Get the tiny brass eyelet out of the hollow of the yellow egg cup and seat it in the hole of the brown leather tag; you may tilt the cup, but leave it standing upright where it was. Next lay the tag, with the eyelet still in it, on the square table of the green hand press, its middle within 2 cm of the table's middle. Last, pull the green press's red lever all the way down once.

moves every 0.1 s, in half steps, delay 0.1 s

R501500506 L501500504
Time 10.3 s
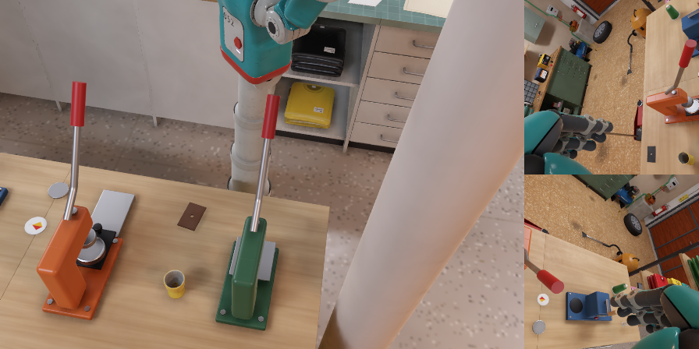C551 R440622475500600500419500442063t510492581i514569582m503570583r492570580l481569568e461619528 L494609447500600500581500558063t510508581i514431582m503430583r492430580l481431568e536616468

R501504506 L501502504
R501512506e498514496 L501510504e498512498
R501524506e497528494 L501522506e496524501
R503536506e497542494 L501534504e496534501
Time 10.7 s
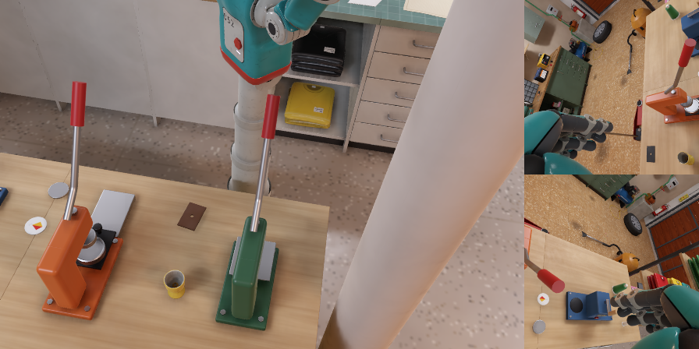C551 R440623475500600500419500442063t510492581i514569582m503570583r492570580l481569568e461619528 L494610447500600500581500558063t510508581i514431582m503430583r492430580l481431568e536617468

R501544506e492544501 L501542504e500542498
R501554506e483542508 L501552504e507548493
R501552506e485542508 L501550506e505548493
R501546506e492544501 L501544506e499544496
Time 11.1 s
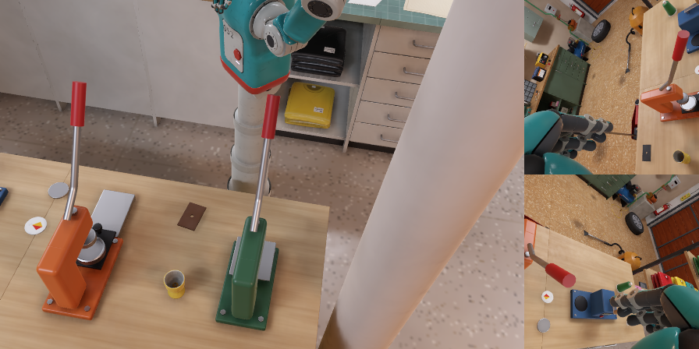C551 R440634475500600500419500442063t510492581i514569582m503570583r492570580l481569568e459628529 L493621446500600500581500558063t510508581i514431582m503430583r492430580l481431568e537626468

R503542506e496546497 L501540504e498542498
R503542506e496546497 L501542504e498542498
R501540506e499544494 L501540504e496542499
R501542506e499544494 L501540504e496542499
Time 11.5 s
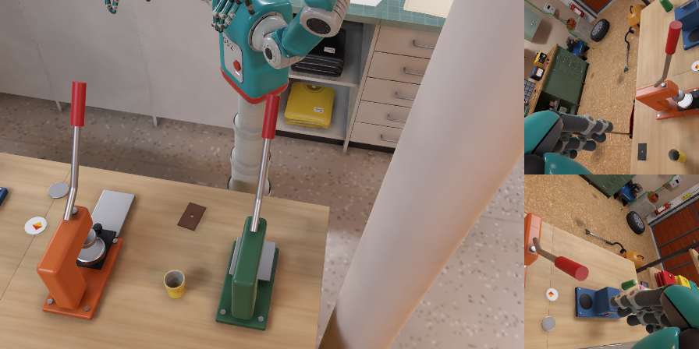C551 R440643475500600500419500442063t510492581i514569582m503570583r492570580l481569568e457637530 L493630447500600500581500558063t510508581i514431582m503430583r492430580l481431568e538635468

R501544504e498546496 L501542504e496544499
R501544504e496546497 L501544504e498544496
R501544506e494546497 L502542504e498544496
R503542506e496546497 L503542506e496544499
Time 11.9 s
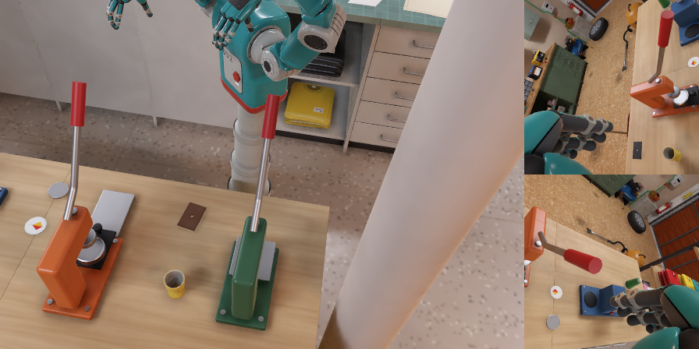C551 R440652475500600500419500442063t510492581i514569582m503570583r492570580l481569568e456646530 L493639446500600500581500558063t510508581i514431582m503430583r492430580l481431568e537644467

R503542506e499546494 L501540506e494542499
R501542506e499546494 L501540504e494542499
R501544504e496546497 L501544504e498544496
R501544504e494544497 L501544504e499544496
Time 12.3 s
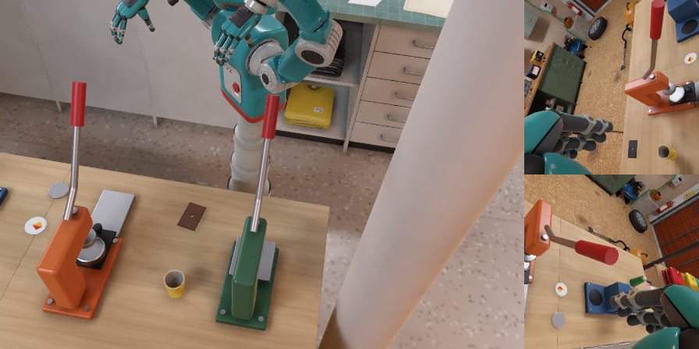C551 R440660475500600500419500442063t510492581i514569582m503570583r492570580l481569568e456655530 L493647447500600500581500558063t510508581i514431582m503430583r492430580l481431568e537654467

R503542506e496544497 L501540504e498542498
R503536506e499544492 L503536506e492540501
R501528506e508544487 L503528506e486536504
R501518506e509532489 L502518504e486524504
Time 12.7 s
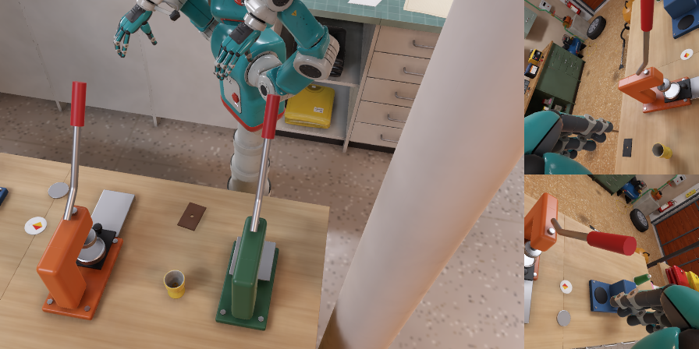C551 R440670475500600500419500442063t510492581i514569582m503570583r492570580l481569568e455664529 L494656447500600500581500558063t510508581i514431582m503430583r492430580l481431568e537663467

R503508506 L501506504
hold
hold
hold
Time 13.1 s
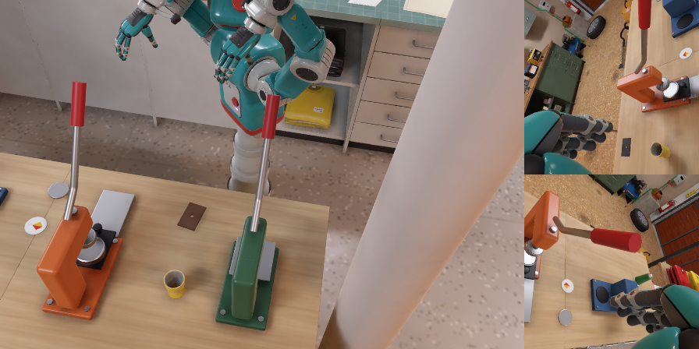C551 R441671475500600500419500442063t510492581i514569582m503570583r492570580l481569568e456668528 L494658447500600500581500558063t510508581i514431582m503430583r492430580l481431568e535665468

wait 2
Lr500507501l500501501
Li501500500m501500500r500528496l501516505
Li502500500r501542478l504536497
Lm501500500r502534465l505541479
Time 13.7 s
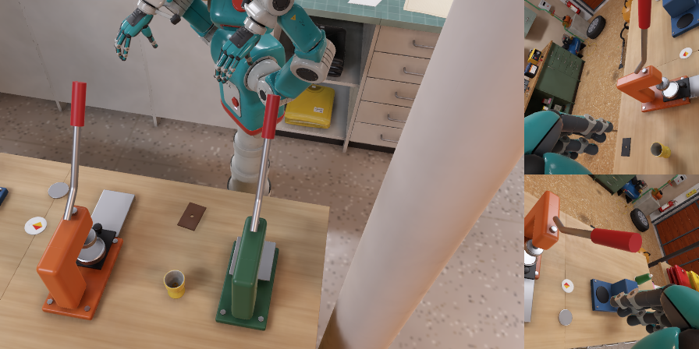C551 R440671475500600500419500442063t510492581i514569582m503570583r492570580l481569568e456668528 L494658447500600500581500558063t510508581i514431582m503430583r492440581l482435570e536665468

Lm501500500r501516471l503526470
Ll501508475
Ll500500490
Lr500500498
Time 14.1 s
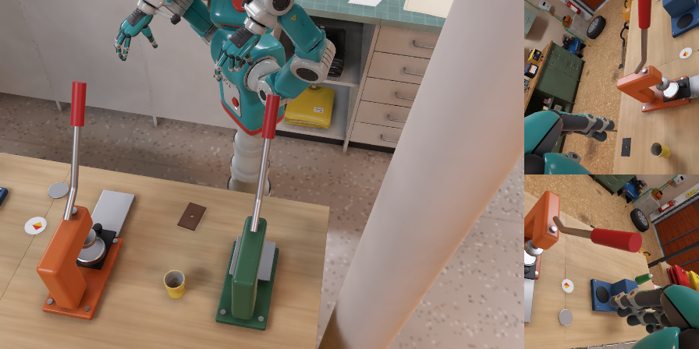C551 R440671475500600500419500442063t510492581i514569582m503570583r492570580l481569568e456668528 L494658447500600500581500558063t510508581i516431582m504430583r493473548l486475547e536665468

Lr500500497l500499498
Le501496506
hold
L499504504498498502500
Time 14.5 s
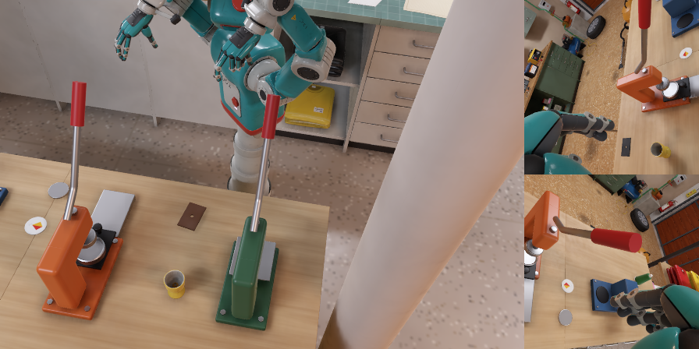C551 R440671475500600500419500442063t510492581i514569582m503570583r492570580l481569568e456668528 L494658447500600500581500558063t510508581i516431582m504430583r493473544l486474540e536665469

L492512503499494506500l501501500
L480526503498488516500
L466544500497480527500
L455562498494472535500
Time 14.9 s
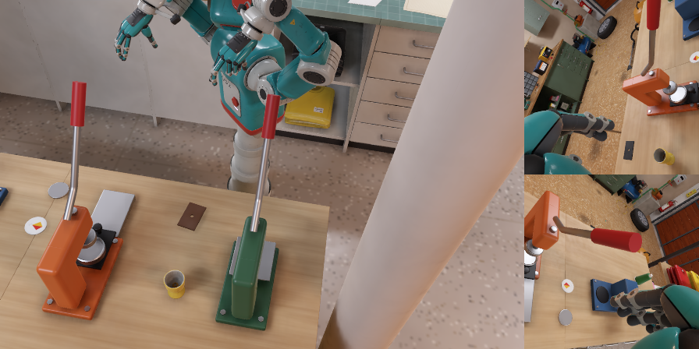C551 R440671475500600500419500442063t510492581i514569582m503570583r492570580l481569568e456668528 L491661446494600499578505562063t510508581i516431582m504430583r493474544l486474540e539667468

L451576492495466543500
L454586486496464547500
L463594476498462547500
L472598467502460544500e520554469
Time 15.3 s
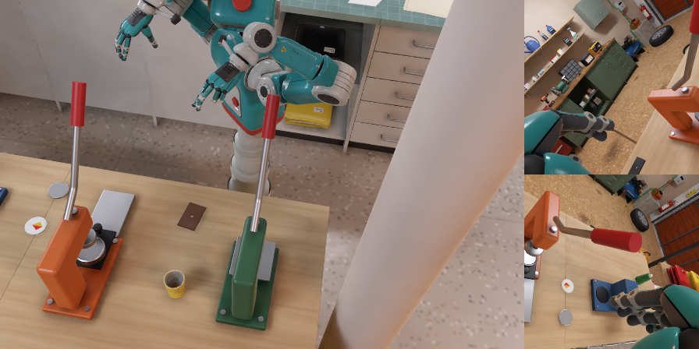C551 R440671475500600500419500442063t510492581i514569582m503570583r492570580l481569568e456668528 L480678442464593489553530579063t510508581i516431582m504430583r493474544l486475540e548677462

L481600462503460542500
L488600455503460542500
L492600451503458542500
L495600448503458542500
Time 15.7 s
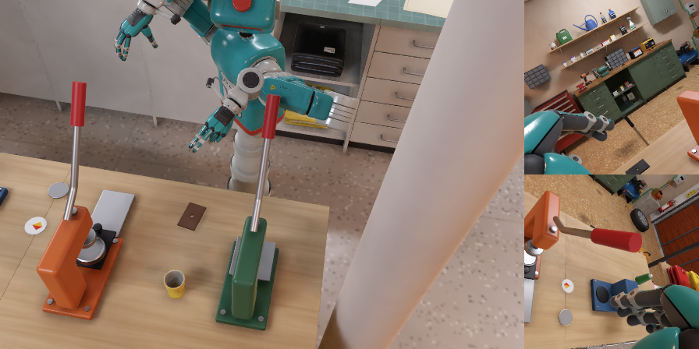C551 R440671475500600500419500442063t510492581i514569582m503570583r492570580l481569568e456668528 L475700433442578477517539591063t510508581i516431582m504430583r493474544l486475540e551690455

L496600450504458544500
L494600450504458544500
L495600448505458542500
L497602446505458540500
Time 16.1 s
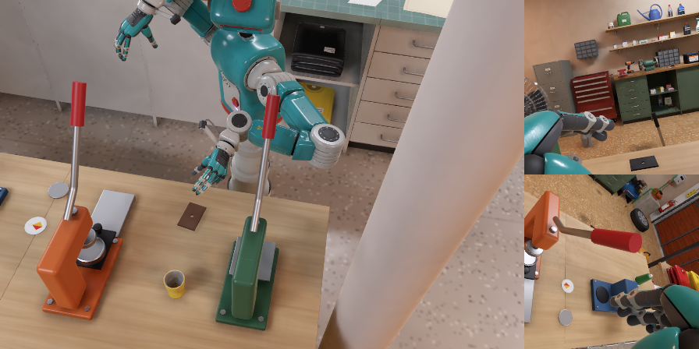C551 R440671475500600500419500442063t510492581i514569582m503570583r492570580l481569568e456668528 L473721421429559460477534591063t510508581i516431582m504430583r493474544l486475540e547710447

L495602448503456540500
L493602448503456542500
L493602448503458542500
L494594452503462538500
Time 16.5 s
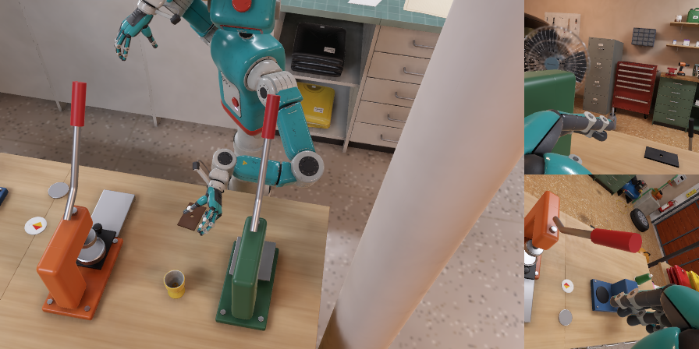C551 R440671475500600500419500442063t510492581i514569582m503570583r492570580l481569568e456668528 L472742408430539440442519579063t510508581i516431582m504430583r493474544l486475540e539735449

L493582459504466534500e437574544
L494562469503474526500e443556542
L498542482502482516500e457534528
L501522490501490510500e473516513
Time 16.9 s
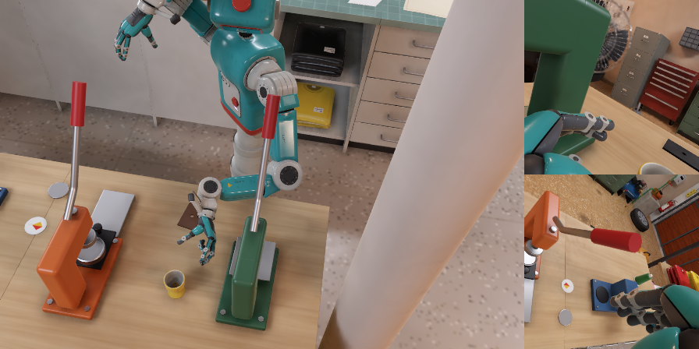C551 R440671475500600500419500442063t510492581i514569582m503570583r492570580l481569568e456668529 L471757400437527427425503566063t510508581i516431582m504430583r493474544l486475540e527751458

hold
hold
hold
L501498504
L498500502
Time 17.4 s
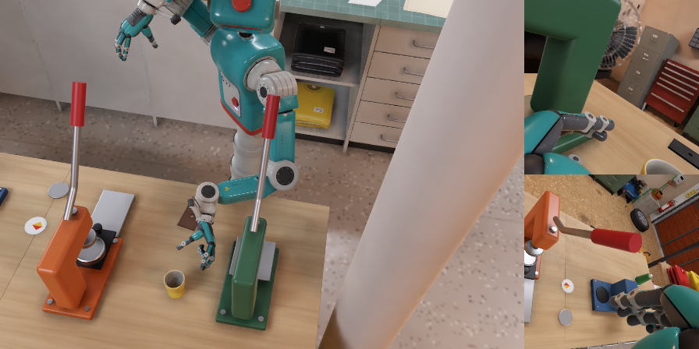C551 R441671475500600500419500442063t510492581i514569582m503570583r492570580l481569568e456668528 L471760398439525424422500562063t510508581i516431582m504430583r493474544l486475540e524753459

L496504497
L491510489e475506507
L486520482e463510511
L481524478e455506510
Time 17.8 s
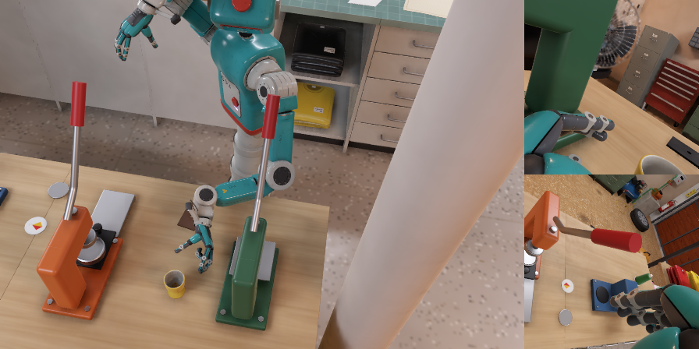C551 R440671475500600500419500442063t510492581i514569582m503570583r492570580l481569568e456668529 L470762397439525424422500562063t510508581i516431582m504430583r493474544l486475540e522753460

L479522474e448500505
L478518472e446494503
L479512474e447488497
L481506480e457484491
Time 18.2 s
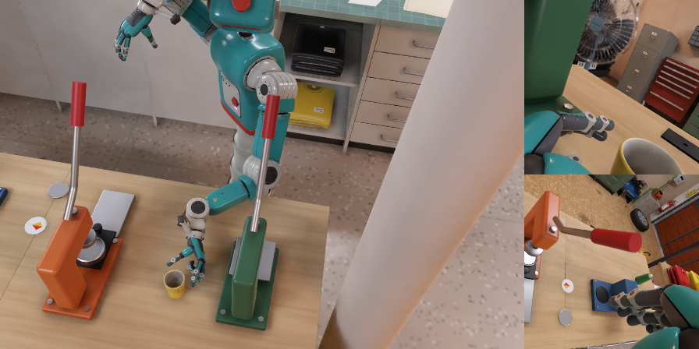C551 R440671475500600500419500442063t510492581i514569582m503570583r492570580l481569568e456668529 L465767391439525424422500562063t510508581i516431582m504430583r493474544l486475540e513754461

L486502486
L493500493
hold
hold
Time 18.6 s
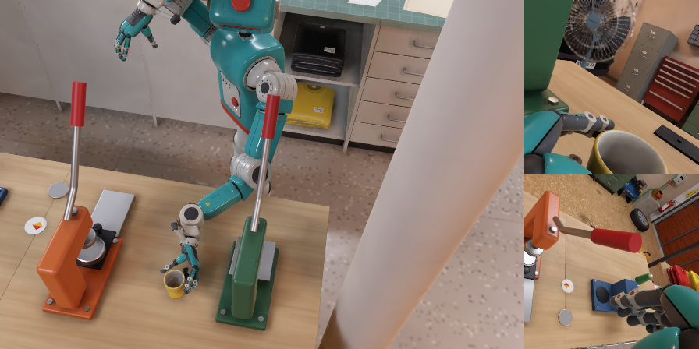C551 R440671475500600500419500442063t510492581i514569582m503570583r492570580l481569568e456668529 L462769387439525424422500563063t510508581i516431582m504430583r493474544l486475540e506751460

hold
hold
hold
L503494506
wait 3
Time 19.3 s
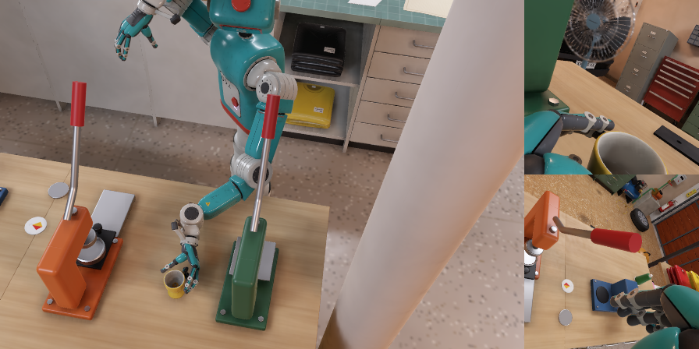C551 R440671475500600500419500442063t510492581i514569582m503570583r492570580l481569568e456668529 L462768387439525424422500563063t510508581i516431582m504430583r493474544l486475540e507752460

Lt500493501i500507501m500505500
hold
Lt500494500i500506500m500505500
Lt500496500i500504500m500505500
Lt500496500i500504500m500505500
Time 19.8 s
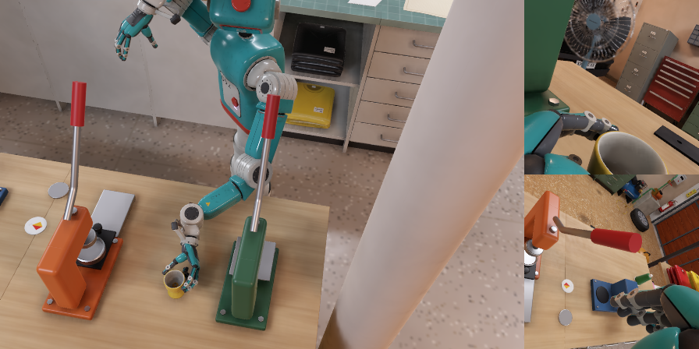C551 R440671475500600500419500442063t510492581i514569582m503570583r492570580l481569568e456668529 L462768387439525424422500562054t510501582i516438583m504436583r493474544l486475540e507752460

Lt500495500i500505500m500505500
Lt500495500m500505500
Lt500495500i500499500m500505500
Lt500501500m500505500
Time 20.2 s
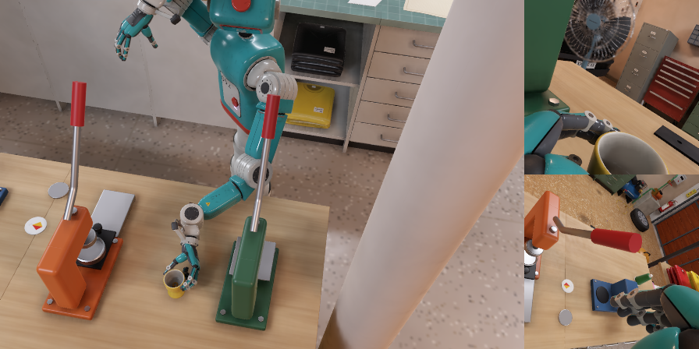C551 R440671475500600500419500442063t510492581i514569582m503570583r492570580l481569568e456668529 L462768387439525424422500562046t510497582i516441583m504441583r493474544l486475540e507752460

Lt500496500i500502500m500501500
Lt500488500i499507500m500505500r500500498l500500499
Lt501480498i499510500m500507499l500500498
Lt501480498i499510500m500509499
Lm500510498r500500498l501500498
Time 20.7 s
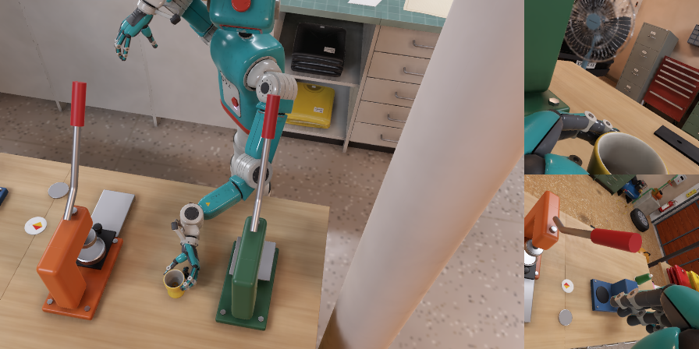C551 R440671475500600500419500442063t510492581i514569582m503570583r492570580l481569568e456668529 L462768387439525424422500562043t510495582i516442583m504442583r493474543l486474539e507752460

Lt501481497i499511499
Lr500500498l501500498
Li500510499r500500498
L503494506
L503486506r500500498l500500498
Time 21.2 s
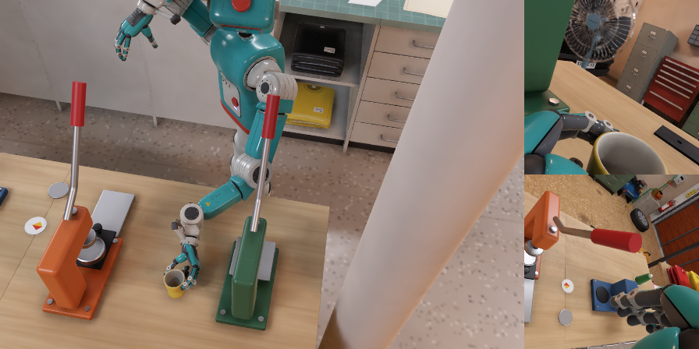C551 R440671475500600500419500442063t510492581i514569582m503570583r492570580l481569568e456668529 L462768387439525424422500562042t510495582i516443583m504443583r493474540l486474536e507752460

L501480508502502500500
L502480516510508501500
L503482522516514500500
L503482526516518500500
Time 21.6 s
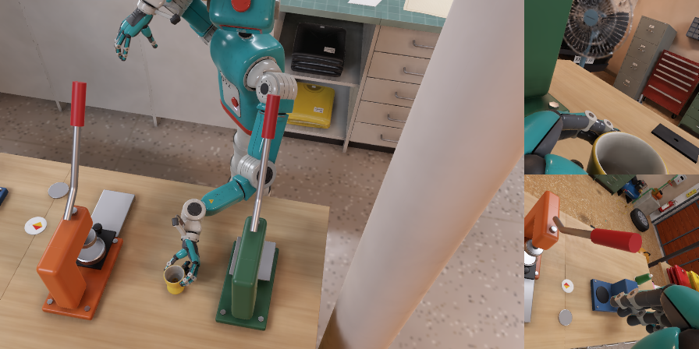C551 R440671475500600500419500442063t510492581i514569582m503570583r492570580l481569568e456668529 L462766388438527427423497564042t509495582i516443583m504443583r494474538l486474534e509753460

L501484526516518500500
L501486526516518500500
L501488526514518500500t503480498i499509500r500499499l500499500
L503492524510516499500
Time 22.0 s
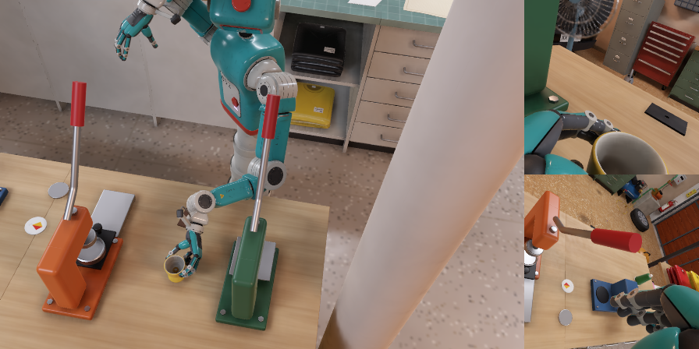C551 R440671475500600500419500442063t510492581i514569582m503570583r492570580l481569568e456668529 L462763394428536441434488574042t509495582i516443583m504443583r494474538l486474534e516754460

L503494524508516497500
L501494522506516497500
L501496522506516497500
L501496522504516498500
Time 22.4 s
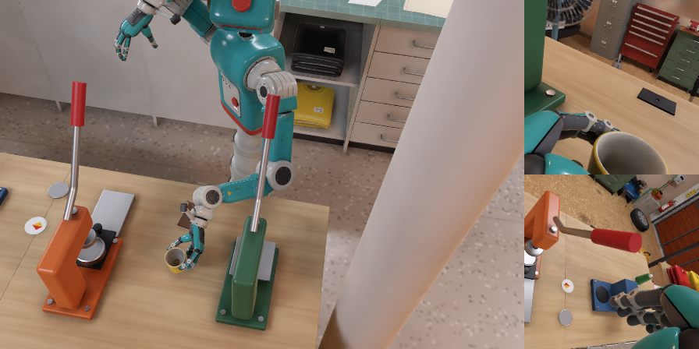C551 R440671475500600500419500442063t510492581i514569582m503570583r492570580l481569568e456668529 L462762399422540452442485580042t511495582i516442583m504443583r494473537l486473534e521754460

L503496524503516496500
L503496524505516495500
L503496522506516497500
L501496522506516497500
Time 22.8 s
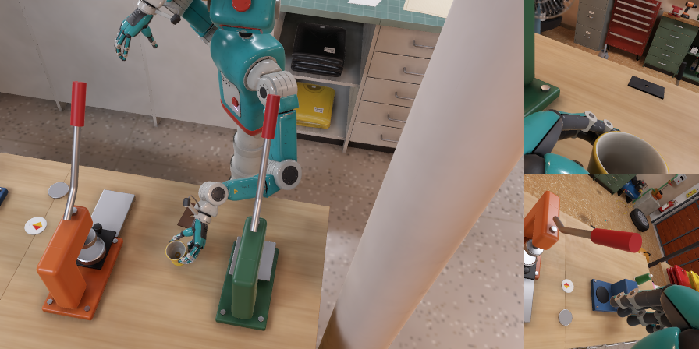C551 R440671475500600500419500442063t510492581i514569582m503570583r492570580l481569568e456668529 L462762403418544463452483586042t511495582i516442583m504443583r494473537l486473534e526753460

L501494522504516498500e517486488
L501496522504516498500
L501496522505516495500
L501496522505516495500
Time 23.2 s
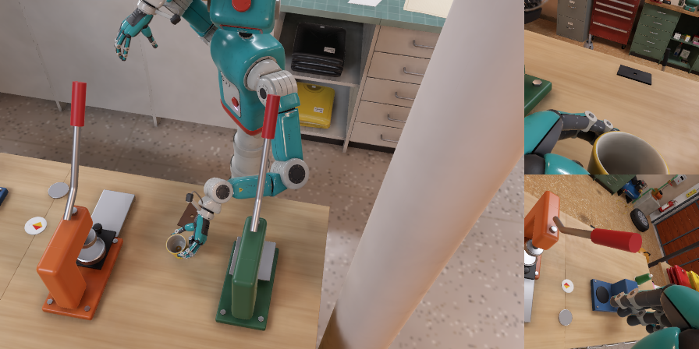C551 R440671475500600500419500442063t510492581i514569582m503570583r492570580l481569568e456668529 L462761408416547474462481590042t511495582i516442583m504443583r494473537l486473534e531751458

L503496522506516497500
L501496524506516497500
L501496524506514497500
L501496524503514496500
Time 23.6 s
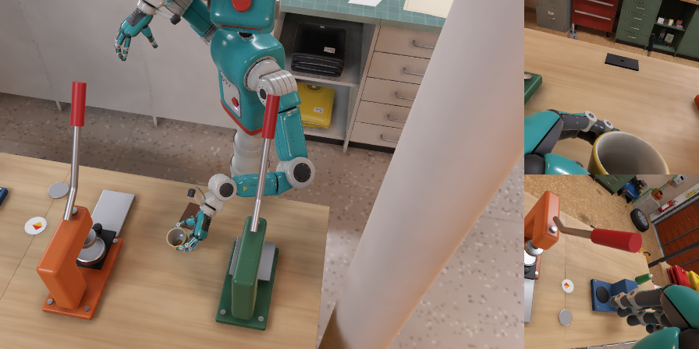C551 R440671475500600500419500442063t510492581i514569582m503570583r492570580l481569568e456668529 L462761411415550485471478593042t511495582i516442583m504443583r494473537l486473534e534748457

L501496522503516496500t501481497r500499500l500499499
L501496522506516497500
L501496522506516497500
L503496522504516498500
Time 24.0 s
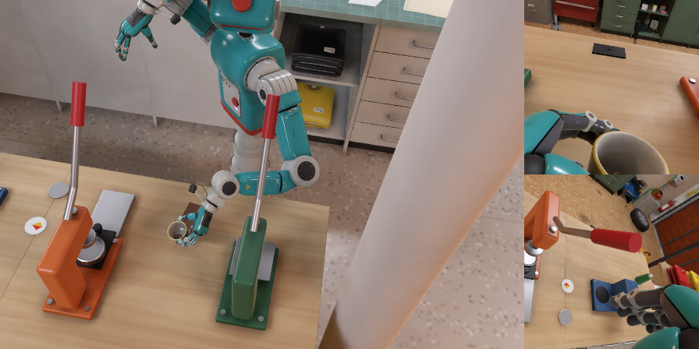C551 R440671475500600500419500442063t510492581i514569582m503570583r492570580l481569568e456668529 L462761416415552496480475595042t510495582i516442583m504443583r494472537l486473534e537746456

L503496522506516497500
L501496522506516497500
L501496522503516496500
L501498522503516496500
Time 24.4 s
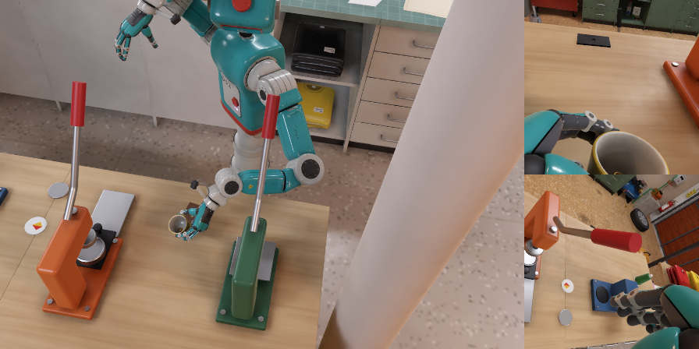C551 R440671475500600500419500442063t510492581i514569582m503570583r492570580l481569568e456668529 L462760421417554509492472596042t510495582i516442583m504443583r494472537l486473533e539743454

L501496524506516497500
L501496524506516497500
L501496522506516497500
L501496522505516495500
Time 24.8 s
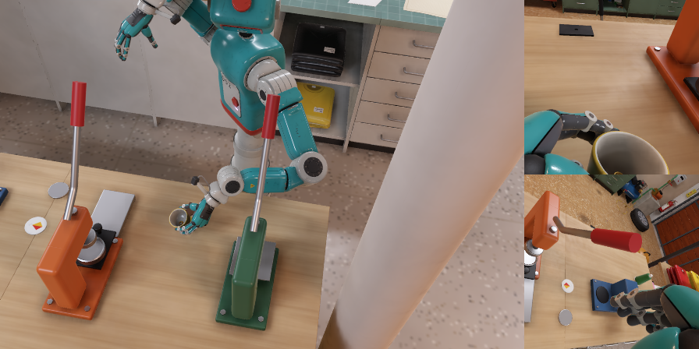C551 R440671475500600500419500442063t510492581i514569582m503570583r492570580l481569568e456668529 L462760425420556521503468595042t510495582i516442583m504443583r494472537l486473533e541740453

L501496522505516495500
L501496522504516498500
L501498522504516498500
L501498520501518496500
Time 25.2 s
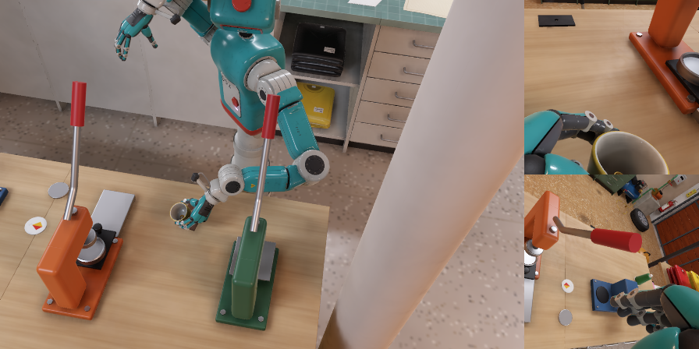C551 R440671475500600500419500442063t510492581i514569582m503570583r492570580l481569568e456668529 L462760430424557532513464593042t510495582i516442583m504443583r494472537l486473533e542737451

L500498516499522494500
L502500512495526493500
L503502510493530493500
L503502510491532493500
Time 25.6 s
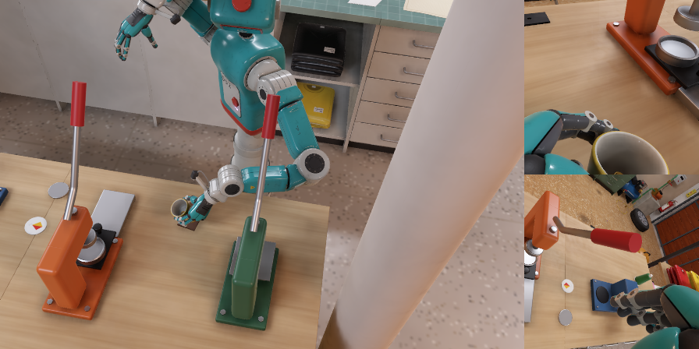C551 R440671475500600500419500442063t510492581i514569582m503570583r492570580l481569568e456668529 L462760432434561543527465590042t510495582i516442583m504443583r494472537l486473533e542734450

L503502508489532491500
L501502506487534490500
L501502506487534490500
L501502506487536492500
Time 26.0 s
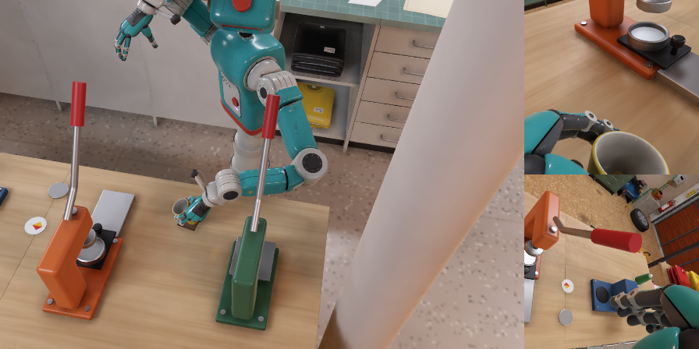C551 R440671475500600500419500442063t510492581i514569582m503570583r492570580l481569568e456668529 L462761434447567552543469585042t510495582i516442583m504443583r494472537l486473533e540733448

L503504506487536492500
L502504504485538490500
L502504504485538490500
L501504504485538490500
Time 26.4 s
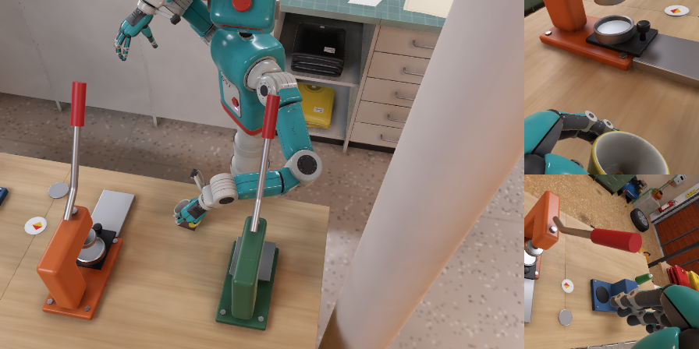C551 R440671475500600500419500442063t510492581i514569582m503570583r492570580l481569568e456668529 L463763434470577556565473571042t510495582i516442583m504443583r494472537l486473533e537733447

L503504506485538490500
L503504506483538490500
L502504504483538490500
L501504504485538490500
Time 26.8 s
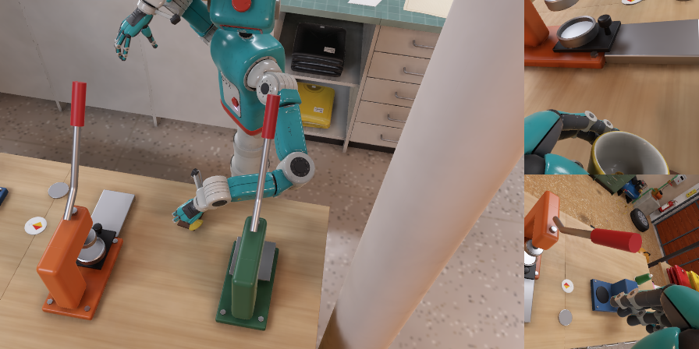C551 R440671475500600500419500442063t510492581i514569582m503570583r492570580l481569568e456668529 L464764434489584553579475556042t510495582i516442583m504443583r494472537l486473533e532734446

L501504506485538490500
L503504506485538490500
L503504506485540490500
L503506506485540492500
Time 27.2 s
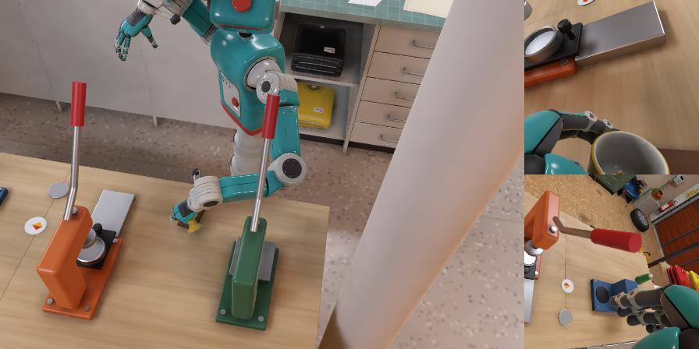C551 R440671475500600500419500442063t510492581i514569582m503570583r492570580l481569568e456668529 L464766434511590542591474532042t510495582i516442583m504443583r494472537l486473533e527734445

L503506506483538492500
L503504506483538490500t500481497r500499499
L503504508485538490500
L501506508485538490500
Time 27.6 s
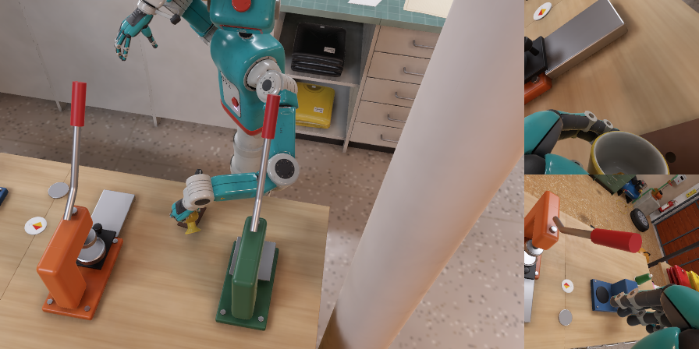C551 R440671475500600500419500442063t510492581i514569582m503570583r492570580l481569568e456668529 L465768434528593526595469508042t510495582i516442583m504443583r494472537l486472533e522734445

L503506506485538490500
L503504508485538490500
L503504508485534492500
L503504506487528494500
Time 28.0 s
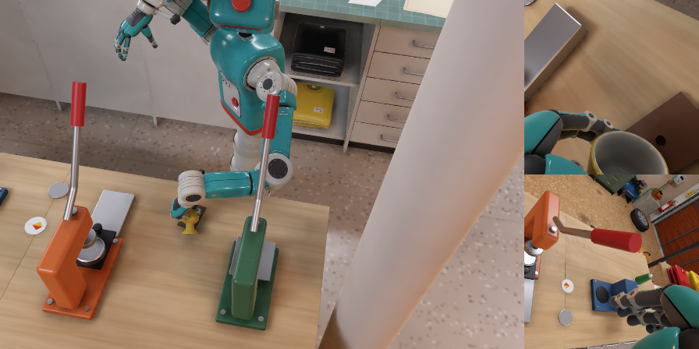C551 R440671475500600500419500442063t510492581i514569582m503570583r492570580l481569568e456668529 L466769435538592509592463488042t509495582i516442583m504443583r494471537l486472533e519734445

L502502504491518495500
L502500504
hold
L501498504500500500500
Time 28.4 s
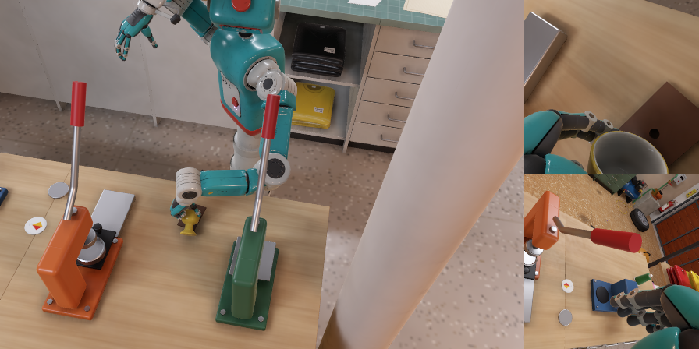C551 R440671475500600500419500442063t510492581i514569582m503570583r492570580l481569568e456668529 L466770435542591497588459478042t509495582i516442583m504443583r494471537l486472533e517734445

Lt502481497i499510499
L501498504498500500500
L501498506492500501500
L501498510484502502500
L500498512476504503500
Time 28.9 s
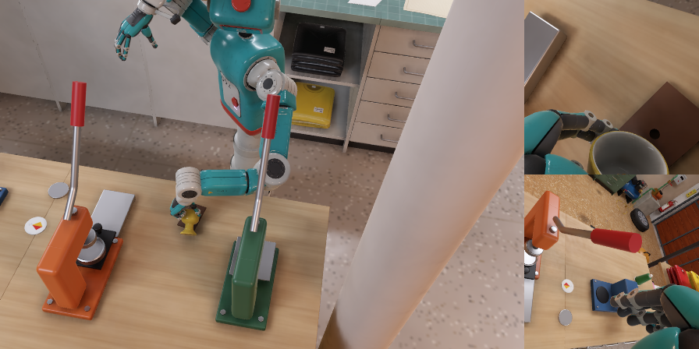C551 R440671475500600500419500442063t510492581i514569582m503570583r492570580l481569568e456668529 L466770435542591497588458478042t510495582i516442583m504443583r494471537l486472533e517734445

L500500514472504504500
L500502514472504504500
L500502514472504504500
L502502512472502502500
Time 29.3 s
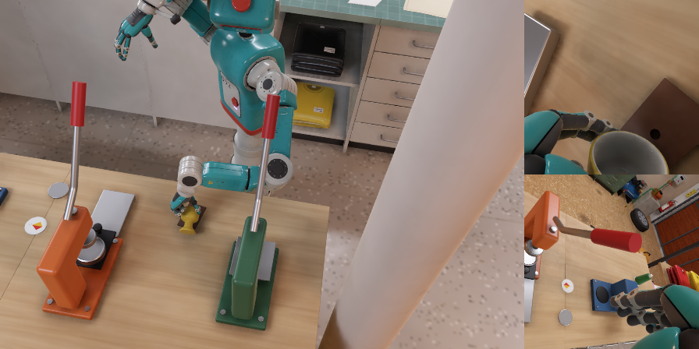C551 R440671475500600500419500442063t510492581i514569582m503570583r492570580l481569568e456668529 L466770437539589478589457484042t510495582i516442582m504443583r494471537l486472533e520734445

L502502512472500502500
L502502512470500504500
L502502512472500504500
L501502510478500503500t503481498
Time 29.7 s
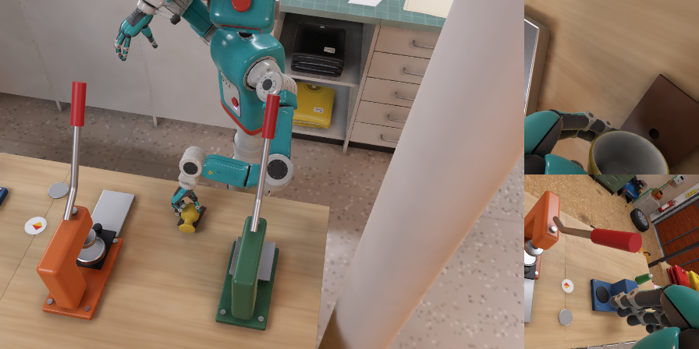C551 R440671475500600500419500442063t510492581i514569582m503570583r492570580l481569568e456668529 L466771438538583459589456493042t510495582i516442582m504443583r494471537l486472533e520735445

L501502510484500502500
L501500508486500502500
L503500506486500502500
L503500508484500500500t500481497i499510500
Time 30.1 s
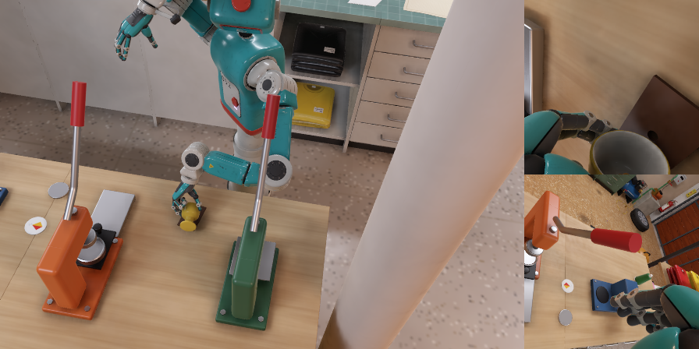C551 R440671475500600500419500442063t510492581i514569582m503570583r492570580l481569568e456668529 L466771439537577448590457499042t512495582i516442582m504443583r494471537l486472533e520737446

L501500508484500500500
L501500508484500502500
L501500508484500502500
L501500508484500502500t499482497
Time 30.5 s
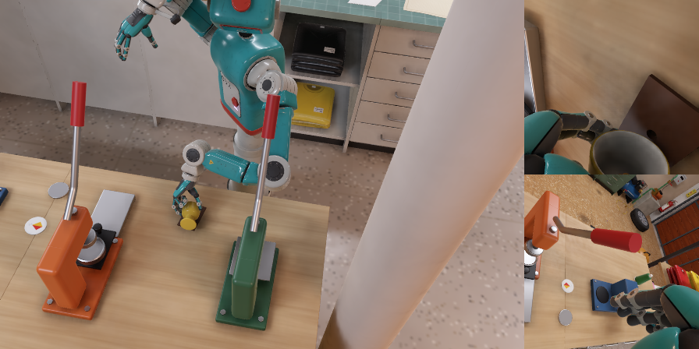C551 R440671475500600500419500442063t510492581i514569582m503570583r492570580l481569568e456668529 L466772440536572441590457503042t512495582i516442583m504443583r494471537l486472533e520738447

L501500508484500502500
L501500508484500502500
L501500508484500500500
L501500508484500500500
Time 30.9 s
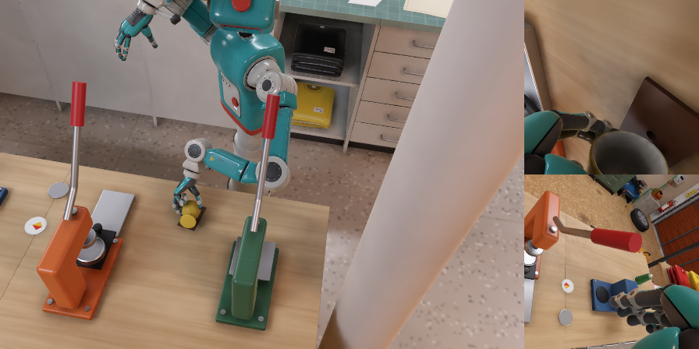C551 R440671475500600500419500442063t510492581i514569582m503570583r492570580l481569568e456668529 L466772441535565432591459508042t510495582i516442583m504443583r494471537l486472533e519740448

L501500508484500502500
L503498508486500502500
L503498508488500502500
hold
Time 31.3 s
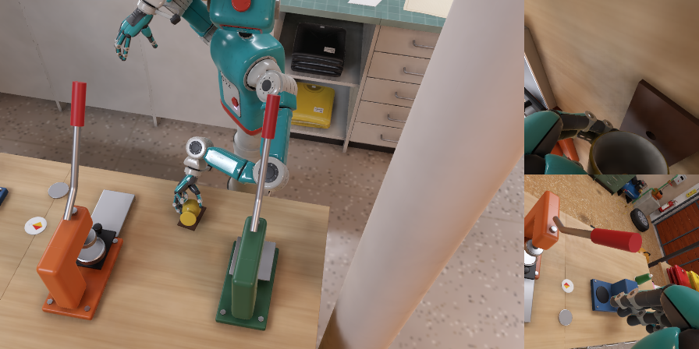C551 R440671475500600500419500442063t510492581i514569582m503570583r492570580l481569568e456668529 L466772442535557426591461513042t510495582i516442583m504443583r494471537l486472533e518741449

hold
hold
hold
L500500502
hold
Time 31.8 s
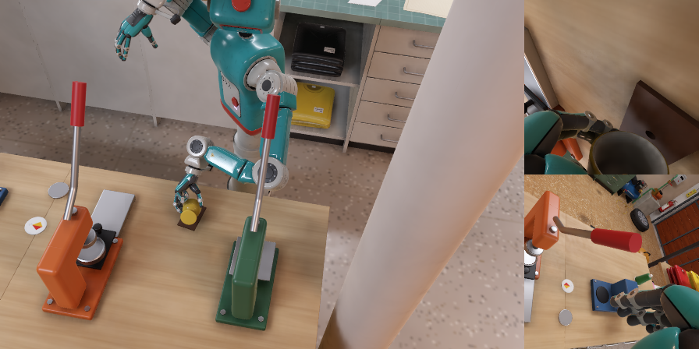C551 R440671475500600500419500442063t510492581i514569582m503570583r492570580l481569568e456668528 L466772442535555424591461514042t510495582i516442583m504443583r494471537l486472533e518742449

L498500502
hold
hold
hold
L502498500505504505500
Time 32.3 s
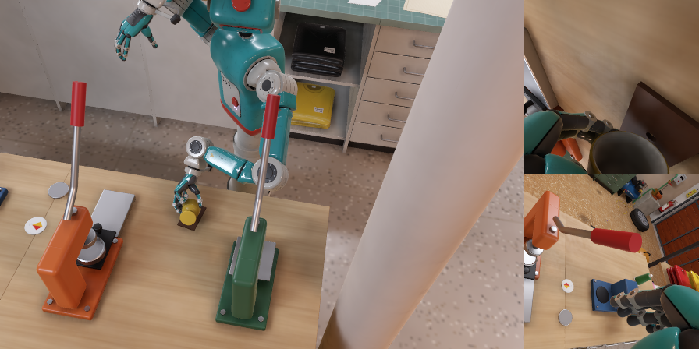C551 R440671475500600500419500442063t510492581i514569582m503570583r492570580l481569568e456668528 L466772442535555424591461514042t510495582i516442583m504443583r494471537l486472533e518742449

L503496496507506509500
L503496492512510515500
L503496490514512518500
L503494492515514520500
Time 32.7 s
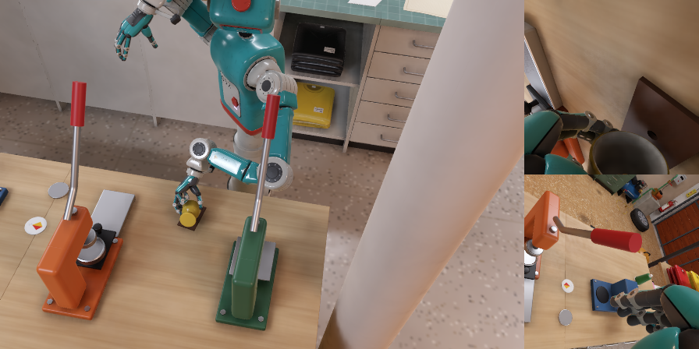C551 R440671475500600500419500442063t510492581i514569582m503570583r492570580l481569568e456668528 L466772440528561426594467508042t510495582i516442583m504443583r494471537l486472533e522740448

L503494496513512523500
L504496498507512525500
L504498501503510526500
L502498504503508522500
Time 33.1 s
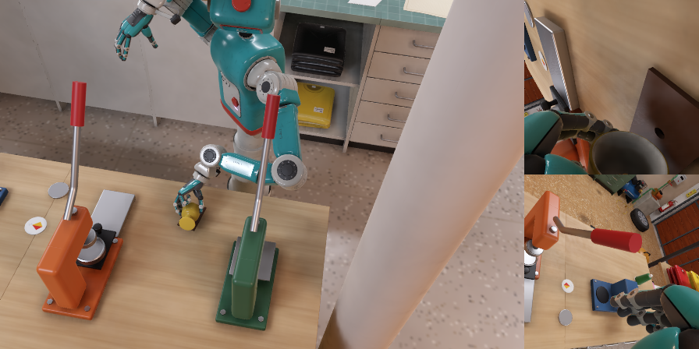C551 R440671475500600500419500442063t510492581i514569582m503570583r492570580l481569568e456668529 L466772439510571430598482497042t510495582i516442583m504443583r494471537l486472533e530736446

L502498502502506518500
L502498502500506516500
L502498504500506514500
L502500504502504514500
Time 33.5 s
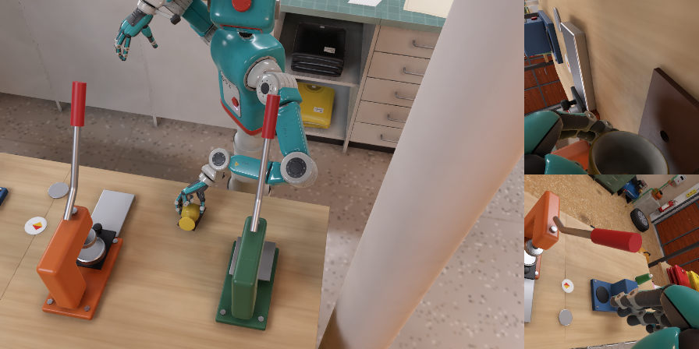C551 R440671475500600500419500442063t510492581i514569582m503570583r492570580l481569568e456668529 L466772439496572431600497491042t510495582i516442583m504443583r494471537l486472533e535733447

L502498502502504516500
L504498501500506518500
L504498501500506516500
L502500502502506516500
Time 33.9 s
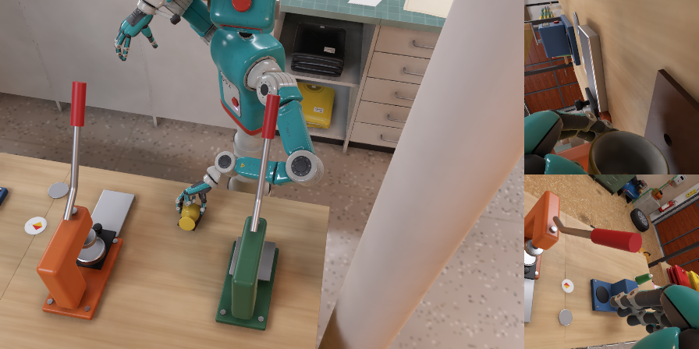C551 R440671475500600500419500442063t510492581i514569582m503570583r492570580l481569568e456668529 L466772439485572432599509488042t510495582i516442583m504443583r494471537l486472533e539732447

L502500502502506516500
L502498504500506518500
L504498503500506518500
L504498501502506518500
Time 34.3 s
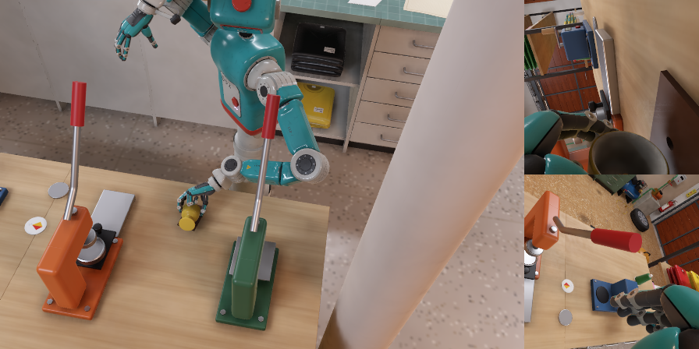C551 R440671475500600500419500442063t510492581i514569582m503570583r492570580l481569568e456668529 L466772439474570433596521483042t510495582i516442583m504443583r494471537l486472533e542731448

L502500502502506516500e504496499
L502500502500504514500
L502498504502504512500
L502498504501502508500
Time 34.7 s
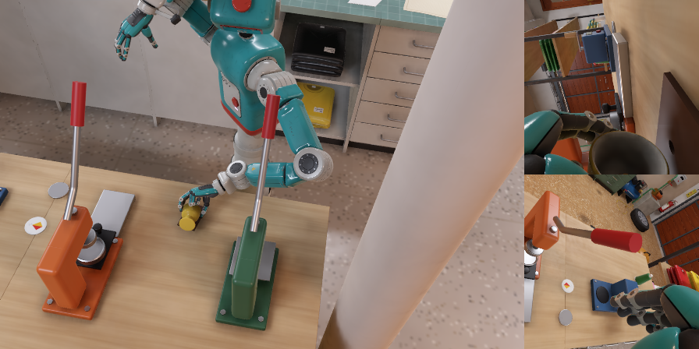C551 R440671475500600500419500442063t510492581i514569582m503570583r492570580l481569568e456668528 L466772438463567435593532480042t510495582i516442583m504443583r494471537l486472533e543730448

hold
hold
hold
L500498502504502501500
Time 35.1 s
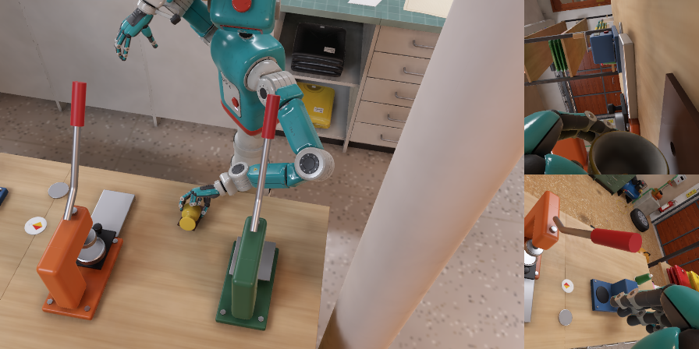C551 R440671475500600500419500442063t510492581i514569582m503570583r492570580l481569568e456668528 L467772439460566436591535479042t510495582i516442583m504443583r494471537l486472533e544730449

L502498500510502503500
L502498498517502506500
L501498496519502508500
L502498498513502510500
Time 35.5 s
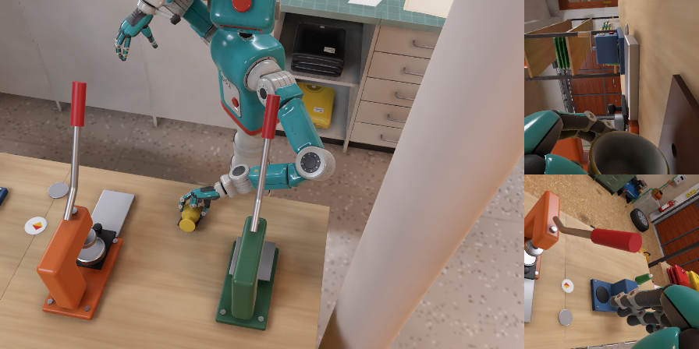C551 R440671475500600500419500442063t510492581i514569582m503570583r492570580l481569568e456668528 L467772438458569441590539481042t510495582i516442583m504443583r494471537l486472533e544729449

L502498500504502514500
L502498502502504514500
L502500504502504514500
L502500504500502514500
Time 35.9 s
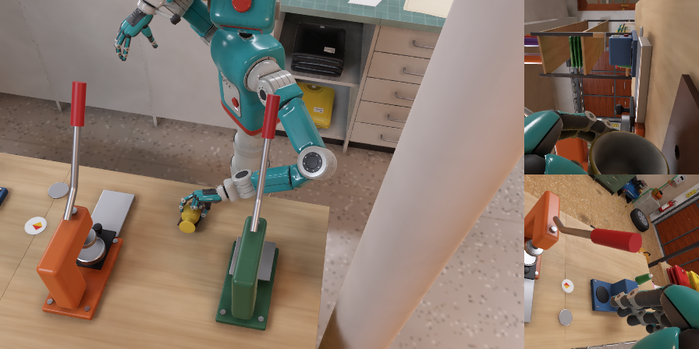C551 R440671475500600500419500442063t510492581i514569582m503570583r492570580l481569568e456668528 L467772438449568447585549481042t510495582i516443583m504443583r494471537l486472533e545730449

L502500502500502514500
hold
hold
hold
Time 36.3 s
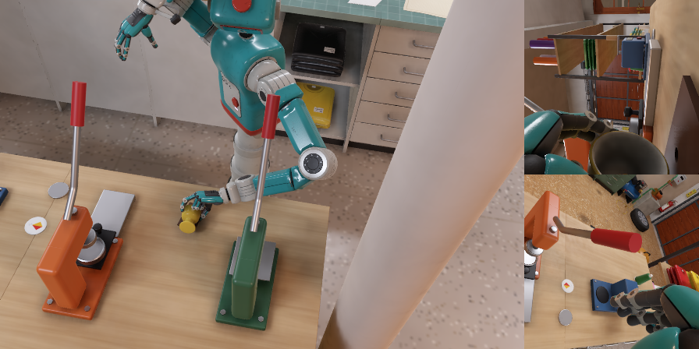C551 R440671475500600500419500442063t510492581i514569582m503570583r492570580l481569568e456668528 L467772437444564448581555480042t510495582i516443583m504443583r494471537l486472533e546731451

L500496502504500503500
L500496502507502507500
L502496500509502511500
L502496498509500511500
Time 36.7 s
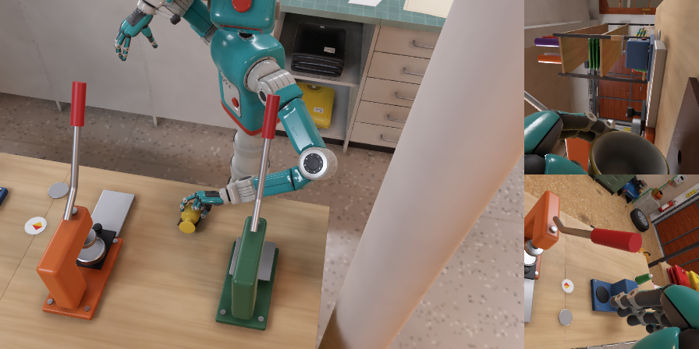C551 R440671475500600500419500442063t510492581i514569582m503570583r492570580l481569568e456668528 L467772437441564451579559482042t510495582i516443583m504443583r494471537l486472533e546731451

L502496498509500511500
L500496500511500511500
L500496500512500513500t499481497
L500496500510500513500
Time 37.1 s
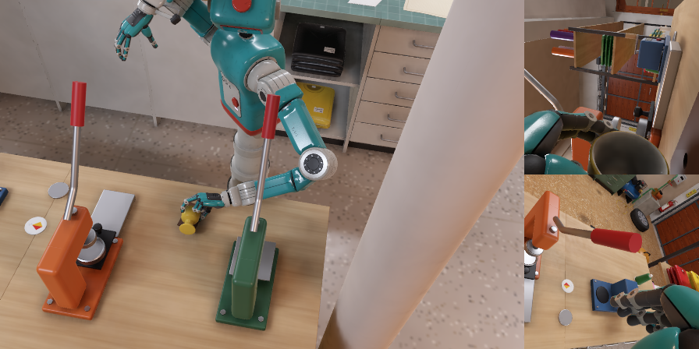C551 R440671475500600500419500442063t510492581i514569582m503570583r492570580l481569568e456668528 L467772437437563455575565486042t510495582i516443583m504443583r494471537l486472533e546732451

L502496500509500511500
L502496500509500511500
L502496500510500513500
L502496500510500513500
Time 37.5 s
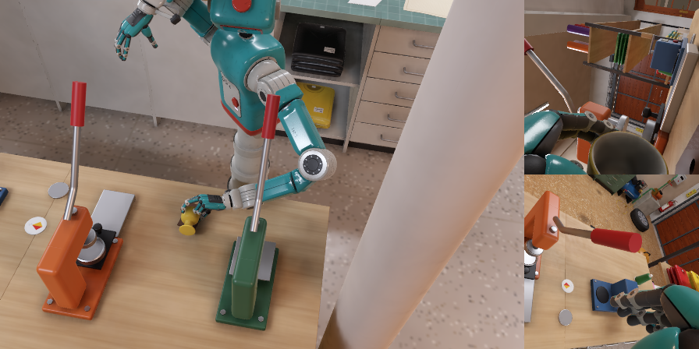C551 R440671475500600500419500442063t510492581i514569582m503570583r492570580l481569568e456668528 L467771436430560460568573492042t509495582i516443583m504443583r494471537l486472533e546733451

L502498502510500513500t502481498i500509500
L500498502510500513500
L500496502507500511500
L502496502507500509500
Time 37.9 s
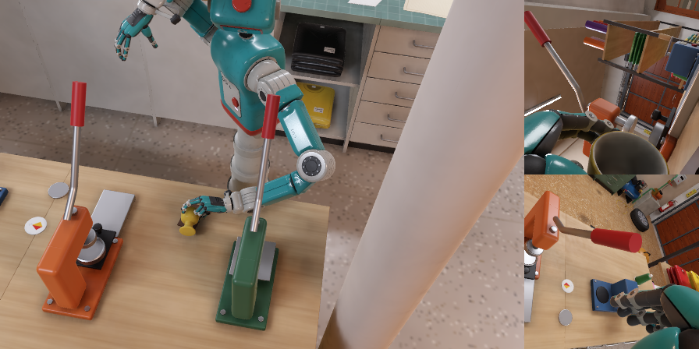C551 R440671475500600500419500442063t510492581i514569582m503570583r492570580l481569568e456668528 L466771436425556465560580498042t510495582i517443583m504443583r494471537l486472533e546734452

L502498502
hold
hold
L500490502505498505500
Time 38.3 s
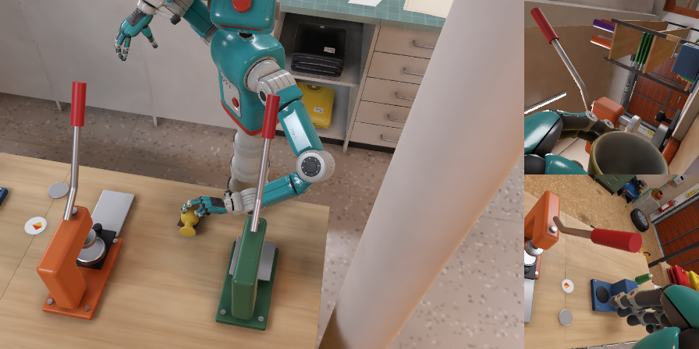C551 R440671475500600500419500442063t510492581i514569582m503570583r492570580l481569568e456668528 L467771435423554466558582500042t510495582i517443583m504443583r494471537l486472533e545735452

L498482502511496509500
L499476504516494512500
L499472504520492514500
L499468504520490516500
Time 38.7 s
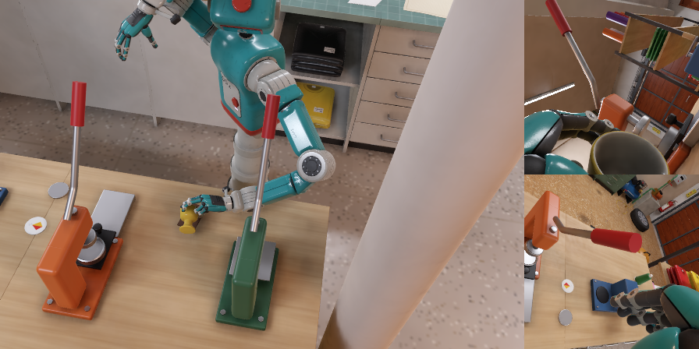C551 R440671475500600500419500442063t510492581i514569582m503570583r492570580l481569568e456668528 L466768435421552468553584507042t510495582i517443583m504443583r494471537l486472533e546735452

L501470504518490518500t502481497m499509498
L501472504516490518500
L501472506516490518500
L501474506512488519500
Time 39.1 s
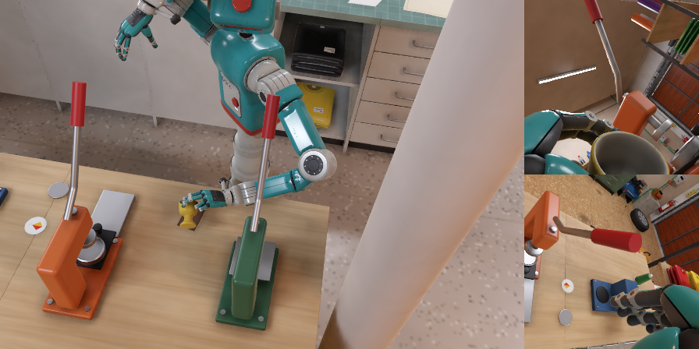C551 R440671475500600500419500442063t510492581i514569582m503570583r492570580l481569568e456668528 L466761436417546469540588525042t511495582i516443583m504443582r494471537l486472533e547734452

L501476506510484519500
L501476506508482519500
L501478506507482521500
L503478506505482522500
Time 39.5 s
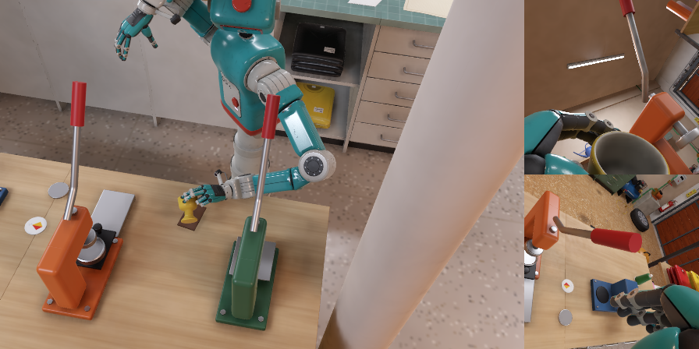C551 R440671475500600500419500442063t510492581i514569582m503570583r492570580l481569568e456668528 L466756436415537463523591535042t511495582i516443583m504443582r494471537l486472533e547736454

L503480508504482520500
L501480508504482520500
L501480506503482522500
L501480506503482520500
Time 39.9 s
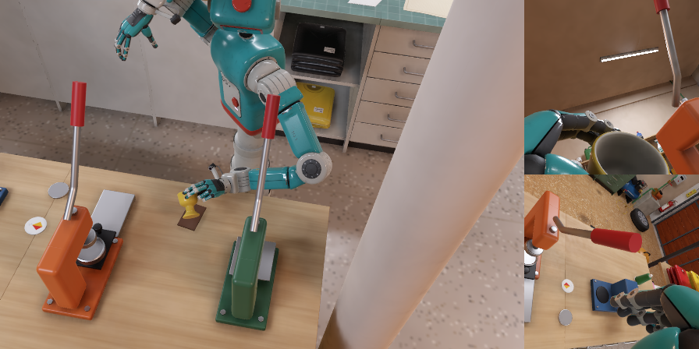C551 R440671475500600500419500442063t510492581i514569582m503570583r492570580l481569568e456668528 L466752437416525452505591540042t511495582i516443583m504443582r494471537l486472533e546742457

L501480508503480520500t499481498i499510500
L501482508503480520500
L501482506501482520500
L501484506501482520500
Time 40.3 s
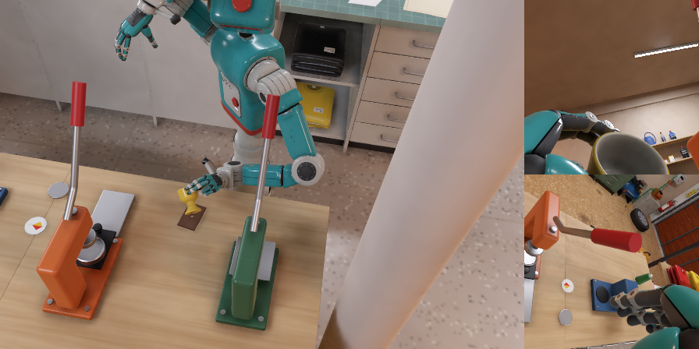C551 R440671475500600500419500442063t510492581i514569582m503570583r492570580l481569568e456668528 L466749437420515442488590541042t510496582i516443583m504443582r494471537l486472533e543748461

L501484508501480520500
L501484508501480520500t502480497i499508499m501508499
L501484506499480520500
L501484506499482520500
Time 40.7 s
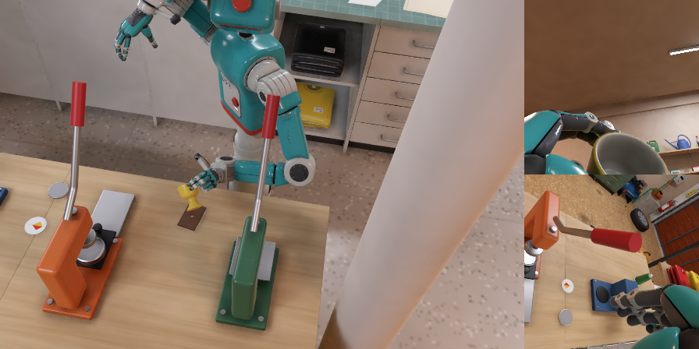C551 R440671475500600500419500442063t510492581i514569582m503570583r492570580l481569568e456668528 L467745438427504431469587539042t509496582i516443583m504444582r494471537l486472533e538754465

L501484506499482520500
L501486506499480520500
L501486506499480520500
L501488506498484516500
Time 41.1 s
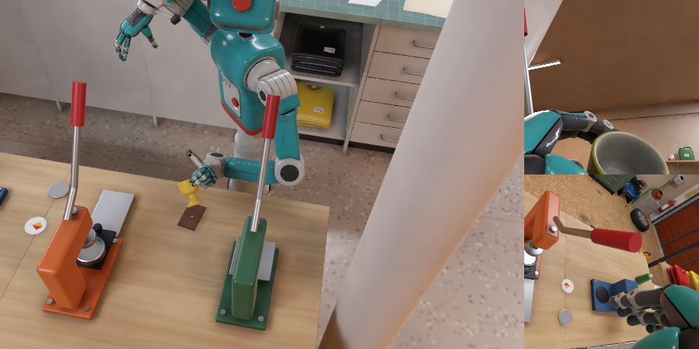C551 R440671475500600500419500442063t510492581i514569582m503570583r492570580l481569568e456668528 L467742438440492421449580531042t510495582i516443583m505443583r494471537l486472533e532758469

L501490506500488512500
L501492506499492508500
hold
L500498502500500500500
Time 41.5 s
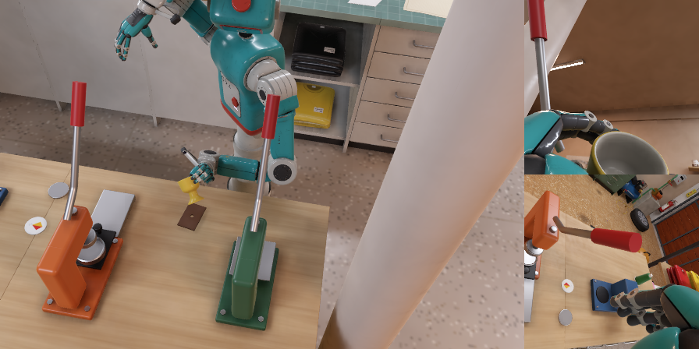C551 R440671475500600500419500442063t510492581i514569582m503570583r492570580l481569568e456668528 L467740439447487416440576526042t510495582i516443583m505443583r494471537l486472533e527761471

hold
R501500504
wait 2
L502502502501506496500
L502506502503512490500
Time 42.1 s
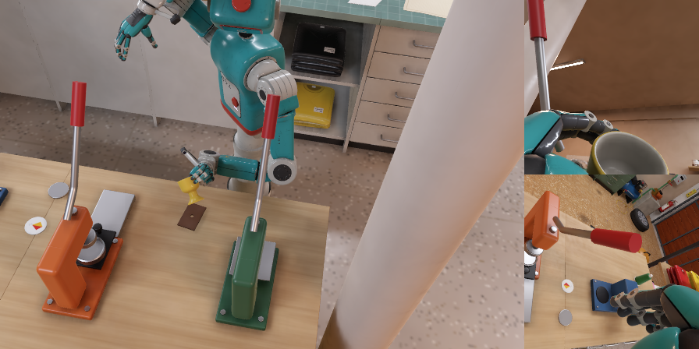C551 R440671475500600500419500442063t510492581i514569582m503570583r492570580l481569568e456668528 L467740439447488416441576526042t510495582i516443583m505443583r494471537l486472533e527761471

L502510500502518484500
L502514498503522479500
L502514498505522479500
L500514498505522479500
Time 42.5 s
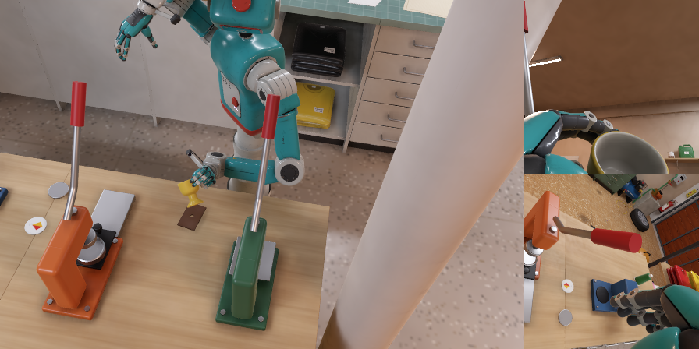C551 R440671475500600500419500442063t510492581i514569582m503570583r492570580l481569568e456668528 L467742438438494422450580533042t510495582i516443583m505443583r494471537l486472533e533758469

L500514498503524477500
L500514498503524477500
L502514498503524477500
L502514498503524479500
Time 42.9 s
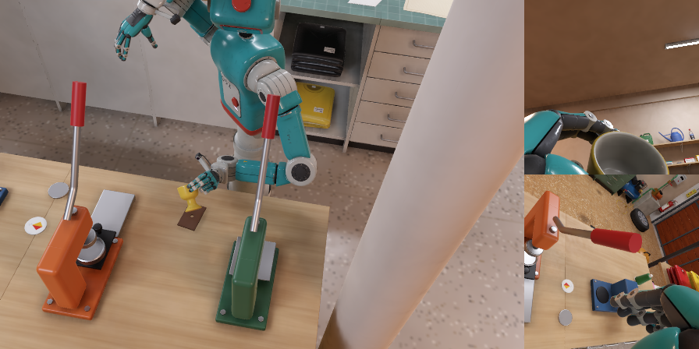C551 R440671475500600500419500442063t510492581i514569582m503570583r492570580l481569568e456668528 L466747437424510435473586544042t510495582i516443583m505443583r494471537l486472533e540753464

L500516498503524479500
L500514498503524477500
L500514498503524477500
L500516498503522477500
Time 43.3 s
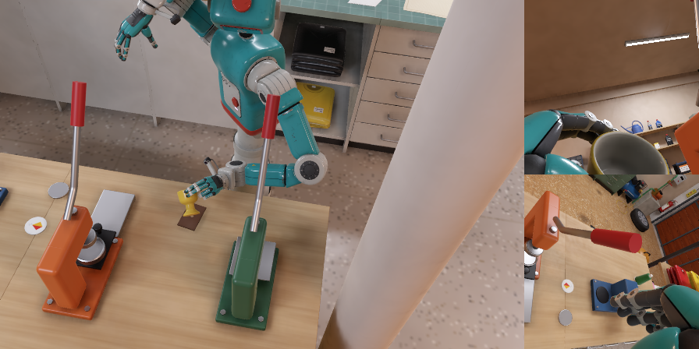C551 R440671475500600500419500442063t510492581i514569582m503570583r492570580l481569568e456668528 L466750437417522448492587549042t510495582i516443583m505443583r494471537l486472533e545745459

L500518498503522477500
L500516498503524477500
L500514498501524478500
L500514498501522478500
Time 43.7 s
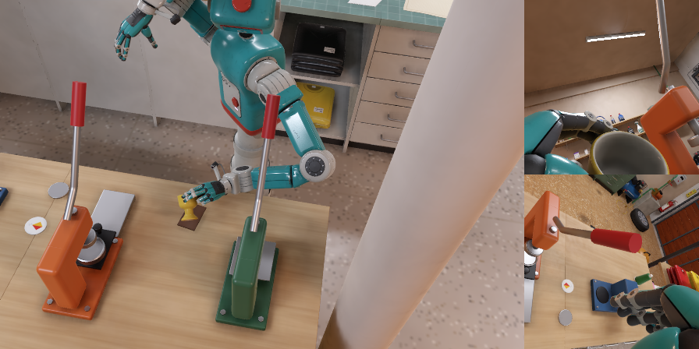C551 R440671475500600500419500442063t510492581i514569582m503570583r492570580l481569568e456668528 L466755436415539465518584551042t510495582i516443583m505443583r494471537l486472533e548737455

L500514498501522478500
L500514498501522476500
L498512498499522476500
L498512498499520476500
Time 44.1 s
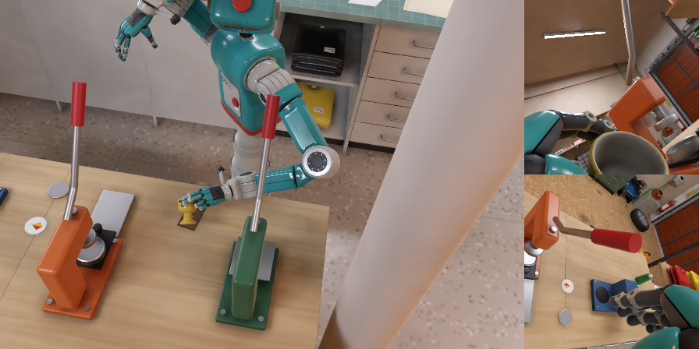C551 R440671475500600500419500442063t510492581i514569582m503570583r492570580l481569568e456668528 L466759435418554480540579547042t510495582i516443583m505443583r494471537l486472533e548730451

L498510498499520476500
L498510500499520474500
L500508500497520474500
L498508500497520474500
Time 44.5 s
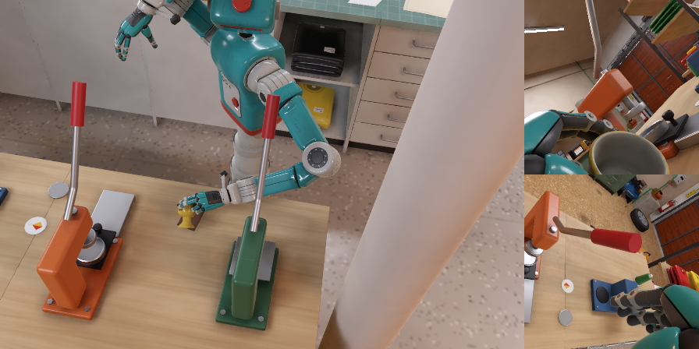C551 R440671475500600500419500442063t510492581i514569582m503570583r492570580l481569568e456668528 L465762435427568491560570539042t510495582i516442583m505443583r494471537l486472533e548726449

L498508500497520474500
L498508502497520476500
L498508502497518474500
L496508502496518472500i500510500m499509499e492522503
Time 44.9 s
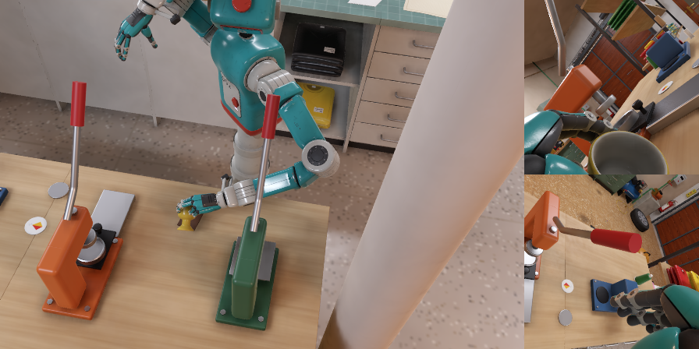C551 R440671475500600500419500442063t510492581i514569582m503570583r492570580l481569568e456668528 L465764434440580500577557528042t510495582i516442583m505443583r494471537l486472533e547724448

L497506504495518472500e490526503
L499506504495516474500
L499504504495516474500
L499504506495516472500
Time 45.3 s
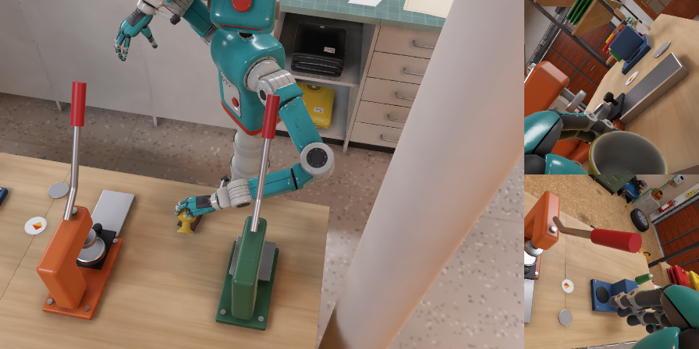C551 R440671475500600500419500442063t510492581i514569582m503570583r492570580l481569568e456668528 L465767434457590504590541516042t510495582i516442583m504443583r494471537l486472533e545728448

L499504506494516470500
L499504506493516473500
L499504506493514473500
L501502506492514471500
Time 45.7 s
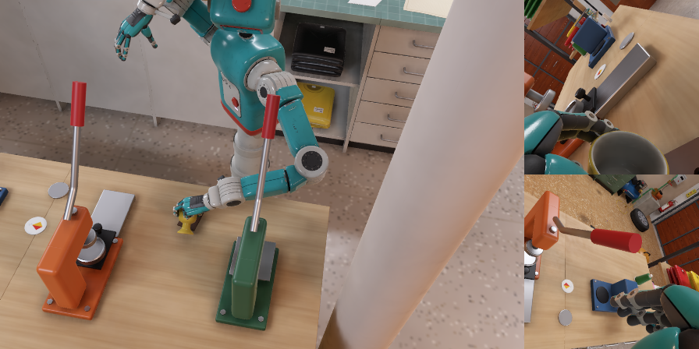C551 R440671475500600500419500442063t510492581i514569582m503570583r492570580l481569568e456668528 L465768434477597504597523503042t510495582i516442583m504443583r494471537l486472533e541730447

L499502506492514471500
L499502508493514473500
L499502506493512473500
L501502506491512473500
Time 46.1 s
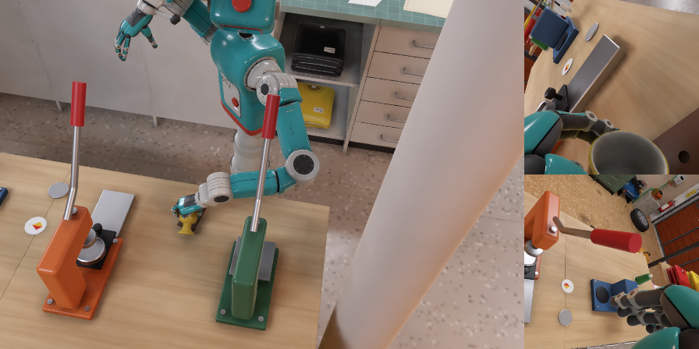C551 R440671475500600500419500442063t510492581i514569582m503570583r492570580l481569568e456668528 L465770435498600501600502493042t510495582i517442583m504443583r494471537l486472533e535732446

L499502506493512477500
L501502506496510482500
L501500506497506490500
hold
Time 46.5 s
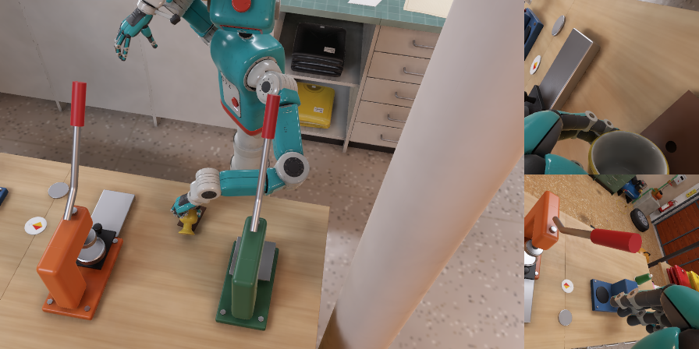C551 R440671475500600500419500442063t510492581i514569582m503570583r492570580l481569568e456668528 L465770435515599496598484485042t510495582i517442583m504443583r494471537l486472533e529733445

hold
hold
L501498504498506500500
L499498504494514503500
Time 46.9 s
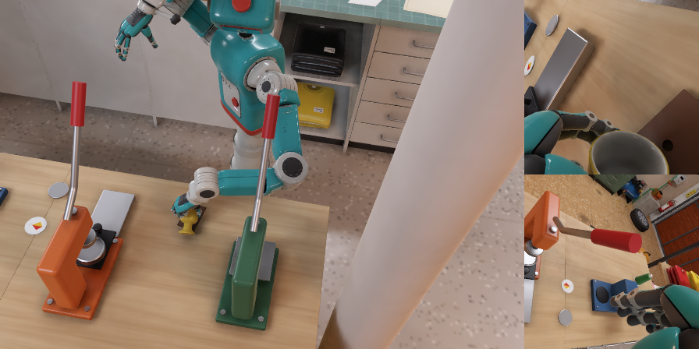C551 R440671475500600500419500442063t510492581i514569582m503570583r492570580l481569568e456668528 L465770436517598495597483484042t510495582i517442583m504443583r494471537l486472533e528733445

L499500506492522503500
L499500508490526503500
L497498508491528505500
L497498508489528505500
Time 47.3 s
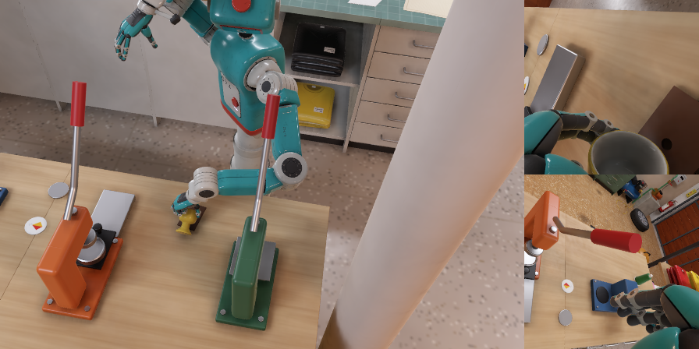C551 R440671475500600500419500442063t510492581i514569582m503570583r492570580l481569568e456668528 L465771436513598487594483469042t510495582i517442583m504443583r494471537l486472533e528733445

L499498508489528505500
L499500508491530505500
L499500508491530505500
L499498508488528503500
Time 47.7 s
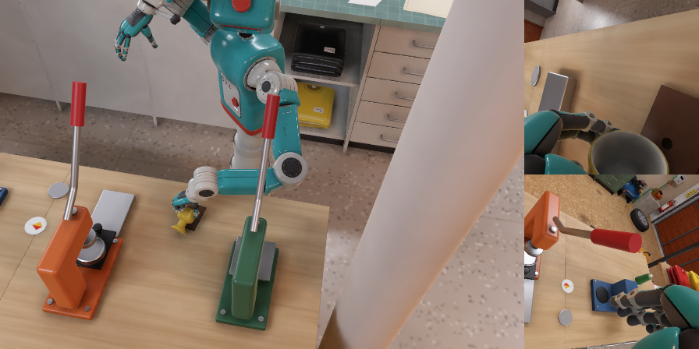C551 R440671475500600500419500442063t510492581i514569582m503570583r492570580l481569568e456668528 L464771437506597478587484453042t510495582i517442583m504443583r494471537l486472533e528733445

L499498508488528503500
L497500508491530505500
L497500508491530505500
L499498508489526505500i498510500m500510498
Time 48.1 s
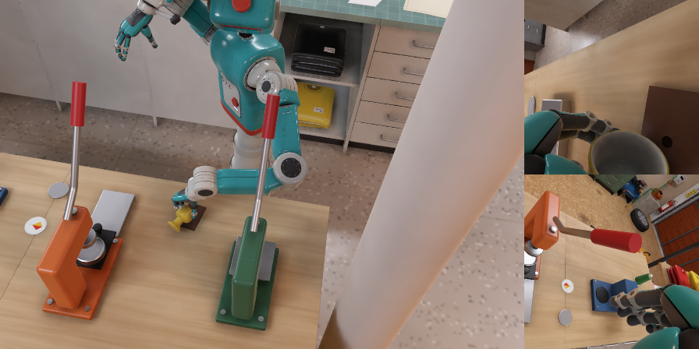C551 R440671475500600500419500442063t510492581i514569582m503570583r492570580l481569568e456668528 L463771438498596471575483437042t510495582i517442583m504443583r494471537l486472533e528733445

L503500508485520512500
L507502509482514518500
L509502511480510521500
L507502511480508521500
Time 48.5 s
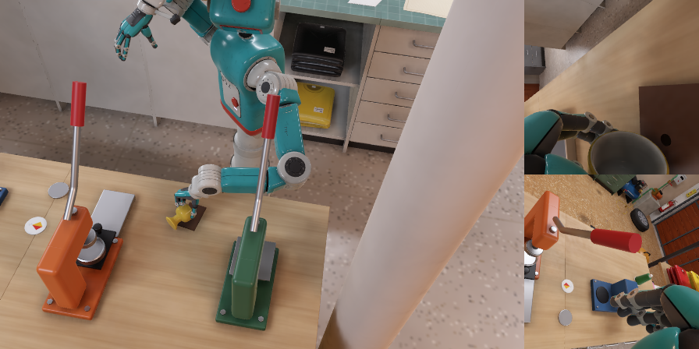C551 R440671475500600500419500442063t510492581i514569582m503570583r492570580l481569568e456668528 L463771439485591462566481428042t510495582i516442583m504443583r494471537l486472533e531733445

L505502509482508518500
L505502507486506514500
L505500505489502511500
L505500505491500511500
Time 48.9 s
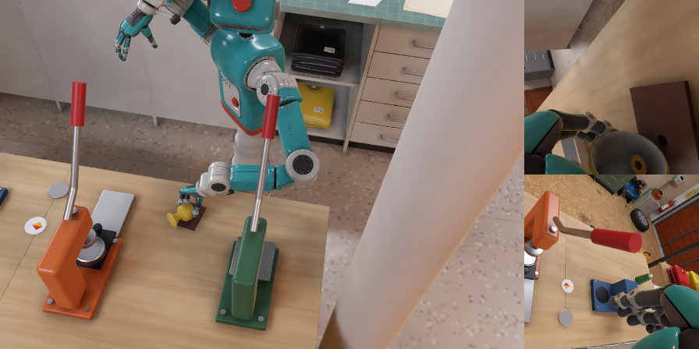C551 R440671475500600500419500442063t510492581i514569582m503570583r492570580l481569568e456668528 L464772440471583452565480426042t510495582i516442583m504443583r494471537l486472533e536731446

L505500505491500511500
L505498507489500511500
L505498505489500511500
L505500507489500511500
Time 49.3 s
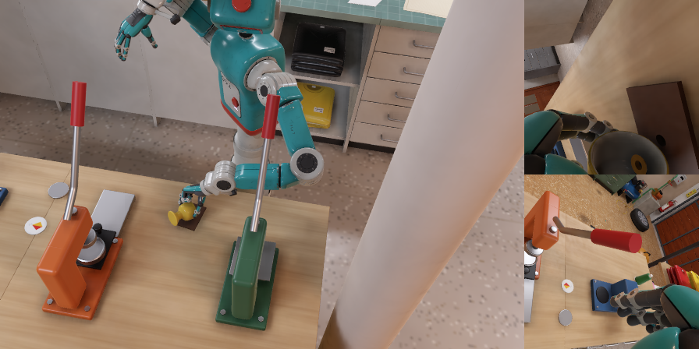C551 R440671475500600500419500442063t510492581i514569582m503570583r492570580l481569568e456668528 L465772440464576446567481428042t510495582i516442583m504443583r494471537l486472533e539730447

L505500507489500511500
L505500507490500513500
L505500505490500513500
L505500507489500511500
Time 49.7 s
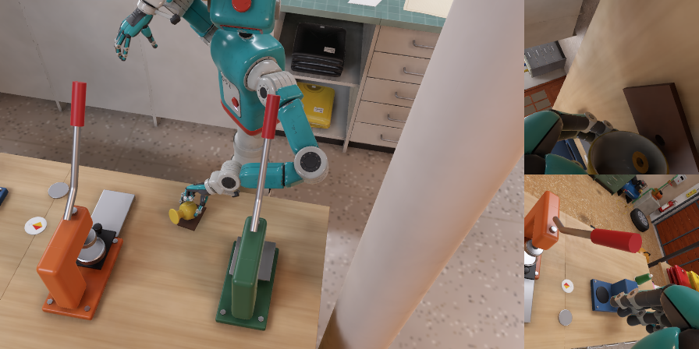C551 R440671475500600500419500442063t510492581i514569582m503570583r492570580l481569568e456668528 L465772441457568441568481429042t510495582i516442583m504443583r494471537l486472533e542730448

L503500508489500511500
L503500508490500513500
L505500507489500511500t500481497i499510499
L507500507491500509500
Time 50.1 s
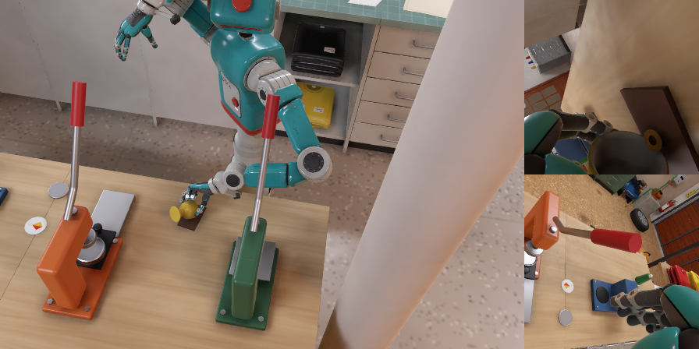C551 R440671475500600500419500442063t510492581i514569582m503570583r492570580l481569568e456668528 L466772441452561436570482431042t510495582i516442583m504443583r494471537l486472533e544731450

hold
L502498504498500502500
hold
hold
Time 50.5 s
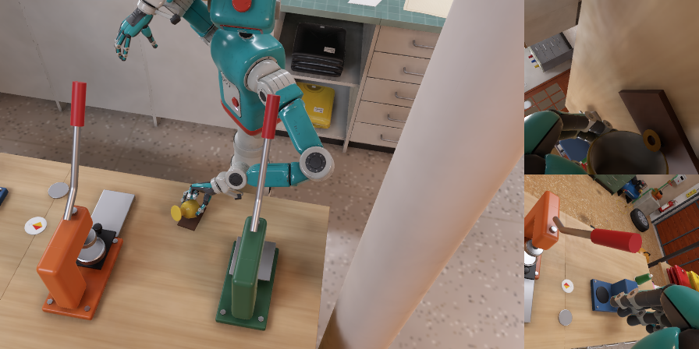C551 R440671475500600500419500442063t510492581i514569582m503570583r492570580l481569568e456668528 L466772442450556434570482431042t510495582i515442583m504443583r494471537l486472533e546732451

L496498499
L491496495e490510499
L489492491502500500500e490506497
L487486492506502499500e487496492
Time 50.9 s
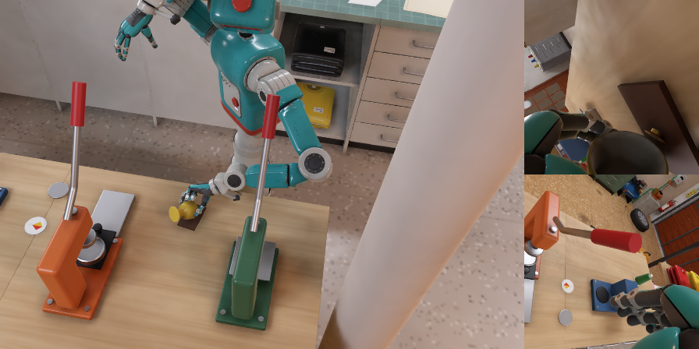C551 R440671475500600500419500442063t510492581i514569582m503570583r492570580l481569568e456668528 L465772441450556434570482431042t510495582i515442583m504443583r494471537l486472533e545733451

L491480493520506499500
L495476495538508499500
L499476494546504498500
L501478496550502500500
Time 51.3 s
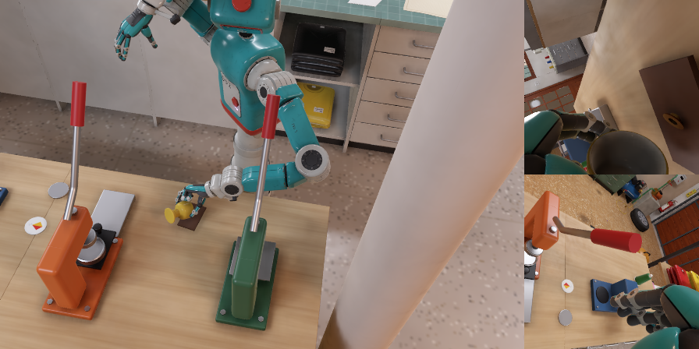C551 R440671475500600500419500442063t510492581i514569582m503570583r492570580l481569568e456668528 L463769438448568448567495426042t510495582i515442583m504443583r494471537l486472533e543728447

L500480500553498503500t499481498i500510500
L498482500553490507500
L496484501554482509500
L498488500552476510500
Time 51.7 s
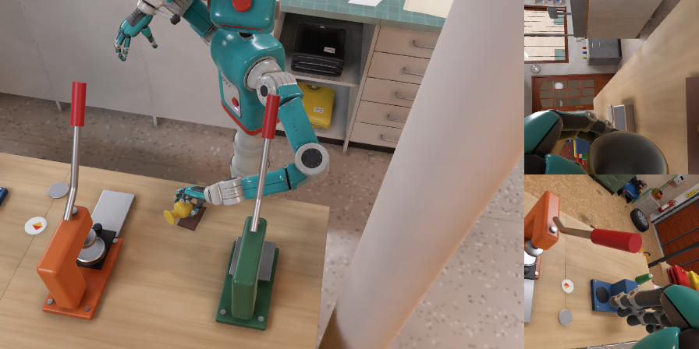C551 R440671475500600500419500442063t510492581i514569582m503570583r492570580l481569568e456668528 L463765438447581474570525433042t509495582i516443583m504443583r494471537l486472533e542726446

L498490500550470510500
L498490500550468510500t502481497
L498490500548466510500
L500492500548464510500
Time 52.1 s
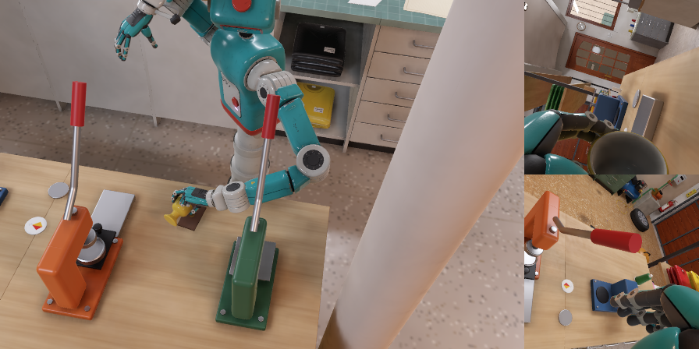C551 R440671475500600500419500442063t510492581i514569582m503570583r492570580l481569568e456668528 L462764437445583491578548459042t508495582i516443583m504443583r494471537l486472533e543728448

L500492500548462510500
L500492500546462510500
L498492500546462510500
L498494500546460510500
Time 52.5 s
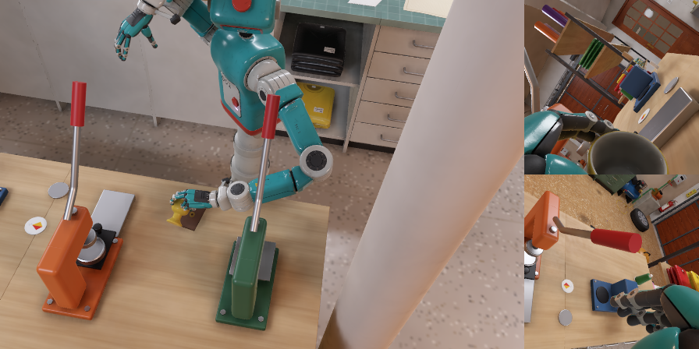C551 R440671475500600500419500442063t510492581i514569582m503570583r492570580l481569568e456668528 L461762437438578505579562505042t509495582i516443583m504443583r494471537l486472533e545730450

L500494500546458510500t502481497
L500494500546458510500
L500494500546460510500
L500494498543460509500
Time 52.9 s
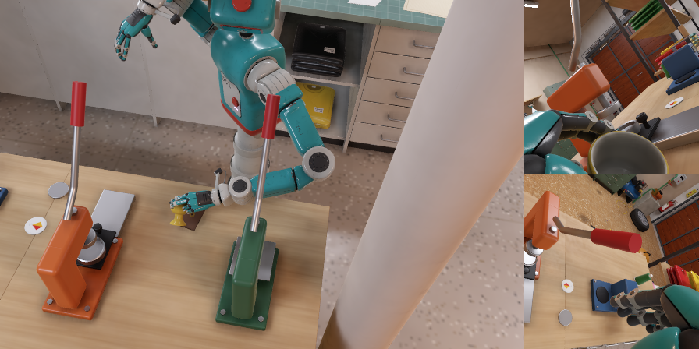C551 R440671475500600500419500442063t510492581i514569582m503570583r492570580l481569568e456668528 L460761436430571510565558549042t510495582i516443583m504443583r494471537l486472533e547734453

L500494498543458509500
L499494496544458511500
L499496494542458511500
L499496492541458509500e487526512
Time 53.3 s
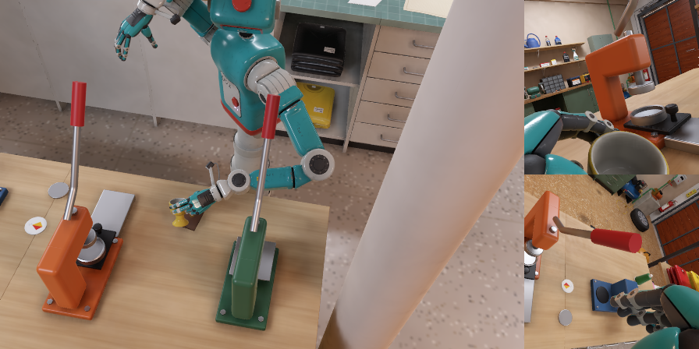C551 R440671475500600500419500442063t510492581i514569582m503570583r492570580l481569568e456668528 L460760435422562509541540582042t510495582i516443583m504443583r494471537l486472533e547739456

L501496490539458509500e483526510
L500496486537456509500e477530511
L501496478535456510500e471532514
L500498470532454510500e465530512
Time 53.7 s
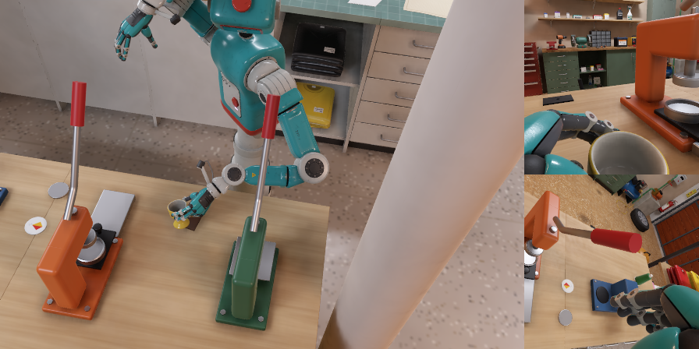C551 R440671475500600500419500442063t510492581i514569582m503570583r492570580l481569568e456668528 L460760432417555502515519597042t510495582i516443583m504443583r494471537l486472533e544745459

L502502449523452507500
L504506423513448504500t503481497i498510499
L506508403504446501500
L507510394500444500500
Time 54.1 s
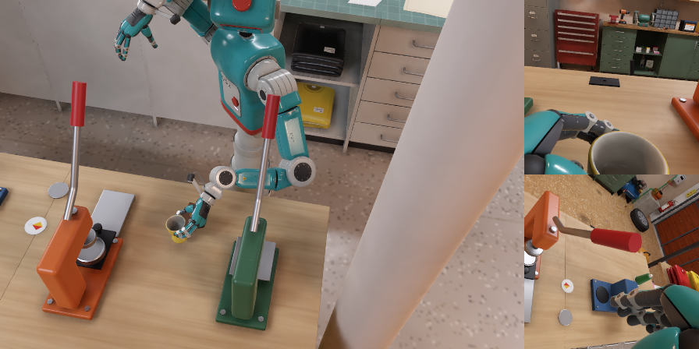C551 R440671475500600500419500442063t510492581i514569582m503570583r492570580l481569568e456668528 L460761417417551478474501597042t510495582i516443583m504443583r494471537l486472533e536751461

L506512390498444500500
L506512388498444500500t500481498m500509498e407488480
L505514411498454498500
L503520445498470498500
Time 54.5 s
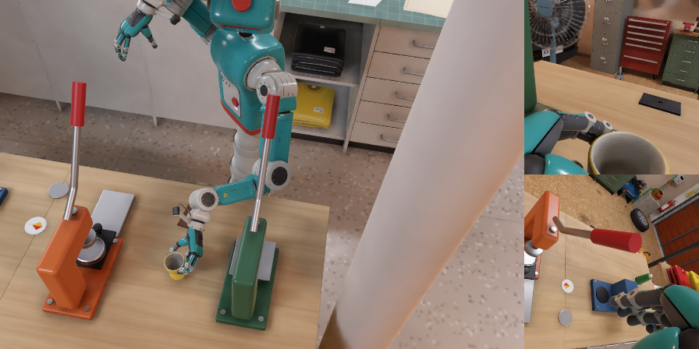C551 R440671475500600500419500442063t510492581i514569582m503570583r492570580l481569568e456668528 L462764393432551447439500579042t511495582i515443583m504443583r494471537l486472533e519753459

L503522475500486500500
L503518494
L504510501
L502504504t499480497i500509500
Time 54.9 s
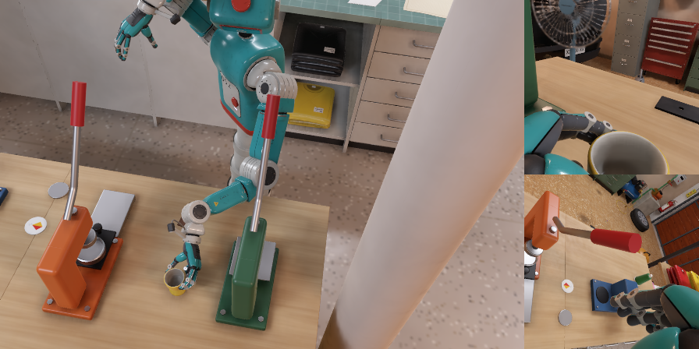C551 R440671475500600500419500442063t510492581i514569582m503570583r492570580l481569568e456668528 L462768387438551441431500573042t511495582i515443583m504444582r494471537l486472533e511750458

hold
hold
hold
Lt499490500i500504500m500504500
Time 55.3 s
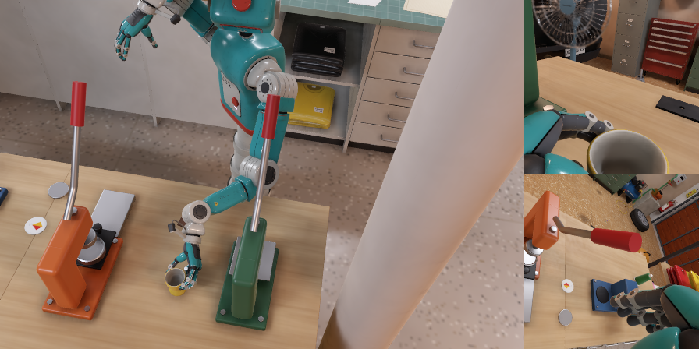C551 R440671475500600500419500442063t510492581i514569582m503570583r492570580l481569568e456668528 L462768388438551441431500573042t511495582i516443583m504444582r494471537l486472533e511751458

Lt500501500i499500500m500501500
Lt500502500i500498500m500498500
Lt500504500i500496500m500496500
Lt500509500i500491500m500489500r500500501l500500501
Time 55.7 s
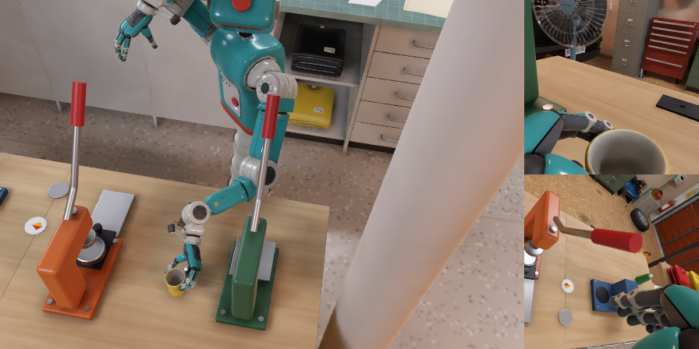C551 R440671475500600500419500442063t510492581i514569582m503570583r492570580l481569568e456668528 L462769387438552441431500573045t511497582i516442583m504442582r494471537l486472533e511751458

Lt499512498i500490499m500488500r500502502l500501502
Lt499508499r500501503l500501504
Lt499503499i500496499m500497500r500501505l500501502
Lr500501504
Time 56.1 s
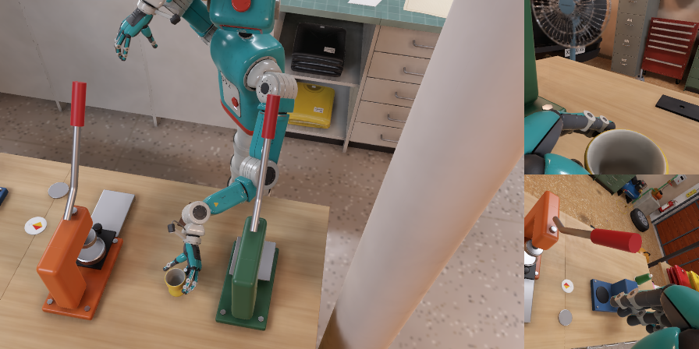C551 R440671475500600500419500442063t510492581i514569582m503570583r492570580l481569568e456668528 L462769387438551441431500573063t511508581i516432582m504430582r494473539l486474536e511751458

Lr500501503l501501503
Lr500500502
hold
hold
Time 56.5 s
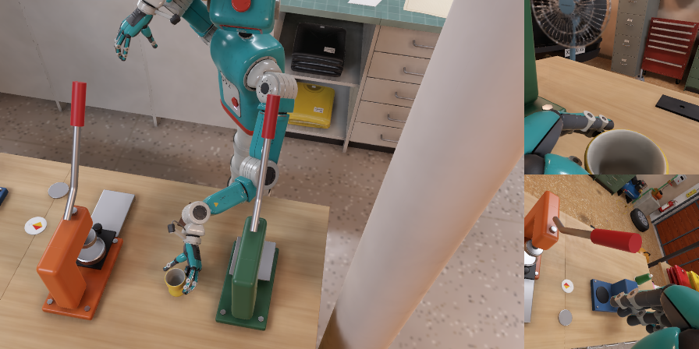C551 R440671475500600500419500442063t510492581i514569582m503570583r492570580l481569568e456668528 L462769387438551441431500573063t510508581i516430582m504430583r494473543l486475539e511751458

hold
hold
hold
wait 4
L505494505
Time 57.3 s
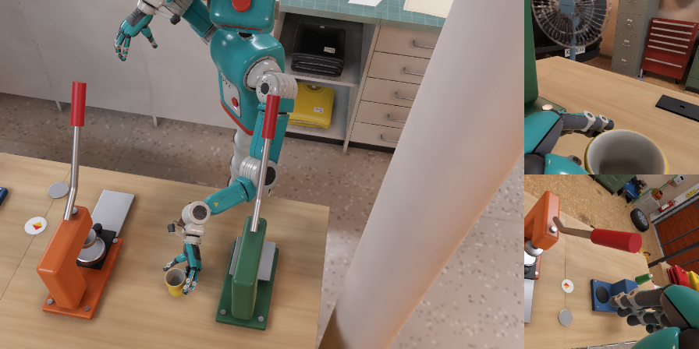C551 R440671475500600500419500442063t510492581i514569582m503570583r492570580l481569568e456668528 L462769387438551441431500573063t510508581i516430582m504430583r494473544l486475539e511751458

L509490511
L514484516
L521476522
L526468527
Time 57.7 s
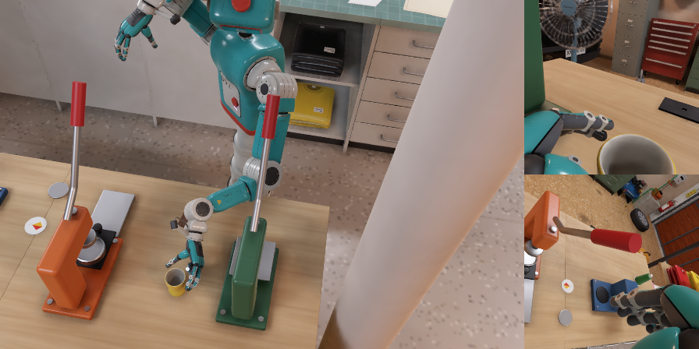C551 R440671475500600500419500442063t510492581i514569582m503570583r492570580l481569568e456668528 L464767389438552441431500573063t510508581i516430582m504430583r494473544l486475539e513751458

L530462528
L526466527
L519476520
L510486513
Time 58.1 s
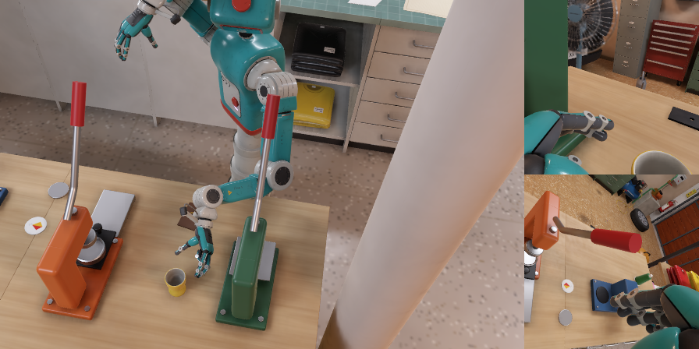C551 R440671475500600500419500442063t510492581i514569582m503570583r492570580l481569568e456668528 L469760394438551441431500573063t510508581i516430582m504430583r494473544l486475539e520753459

L505492507
hold
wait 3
Li498500500m499510500
Li496500499m499531490
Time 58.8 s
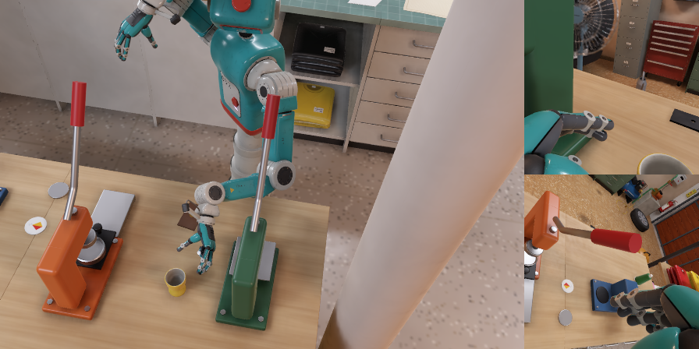C551 R440671475500600500419500442063t510492581i514569582m503570583r492570580l481569568e456668528 L470759395438552441431500573063t510508581i516430582m504431583r494473544l486475539e522753459

Lt500500499i495500499m499536477
Li496500498m500528469
Li499500499m500512476
Li499500499m501504488
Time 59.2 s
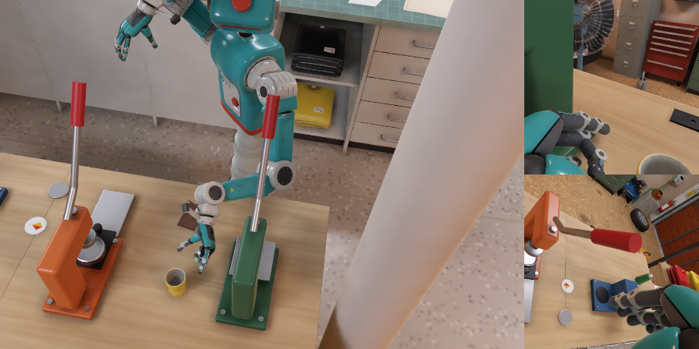C551 R440671475500600500419500442063t510492581i514569582m503570583r492570580l481569568e456668528 L470759395438552441431500573048t510508580i511431581m503469557r494473544l486475539e522753459

Lm501501496
hold
L503498506499502496500m500500499
L502500512499508492500
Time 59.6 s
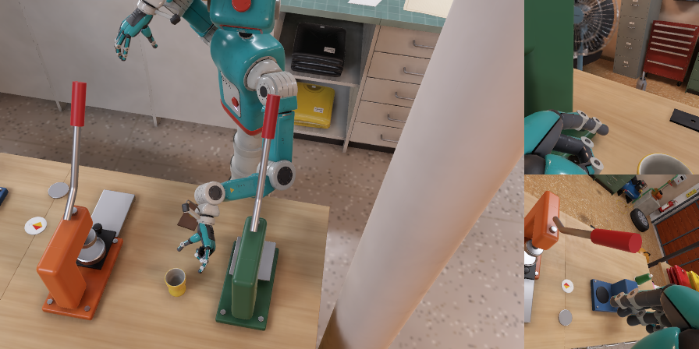C551 R440671475500600500419500442063t510492581i514569582m503570583r492570580l481569568e456668528 L470759395438552441432501573047t510508580i510431580m504471550r494473544l486475539e522753459

L503502526502520486500e525492493
L505506540505532477500e541488491
L506508550504540469500e549482490
L505510556506546465500
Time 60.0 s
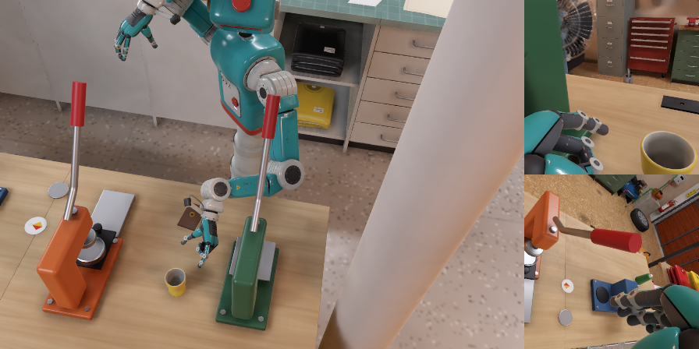C551 R440671475500600500419500442063t510492581i514569582m503570583r492570580l481569568e456668528 L471760401436561453445507584047t510508580i510431580m504471549r494473544l486475539e528752459

L504510560505548463500
L504510560505550461500
L503510558507550461500
L503510558507548463500
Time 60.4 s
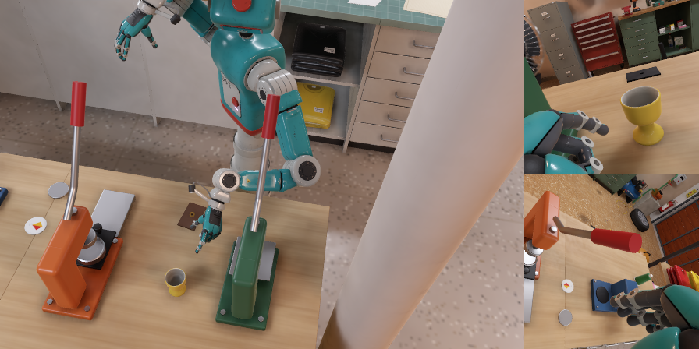C551 R440671475500600500419500442063t510492581i514569582m503570583r492570580l481569568e456668528 L472763414444579478481514597047t510508580i510431580m504471549r494473544l486475539e538746456

L504512560507548463500
L502512560505550463500
L502510560505550463500
L502510560507548463500
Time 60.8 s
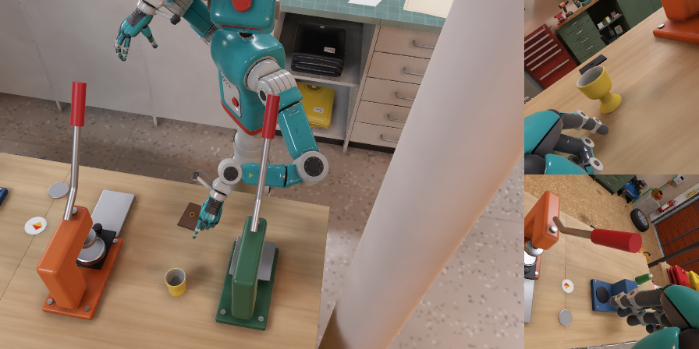C551 R440671475500600500419500442063t510492581i514569582m503570583r492570580l481569568e456668528 L472766426463593499520509598047t510508580i510431580m504471549r494473544l486475539e542739453

L502512560507548461500
L502512560505550461500
L502512560505548463500
L501512556506544467500
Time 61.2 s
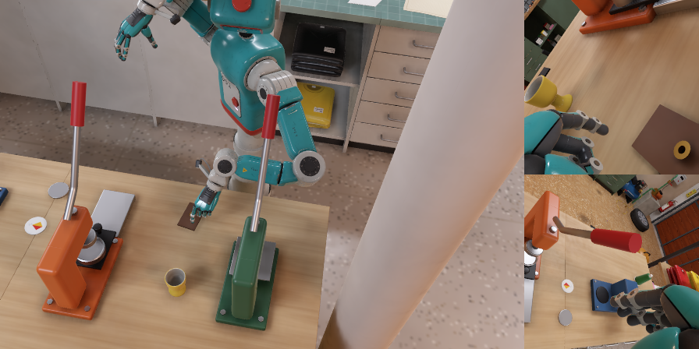C551 R440671475500600500419500442063t510492581i514569582m503570583r492570580l481569568e456668528 L473769439493599511553494584047t510508580i510431580m504471549r494473544l486475539e540736450

L500508548507536473500
L500504534504526481500
L501502520502514488500
hold
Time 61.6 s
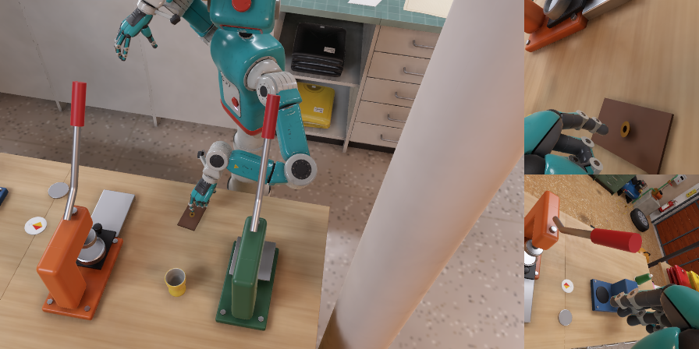C551 R440671475500600500419500442063t510492581i514569582m503570583r492570580l481569568e456668528 L474771447512598514569481570047t510508580i510431580m504471549r494473544l486475539e535738449

hold
hold
L500504502
L499510504
L497516504
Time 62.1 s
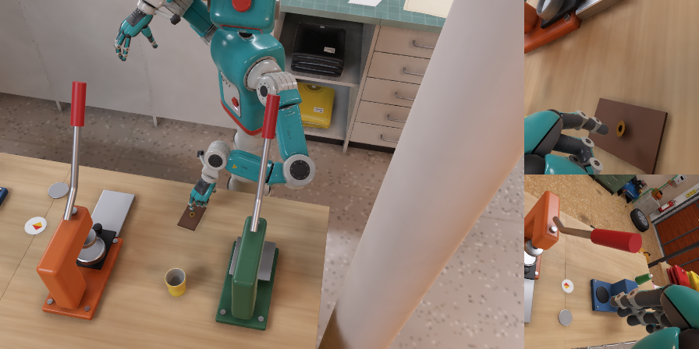C551 R440671475500600500419500442063t510492581i514569582m503570583r492570580l481569568e456668528 L474772448515598515569479569047t510508580i510431580m504471549r494473544l486475539e534739449

L496516502
L498514502
L501510504
L500506502
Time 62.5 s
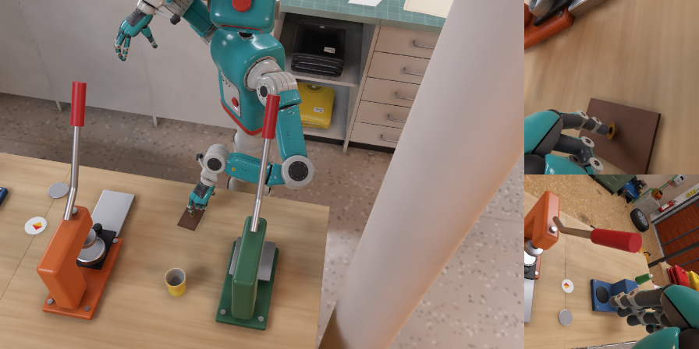C551 R440671475500600500419500442063t510492581i514569582m503570583r492570580l481569568e456668528 L473775448515598515569479569047t510508580i510431580m504471549r494473544l486475539e534741450

L500502500
L500500498
L502500500
L502502502
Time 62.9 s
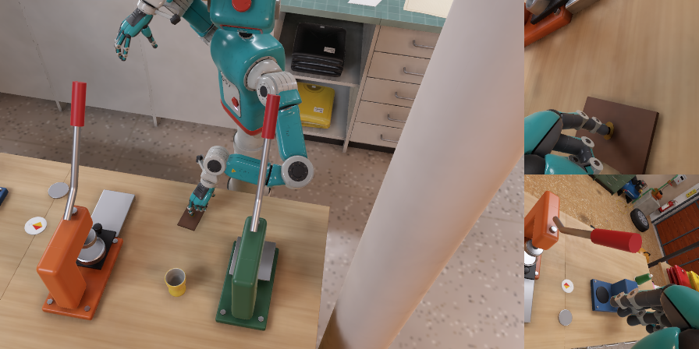C551 R440671475500600500419500442063t510492581i514569582m503570583r492570580l481569568e456668528 L473776448515598515569479569047t510508580i510431580m504471549r494473544l486475539e534741450

L500504502
hold
hold
hold
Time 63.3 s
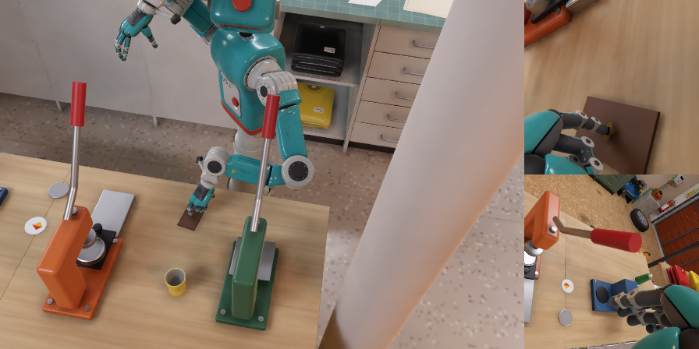C551 R440671475500600500419500442063t510492581i514569582m503570583r492570580l481569568e456668528 L473777447515598514569479569048t510508580i510430580m504471549r494473544l486475539e534741451

L502494504i501501501
L503486506
L501478504
L501476504
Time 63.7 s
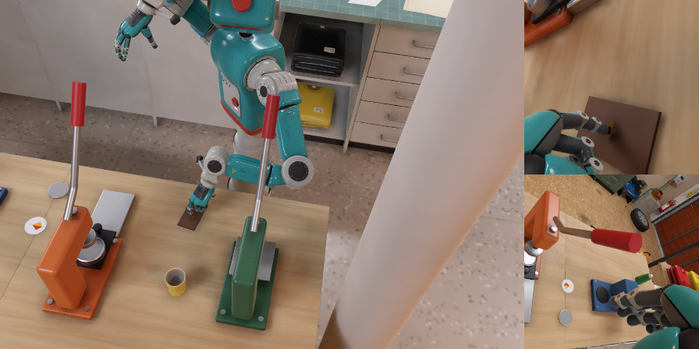C551 R440671475500600500419500442063t510492581i514569582m503570583r492570580l481569568e456668528 L473776447515598515569479569047t510508580i510430580m504471549r494473544l486475539e534741450

L502484504
hold
L500498502
hold
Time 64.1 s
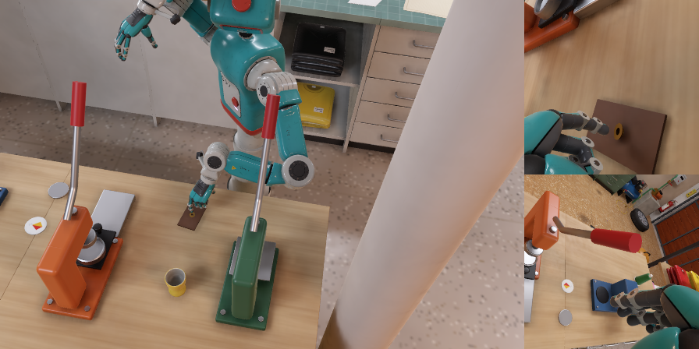C551 R440671475500600500419500442063t510492581i514569582m503570583r492570580l481569568e456668528 L473773447515598515569479569047t510508580i510431580m504471549r494473544l486475539e534740450

hold
hold
hold
hold
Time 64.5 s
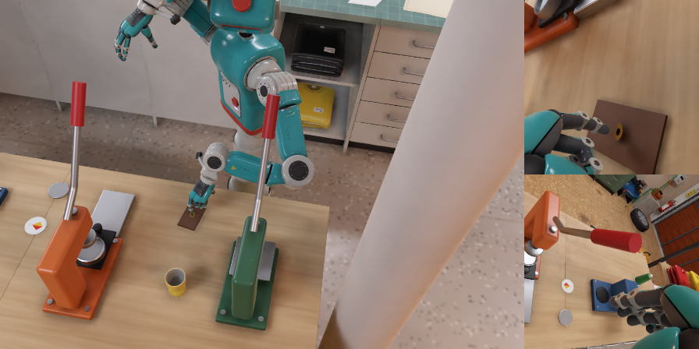C551 R440671475500600500419500442063t510492581i514569582m503570583r492570580l481569568e456668528 L473773447515598515569479569047t510508580i510431580m504471549r494473544l486475539e533740450

hold
hold
hold
hold
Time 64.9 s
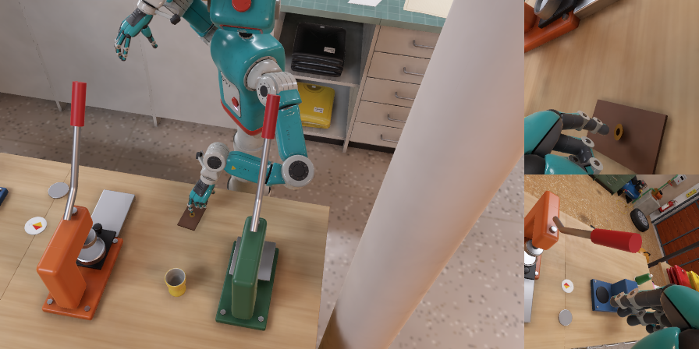C551 R440671475500600500419500442063t510492581i514569582m503570583r492570580l481569568e456668528 L473773447515598515569479569047t510508580i510431580m504471549r494473544l486475539e533740450

hold
hold
hold
hold
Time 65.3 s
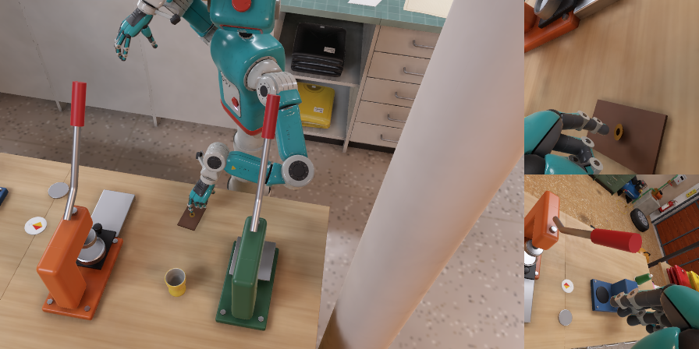C551 R440671475500600500419500442063t510492581i514569582m503570583r492570580l481569568e456668528 L473773447515598515569479569047t510508580i510431580m504471549r494473544l486475539e533740450

L503500510
L506504517
L509508521
L507512521
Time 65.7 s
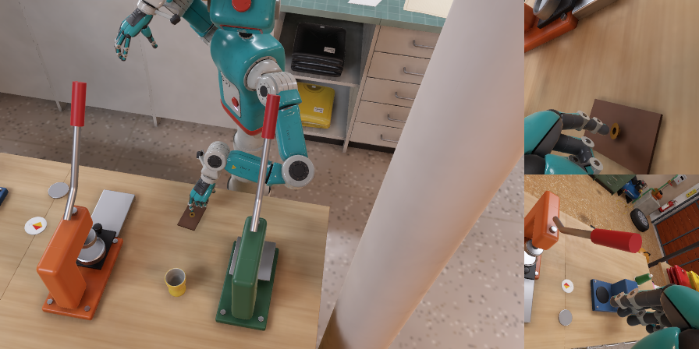C551 R440671475500600500419500442063t510492581i514569582m503570583r492570580l481569568e456668528 L473773449515598515569479569047t510508580i510431580m504471549r494473544l486475539e534740450

L504512516
L503512508
hold
L500502502
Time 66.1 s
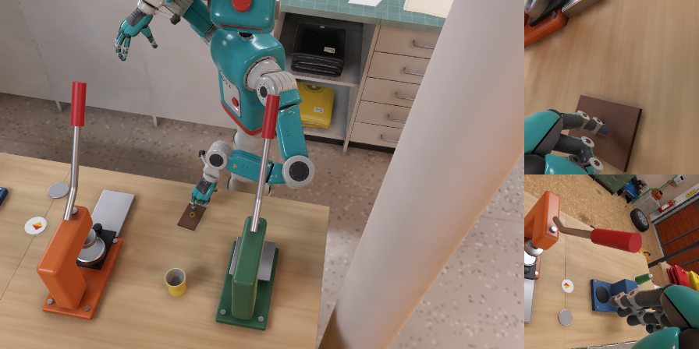C551 R440671475500600500419500442063t510492581i514569582m503570583r492570580l481569568e456668528 L474776451515598515569479569047t510508580i510431580m504471549r494473544l486475539e535741451

hold
hold
L500498500
L500498498
L499498496
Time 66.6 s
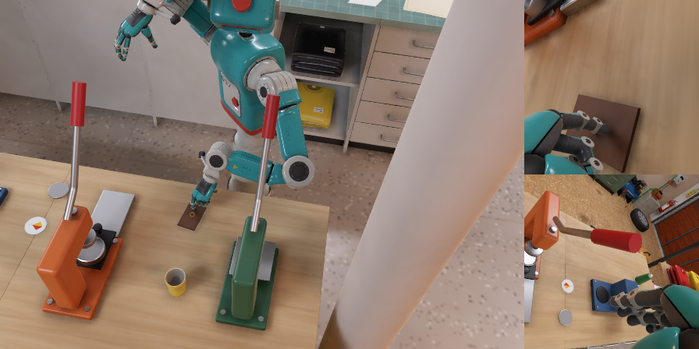C551 R440671475500600500419500442063t510492581i514569582m503570583r492570580l481569568e456668528 L474776451515598515569479569047t510508580i510431580m504471549r494473544l486475539e535741451

L499498496
L499498496
L500500498
L500500500
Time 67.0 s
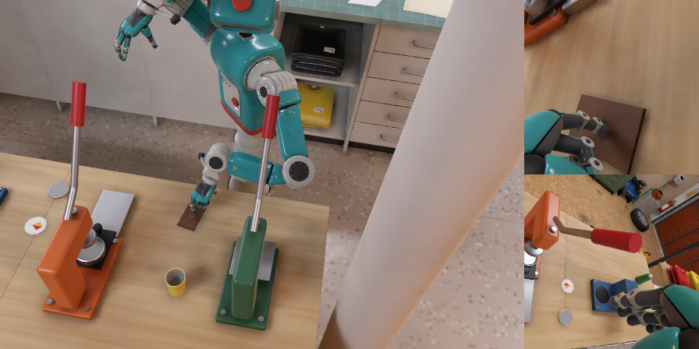C551 R440671475500600500419500442063t510492581i514569582m503570583r492570580l481569568e456668528 L474776450515598515569479569047t510508580i510431580m504471549r494473544l486475539e534741451

L500498502
L500490502
L500484500
L497482494
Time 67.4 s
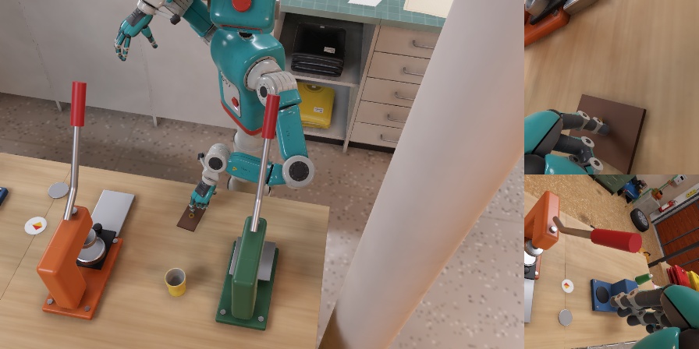C551 R440671475500600500419500442063t510492581i514569582m503570583r492570580l481569568e456668528 L474776449515598515569479569047t510508580i510431580m504471549r494473544l486475539e534741451

L495482489
L497488490
hold
hold
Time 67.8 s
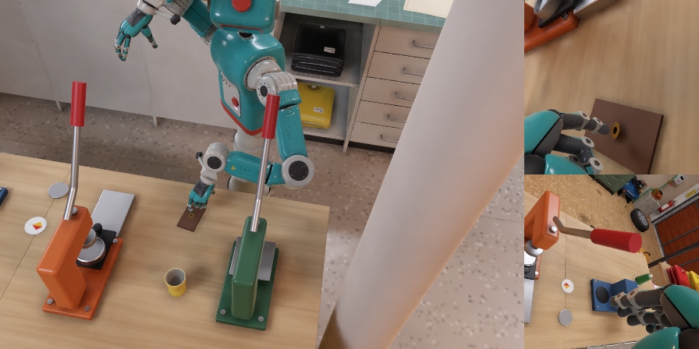C551 R440671475500600500419500442063t510492581i514569582m503570583r492570580l481569568e456668528 L473773447515598515569479569047t510508580i510431580m504471549r494473544l486475539e533740450

hold
L501504506
L501508508
L503510506
L503508506
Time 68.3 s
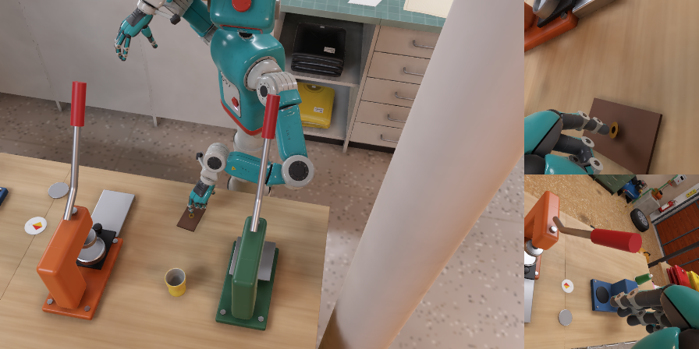C551 R440671475500600500419500442063t510492581i514569582m503570583r492570580l481569568e456668528 L473773448515598515569479569047t510508580i510431580m504471549r494473544l486475539e534740450

L502504504
hold
hold
hold
L500500502
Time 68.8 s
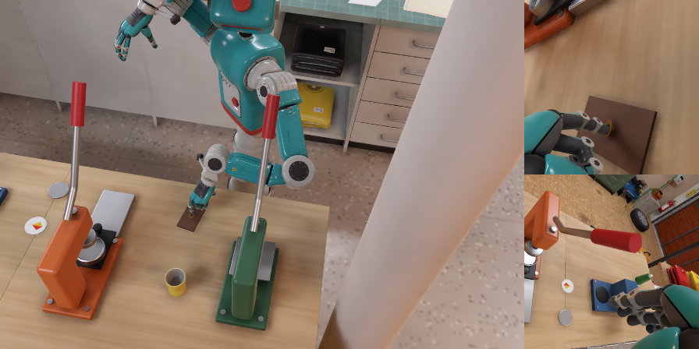C551 R440671475500600500419500442063t510492581i514569582m503570583r492570580l481569568e456668528 L473775448515598515569479569047t510508580i510431580m504471549r494473544l486475539e534740450

L500502502
L501504504
hold
L500500502
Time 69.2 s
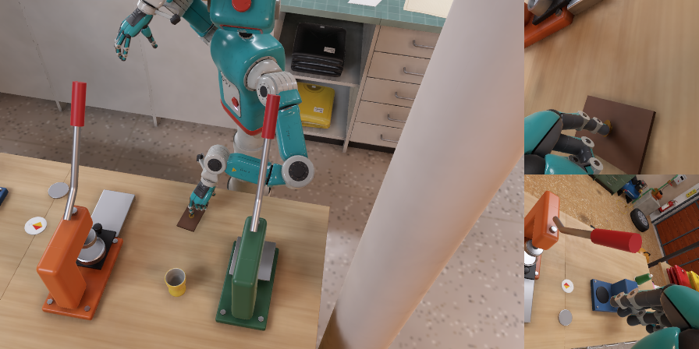C551 R440671475500600500419500442063t510492581i514569582m503570583r492570580l481569568e456668528 L473776448515598515569479569047t510508580i510431580m504471549r494473544l486475539e534741450

L500500500
L498500500
L498498500
L500498500
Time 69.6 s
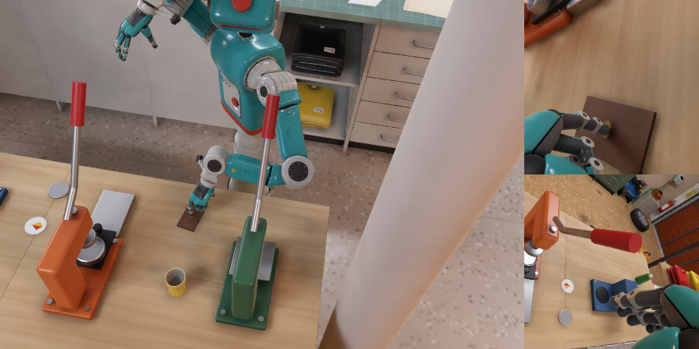C551 R440671475500600500419500442063t510492581i514569582m503570583r492570580l481569568e456668528 L473776447515598515569479569047t510508580i510431580m504471549r494473544l486475539e534741450

L500500500
L500502500
L500502500
L502502502
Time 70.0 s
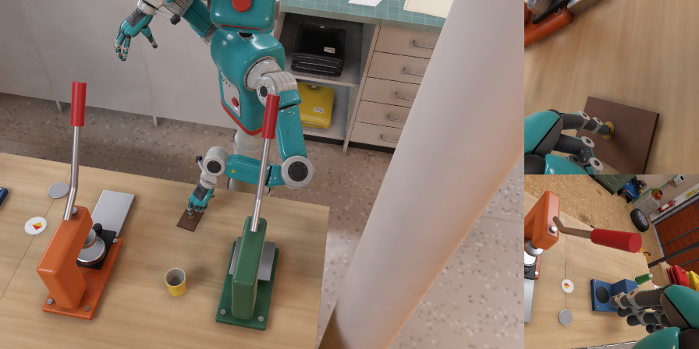C551 R440671475500600500419500442063t510492581i514569582m503570583r492570580l481569568e456668528 L472776447515598515569479569047t510508580i510431580m504471549r494473544l486475539e534741450

L502504502
hold
hold
Li499500500
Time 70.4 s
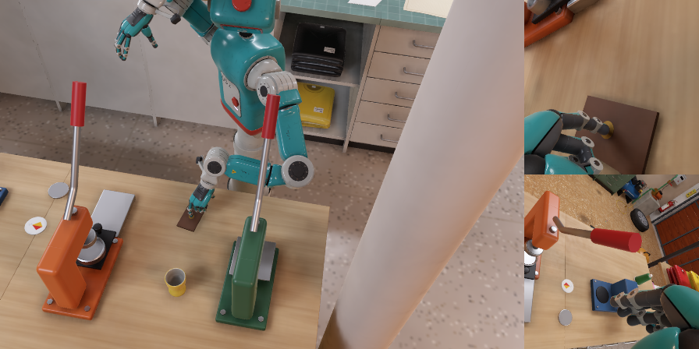C551 R440671475500600500419500442063t510492581i514569582m503570583r492570580l481569568e456668528 L472776447515598514570479569047t510508580i511431580m504471549r494473544l486475539e534741451

hold
L500500502i499500499
L501494504
L501486504
L502478502
L502478502
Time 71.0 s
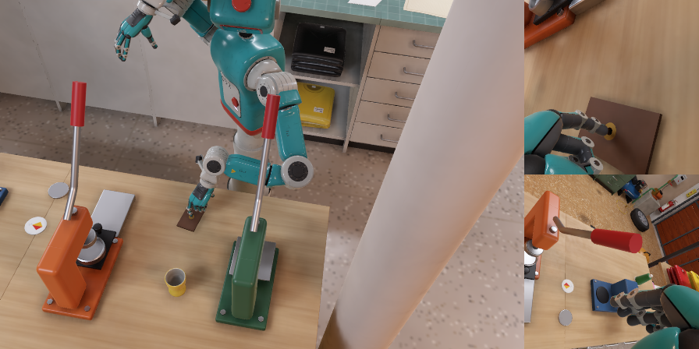C551 R440671475500600500419500442063t510492581i514569582m503570583r492570580l481569568e456668528 L472775447515598515569479569047t510508580i510431580m504471549r494473544l486475539e533741450

L500486502
hold
hold
hold
L501498504498508502500t500496497i500505497
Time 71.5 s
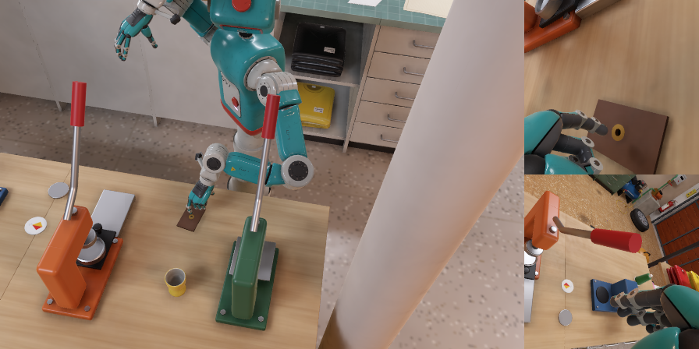C551 R440671475500600500419500442063t510492581i514569582m503570583r492570580l481569568e456668528 L472773446515598515569479569047t510508580i510431579m504471549r494473544l486475539e533740450

L498498502499516504500t500495496
L498500502499530506500i500505496
L496502502499542508500t499496496
L495504505497550510500t500496501i501505500
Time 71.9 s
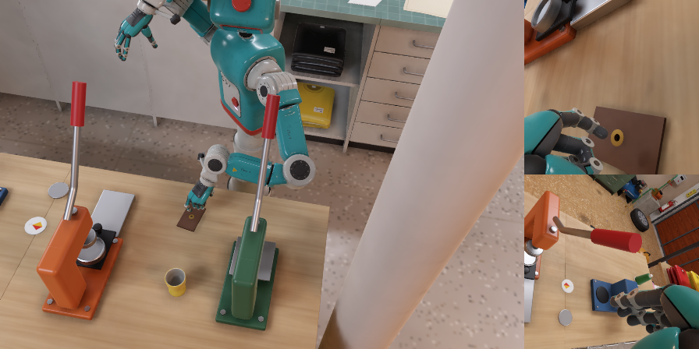C551 R440671475500600500419500442063t510492581i514569582m503570583r492570580l481569568e456668528 L472773446514598512578481560040t510503577i510436576m504471549r494473544l486475539e535738449

L493504505497556510500t500499499i500501499
L494504503497558510500t500500499
L494502503498558512500t500500498
L494502503498558512500i500499500
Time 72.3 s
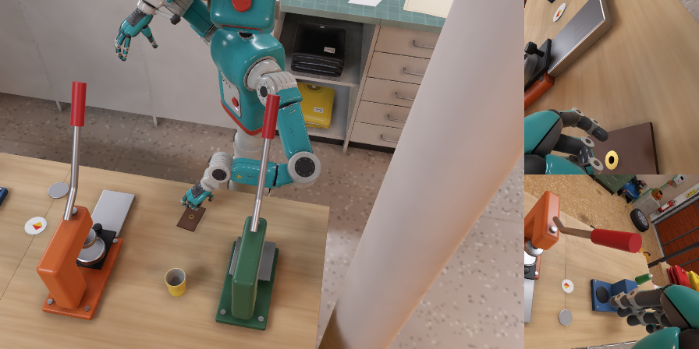C551 R440671475500600500419500442063t510492581i514569582m503570583r492570580l481569568e456668528 L470774446510599506596488525036t510501575i510439575m504471549r494473544l486475539e538735448

L492502503497558510500
L494504503497554510500
L495502505497548510500
L497500504497536508500
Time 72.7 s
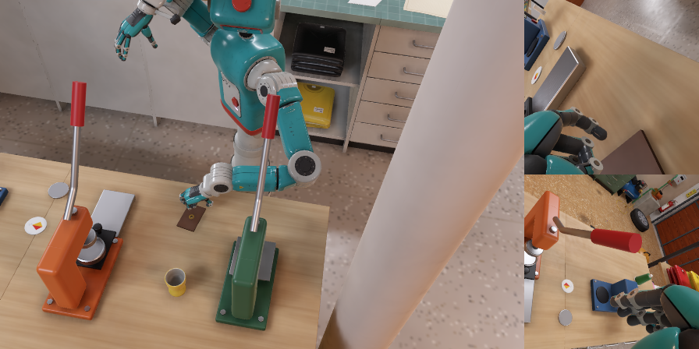C551 R440671475500600500419500442063t510492581i514569582m503570583r492570580l481569568e456668528 L469775446504600501599497485036t510500574i510438575m504471549r494473544l486475539e537734448

L499500504499524504500
hold
hold
hold
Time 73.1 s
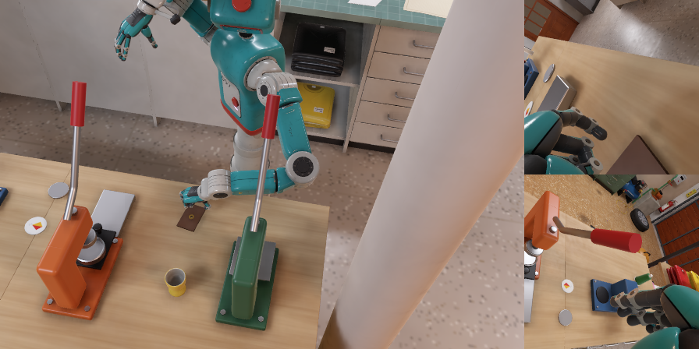C551 R440671475500600500419500442063t510492581i514569582m503570583r492570580l481569568e456668528 L468775446500600500594500466036t510500574i510438575m504471549r494473544l486475539e536734447

L502506504
L502514504
L502518502
L502520502
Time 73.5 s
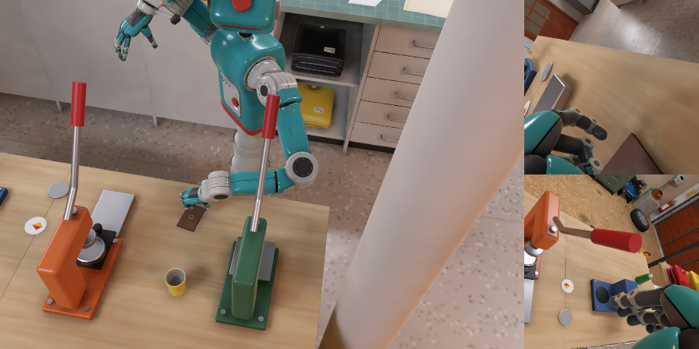C551 R440671475500600500419500442063t510492581i514569582m503570583r492570580l481569568e456668528 L468777446500600500594500467036t510500574i510438575m504471549r494473544l486475539e536735448

L502516504
L502512504
hold
hold
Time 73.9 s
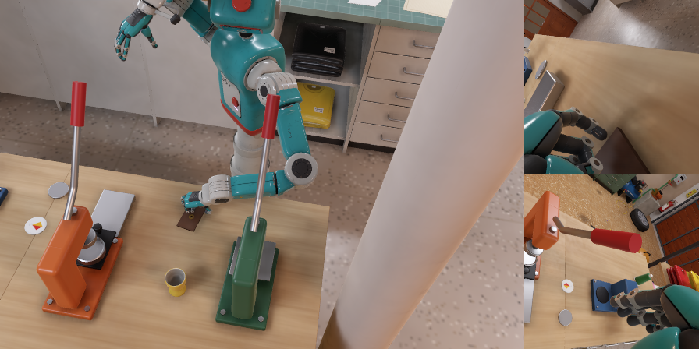C551 R440671475500600500419500442063t510492581i514569582m503570583r492570580l481569568e456668528 L468781446500600500594500467036t510500574i510438575m504471549r494473544l486475539e536736449

hold
L500500502t500495498i500505498
L500502502
Lt500495498
Lt500501500i500499500
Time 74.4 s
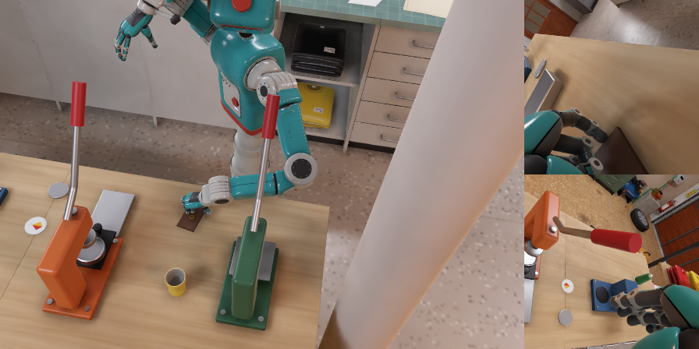C551 R440671475500600500419500442063t510492581i514569582m503570583r492570580l481569568e456668528 L468781446500600500594500467031t510497573i510441573m504471549r494473544l486475539e536737449

Lt500498501i501504500m500500499r500500499
Lt500497501i501506500m500500498r500500498l500500499
Lt500495500l500500498
Lt500495499i500505499m500500498r500500498
Lt500494499i500505499m500500498r500500498l500500498
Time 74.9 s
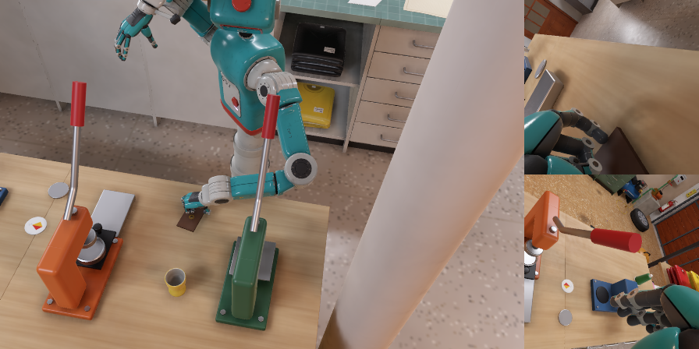C551 R440671475500600500419500442063t510492581i514569582m503570583r492570580l481569568e456668528 L468781446500600500594500467029t510496573i510443573m504471547r494473542l486475538e536737449

Lt500493499i500507499m500500498
Lt501492499i501509498m500500498r500500498
L501492504t500491499i501510498l500499499
L501484504i501511498r499499499
L501480504t500490498i502512497
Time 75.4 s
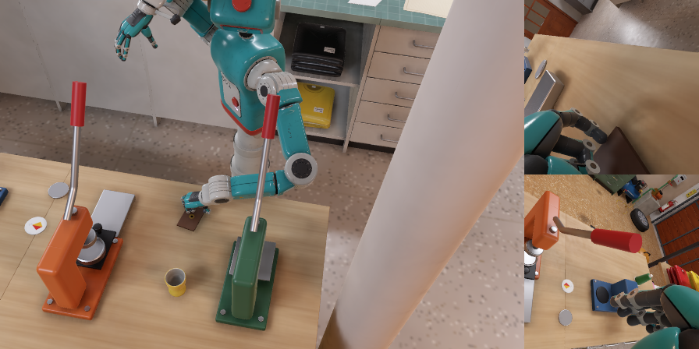C551 R440671475500600500419500442063t510492581i514569582m503570583r492570580l481569568e456668528 L468780446500600500594500467028t510495573i510442573m504471545r494473540l486474536e536737449

L501480504t500489498i502513497
Lt500488498i502514497m500500499
hold
L502498502t500486497i502516496r500500499l500499499
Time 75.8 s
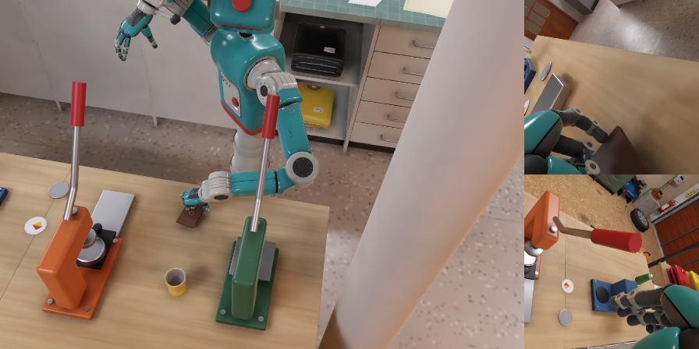C551 R440671475500600500419500442063t510492581i514569582m503570583r492570580l481569568e456668528 L468777446500600500594500467028t510495573i511442573m504471544r493472539l486474536e536735448

hold
L502498504t500484496i501518495m500500499
L509494505500502500500
L519490504500504500500t501482495i502520494r500499499l500500499
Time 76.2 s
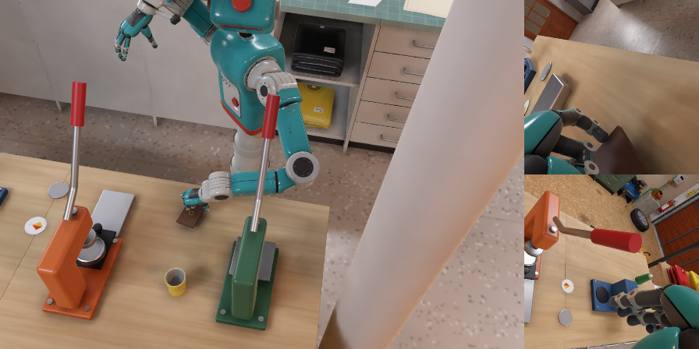C551 R440671475500600500419500442063t510492581i514569582m503570583r492570580l481569568e456668528 L469777446500600500594500467028t510494574i510442573m504471543r493472538l485473535e536735448

L533484504500506500500
L545478504498506500500
L551476506498508500500
L551476506500508500500
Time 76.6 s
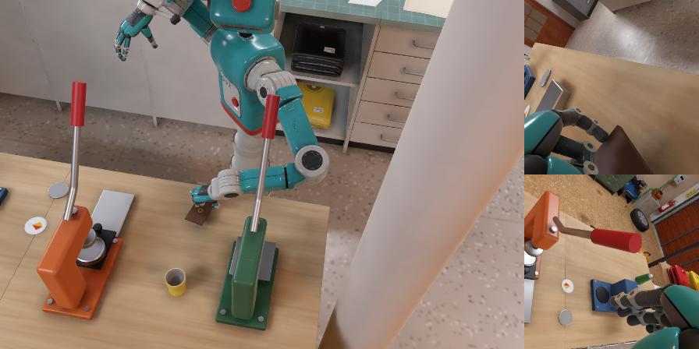C551 R440671475500600500419500442063t510492581i514569582m503570583r492570580l481569568e456668528 L476773447500600500593500463028t511494574i511442573m504471543r493472537l485473534e542729447

L549476506500508500500
L549476508500510500500
L551476506500510500500t499483495m500499499r500500499
L551476504500508498500
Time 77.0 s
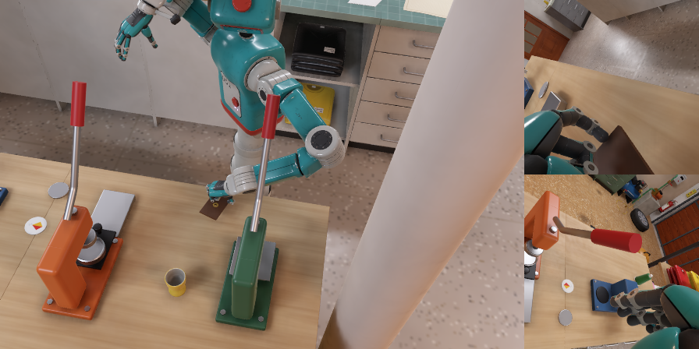C551 R440671475500600500419500442063t510492581i514569582m503570583r492570580l481569568e456668528 L486769448499600500590500456028t511494574i511442573m504471543r493472537l485473534e547712447

L548478500500508500500
L548480498500508500500
L546482494500508500500
L543484493500508500500
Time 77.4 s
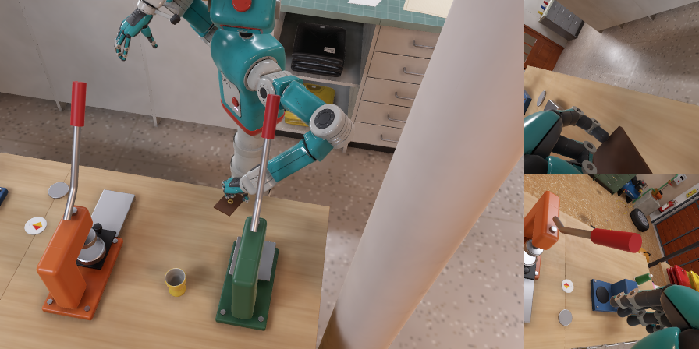C551 R440671475500600500419500442063t510492581i514569582m503570583r492570580l481569568e456668528 L496765447500600499587500451028t510494574i511442573m504470542r493472537l485473534e550698450

L541488489500508500500
L540492485500508500500
L538494479500508500500
L535496475500506500500
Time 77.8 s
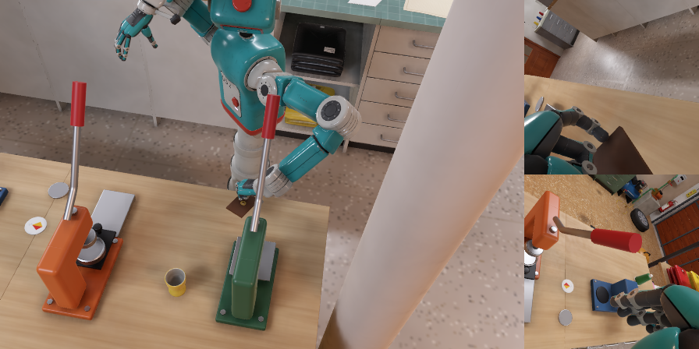C551 R440671475500600500419500442063t510492581i514569582m503570583r492570580l481569568e456668528 L505762444499600500584501446028t510494574i511442573m504470542r493472537l485473534e553695454

L533500472500506498500
L532502468500506498500
L529506462500506500500
L527508458500506500500
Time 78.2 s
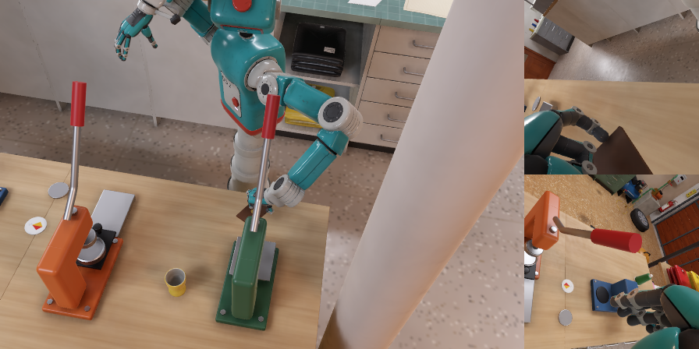C551 R440671475500600500419500442063t510492581i514569582m503570583r492570580l481569568e456668528 L512763437500600500582500443028t510494574i511442573m504470542r493472537l485473534e554696454

L525510457500506500500
L525510457500506500500
L524510455498506500500
L523510459498506498500
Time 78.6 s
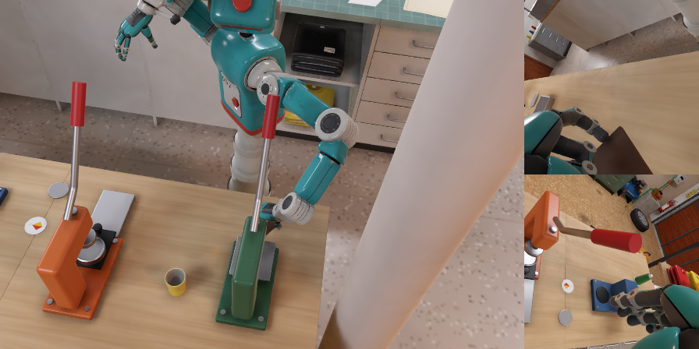C551 R440671475500600500419500442063t510492581i514569582m503570583r492570580l481569568e456668528 L517765427499600501579501439028t510494574i511442573m504470542r493472537l485473534e553702452

L518508469
L514504480500502500500
hold
L502498500
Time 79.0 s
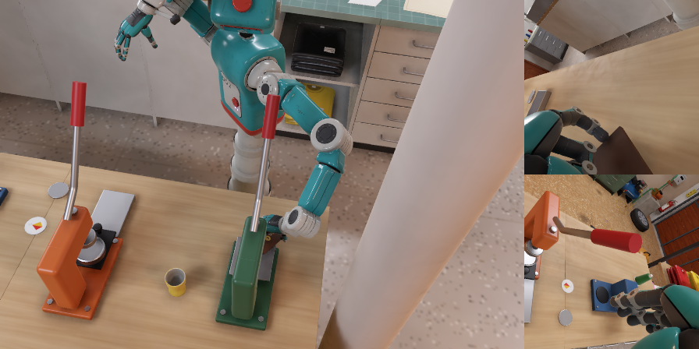C551 R440671475500600500419500442063t510492581i514569582m503570583r492570580l481569568e456668528 L521767420500600500578501437028t510494574i511442573m504470542r493472537l485473534e551708449

hold
L501498504
Lt501483494i501520494
hold
hold
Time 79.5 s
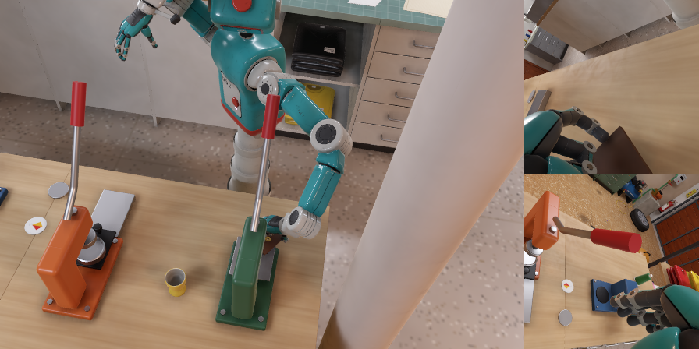C551 R440671475500600500419500442063t510492581i514569582m503570583r492570580l481569568e456668528 L521767420500600500578500437028t510494574i511442573m504470542r493472537l485473534e551708449

L501498506
hold
hold
hold
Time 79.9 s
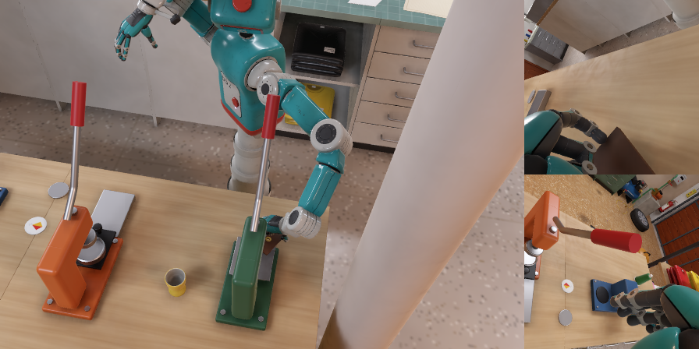C551 R440671475500600500419500442063t510492581i514569582m503570583r492570580l481569568e456668528 L521767420500600500578500437028t512493574i509441573m504470542r493472537l485473534e551708449

L496502499
L491504493t498484494
L486508488
L486510486
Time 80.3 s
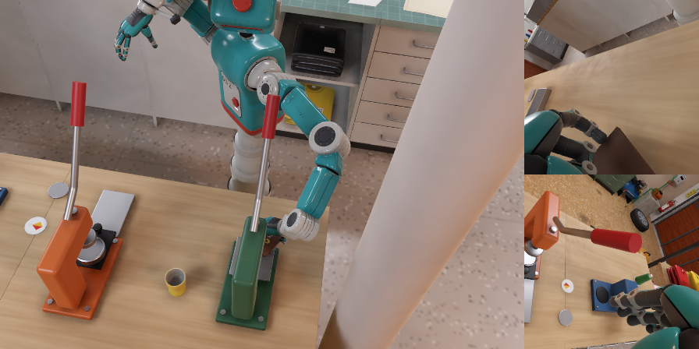C551 R440671475500600500419500442063t510492581i514569582m503570583r492570580l481569568e456668528 L520768418500600500578500437028t512493574i509441573m504470542r493472537l485473534e550710448

L491510491
L496510499
hold
Lt497484494i504521494
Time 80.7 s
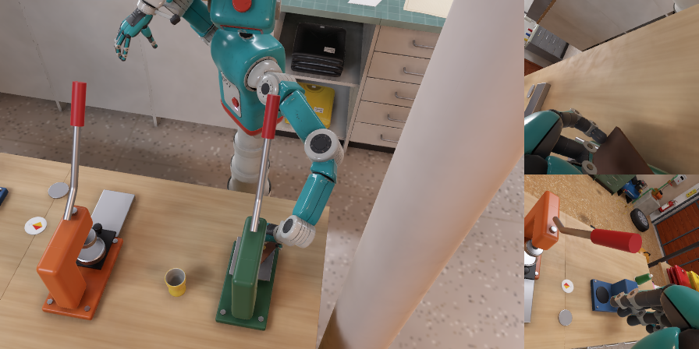C551 R440671475500600500419500442063t510492581i514569582m503570583r492570580l481569568e456668528 L518770416499600500578501437028t512493574i509441573m504470542r493472537l485473534e547714447

hold
L501500504
Lt499488496i501517496
Lt500496499i499506499
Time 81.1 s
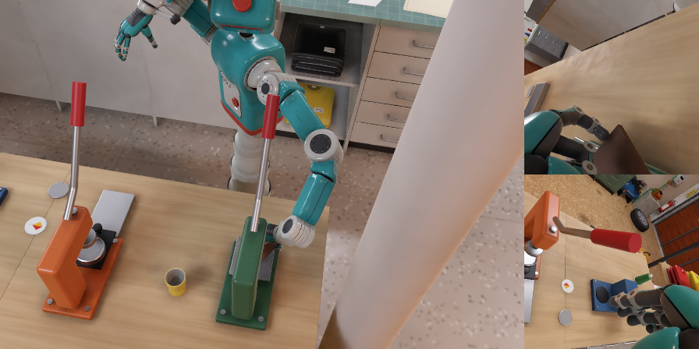C551 R440671475500600500419500442063t510492581i514569582m503570583r492570580l481569568e456668528 L518770416500600500578500437027t509493574i512441574m504470542r493472537l485473534e547715447

Lt501501500i499499501
Lt501504500i499497503
Lt501507500i500492505
Lt501514502i500489506m500501503r500501503l501501502
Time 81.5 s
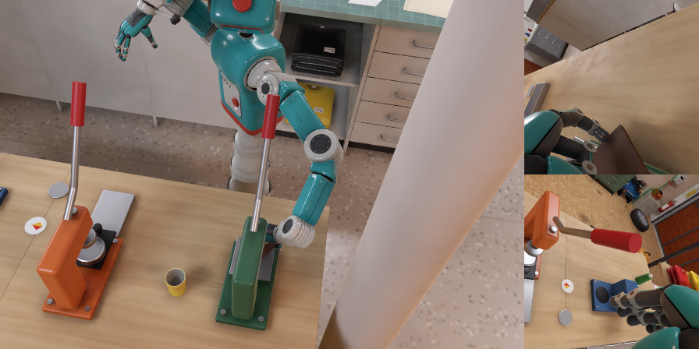C551 R440671475500600500419500442063t510492581i514569582m503570583r492570580l481569568e456668528 L518770416500600500578500437030t510495574i511439576m504470542r493472537l485473534e547715447

Lt500509503i500491504m500501505l501502502
Lt501505502i500497501m500501505r500501505l500500503
Li500504498m500500504r500500503l500500502
Lt500499500i499506496m500500503l500500501
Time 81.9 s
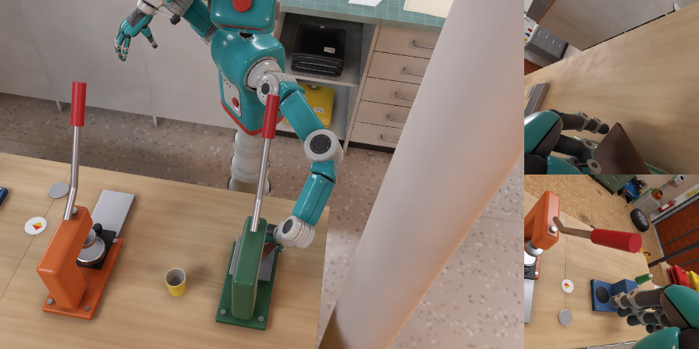C551 R440671475500600500419500442063t510492581i514569582m503570583r492570580l481569568e456668528 L518770416500600500578500437044t510505576i511429581m504471546r493473540l486474536e547715447

Lt499499500r500500501l500500501
Lr500500501l500500501
hold
Lr500500501l500500501
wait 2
L503498506r500501501l501500501
L505498511
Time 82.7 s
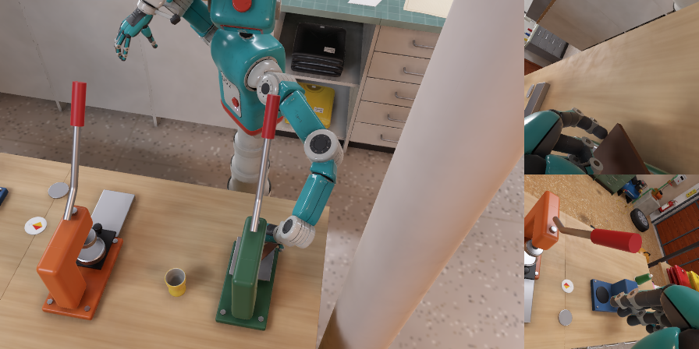C551 R440671475500600500419500442063t510492581i514569582m503570583r492570580l481569568e456668528 L518770416500600500578500437040t510503576i510435577m504471549r493473543l485474538e547715447

L510496517
L515496522
L519496526
L517496524
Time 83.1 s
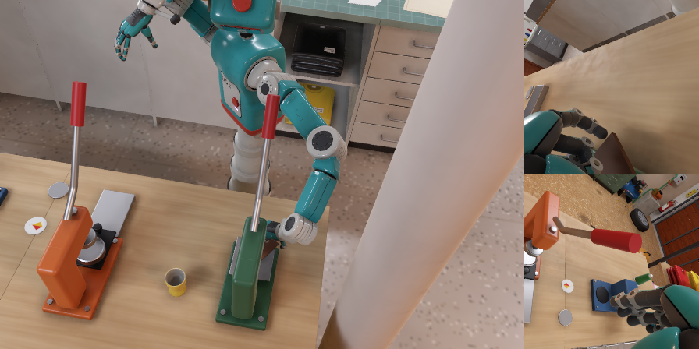C551 R440671475500600500419500442063t510492581i514569582m503570583r492570580l481569568e456668528 L519770418500600500578500437040t510503576i510435577m504471549r493474544l486474539e549711448

L512496519
L507498511
hold
hold
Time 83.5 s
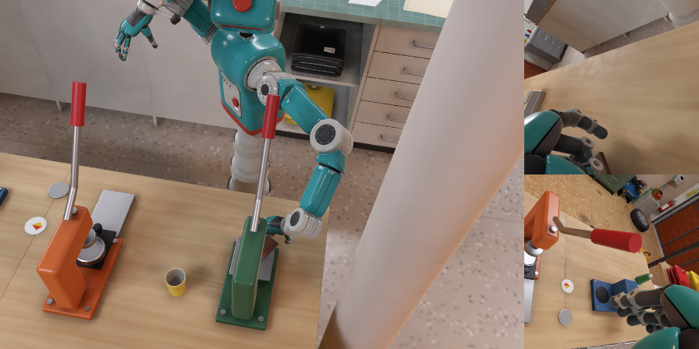C551 R440671475500600500419500442063t510492581i514569582m503570583r492570580l481569568e456668528 L522770422500600500578500437040t510503576i510435577m504471549r493474544l486474539e551708449

hold
L501498504493500505500t500491496i500512496
L501498504485500510500t500488496
L501500506480500517500t500489497i500510497
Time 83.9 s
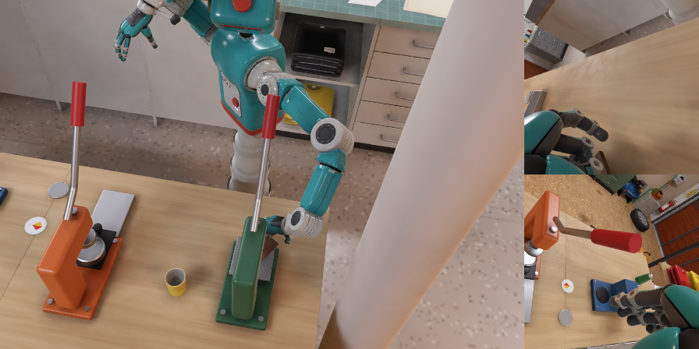C551 R440671475500600500419500442063t510492581i514569582m503570583r492570580l481569568e456668528 L522770421498600498578500437037t510502576i510438576m504471549r493474544l486474539e551707449

L501502506474502521500t500495499i500500499
L503502506471500524500t501494499i501504499m500500499r500500499l500500499
L502500504473500524500t501496500i501503500m500500501l500501500
L502500504480500517500t500498499i500504499m500500499
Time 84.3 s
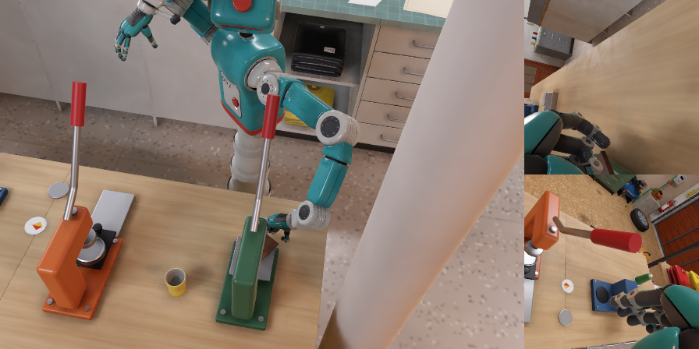C551 R440671475500600500419500442063t510492581i514569582m503570583r492570580l481569568e456668528 L522770421482596478578500437020t510490572i510448573m504471548r493474543l486474539e554703452

L499502504487500510500t500495498i501507498m500500498r500500499l500500499
L498500502495500505500t500501500i500502500m499500500r500500501l500499500
L498498500t500501500i500499501m500500501r500500501l500500501
L493498493t500502501l500500501e500516498
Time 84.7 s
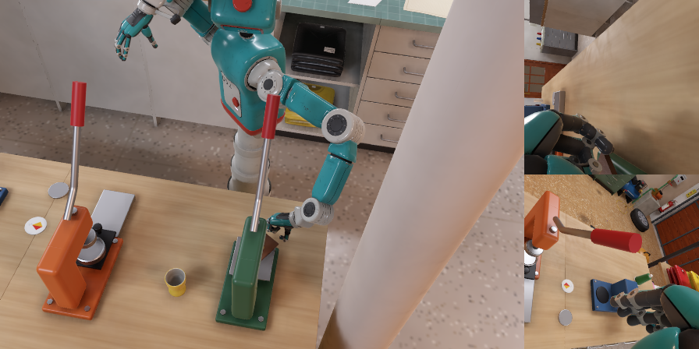C551 R440671475500600500419500442063t510492581i514569582m503570583r492570580l481569568e456668528 L521771421476593471577500437014t510487572i511453572m504471548r493474543l486474539e557704455

L486498486
L482498482i500499500
L484498482
L484498482
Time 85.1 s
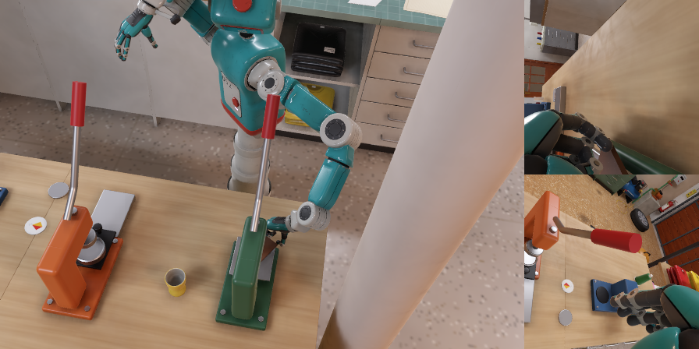C551 R440671475500600500419500442063t510492581i514569582m503570583r492570580l481569568e456668528 L519771418476593471577500437017t510488572i511451573m504471549r493474544l486474539e556707453

L482498482
L484498486
L489498489
L500494502
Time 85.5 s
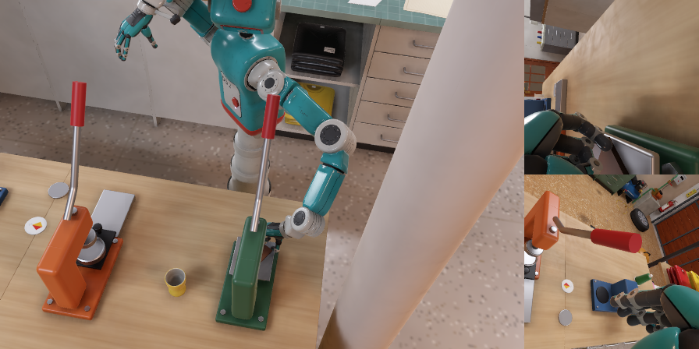C551 R440671475500600500419500442063t510492581i514569582m503570583r492570580l481569568e456668528 L515771413476593471577500437017t510488572i511450573m504471549r493474544l486474539e553709451

L510490515
L515488522
L515490520
L510492513
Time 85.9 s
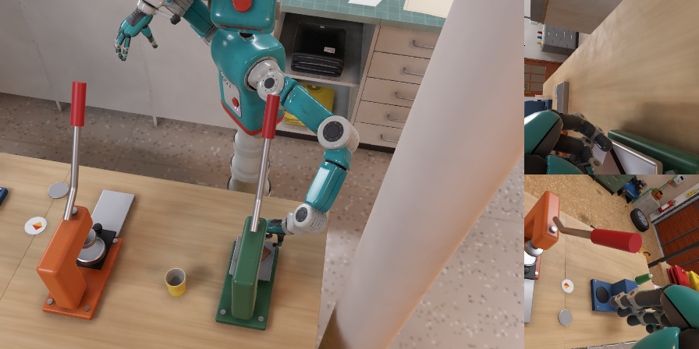C551 R440671475500600500419500442063t510492581i514569582m503570583r492570580l481569568e456668528 L517769415476593471577500437017t510488572i511450573m504471549r493474544l486474539e555708452

L503496508
hold
hold
hold
Lt500501502i500497503m500500503
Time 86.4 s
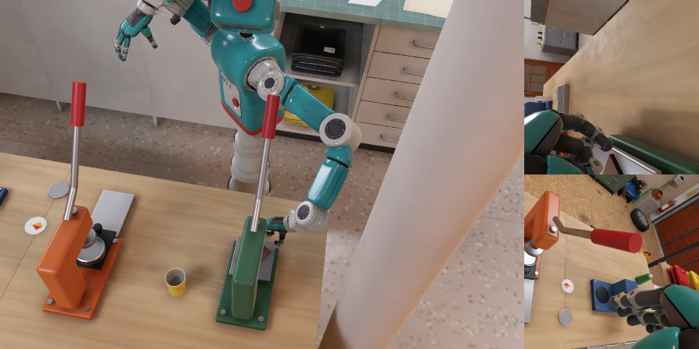C551 R440671475500600500419500442063t510492581i514569582m503570583r492570580l481569568e456668528 L518768416476593471577500437017t510488572i511450573m504471549r493474544l486474539e556707453

Lt500506507i500491508m499498513r500501508l501501503
Lt500514509i501485509m499485527r499493525l501500517
Lt500516507i502486506m499464530r498469535l498484530
Lt500514502i503490501m499465520r498458527l495464527
Lt500507500i501496500r500467513l494461513
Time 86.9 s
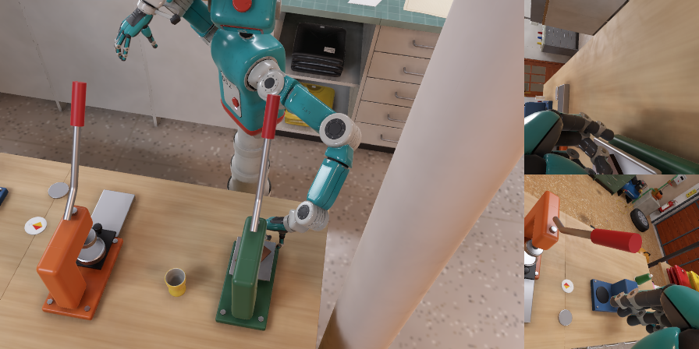C551 R440671475500600500419500442063t510492581i514569582m503570583r492570580l481569568e456668528 L518768416476593471577500437043t510500581i512435582m503458576r492468569l487474557e556707453

Li501498500m500488500r500481501l497471498
Lm500494500r500492499l500489496
Lt500501500i501500500m500496500l501495497
L502488504504496501500
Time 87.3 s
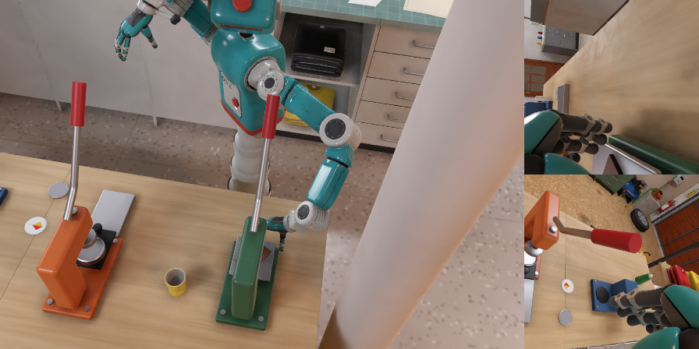C551 R440671475500600500419500442063t510492581i514569582m503570583r492570580l481569568e456668528 L518768416476593471577500437063t510507581i513430582m503432583r492432581l481435570e556707453

L507474505508492503500
L511452509517488504500e514492514
L514430512525482507500e521492522
L516410514532474510500e526494527
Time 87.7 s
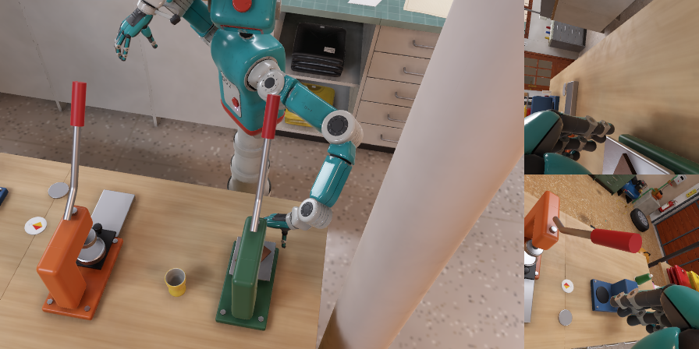C551 R440671475500600500419500442063t510492581i514569582m503570583r492570580l481569568e456668528 L519763417476594476581506441063t510508581i514433583m502430583r492430580l482434569e558705455

L520396516538470511500e526500529
L522390517540468513500e523506525
L522390517542466513500e519508522
L523390519542466513500e514510514
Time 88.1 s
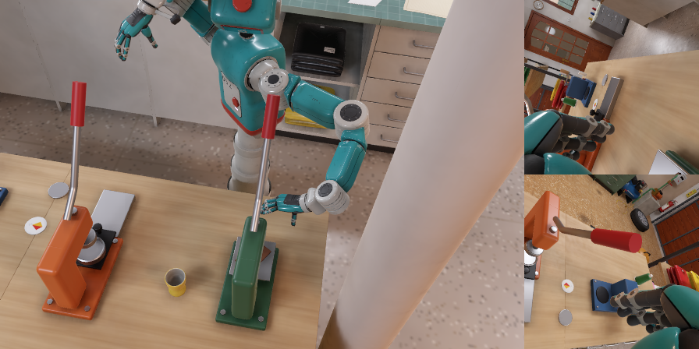C551 R440671475500600500419500442063t510492581i514569582m503570583r492570580l481569568e456668528 L522746420472596492588523459063t510508581i514433583m502430583r492430580l482434569e564705462

L523390519542468513500e509514511
L520390518540470513500e502514502
L518390518538470511500e500502500
L515390520536470512500e498490498
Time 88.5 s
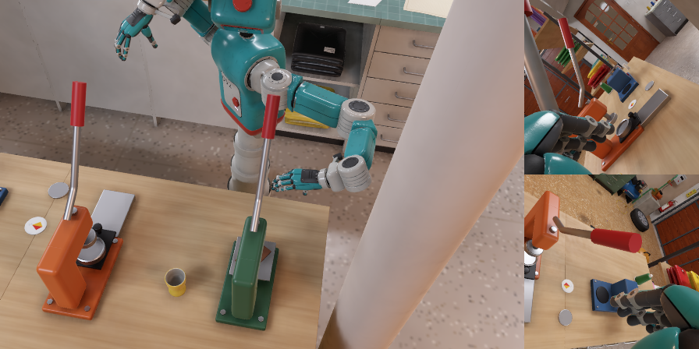C551 R440671475500600500419500442063t510492581i514569582m503570583r492570580l481569568e456668528 L527720424461591515591540495063t510508581i514433583m502430583r492430580l482434569e566707465

L509390523534474512500e493486493
L503390524532478510500e486484484
L497388523527480509500
L489390524523482507500
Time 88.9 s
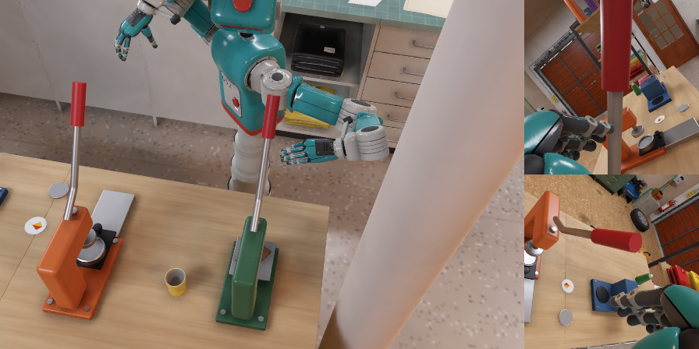C551 R440671475500600500419500442063t510492581i514569582m503570583r492570580l481569568e456668528 L529696428450582528586545523063t510508581i514433583m502430583r492430580l482434569e565704464

L485392524519484508500
L485404522515488506500
L488420520513490504500
L490442515509494505500e480462499
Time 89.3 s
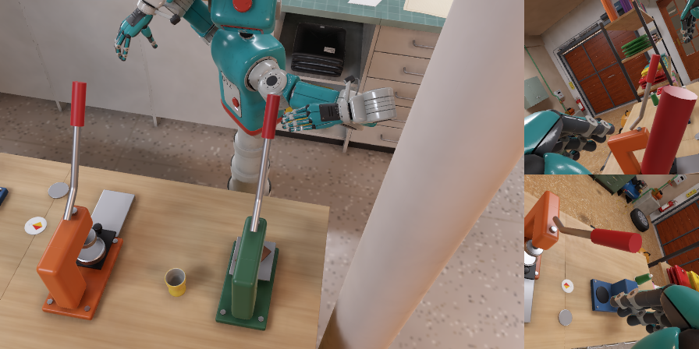C551 R440671475500600500419500442063t510492581i514569582m503570583r492570580l481569568e456668528 L527674432443576532581544539063t510508581i514433583m502430583r492430580l482434569e561694462

L493464511506496503500e485480494
L497484506
hold
hold
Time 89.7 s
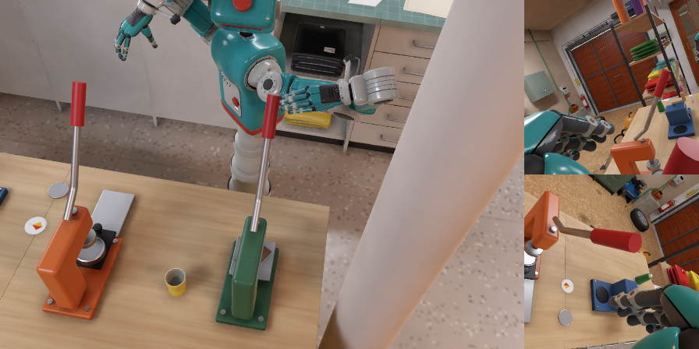C551 R440671475500600500419500442063t510492581i514569582m503570583r492570580l481569568e455668528 L525666434441573534579543544063t510508581i514433583m502430583r492430580l482434569e559688462

L495506507
L487516512
L478530519
L469540524
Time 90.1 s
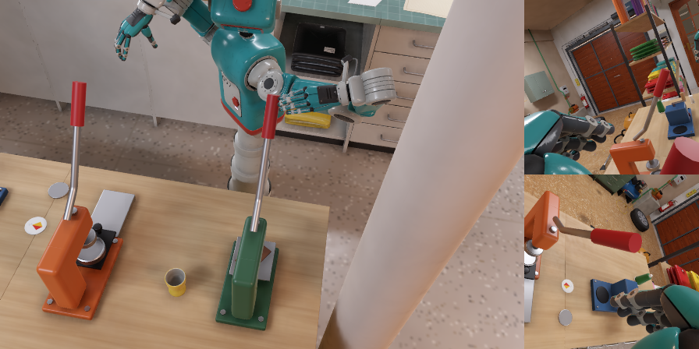C551 R440671475500600500419500442063t510492581i514569582m503570583r492570580l481569568e455668528 L525667435441573534579543544063t510508581i514433583m502430583r492430580l482434569e560691462

L461544527e513558494
L461544527
L472534522
L484522516
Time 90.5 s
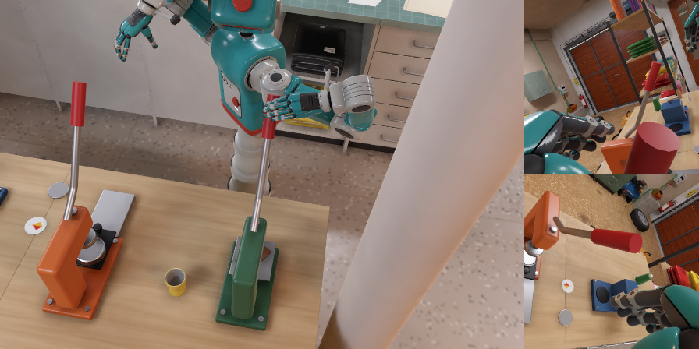C551 R440671475500600500419500442063t510492581i514569582m503570583r492570580l481569568e456668528 L516677439441573534579543544063t510508581i514433583m502430583r492430580l482434569e563703461

L493510509
hold
hold
hold
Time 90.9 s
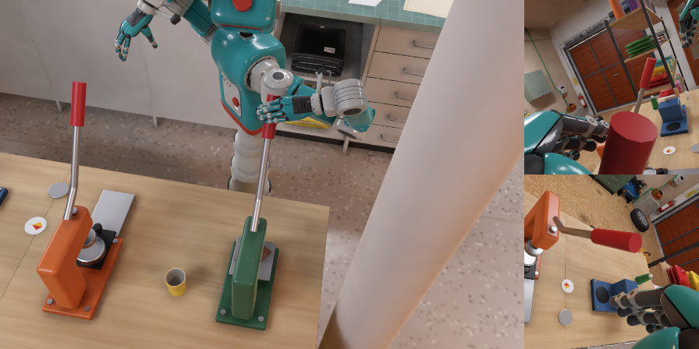C551 R440671475500600500419500442063t510492581i514569582m503570583r492570580l481569568e456668528 L514680441441573534579543544063t510508581i514433583m502430583r492430580l482434569e565705463

hold
Lt500488501i500509500m500512500r500512500l500510503
Ll500512503
L501500504t500487501i500510500m500511500r500511500l499512502
Lt500490500i500509500m500512500r500511500l499510500
Lt500489500i500511500m500512500r500512500
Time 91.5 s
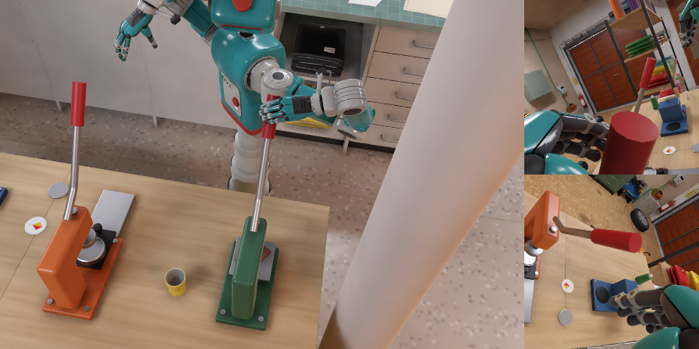C551 R440671475500600500419500442063t510492581i514569582m503570583r492570580l481569568e456668528 L514680441441573534579543544047t510498582i514441583m503441583r492441580l483445573e565705463

Lt500490500i500510500m500506500r500508500l500501499
Lt500495499m500501499r500505500l500501500
Li500503499m500502499r500501500l500504500
Lt500492498i500507498m500505499r500502499
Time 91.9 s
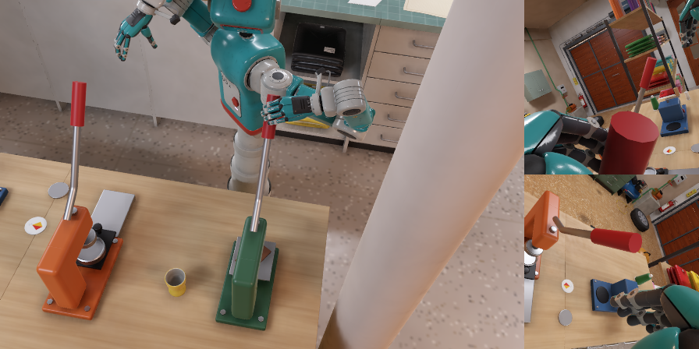C551 R440671475500600500419500442063t510492581i514569582m503570583r492570580l481569568e456668528 L514680441441573534579543544026t510486583i514451583m502450583r492451581l482452572e565705463

Lt501482495i500512497m500507499r500504499
Lt502478492i500515496m500509498
hold
Lt502478491i499516495m501510497r501504499l500502500
Lr501505499
Lt502480493i499515496r501504499
Lt501484495i499513497m500509498
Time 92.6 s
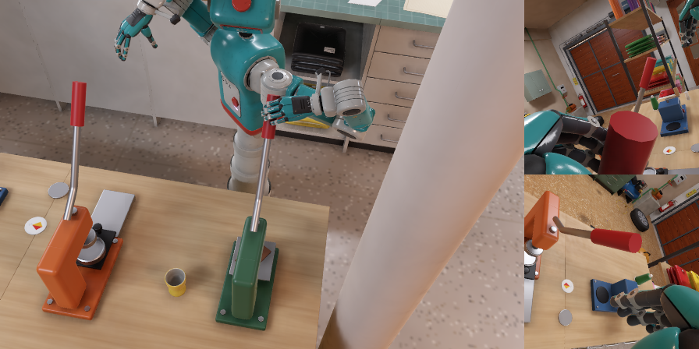C551 R440671475500600500419500442063t510492581i514569582m503570583r492570580l481569568e456668528 L514680441441573534579543544022t511483582i515452583m503451583r492451580l482458572e565705463

Lt501487496i499511497m500507498r500503499
L503502510496500501500t500492498i499508498m500506499r500501500
L504510518492500501500t500495499i499507499m500505499
L508524531482500502500t500496499i500506499
L510544547472500505500t500492498i500509498m500507498r500502500
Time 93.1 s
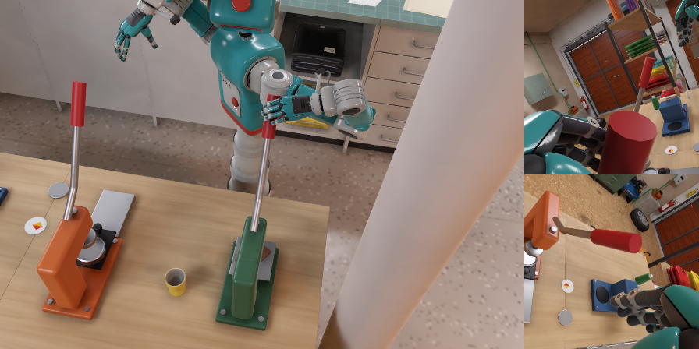C551 R440671475500600500419500442063t510492581i514569582m503570583r492570580l481569568e456668528 L514681442440574531578546542023t510484582i514451583m503450583r492451580l482458572e566706465

L511566559463500507500t501488496i500512497m500508497r500503499
L514586567457500507500t501483494i499515496m500510497r500504499e518596564
L514598563452502506500t502481493i499516495m500511497r501505499e495626553
L513604555451502508500t502481493i499518495m501512497e463644545
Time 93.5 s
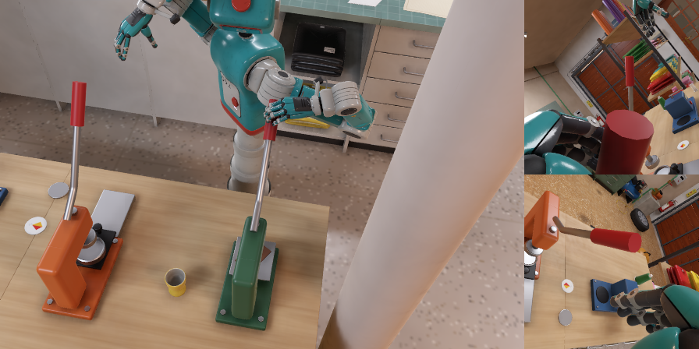C551 R440671475500600500419500442063t510492581i514569582m503570583r492570580l481569568e456668528 L516696453436577509576559528022t510482581i514451583m502449583r491450580l482458572e572719477

L509594543457502507500m501513496e429644513
L505570528470502504500t502483494e401618464
L504542514482500500500t502486495i499516496e403574438
L503520508t502488496i499514496m501510497r500505499e440532455
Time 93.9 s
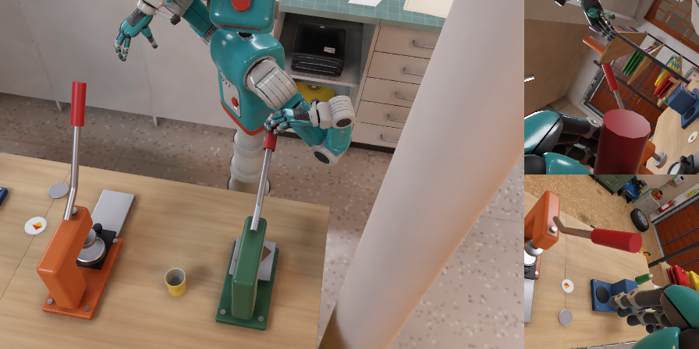C551 R440671475500600500419500442063t510492581i514569582m503570583r492570580l481569568e456668528 L517713459433573489573568510021t510481581i514451583m502449583r492449580l482458572e558747479

L503508506498500498500t501491497i500512497r500504499
Lt501493498i500511497m500509498
Li500512497m500510497l501501500
Lt501491498i499513497m500511497
Lt501487496i499516496m500513496r501506499
Lt501484494i499518494m500514495l502502499
L502504504500500500500i500517495
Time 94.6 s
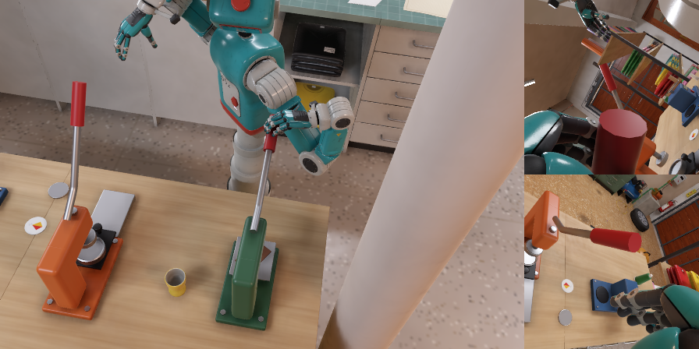C551 R440671475500600500419500442063t510492581i514569582m503570583r492570580l481569568e456668528 L517714460433573487573568508020t511480581i514451583m502449583r491448580l481457572e551751473

Lt501487495m501513496
Li500515496l503501500
Lt500488496i499514496
L504504503t500490497i499512497m500512497r500505500
Lt500491497m500511497r500504500l503501500
Lt499492497i499511497m500510497
R502502504 L504502503t499494498l503500499
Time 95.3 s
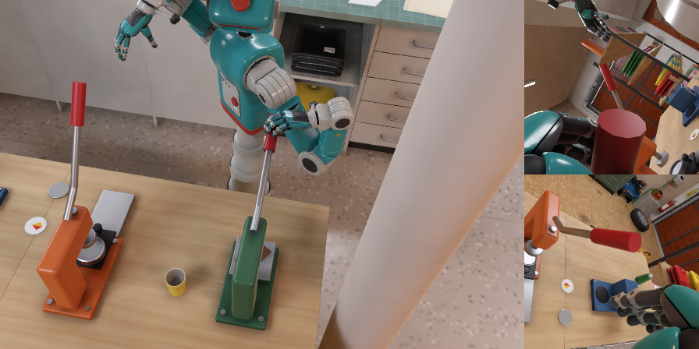C551 R440671475500600500419500442063t510492581i514569582m503570583r492570580l481569568e456668528 L517714460433573487573568508019t511480581i514452583m502449583r491448580l481457572e551751474

R502508504e498512496 Lt499493498e503502494
R502516504e497520494 Lt500489496i500515496m501512496r501506499e509502489
R502522504e497526494 Lt501485495i500517496m501514496e512504484
R502528504e495530495 L506500501t501485494i500517495r501507499l502501500e514504482
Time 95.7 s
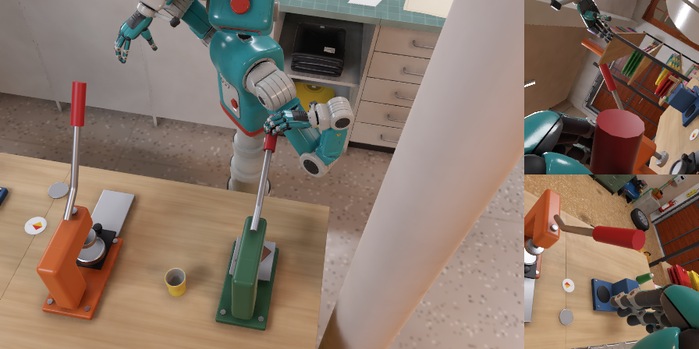C551 R440673475500600500419500442063t510492581i514569582m503570583r492570580l481569568e455670528 L517714460433573487573568508019t510479581i514452583m503449583r491448580l482456572e552752472

R504532503e493536495 Le515502478
R504538503e493540495 Lt500488496i499514496m500512496r500506499l501500500e515504476
R504540503e493544495 Lt500491497i499513497e513504476
R504542503e493546495 L506502503500500500500t500493498i499512497m500510497r500504500e513502476
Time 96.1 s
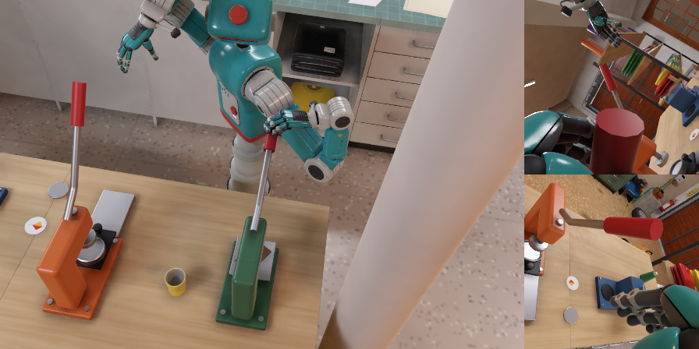C551 R440681475500600500419500442063t510492581i514569582m503570583r492570580l481569568e454676528 L517714460433573487573568508018t511479581i514452583m503449583r491448580l482455572e555752468

R504542501e495544495 Lt499495498i499511497r501502500e509502477
R504540501e495542495 Lt499497499i500510498m500509497r501504500e507502477
R504536503e493540495 Lm500510497e503502479
R502532504e493536495 L504504503t500491497i500514496m500513496r501506499e502502482
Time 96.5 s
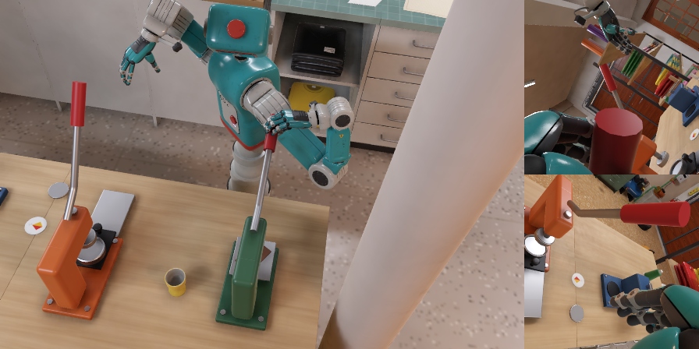C551 R440688475500600500419500442063t510492581i514569582m503570583r492570580l481569568e453685528 L517714460433573487573568508019t510479581i514451583m502448583r492447580l481455572e557752463

R502526504e495530495 Lt501487495i499517495m501515495r501507499l502501500e500502486
R504520503e496524497 Lt501486495i499517495e499502490
R504514503e496518497 Lr500507499l502502500
Re498510496
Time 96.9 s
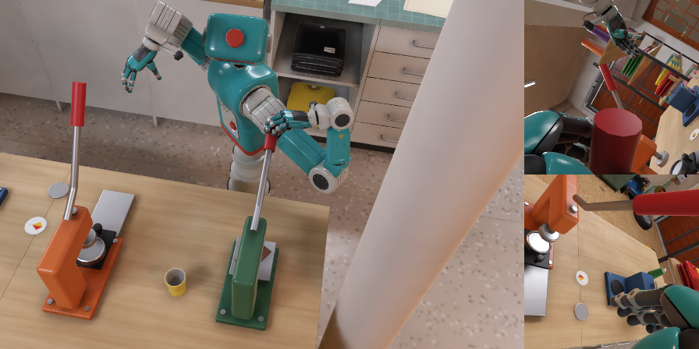C551 R440694475500600500419500442063t510492581i514569582m503570583r492570580l481569568e452691528 L517714460433573487573568508018t510478581i514452583m503449583r492447580l482455572e557752459

Lt500488496
Lt500490496i499514496m500513496
Lt500492497i500513497m500512496r501506499l502501500
Lt500493497i500512497
Lt500494498r501505499
L506512503501506496500
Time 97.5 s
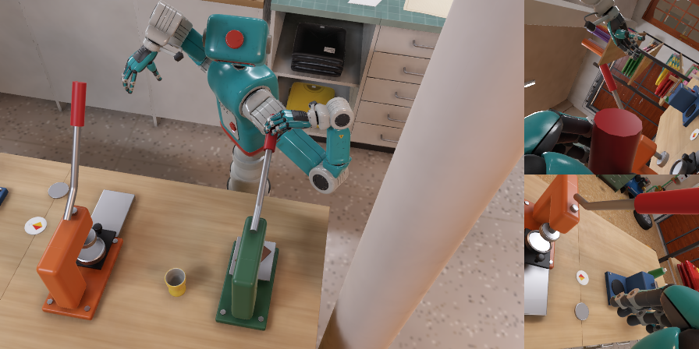C551 R440695475500600500419500442063t510492581i514569582m503570583r492570580l481569568e452692528 L517714460433573487573568508018t510479581i514452583m503449583r492448580l481455572e557752459

L506520503505512491500t500491497i499514497m500513496r500506499
L508528503506518487500t500490496i499514496e510514519
L508536503508522485500t500489496e515516526
L508540501508524483500t500490497e516514528
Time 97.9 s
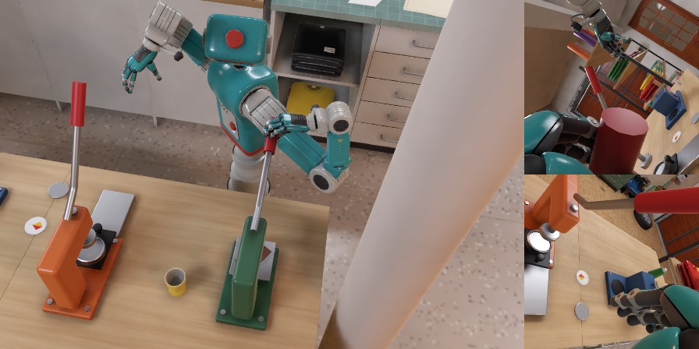C551 R440695475500600500419500442063t510492581i514569582m503570583r492570580l481569568e452692528 L517718460437577495578563502018t511479581i514452583m503449583r492448580l482453572e558753460

L508542499508524481500t500491497i500513497m500511496r500505500e513508525
L508546499507522479500t499495499i500511498m500509497l502501500e513506525
L510550499507520477500t500498499i500509499m500504500r500502500l500501500
L512552497503516479500t500504501i499507499m500500501r500501500
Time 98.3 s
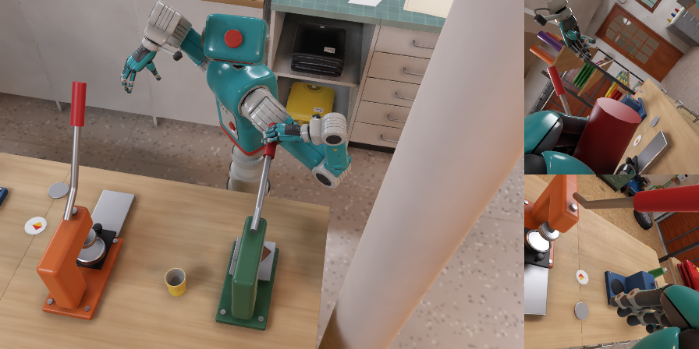C551 R440695475500600500419500442063t510492581i514569582m503570583r492570580l481569568e452692528 L516726461449586509585552491007t510472579i514452582m502457581r492451580l483447572e561755465

L509552495500512484500t500512503i499503500m500497502r500502500l499506501
L505552493493508493500i499506500m500497501r500503500l500508501
L505552493486502500500i499508500r500503500l500510501e505528536
L505548493484500502500i500510499m500499500r500503500l499510501e505528538
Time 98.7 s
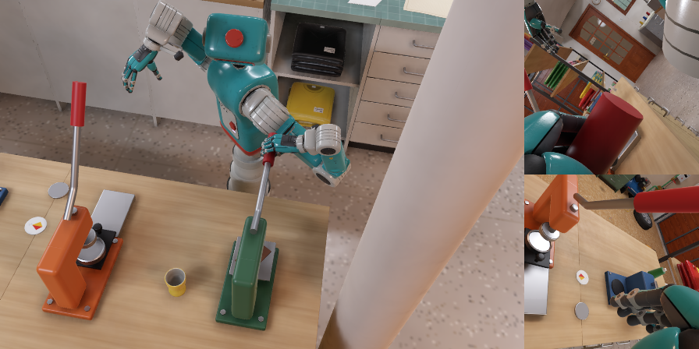C551 R440695476500600500419500442063t510492581i514569582m503570583r492570580l481569568e453692528 L517736461457590509588544483022t510482582i514447583m502454583r492452580l482445572e561758469

L505544491484500502500i500512499m500501500l499511500
L507538491488498503500i500512499r500503500l499512500
L507530493492498503500i499512499l500513500
L507520495i499513499
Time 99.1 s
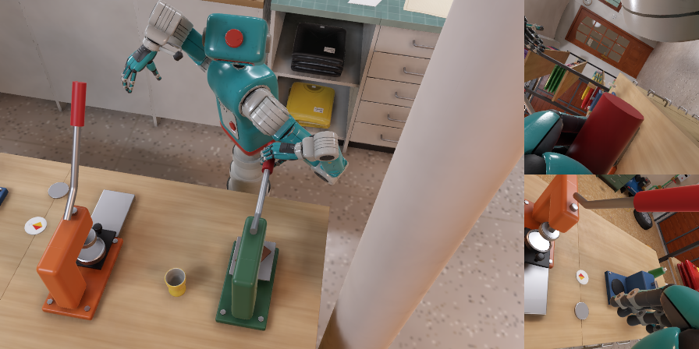C551 R440695476500600500419500442063t510492581i514569582m503570583r492570580l481569568e453692527 L517742459456590500588543478022t510484582i514450583m502454583r492454580l482448572e561763475

Li499513499
Li500513498l500512499
Ll500512499
Li500514497r501499500l500512499
L511512495r500499500l500512499
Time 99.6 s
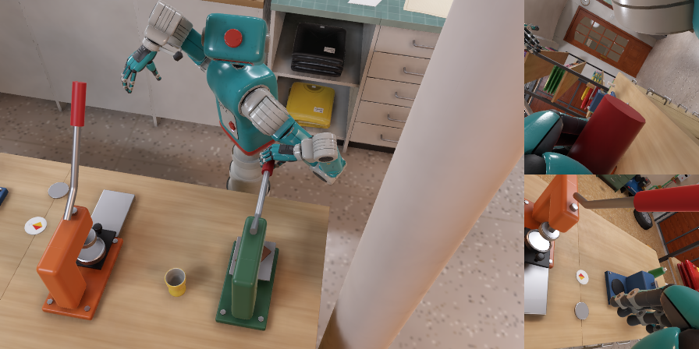C551 R440695476500600500419500442063t510492581i514569582m503570583r492570580l481569568e453692527 L516744459456590498588542477020t510484582i514453583m502454583r492455580l481451572e561765476

L511516495l501512499e502504514
L511520493i499513497r500499500l501513499e504504520
L511522493e504504520
L511524493
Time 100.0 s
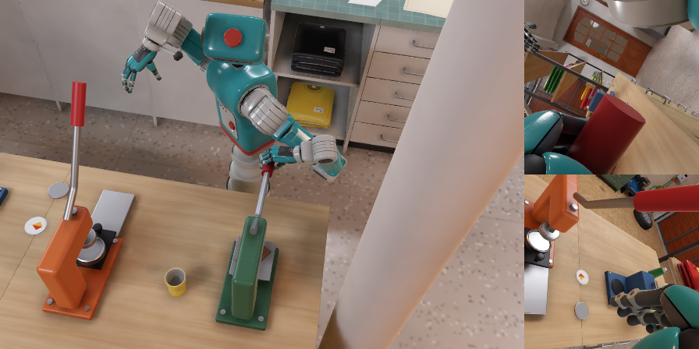C551 R440695476500600500419500442063t510492581i514569582m503570583r492570580l481569568e453692527 L516745459456590498588542477020t510484582i514453583m502454583r492454580l481451572e561765477

L513526490502498502500l501514498
L513526490i500512498l501514498
L508502497500500500500l501515498
Ll501514498
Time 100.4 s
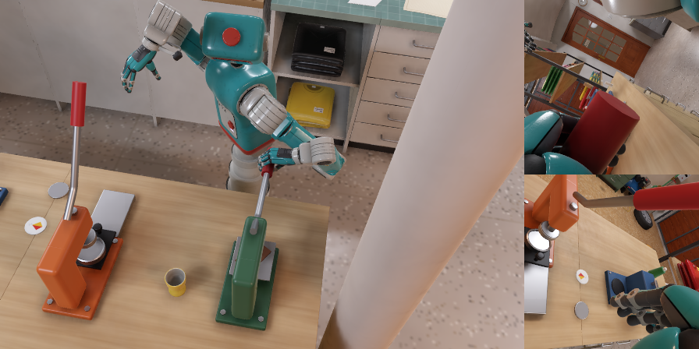C551 R440695476500600500419500442063t510492581i514569582m503570583r492570580l481569568e454692527 L515747459457590497588541476020t510484582i513454582m502454583r492454580l480453571e562765479

Ll501513498
Ll501511499
Ll502511498
L511508495i500508499l503509499
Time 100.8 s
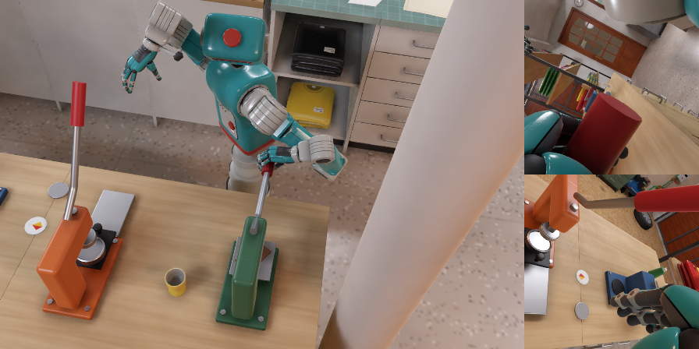C551 R440695476500600500419500442063t510492581i514569582m503570583r492570580l481569568e454692527 L515746459458591497588540474018t510484582i514458582m502454583r492454580l479457572e562764478

Li500507499
L510506497i500507499
L508506497i500507499l501509499
L506504497
Lt500503500i500504499m500497500r500498500l500507499
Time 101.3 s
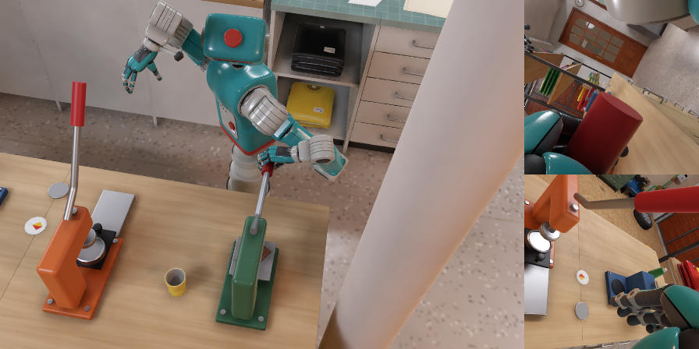C551 R440695475500600500419500442063t510492581i514569582m503570583r492570580l481569568e453692527 L515746459458590497588540475019t510484582i514456583m502454583r492454580l480456572e562764477

L506500499508496503500t500506500i500499499m500494500r500494500l502502500
L506492501516496502500i500497499l501502500
L507480505527494503500i500496500l501501500
L505470507534494502500i500497500l501502500
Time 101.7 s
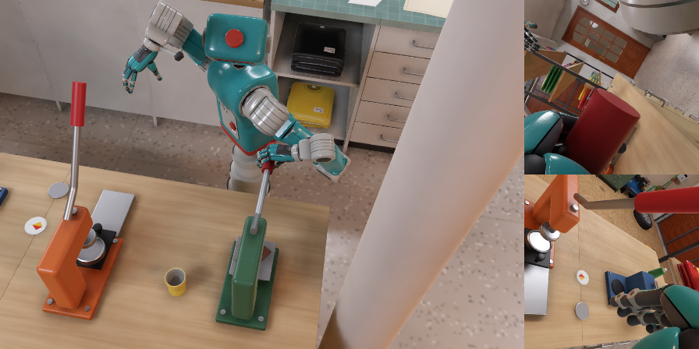C551 R440695475500600500419500442063t510492581i514569582m503570583r492570580l481569568e453692527 L515743460457590502588542478028t510489582i514453582m502449583r492449580l480453573e563762476

L505454507538494499500i500498500l501502500
L505438505540496497500i499498500l501502501
L502428502540496501500l500503501
R504500499 L502428498537494509500i499498500l500503501e496464466
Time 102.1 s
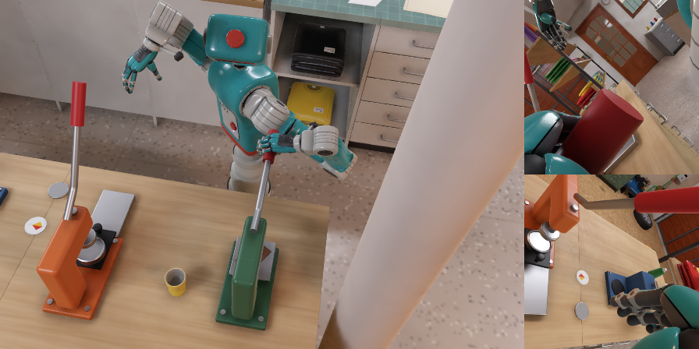C551 R440695475500600500419500442063t510492581i514569582m503570583r492570580l481569568e453692527 L515733461458588520589545490031t510490582i514450582m502448583r492448580l481448572e565754471

L499432494535490518500i500499500l499505501
L499438492533486522500
L500442488531484522500
L500444486531484522500l498506501
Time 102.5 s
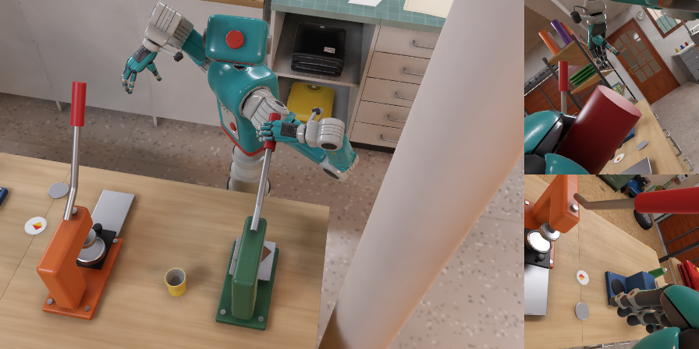C551 R440695475500600500419500442063t510492581i514569582m503570583r492570580l481569568e453692528 L514716460446575538583555508032t510490582i513448582m502448583r492448580l481446572e564747465

L500444482529482525500
L499444480529478523500
L501446478529476521500i501500501l499506500
R502500504 L499446476529476519500l499506500
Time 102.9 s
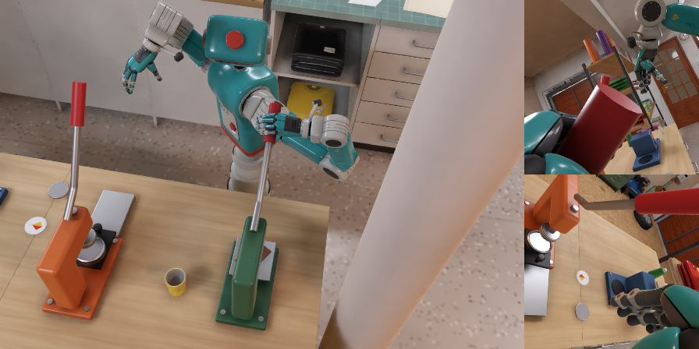C551 R440695475500600500419500442063t510492581i514569582m503570583r492570580l481569568e453692528 L512703456431558543572564528032t510490582i514448583m502448583r492448580l480447573e563743463

L496444472529476519500
L496444468530478514500i500501500
L496446466530482510500l499504500
L496450466529486504500
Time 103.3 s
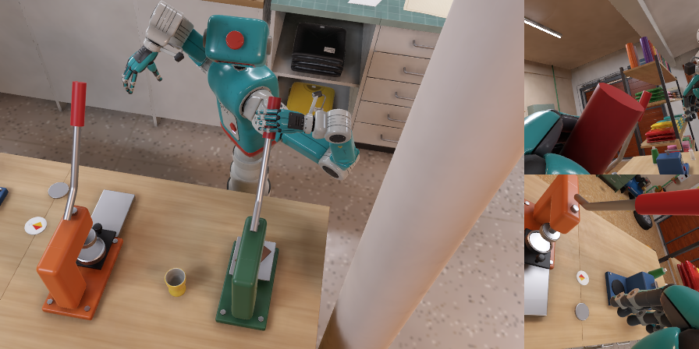C551 R440695475500600500419500442063t510492581i514569582m503570583r492570580l481569568e453692528 L511693450421544542560564548032t510490582i514447583m502448583r492448580l479448572e562738460

L497460474522492501500
L498472484516496500500i500501499l499504501
L499486494l499504501
L502494500504498499500i499501499l499503501
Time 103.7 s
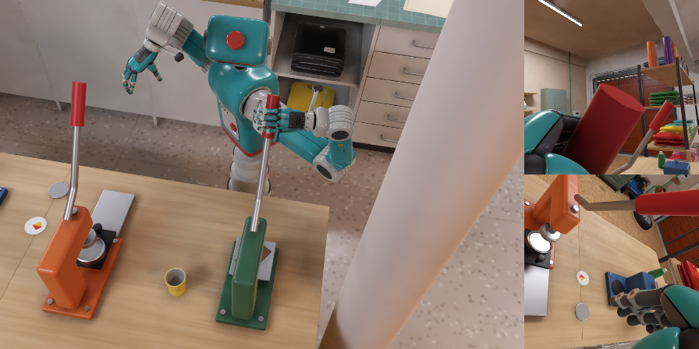C551 R440695475500600500419500442063t510492581i514569582m503570583r492570580l481569568e453692528 L509684443418536544557556561032t510490582i514448583m502448583r492448580l478448572e557733455

L502498504502498500500
Li500499501
Lt500504500i500496501m500496500r500497500l500502500
Lt500515500i500485501m500485500r500485500l504493498
Lt500517499i500485500m500482500r500483500l506488495
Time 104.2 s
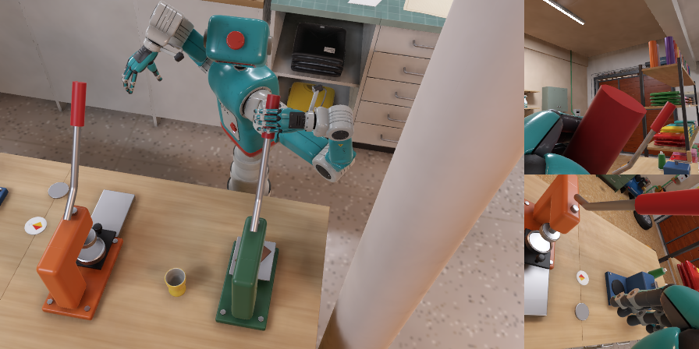C551 R440695475500600500419500442063t510492581i514569582m503570583r492570580l481569568e452692528 L509684443417535544556555561033t510490582i514447583m502448583r492447580l477447573e557732454

Li500488499l506489496
Lt500506499i500494498m500494499r500494499l502491496
Li500496499l499494499
hold
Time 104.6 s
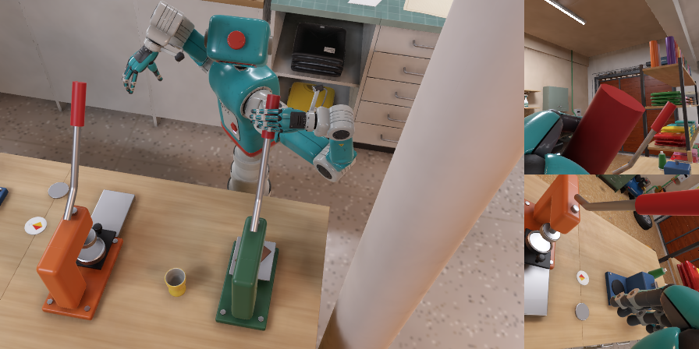C551 R441695475500600500419500442063t510492581i514569582m503570583r492570580l481569568e452692528 L510684443417535544556555562063t510507581i514431582m502430583r492431580l483435568e557732454

hold
Li500501500
hold
hold
L501498504
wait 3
L504496501
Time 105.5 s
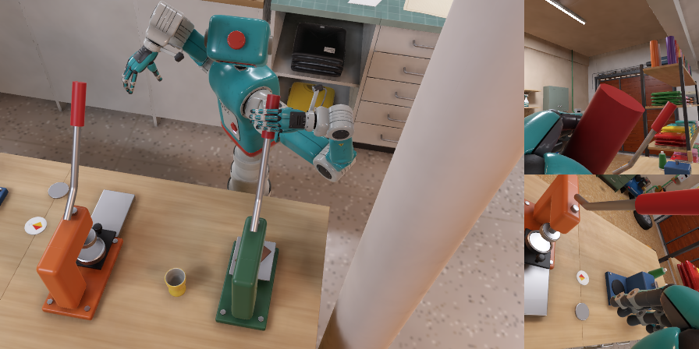C551 R440695475500600500419500442063t510492581i514569582m503570583r492570580l481569568e452692528 L510684443417535544556555562063t510508581i514430582m502430582r492430580l482431568e557732454

L512494498
L523488491
L534482484
L544478478
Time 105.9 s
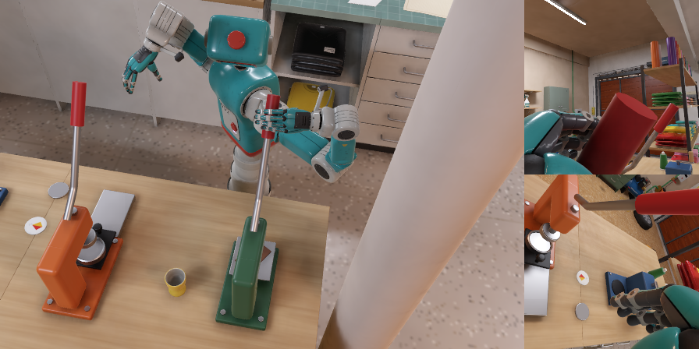C551 R440695475500600500419500442063t510492581i514569582m503570583r492570580l481569568e452692528 L513682441417535544556555562063t510508581i514430582m502430582r492430580l482431568e555732453

L551476475e439464465
L549478476e445452477
L544478480e459442493
L531484488e482454504
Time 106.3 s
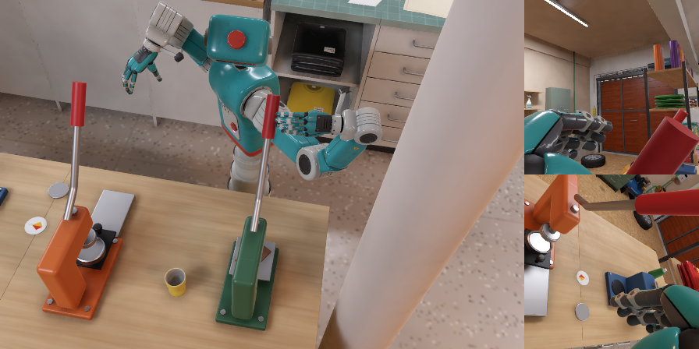C551 R440695475500600500419500442063t510492581i514569582m503570583r492570580l481569568e452692528 L523678436417535544556555562063t510508581i514430582m502430582r492430580l482431568e545724446

L520488496
L512494500
hold
hold
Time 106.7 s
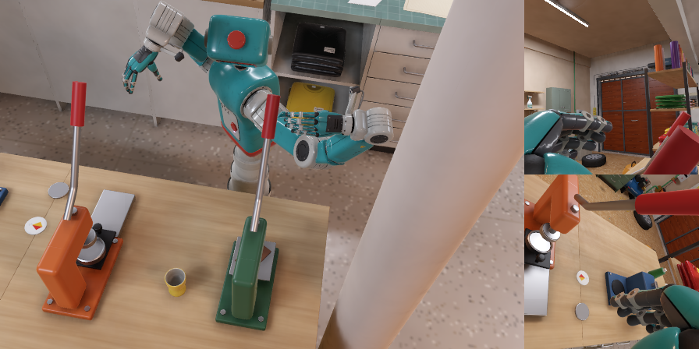C551 R441695475500600500419500442063t510492581i514569582m503570583r492570580l481569568e452692528 L527676434417535544556555562063t510508581i514430582m502430582r492430580l482431568e542717447

hold
hold
L502498504
hold
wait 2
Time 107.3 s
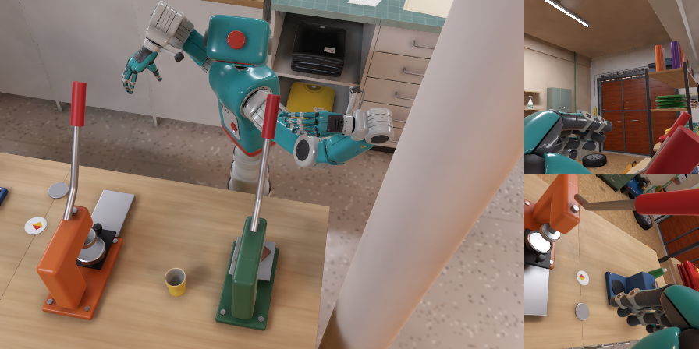C551 R440695475500600500419500442063t510492581i514569582m503570583r492570580l481569568e452692528 L527676434417535544556555562063t510508581i514430582m502430582r492430580l482431568e542717447

hold
hold
hold
hold
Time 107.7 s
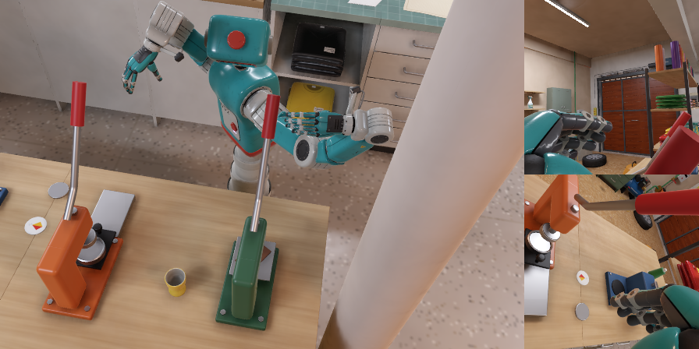C551 R440695475500600500419500442063t510492581i514569582m503570583r492570580l481569568e452692528 L527676434417535544556555562063t510508581i514430582m502430582r492430580l482431568e542717447

hold
hold
hold
hold
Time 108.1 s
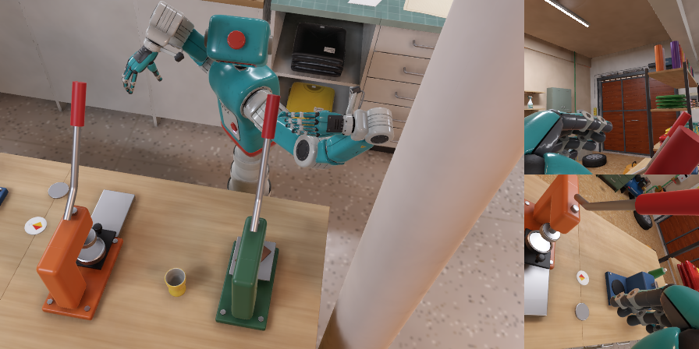C551 R440695475500600500419500442063t510492581i514569582m503570583r492570580l481569568e452692528 L527676434417535544556555562063t510508581i514430582m502430582r492430580l482431568e542717447

done
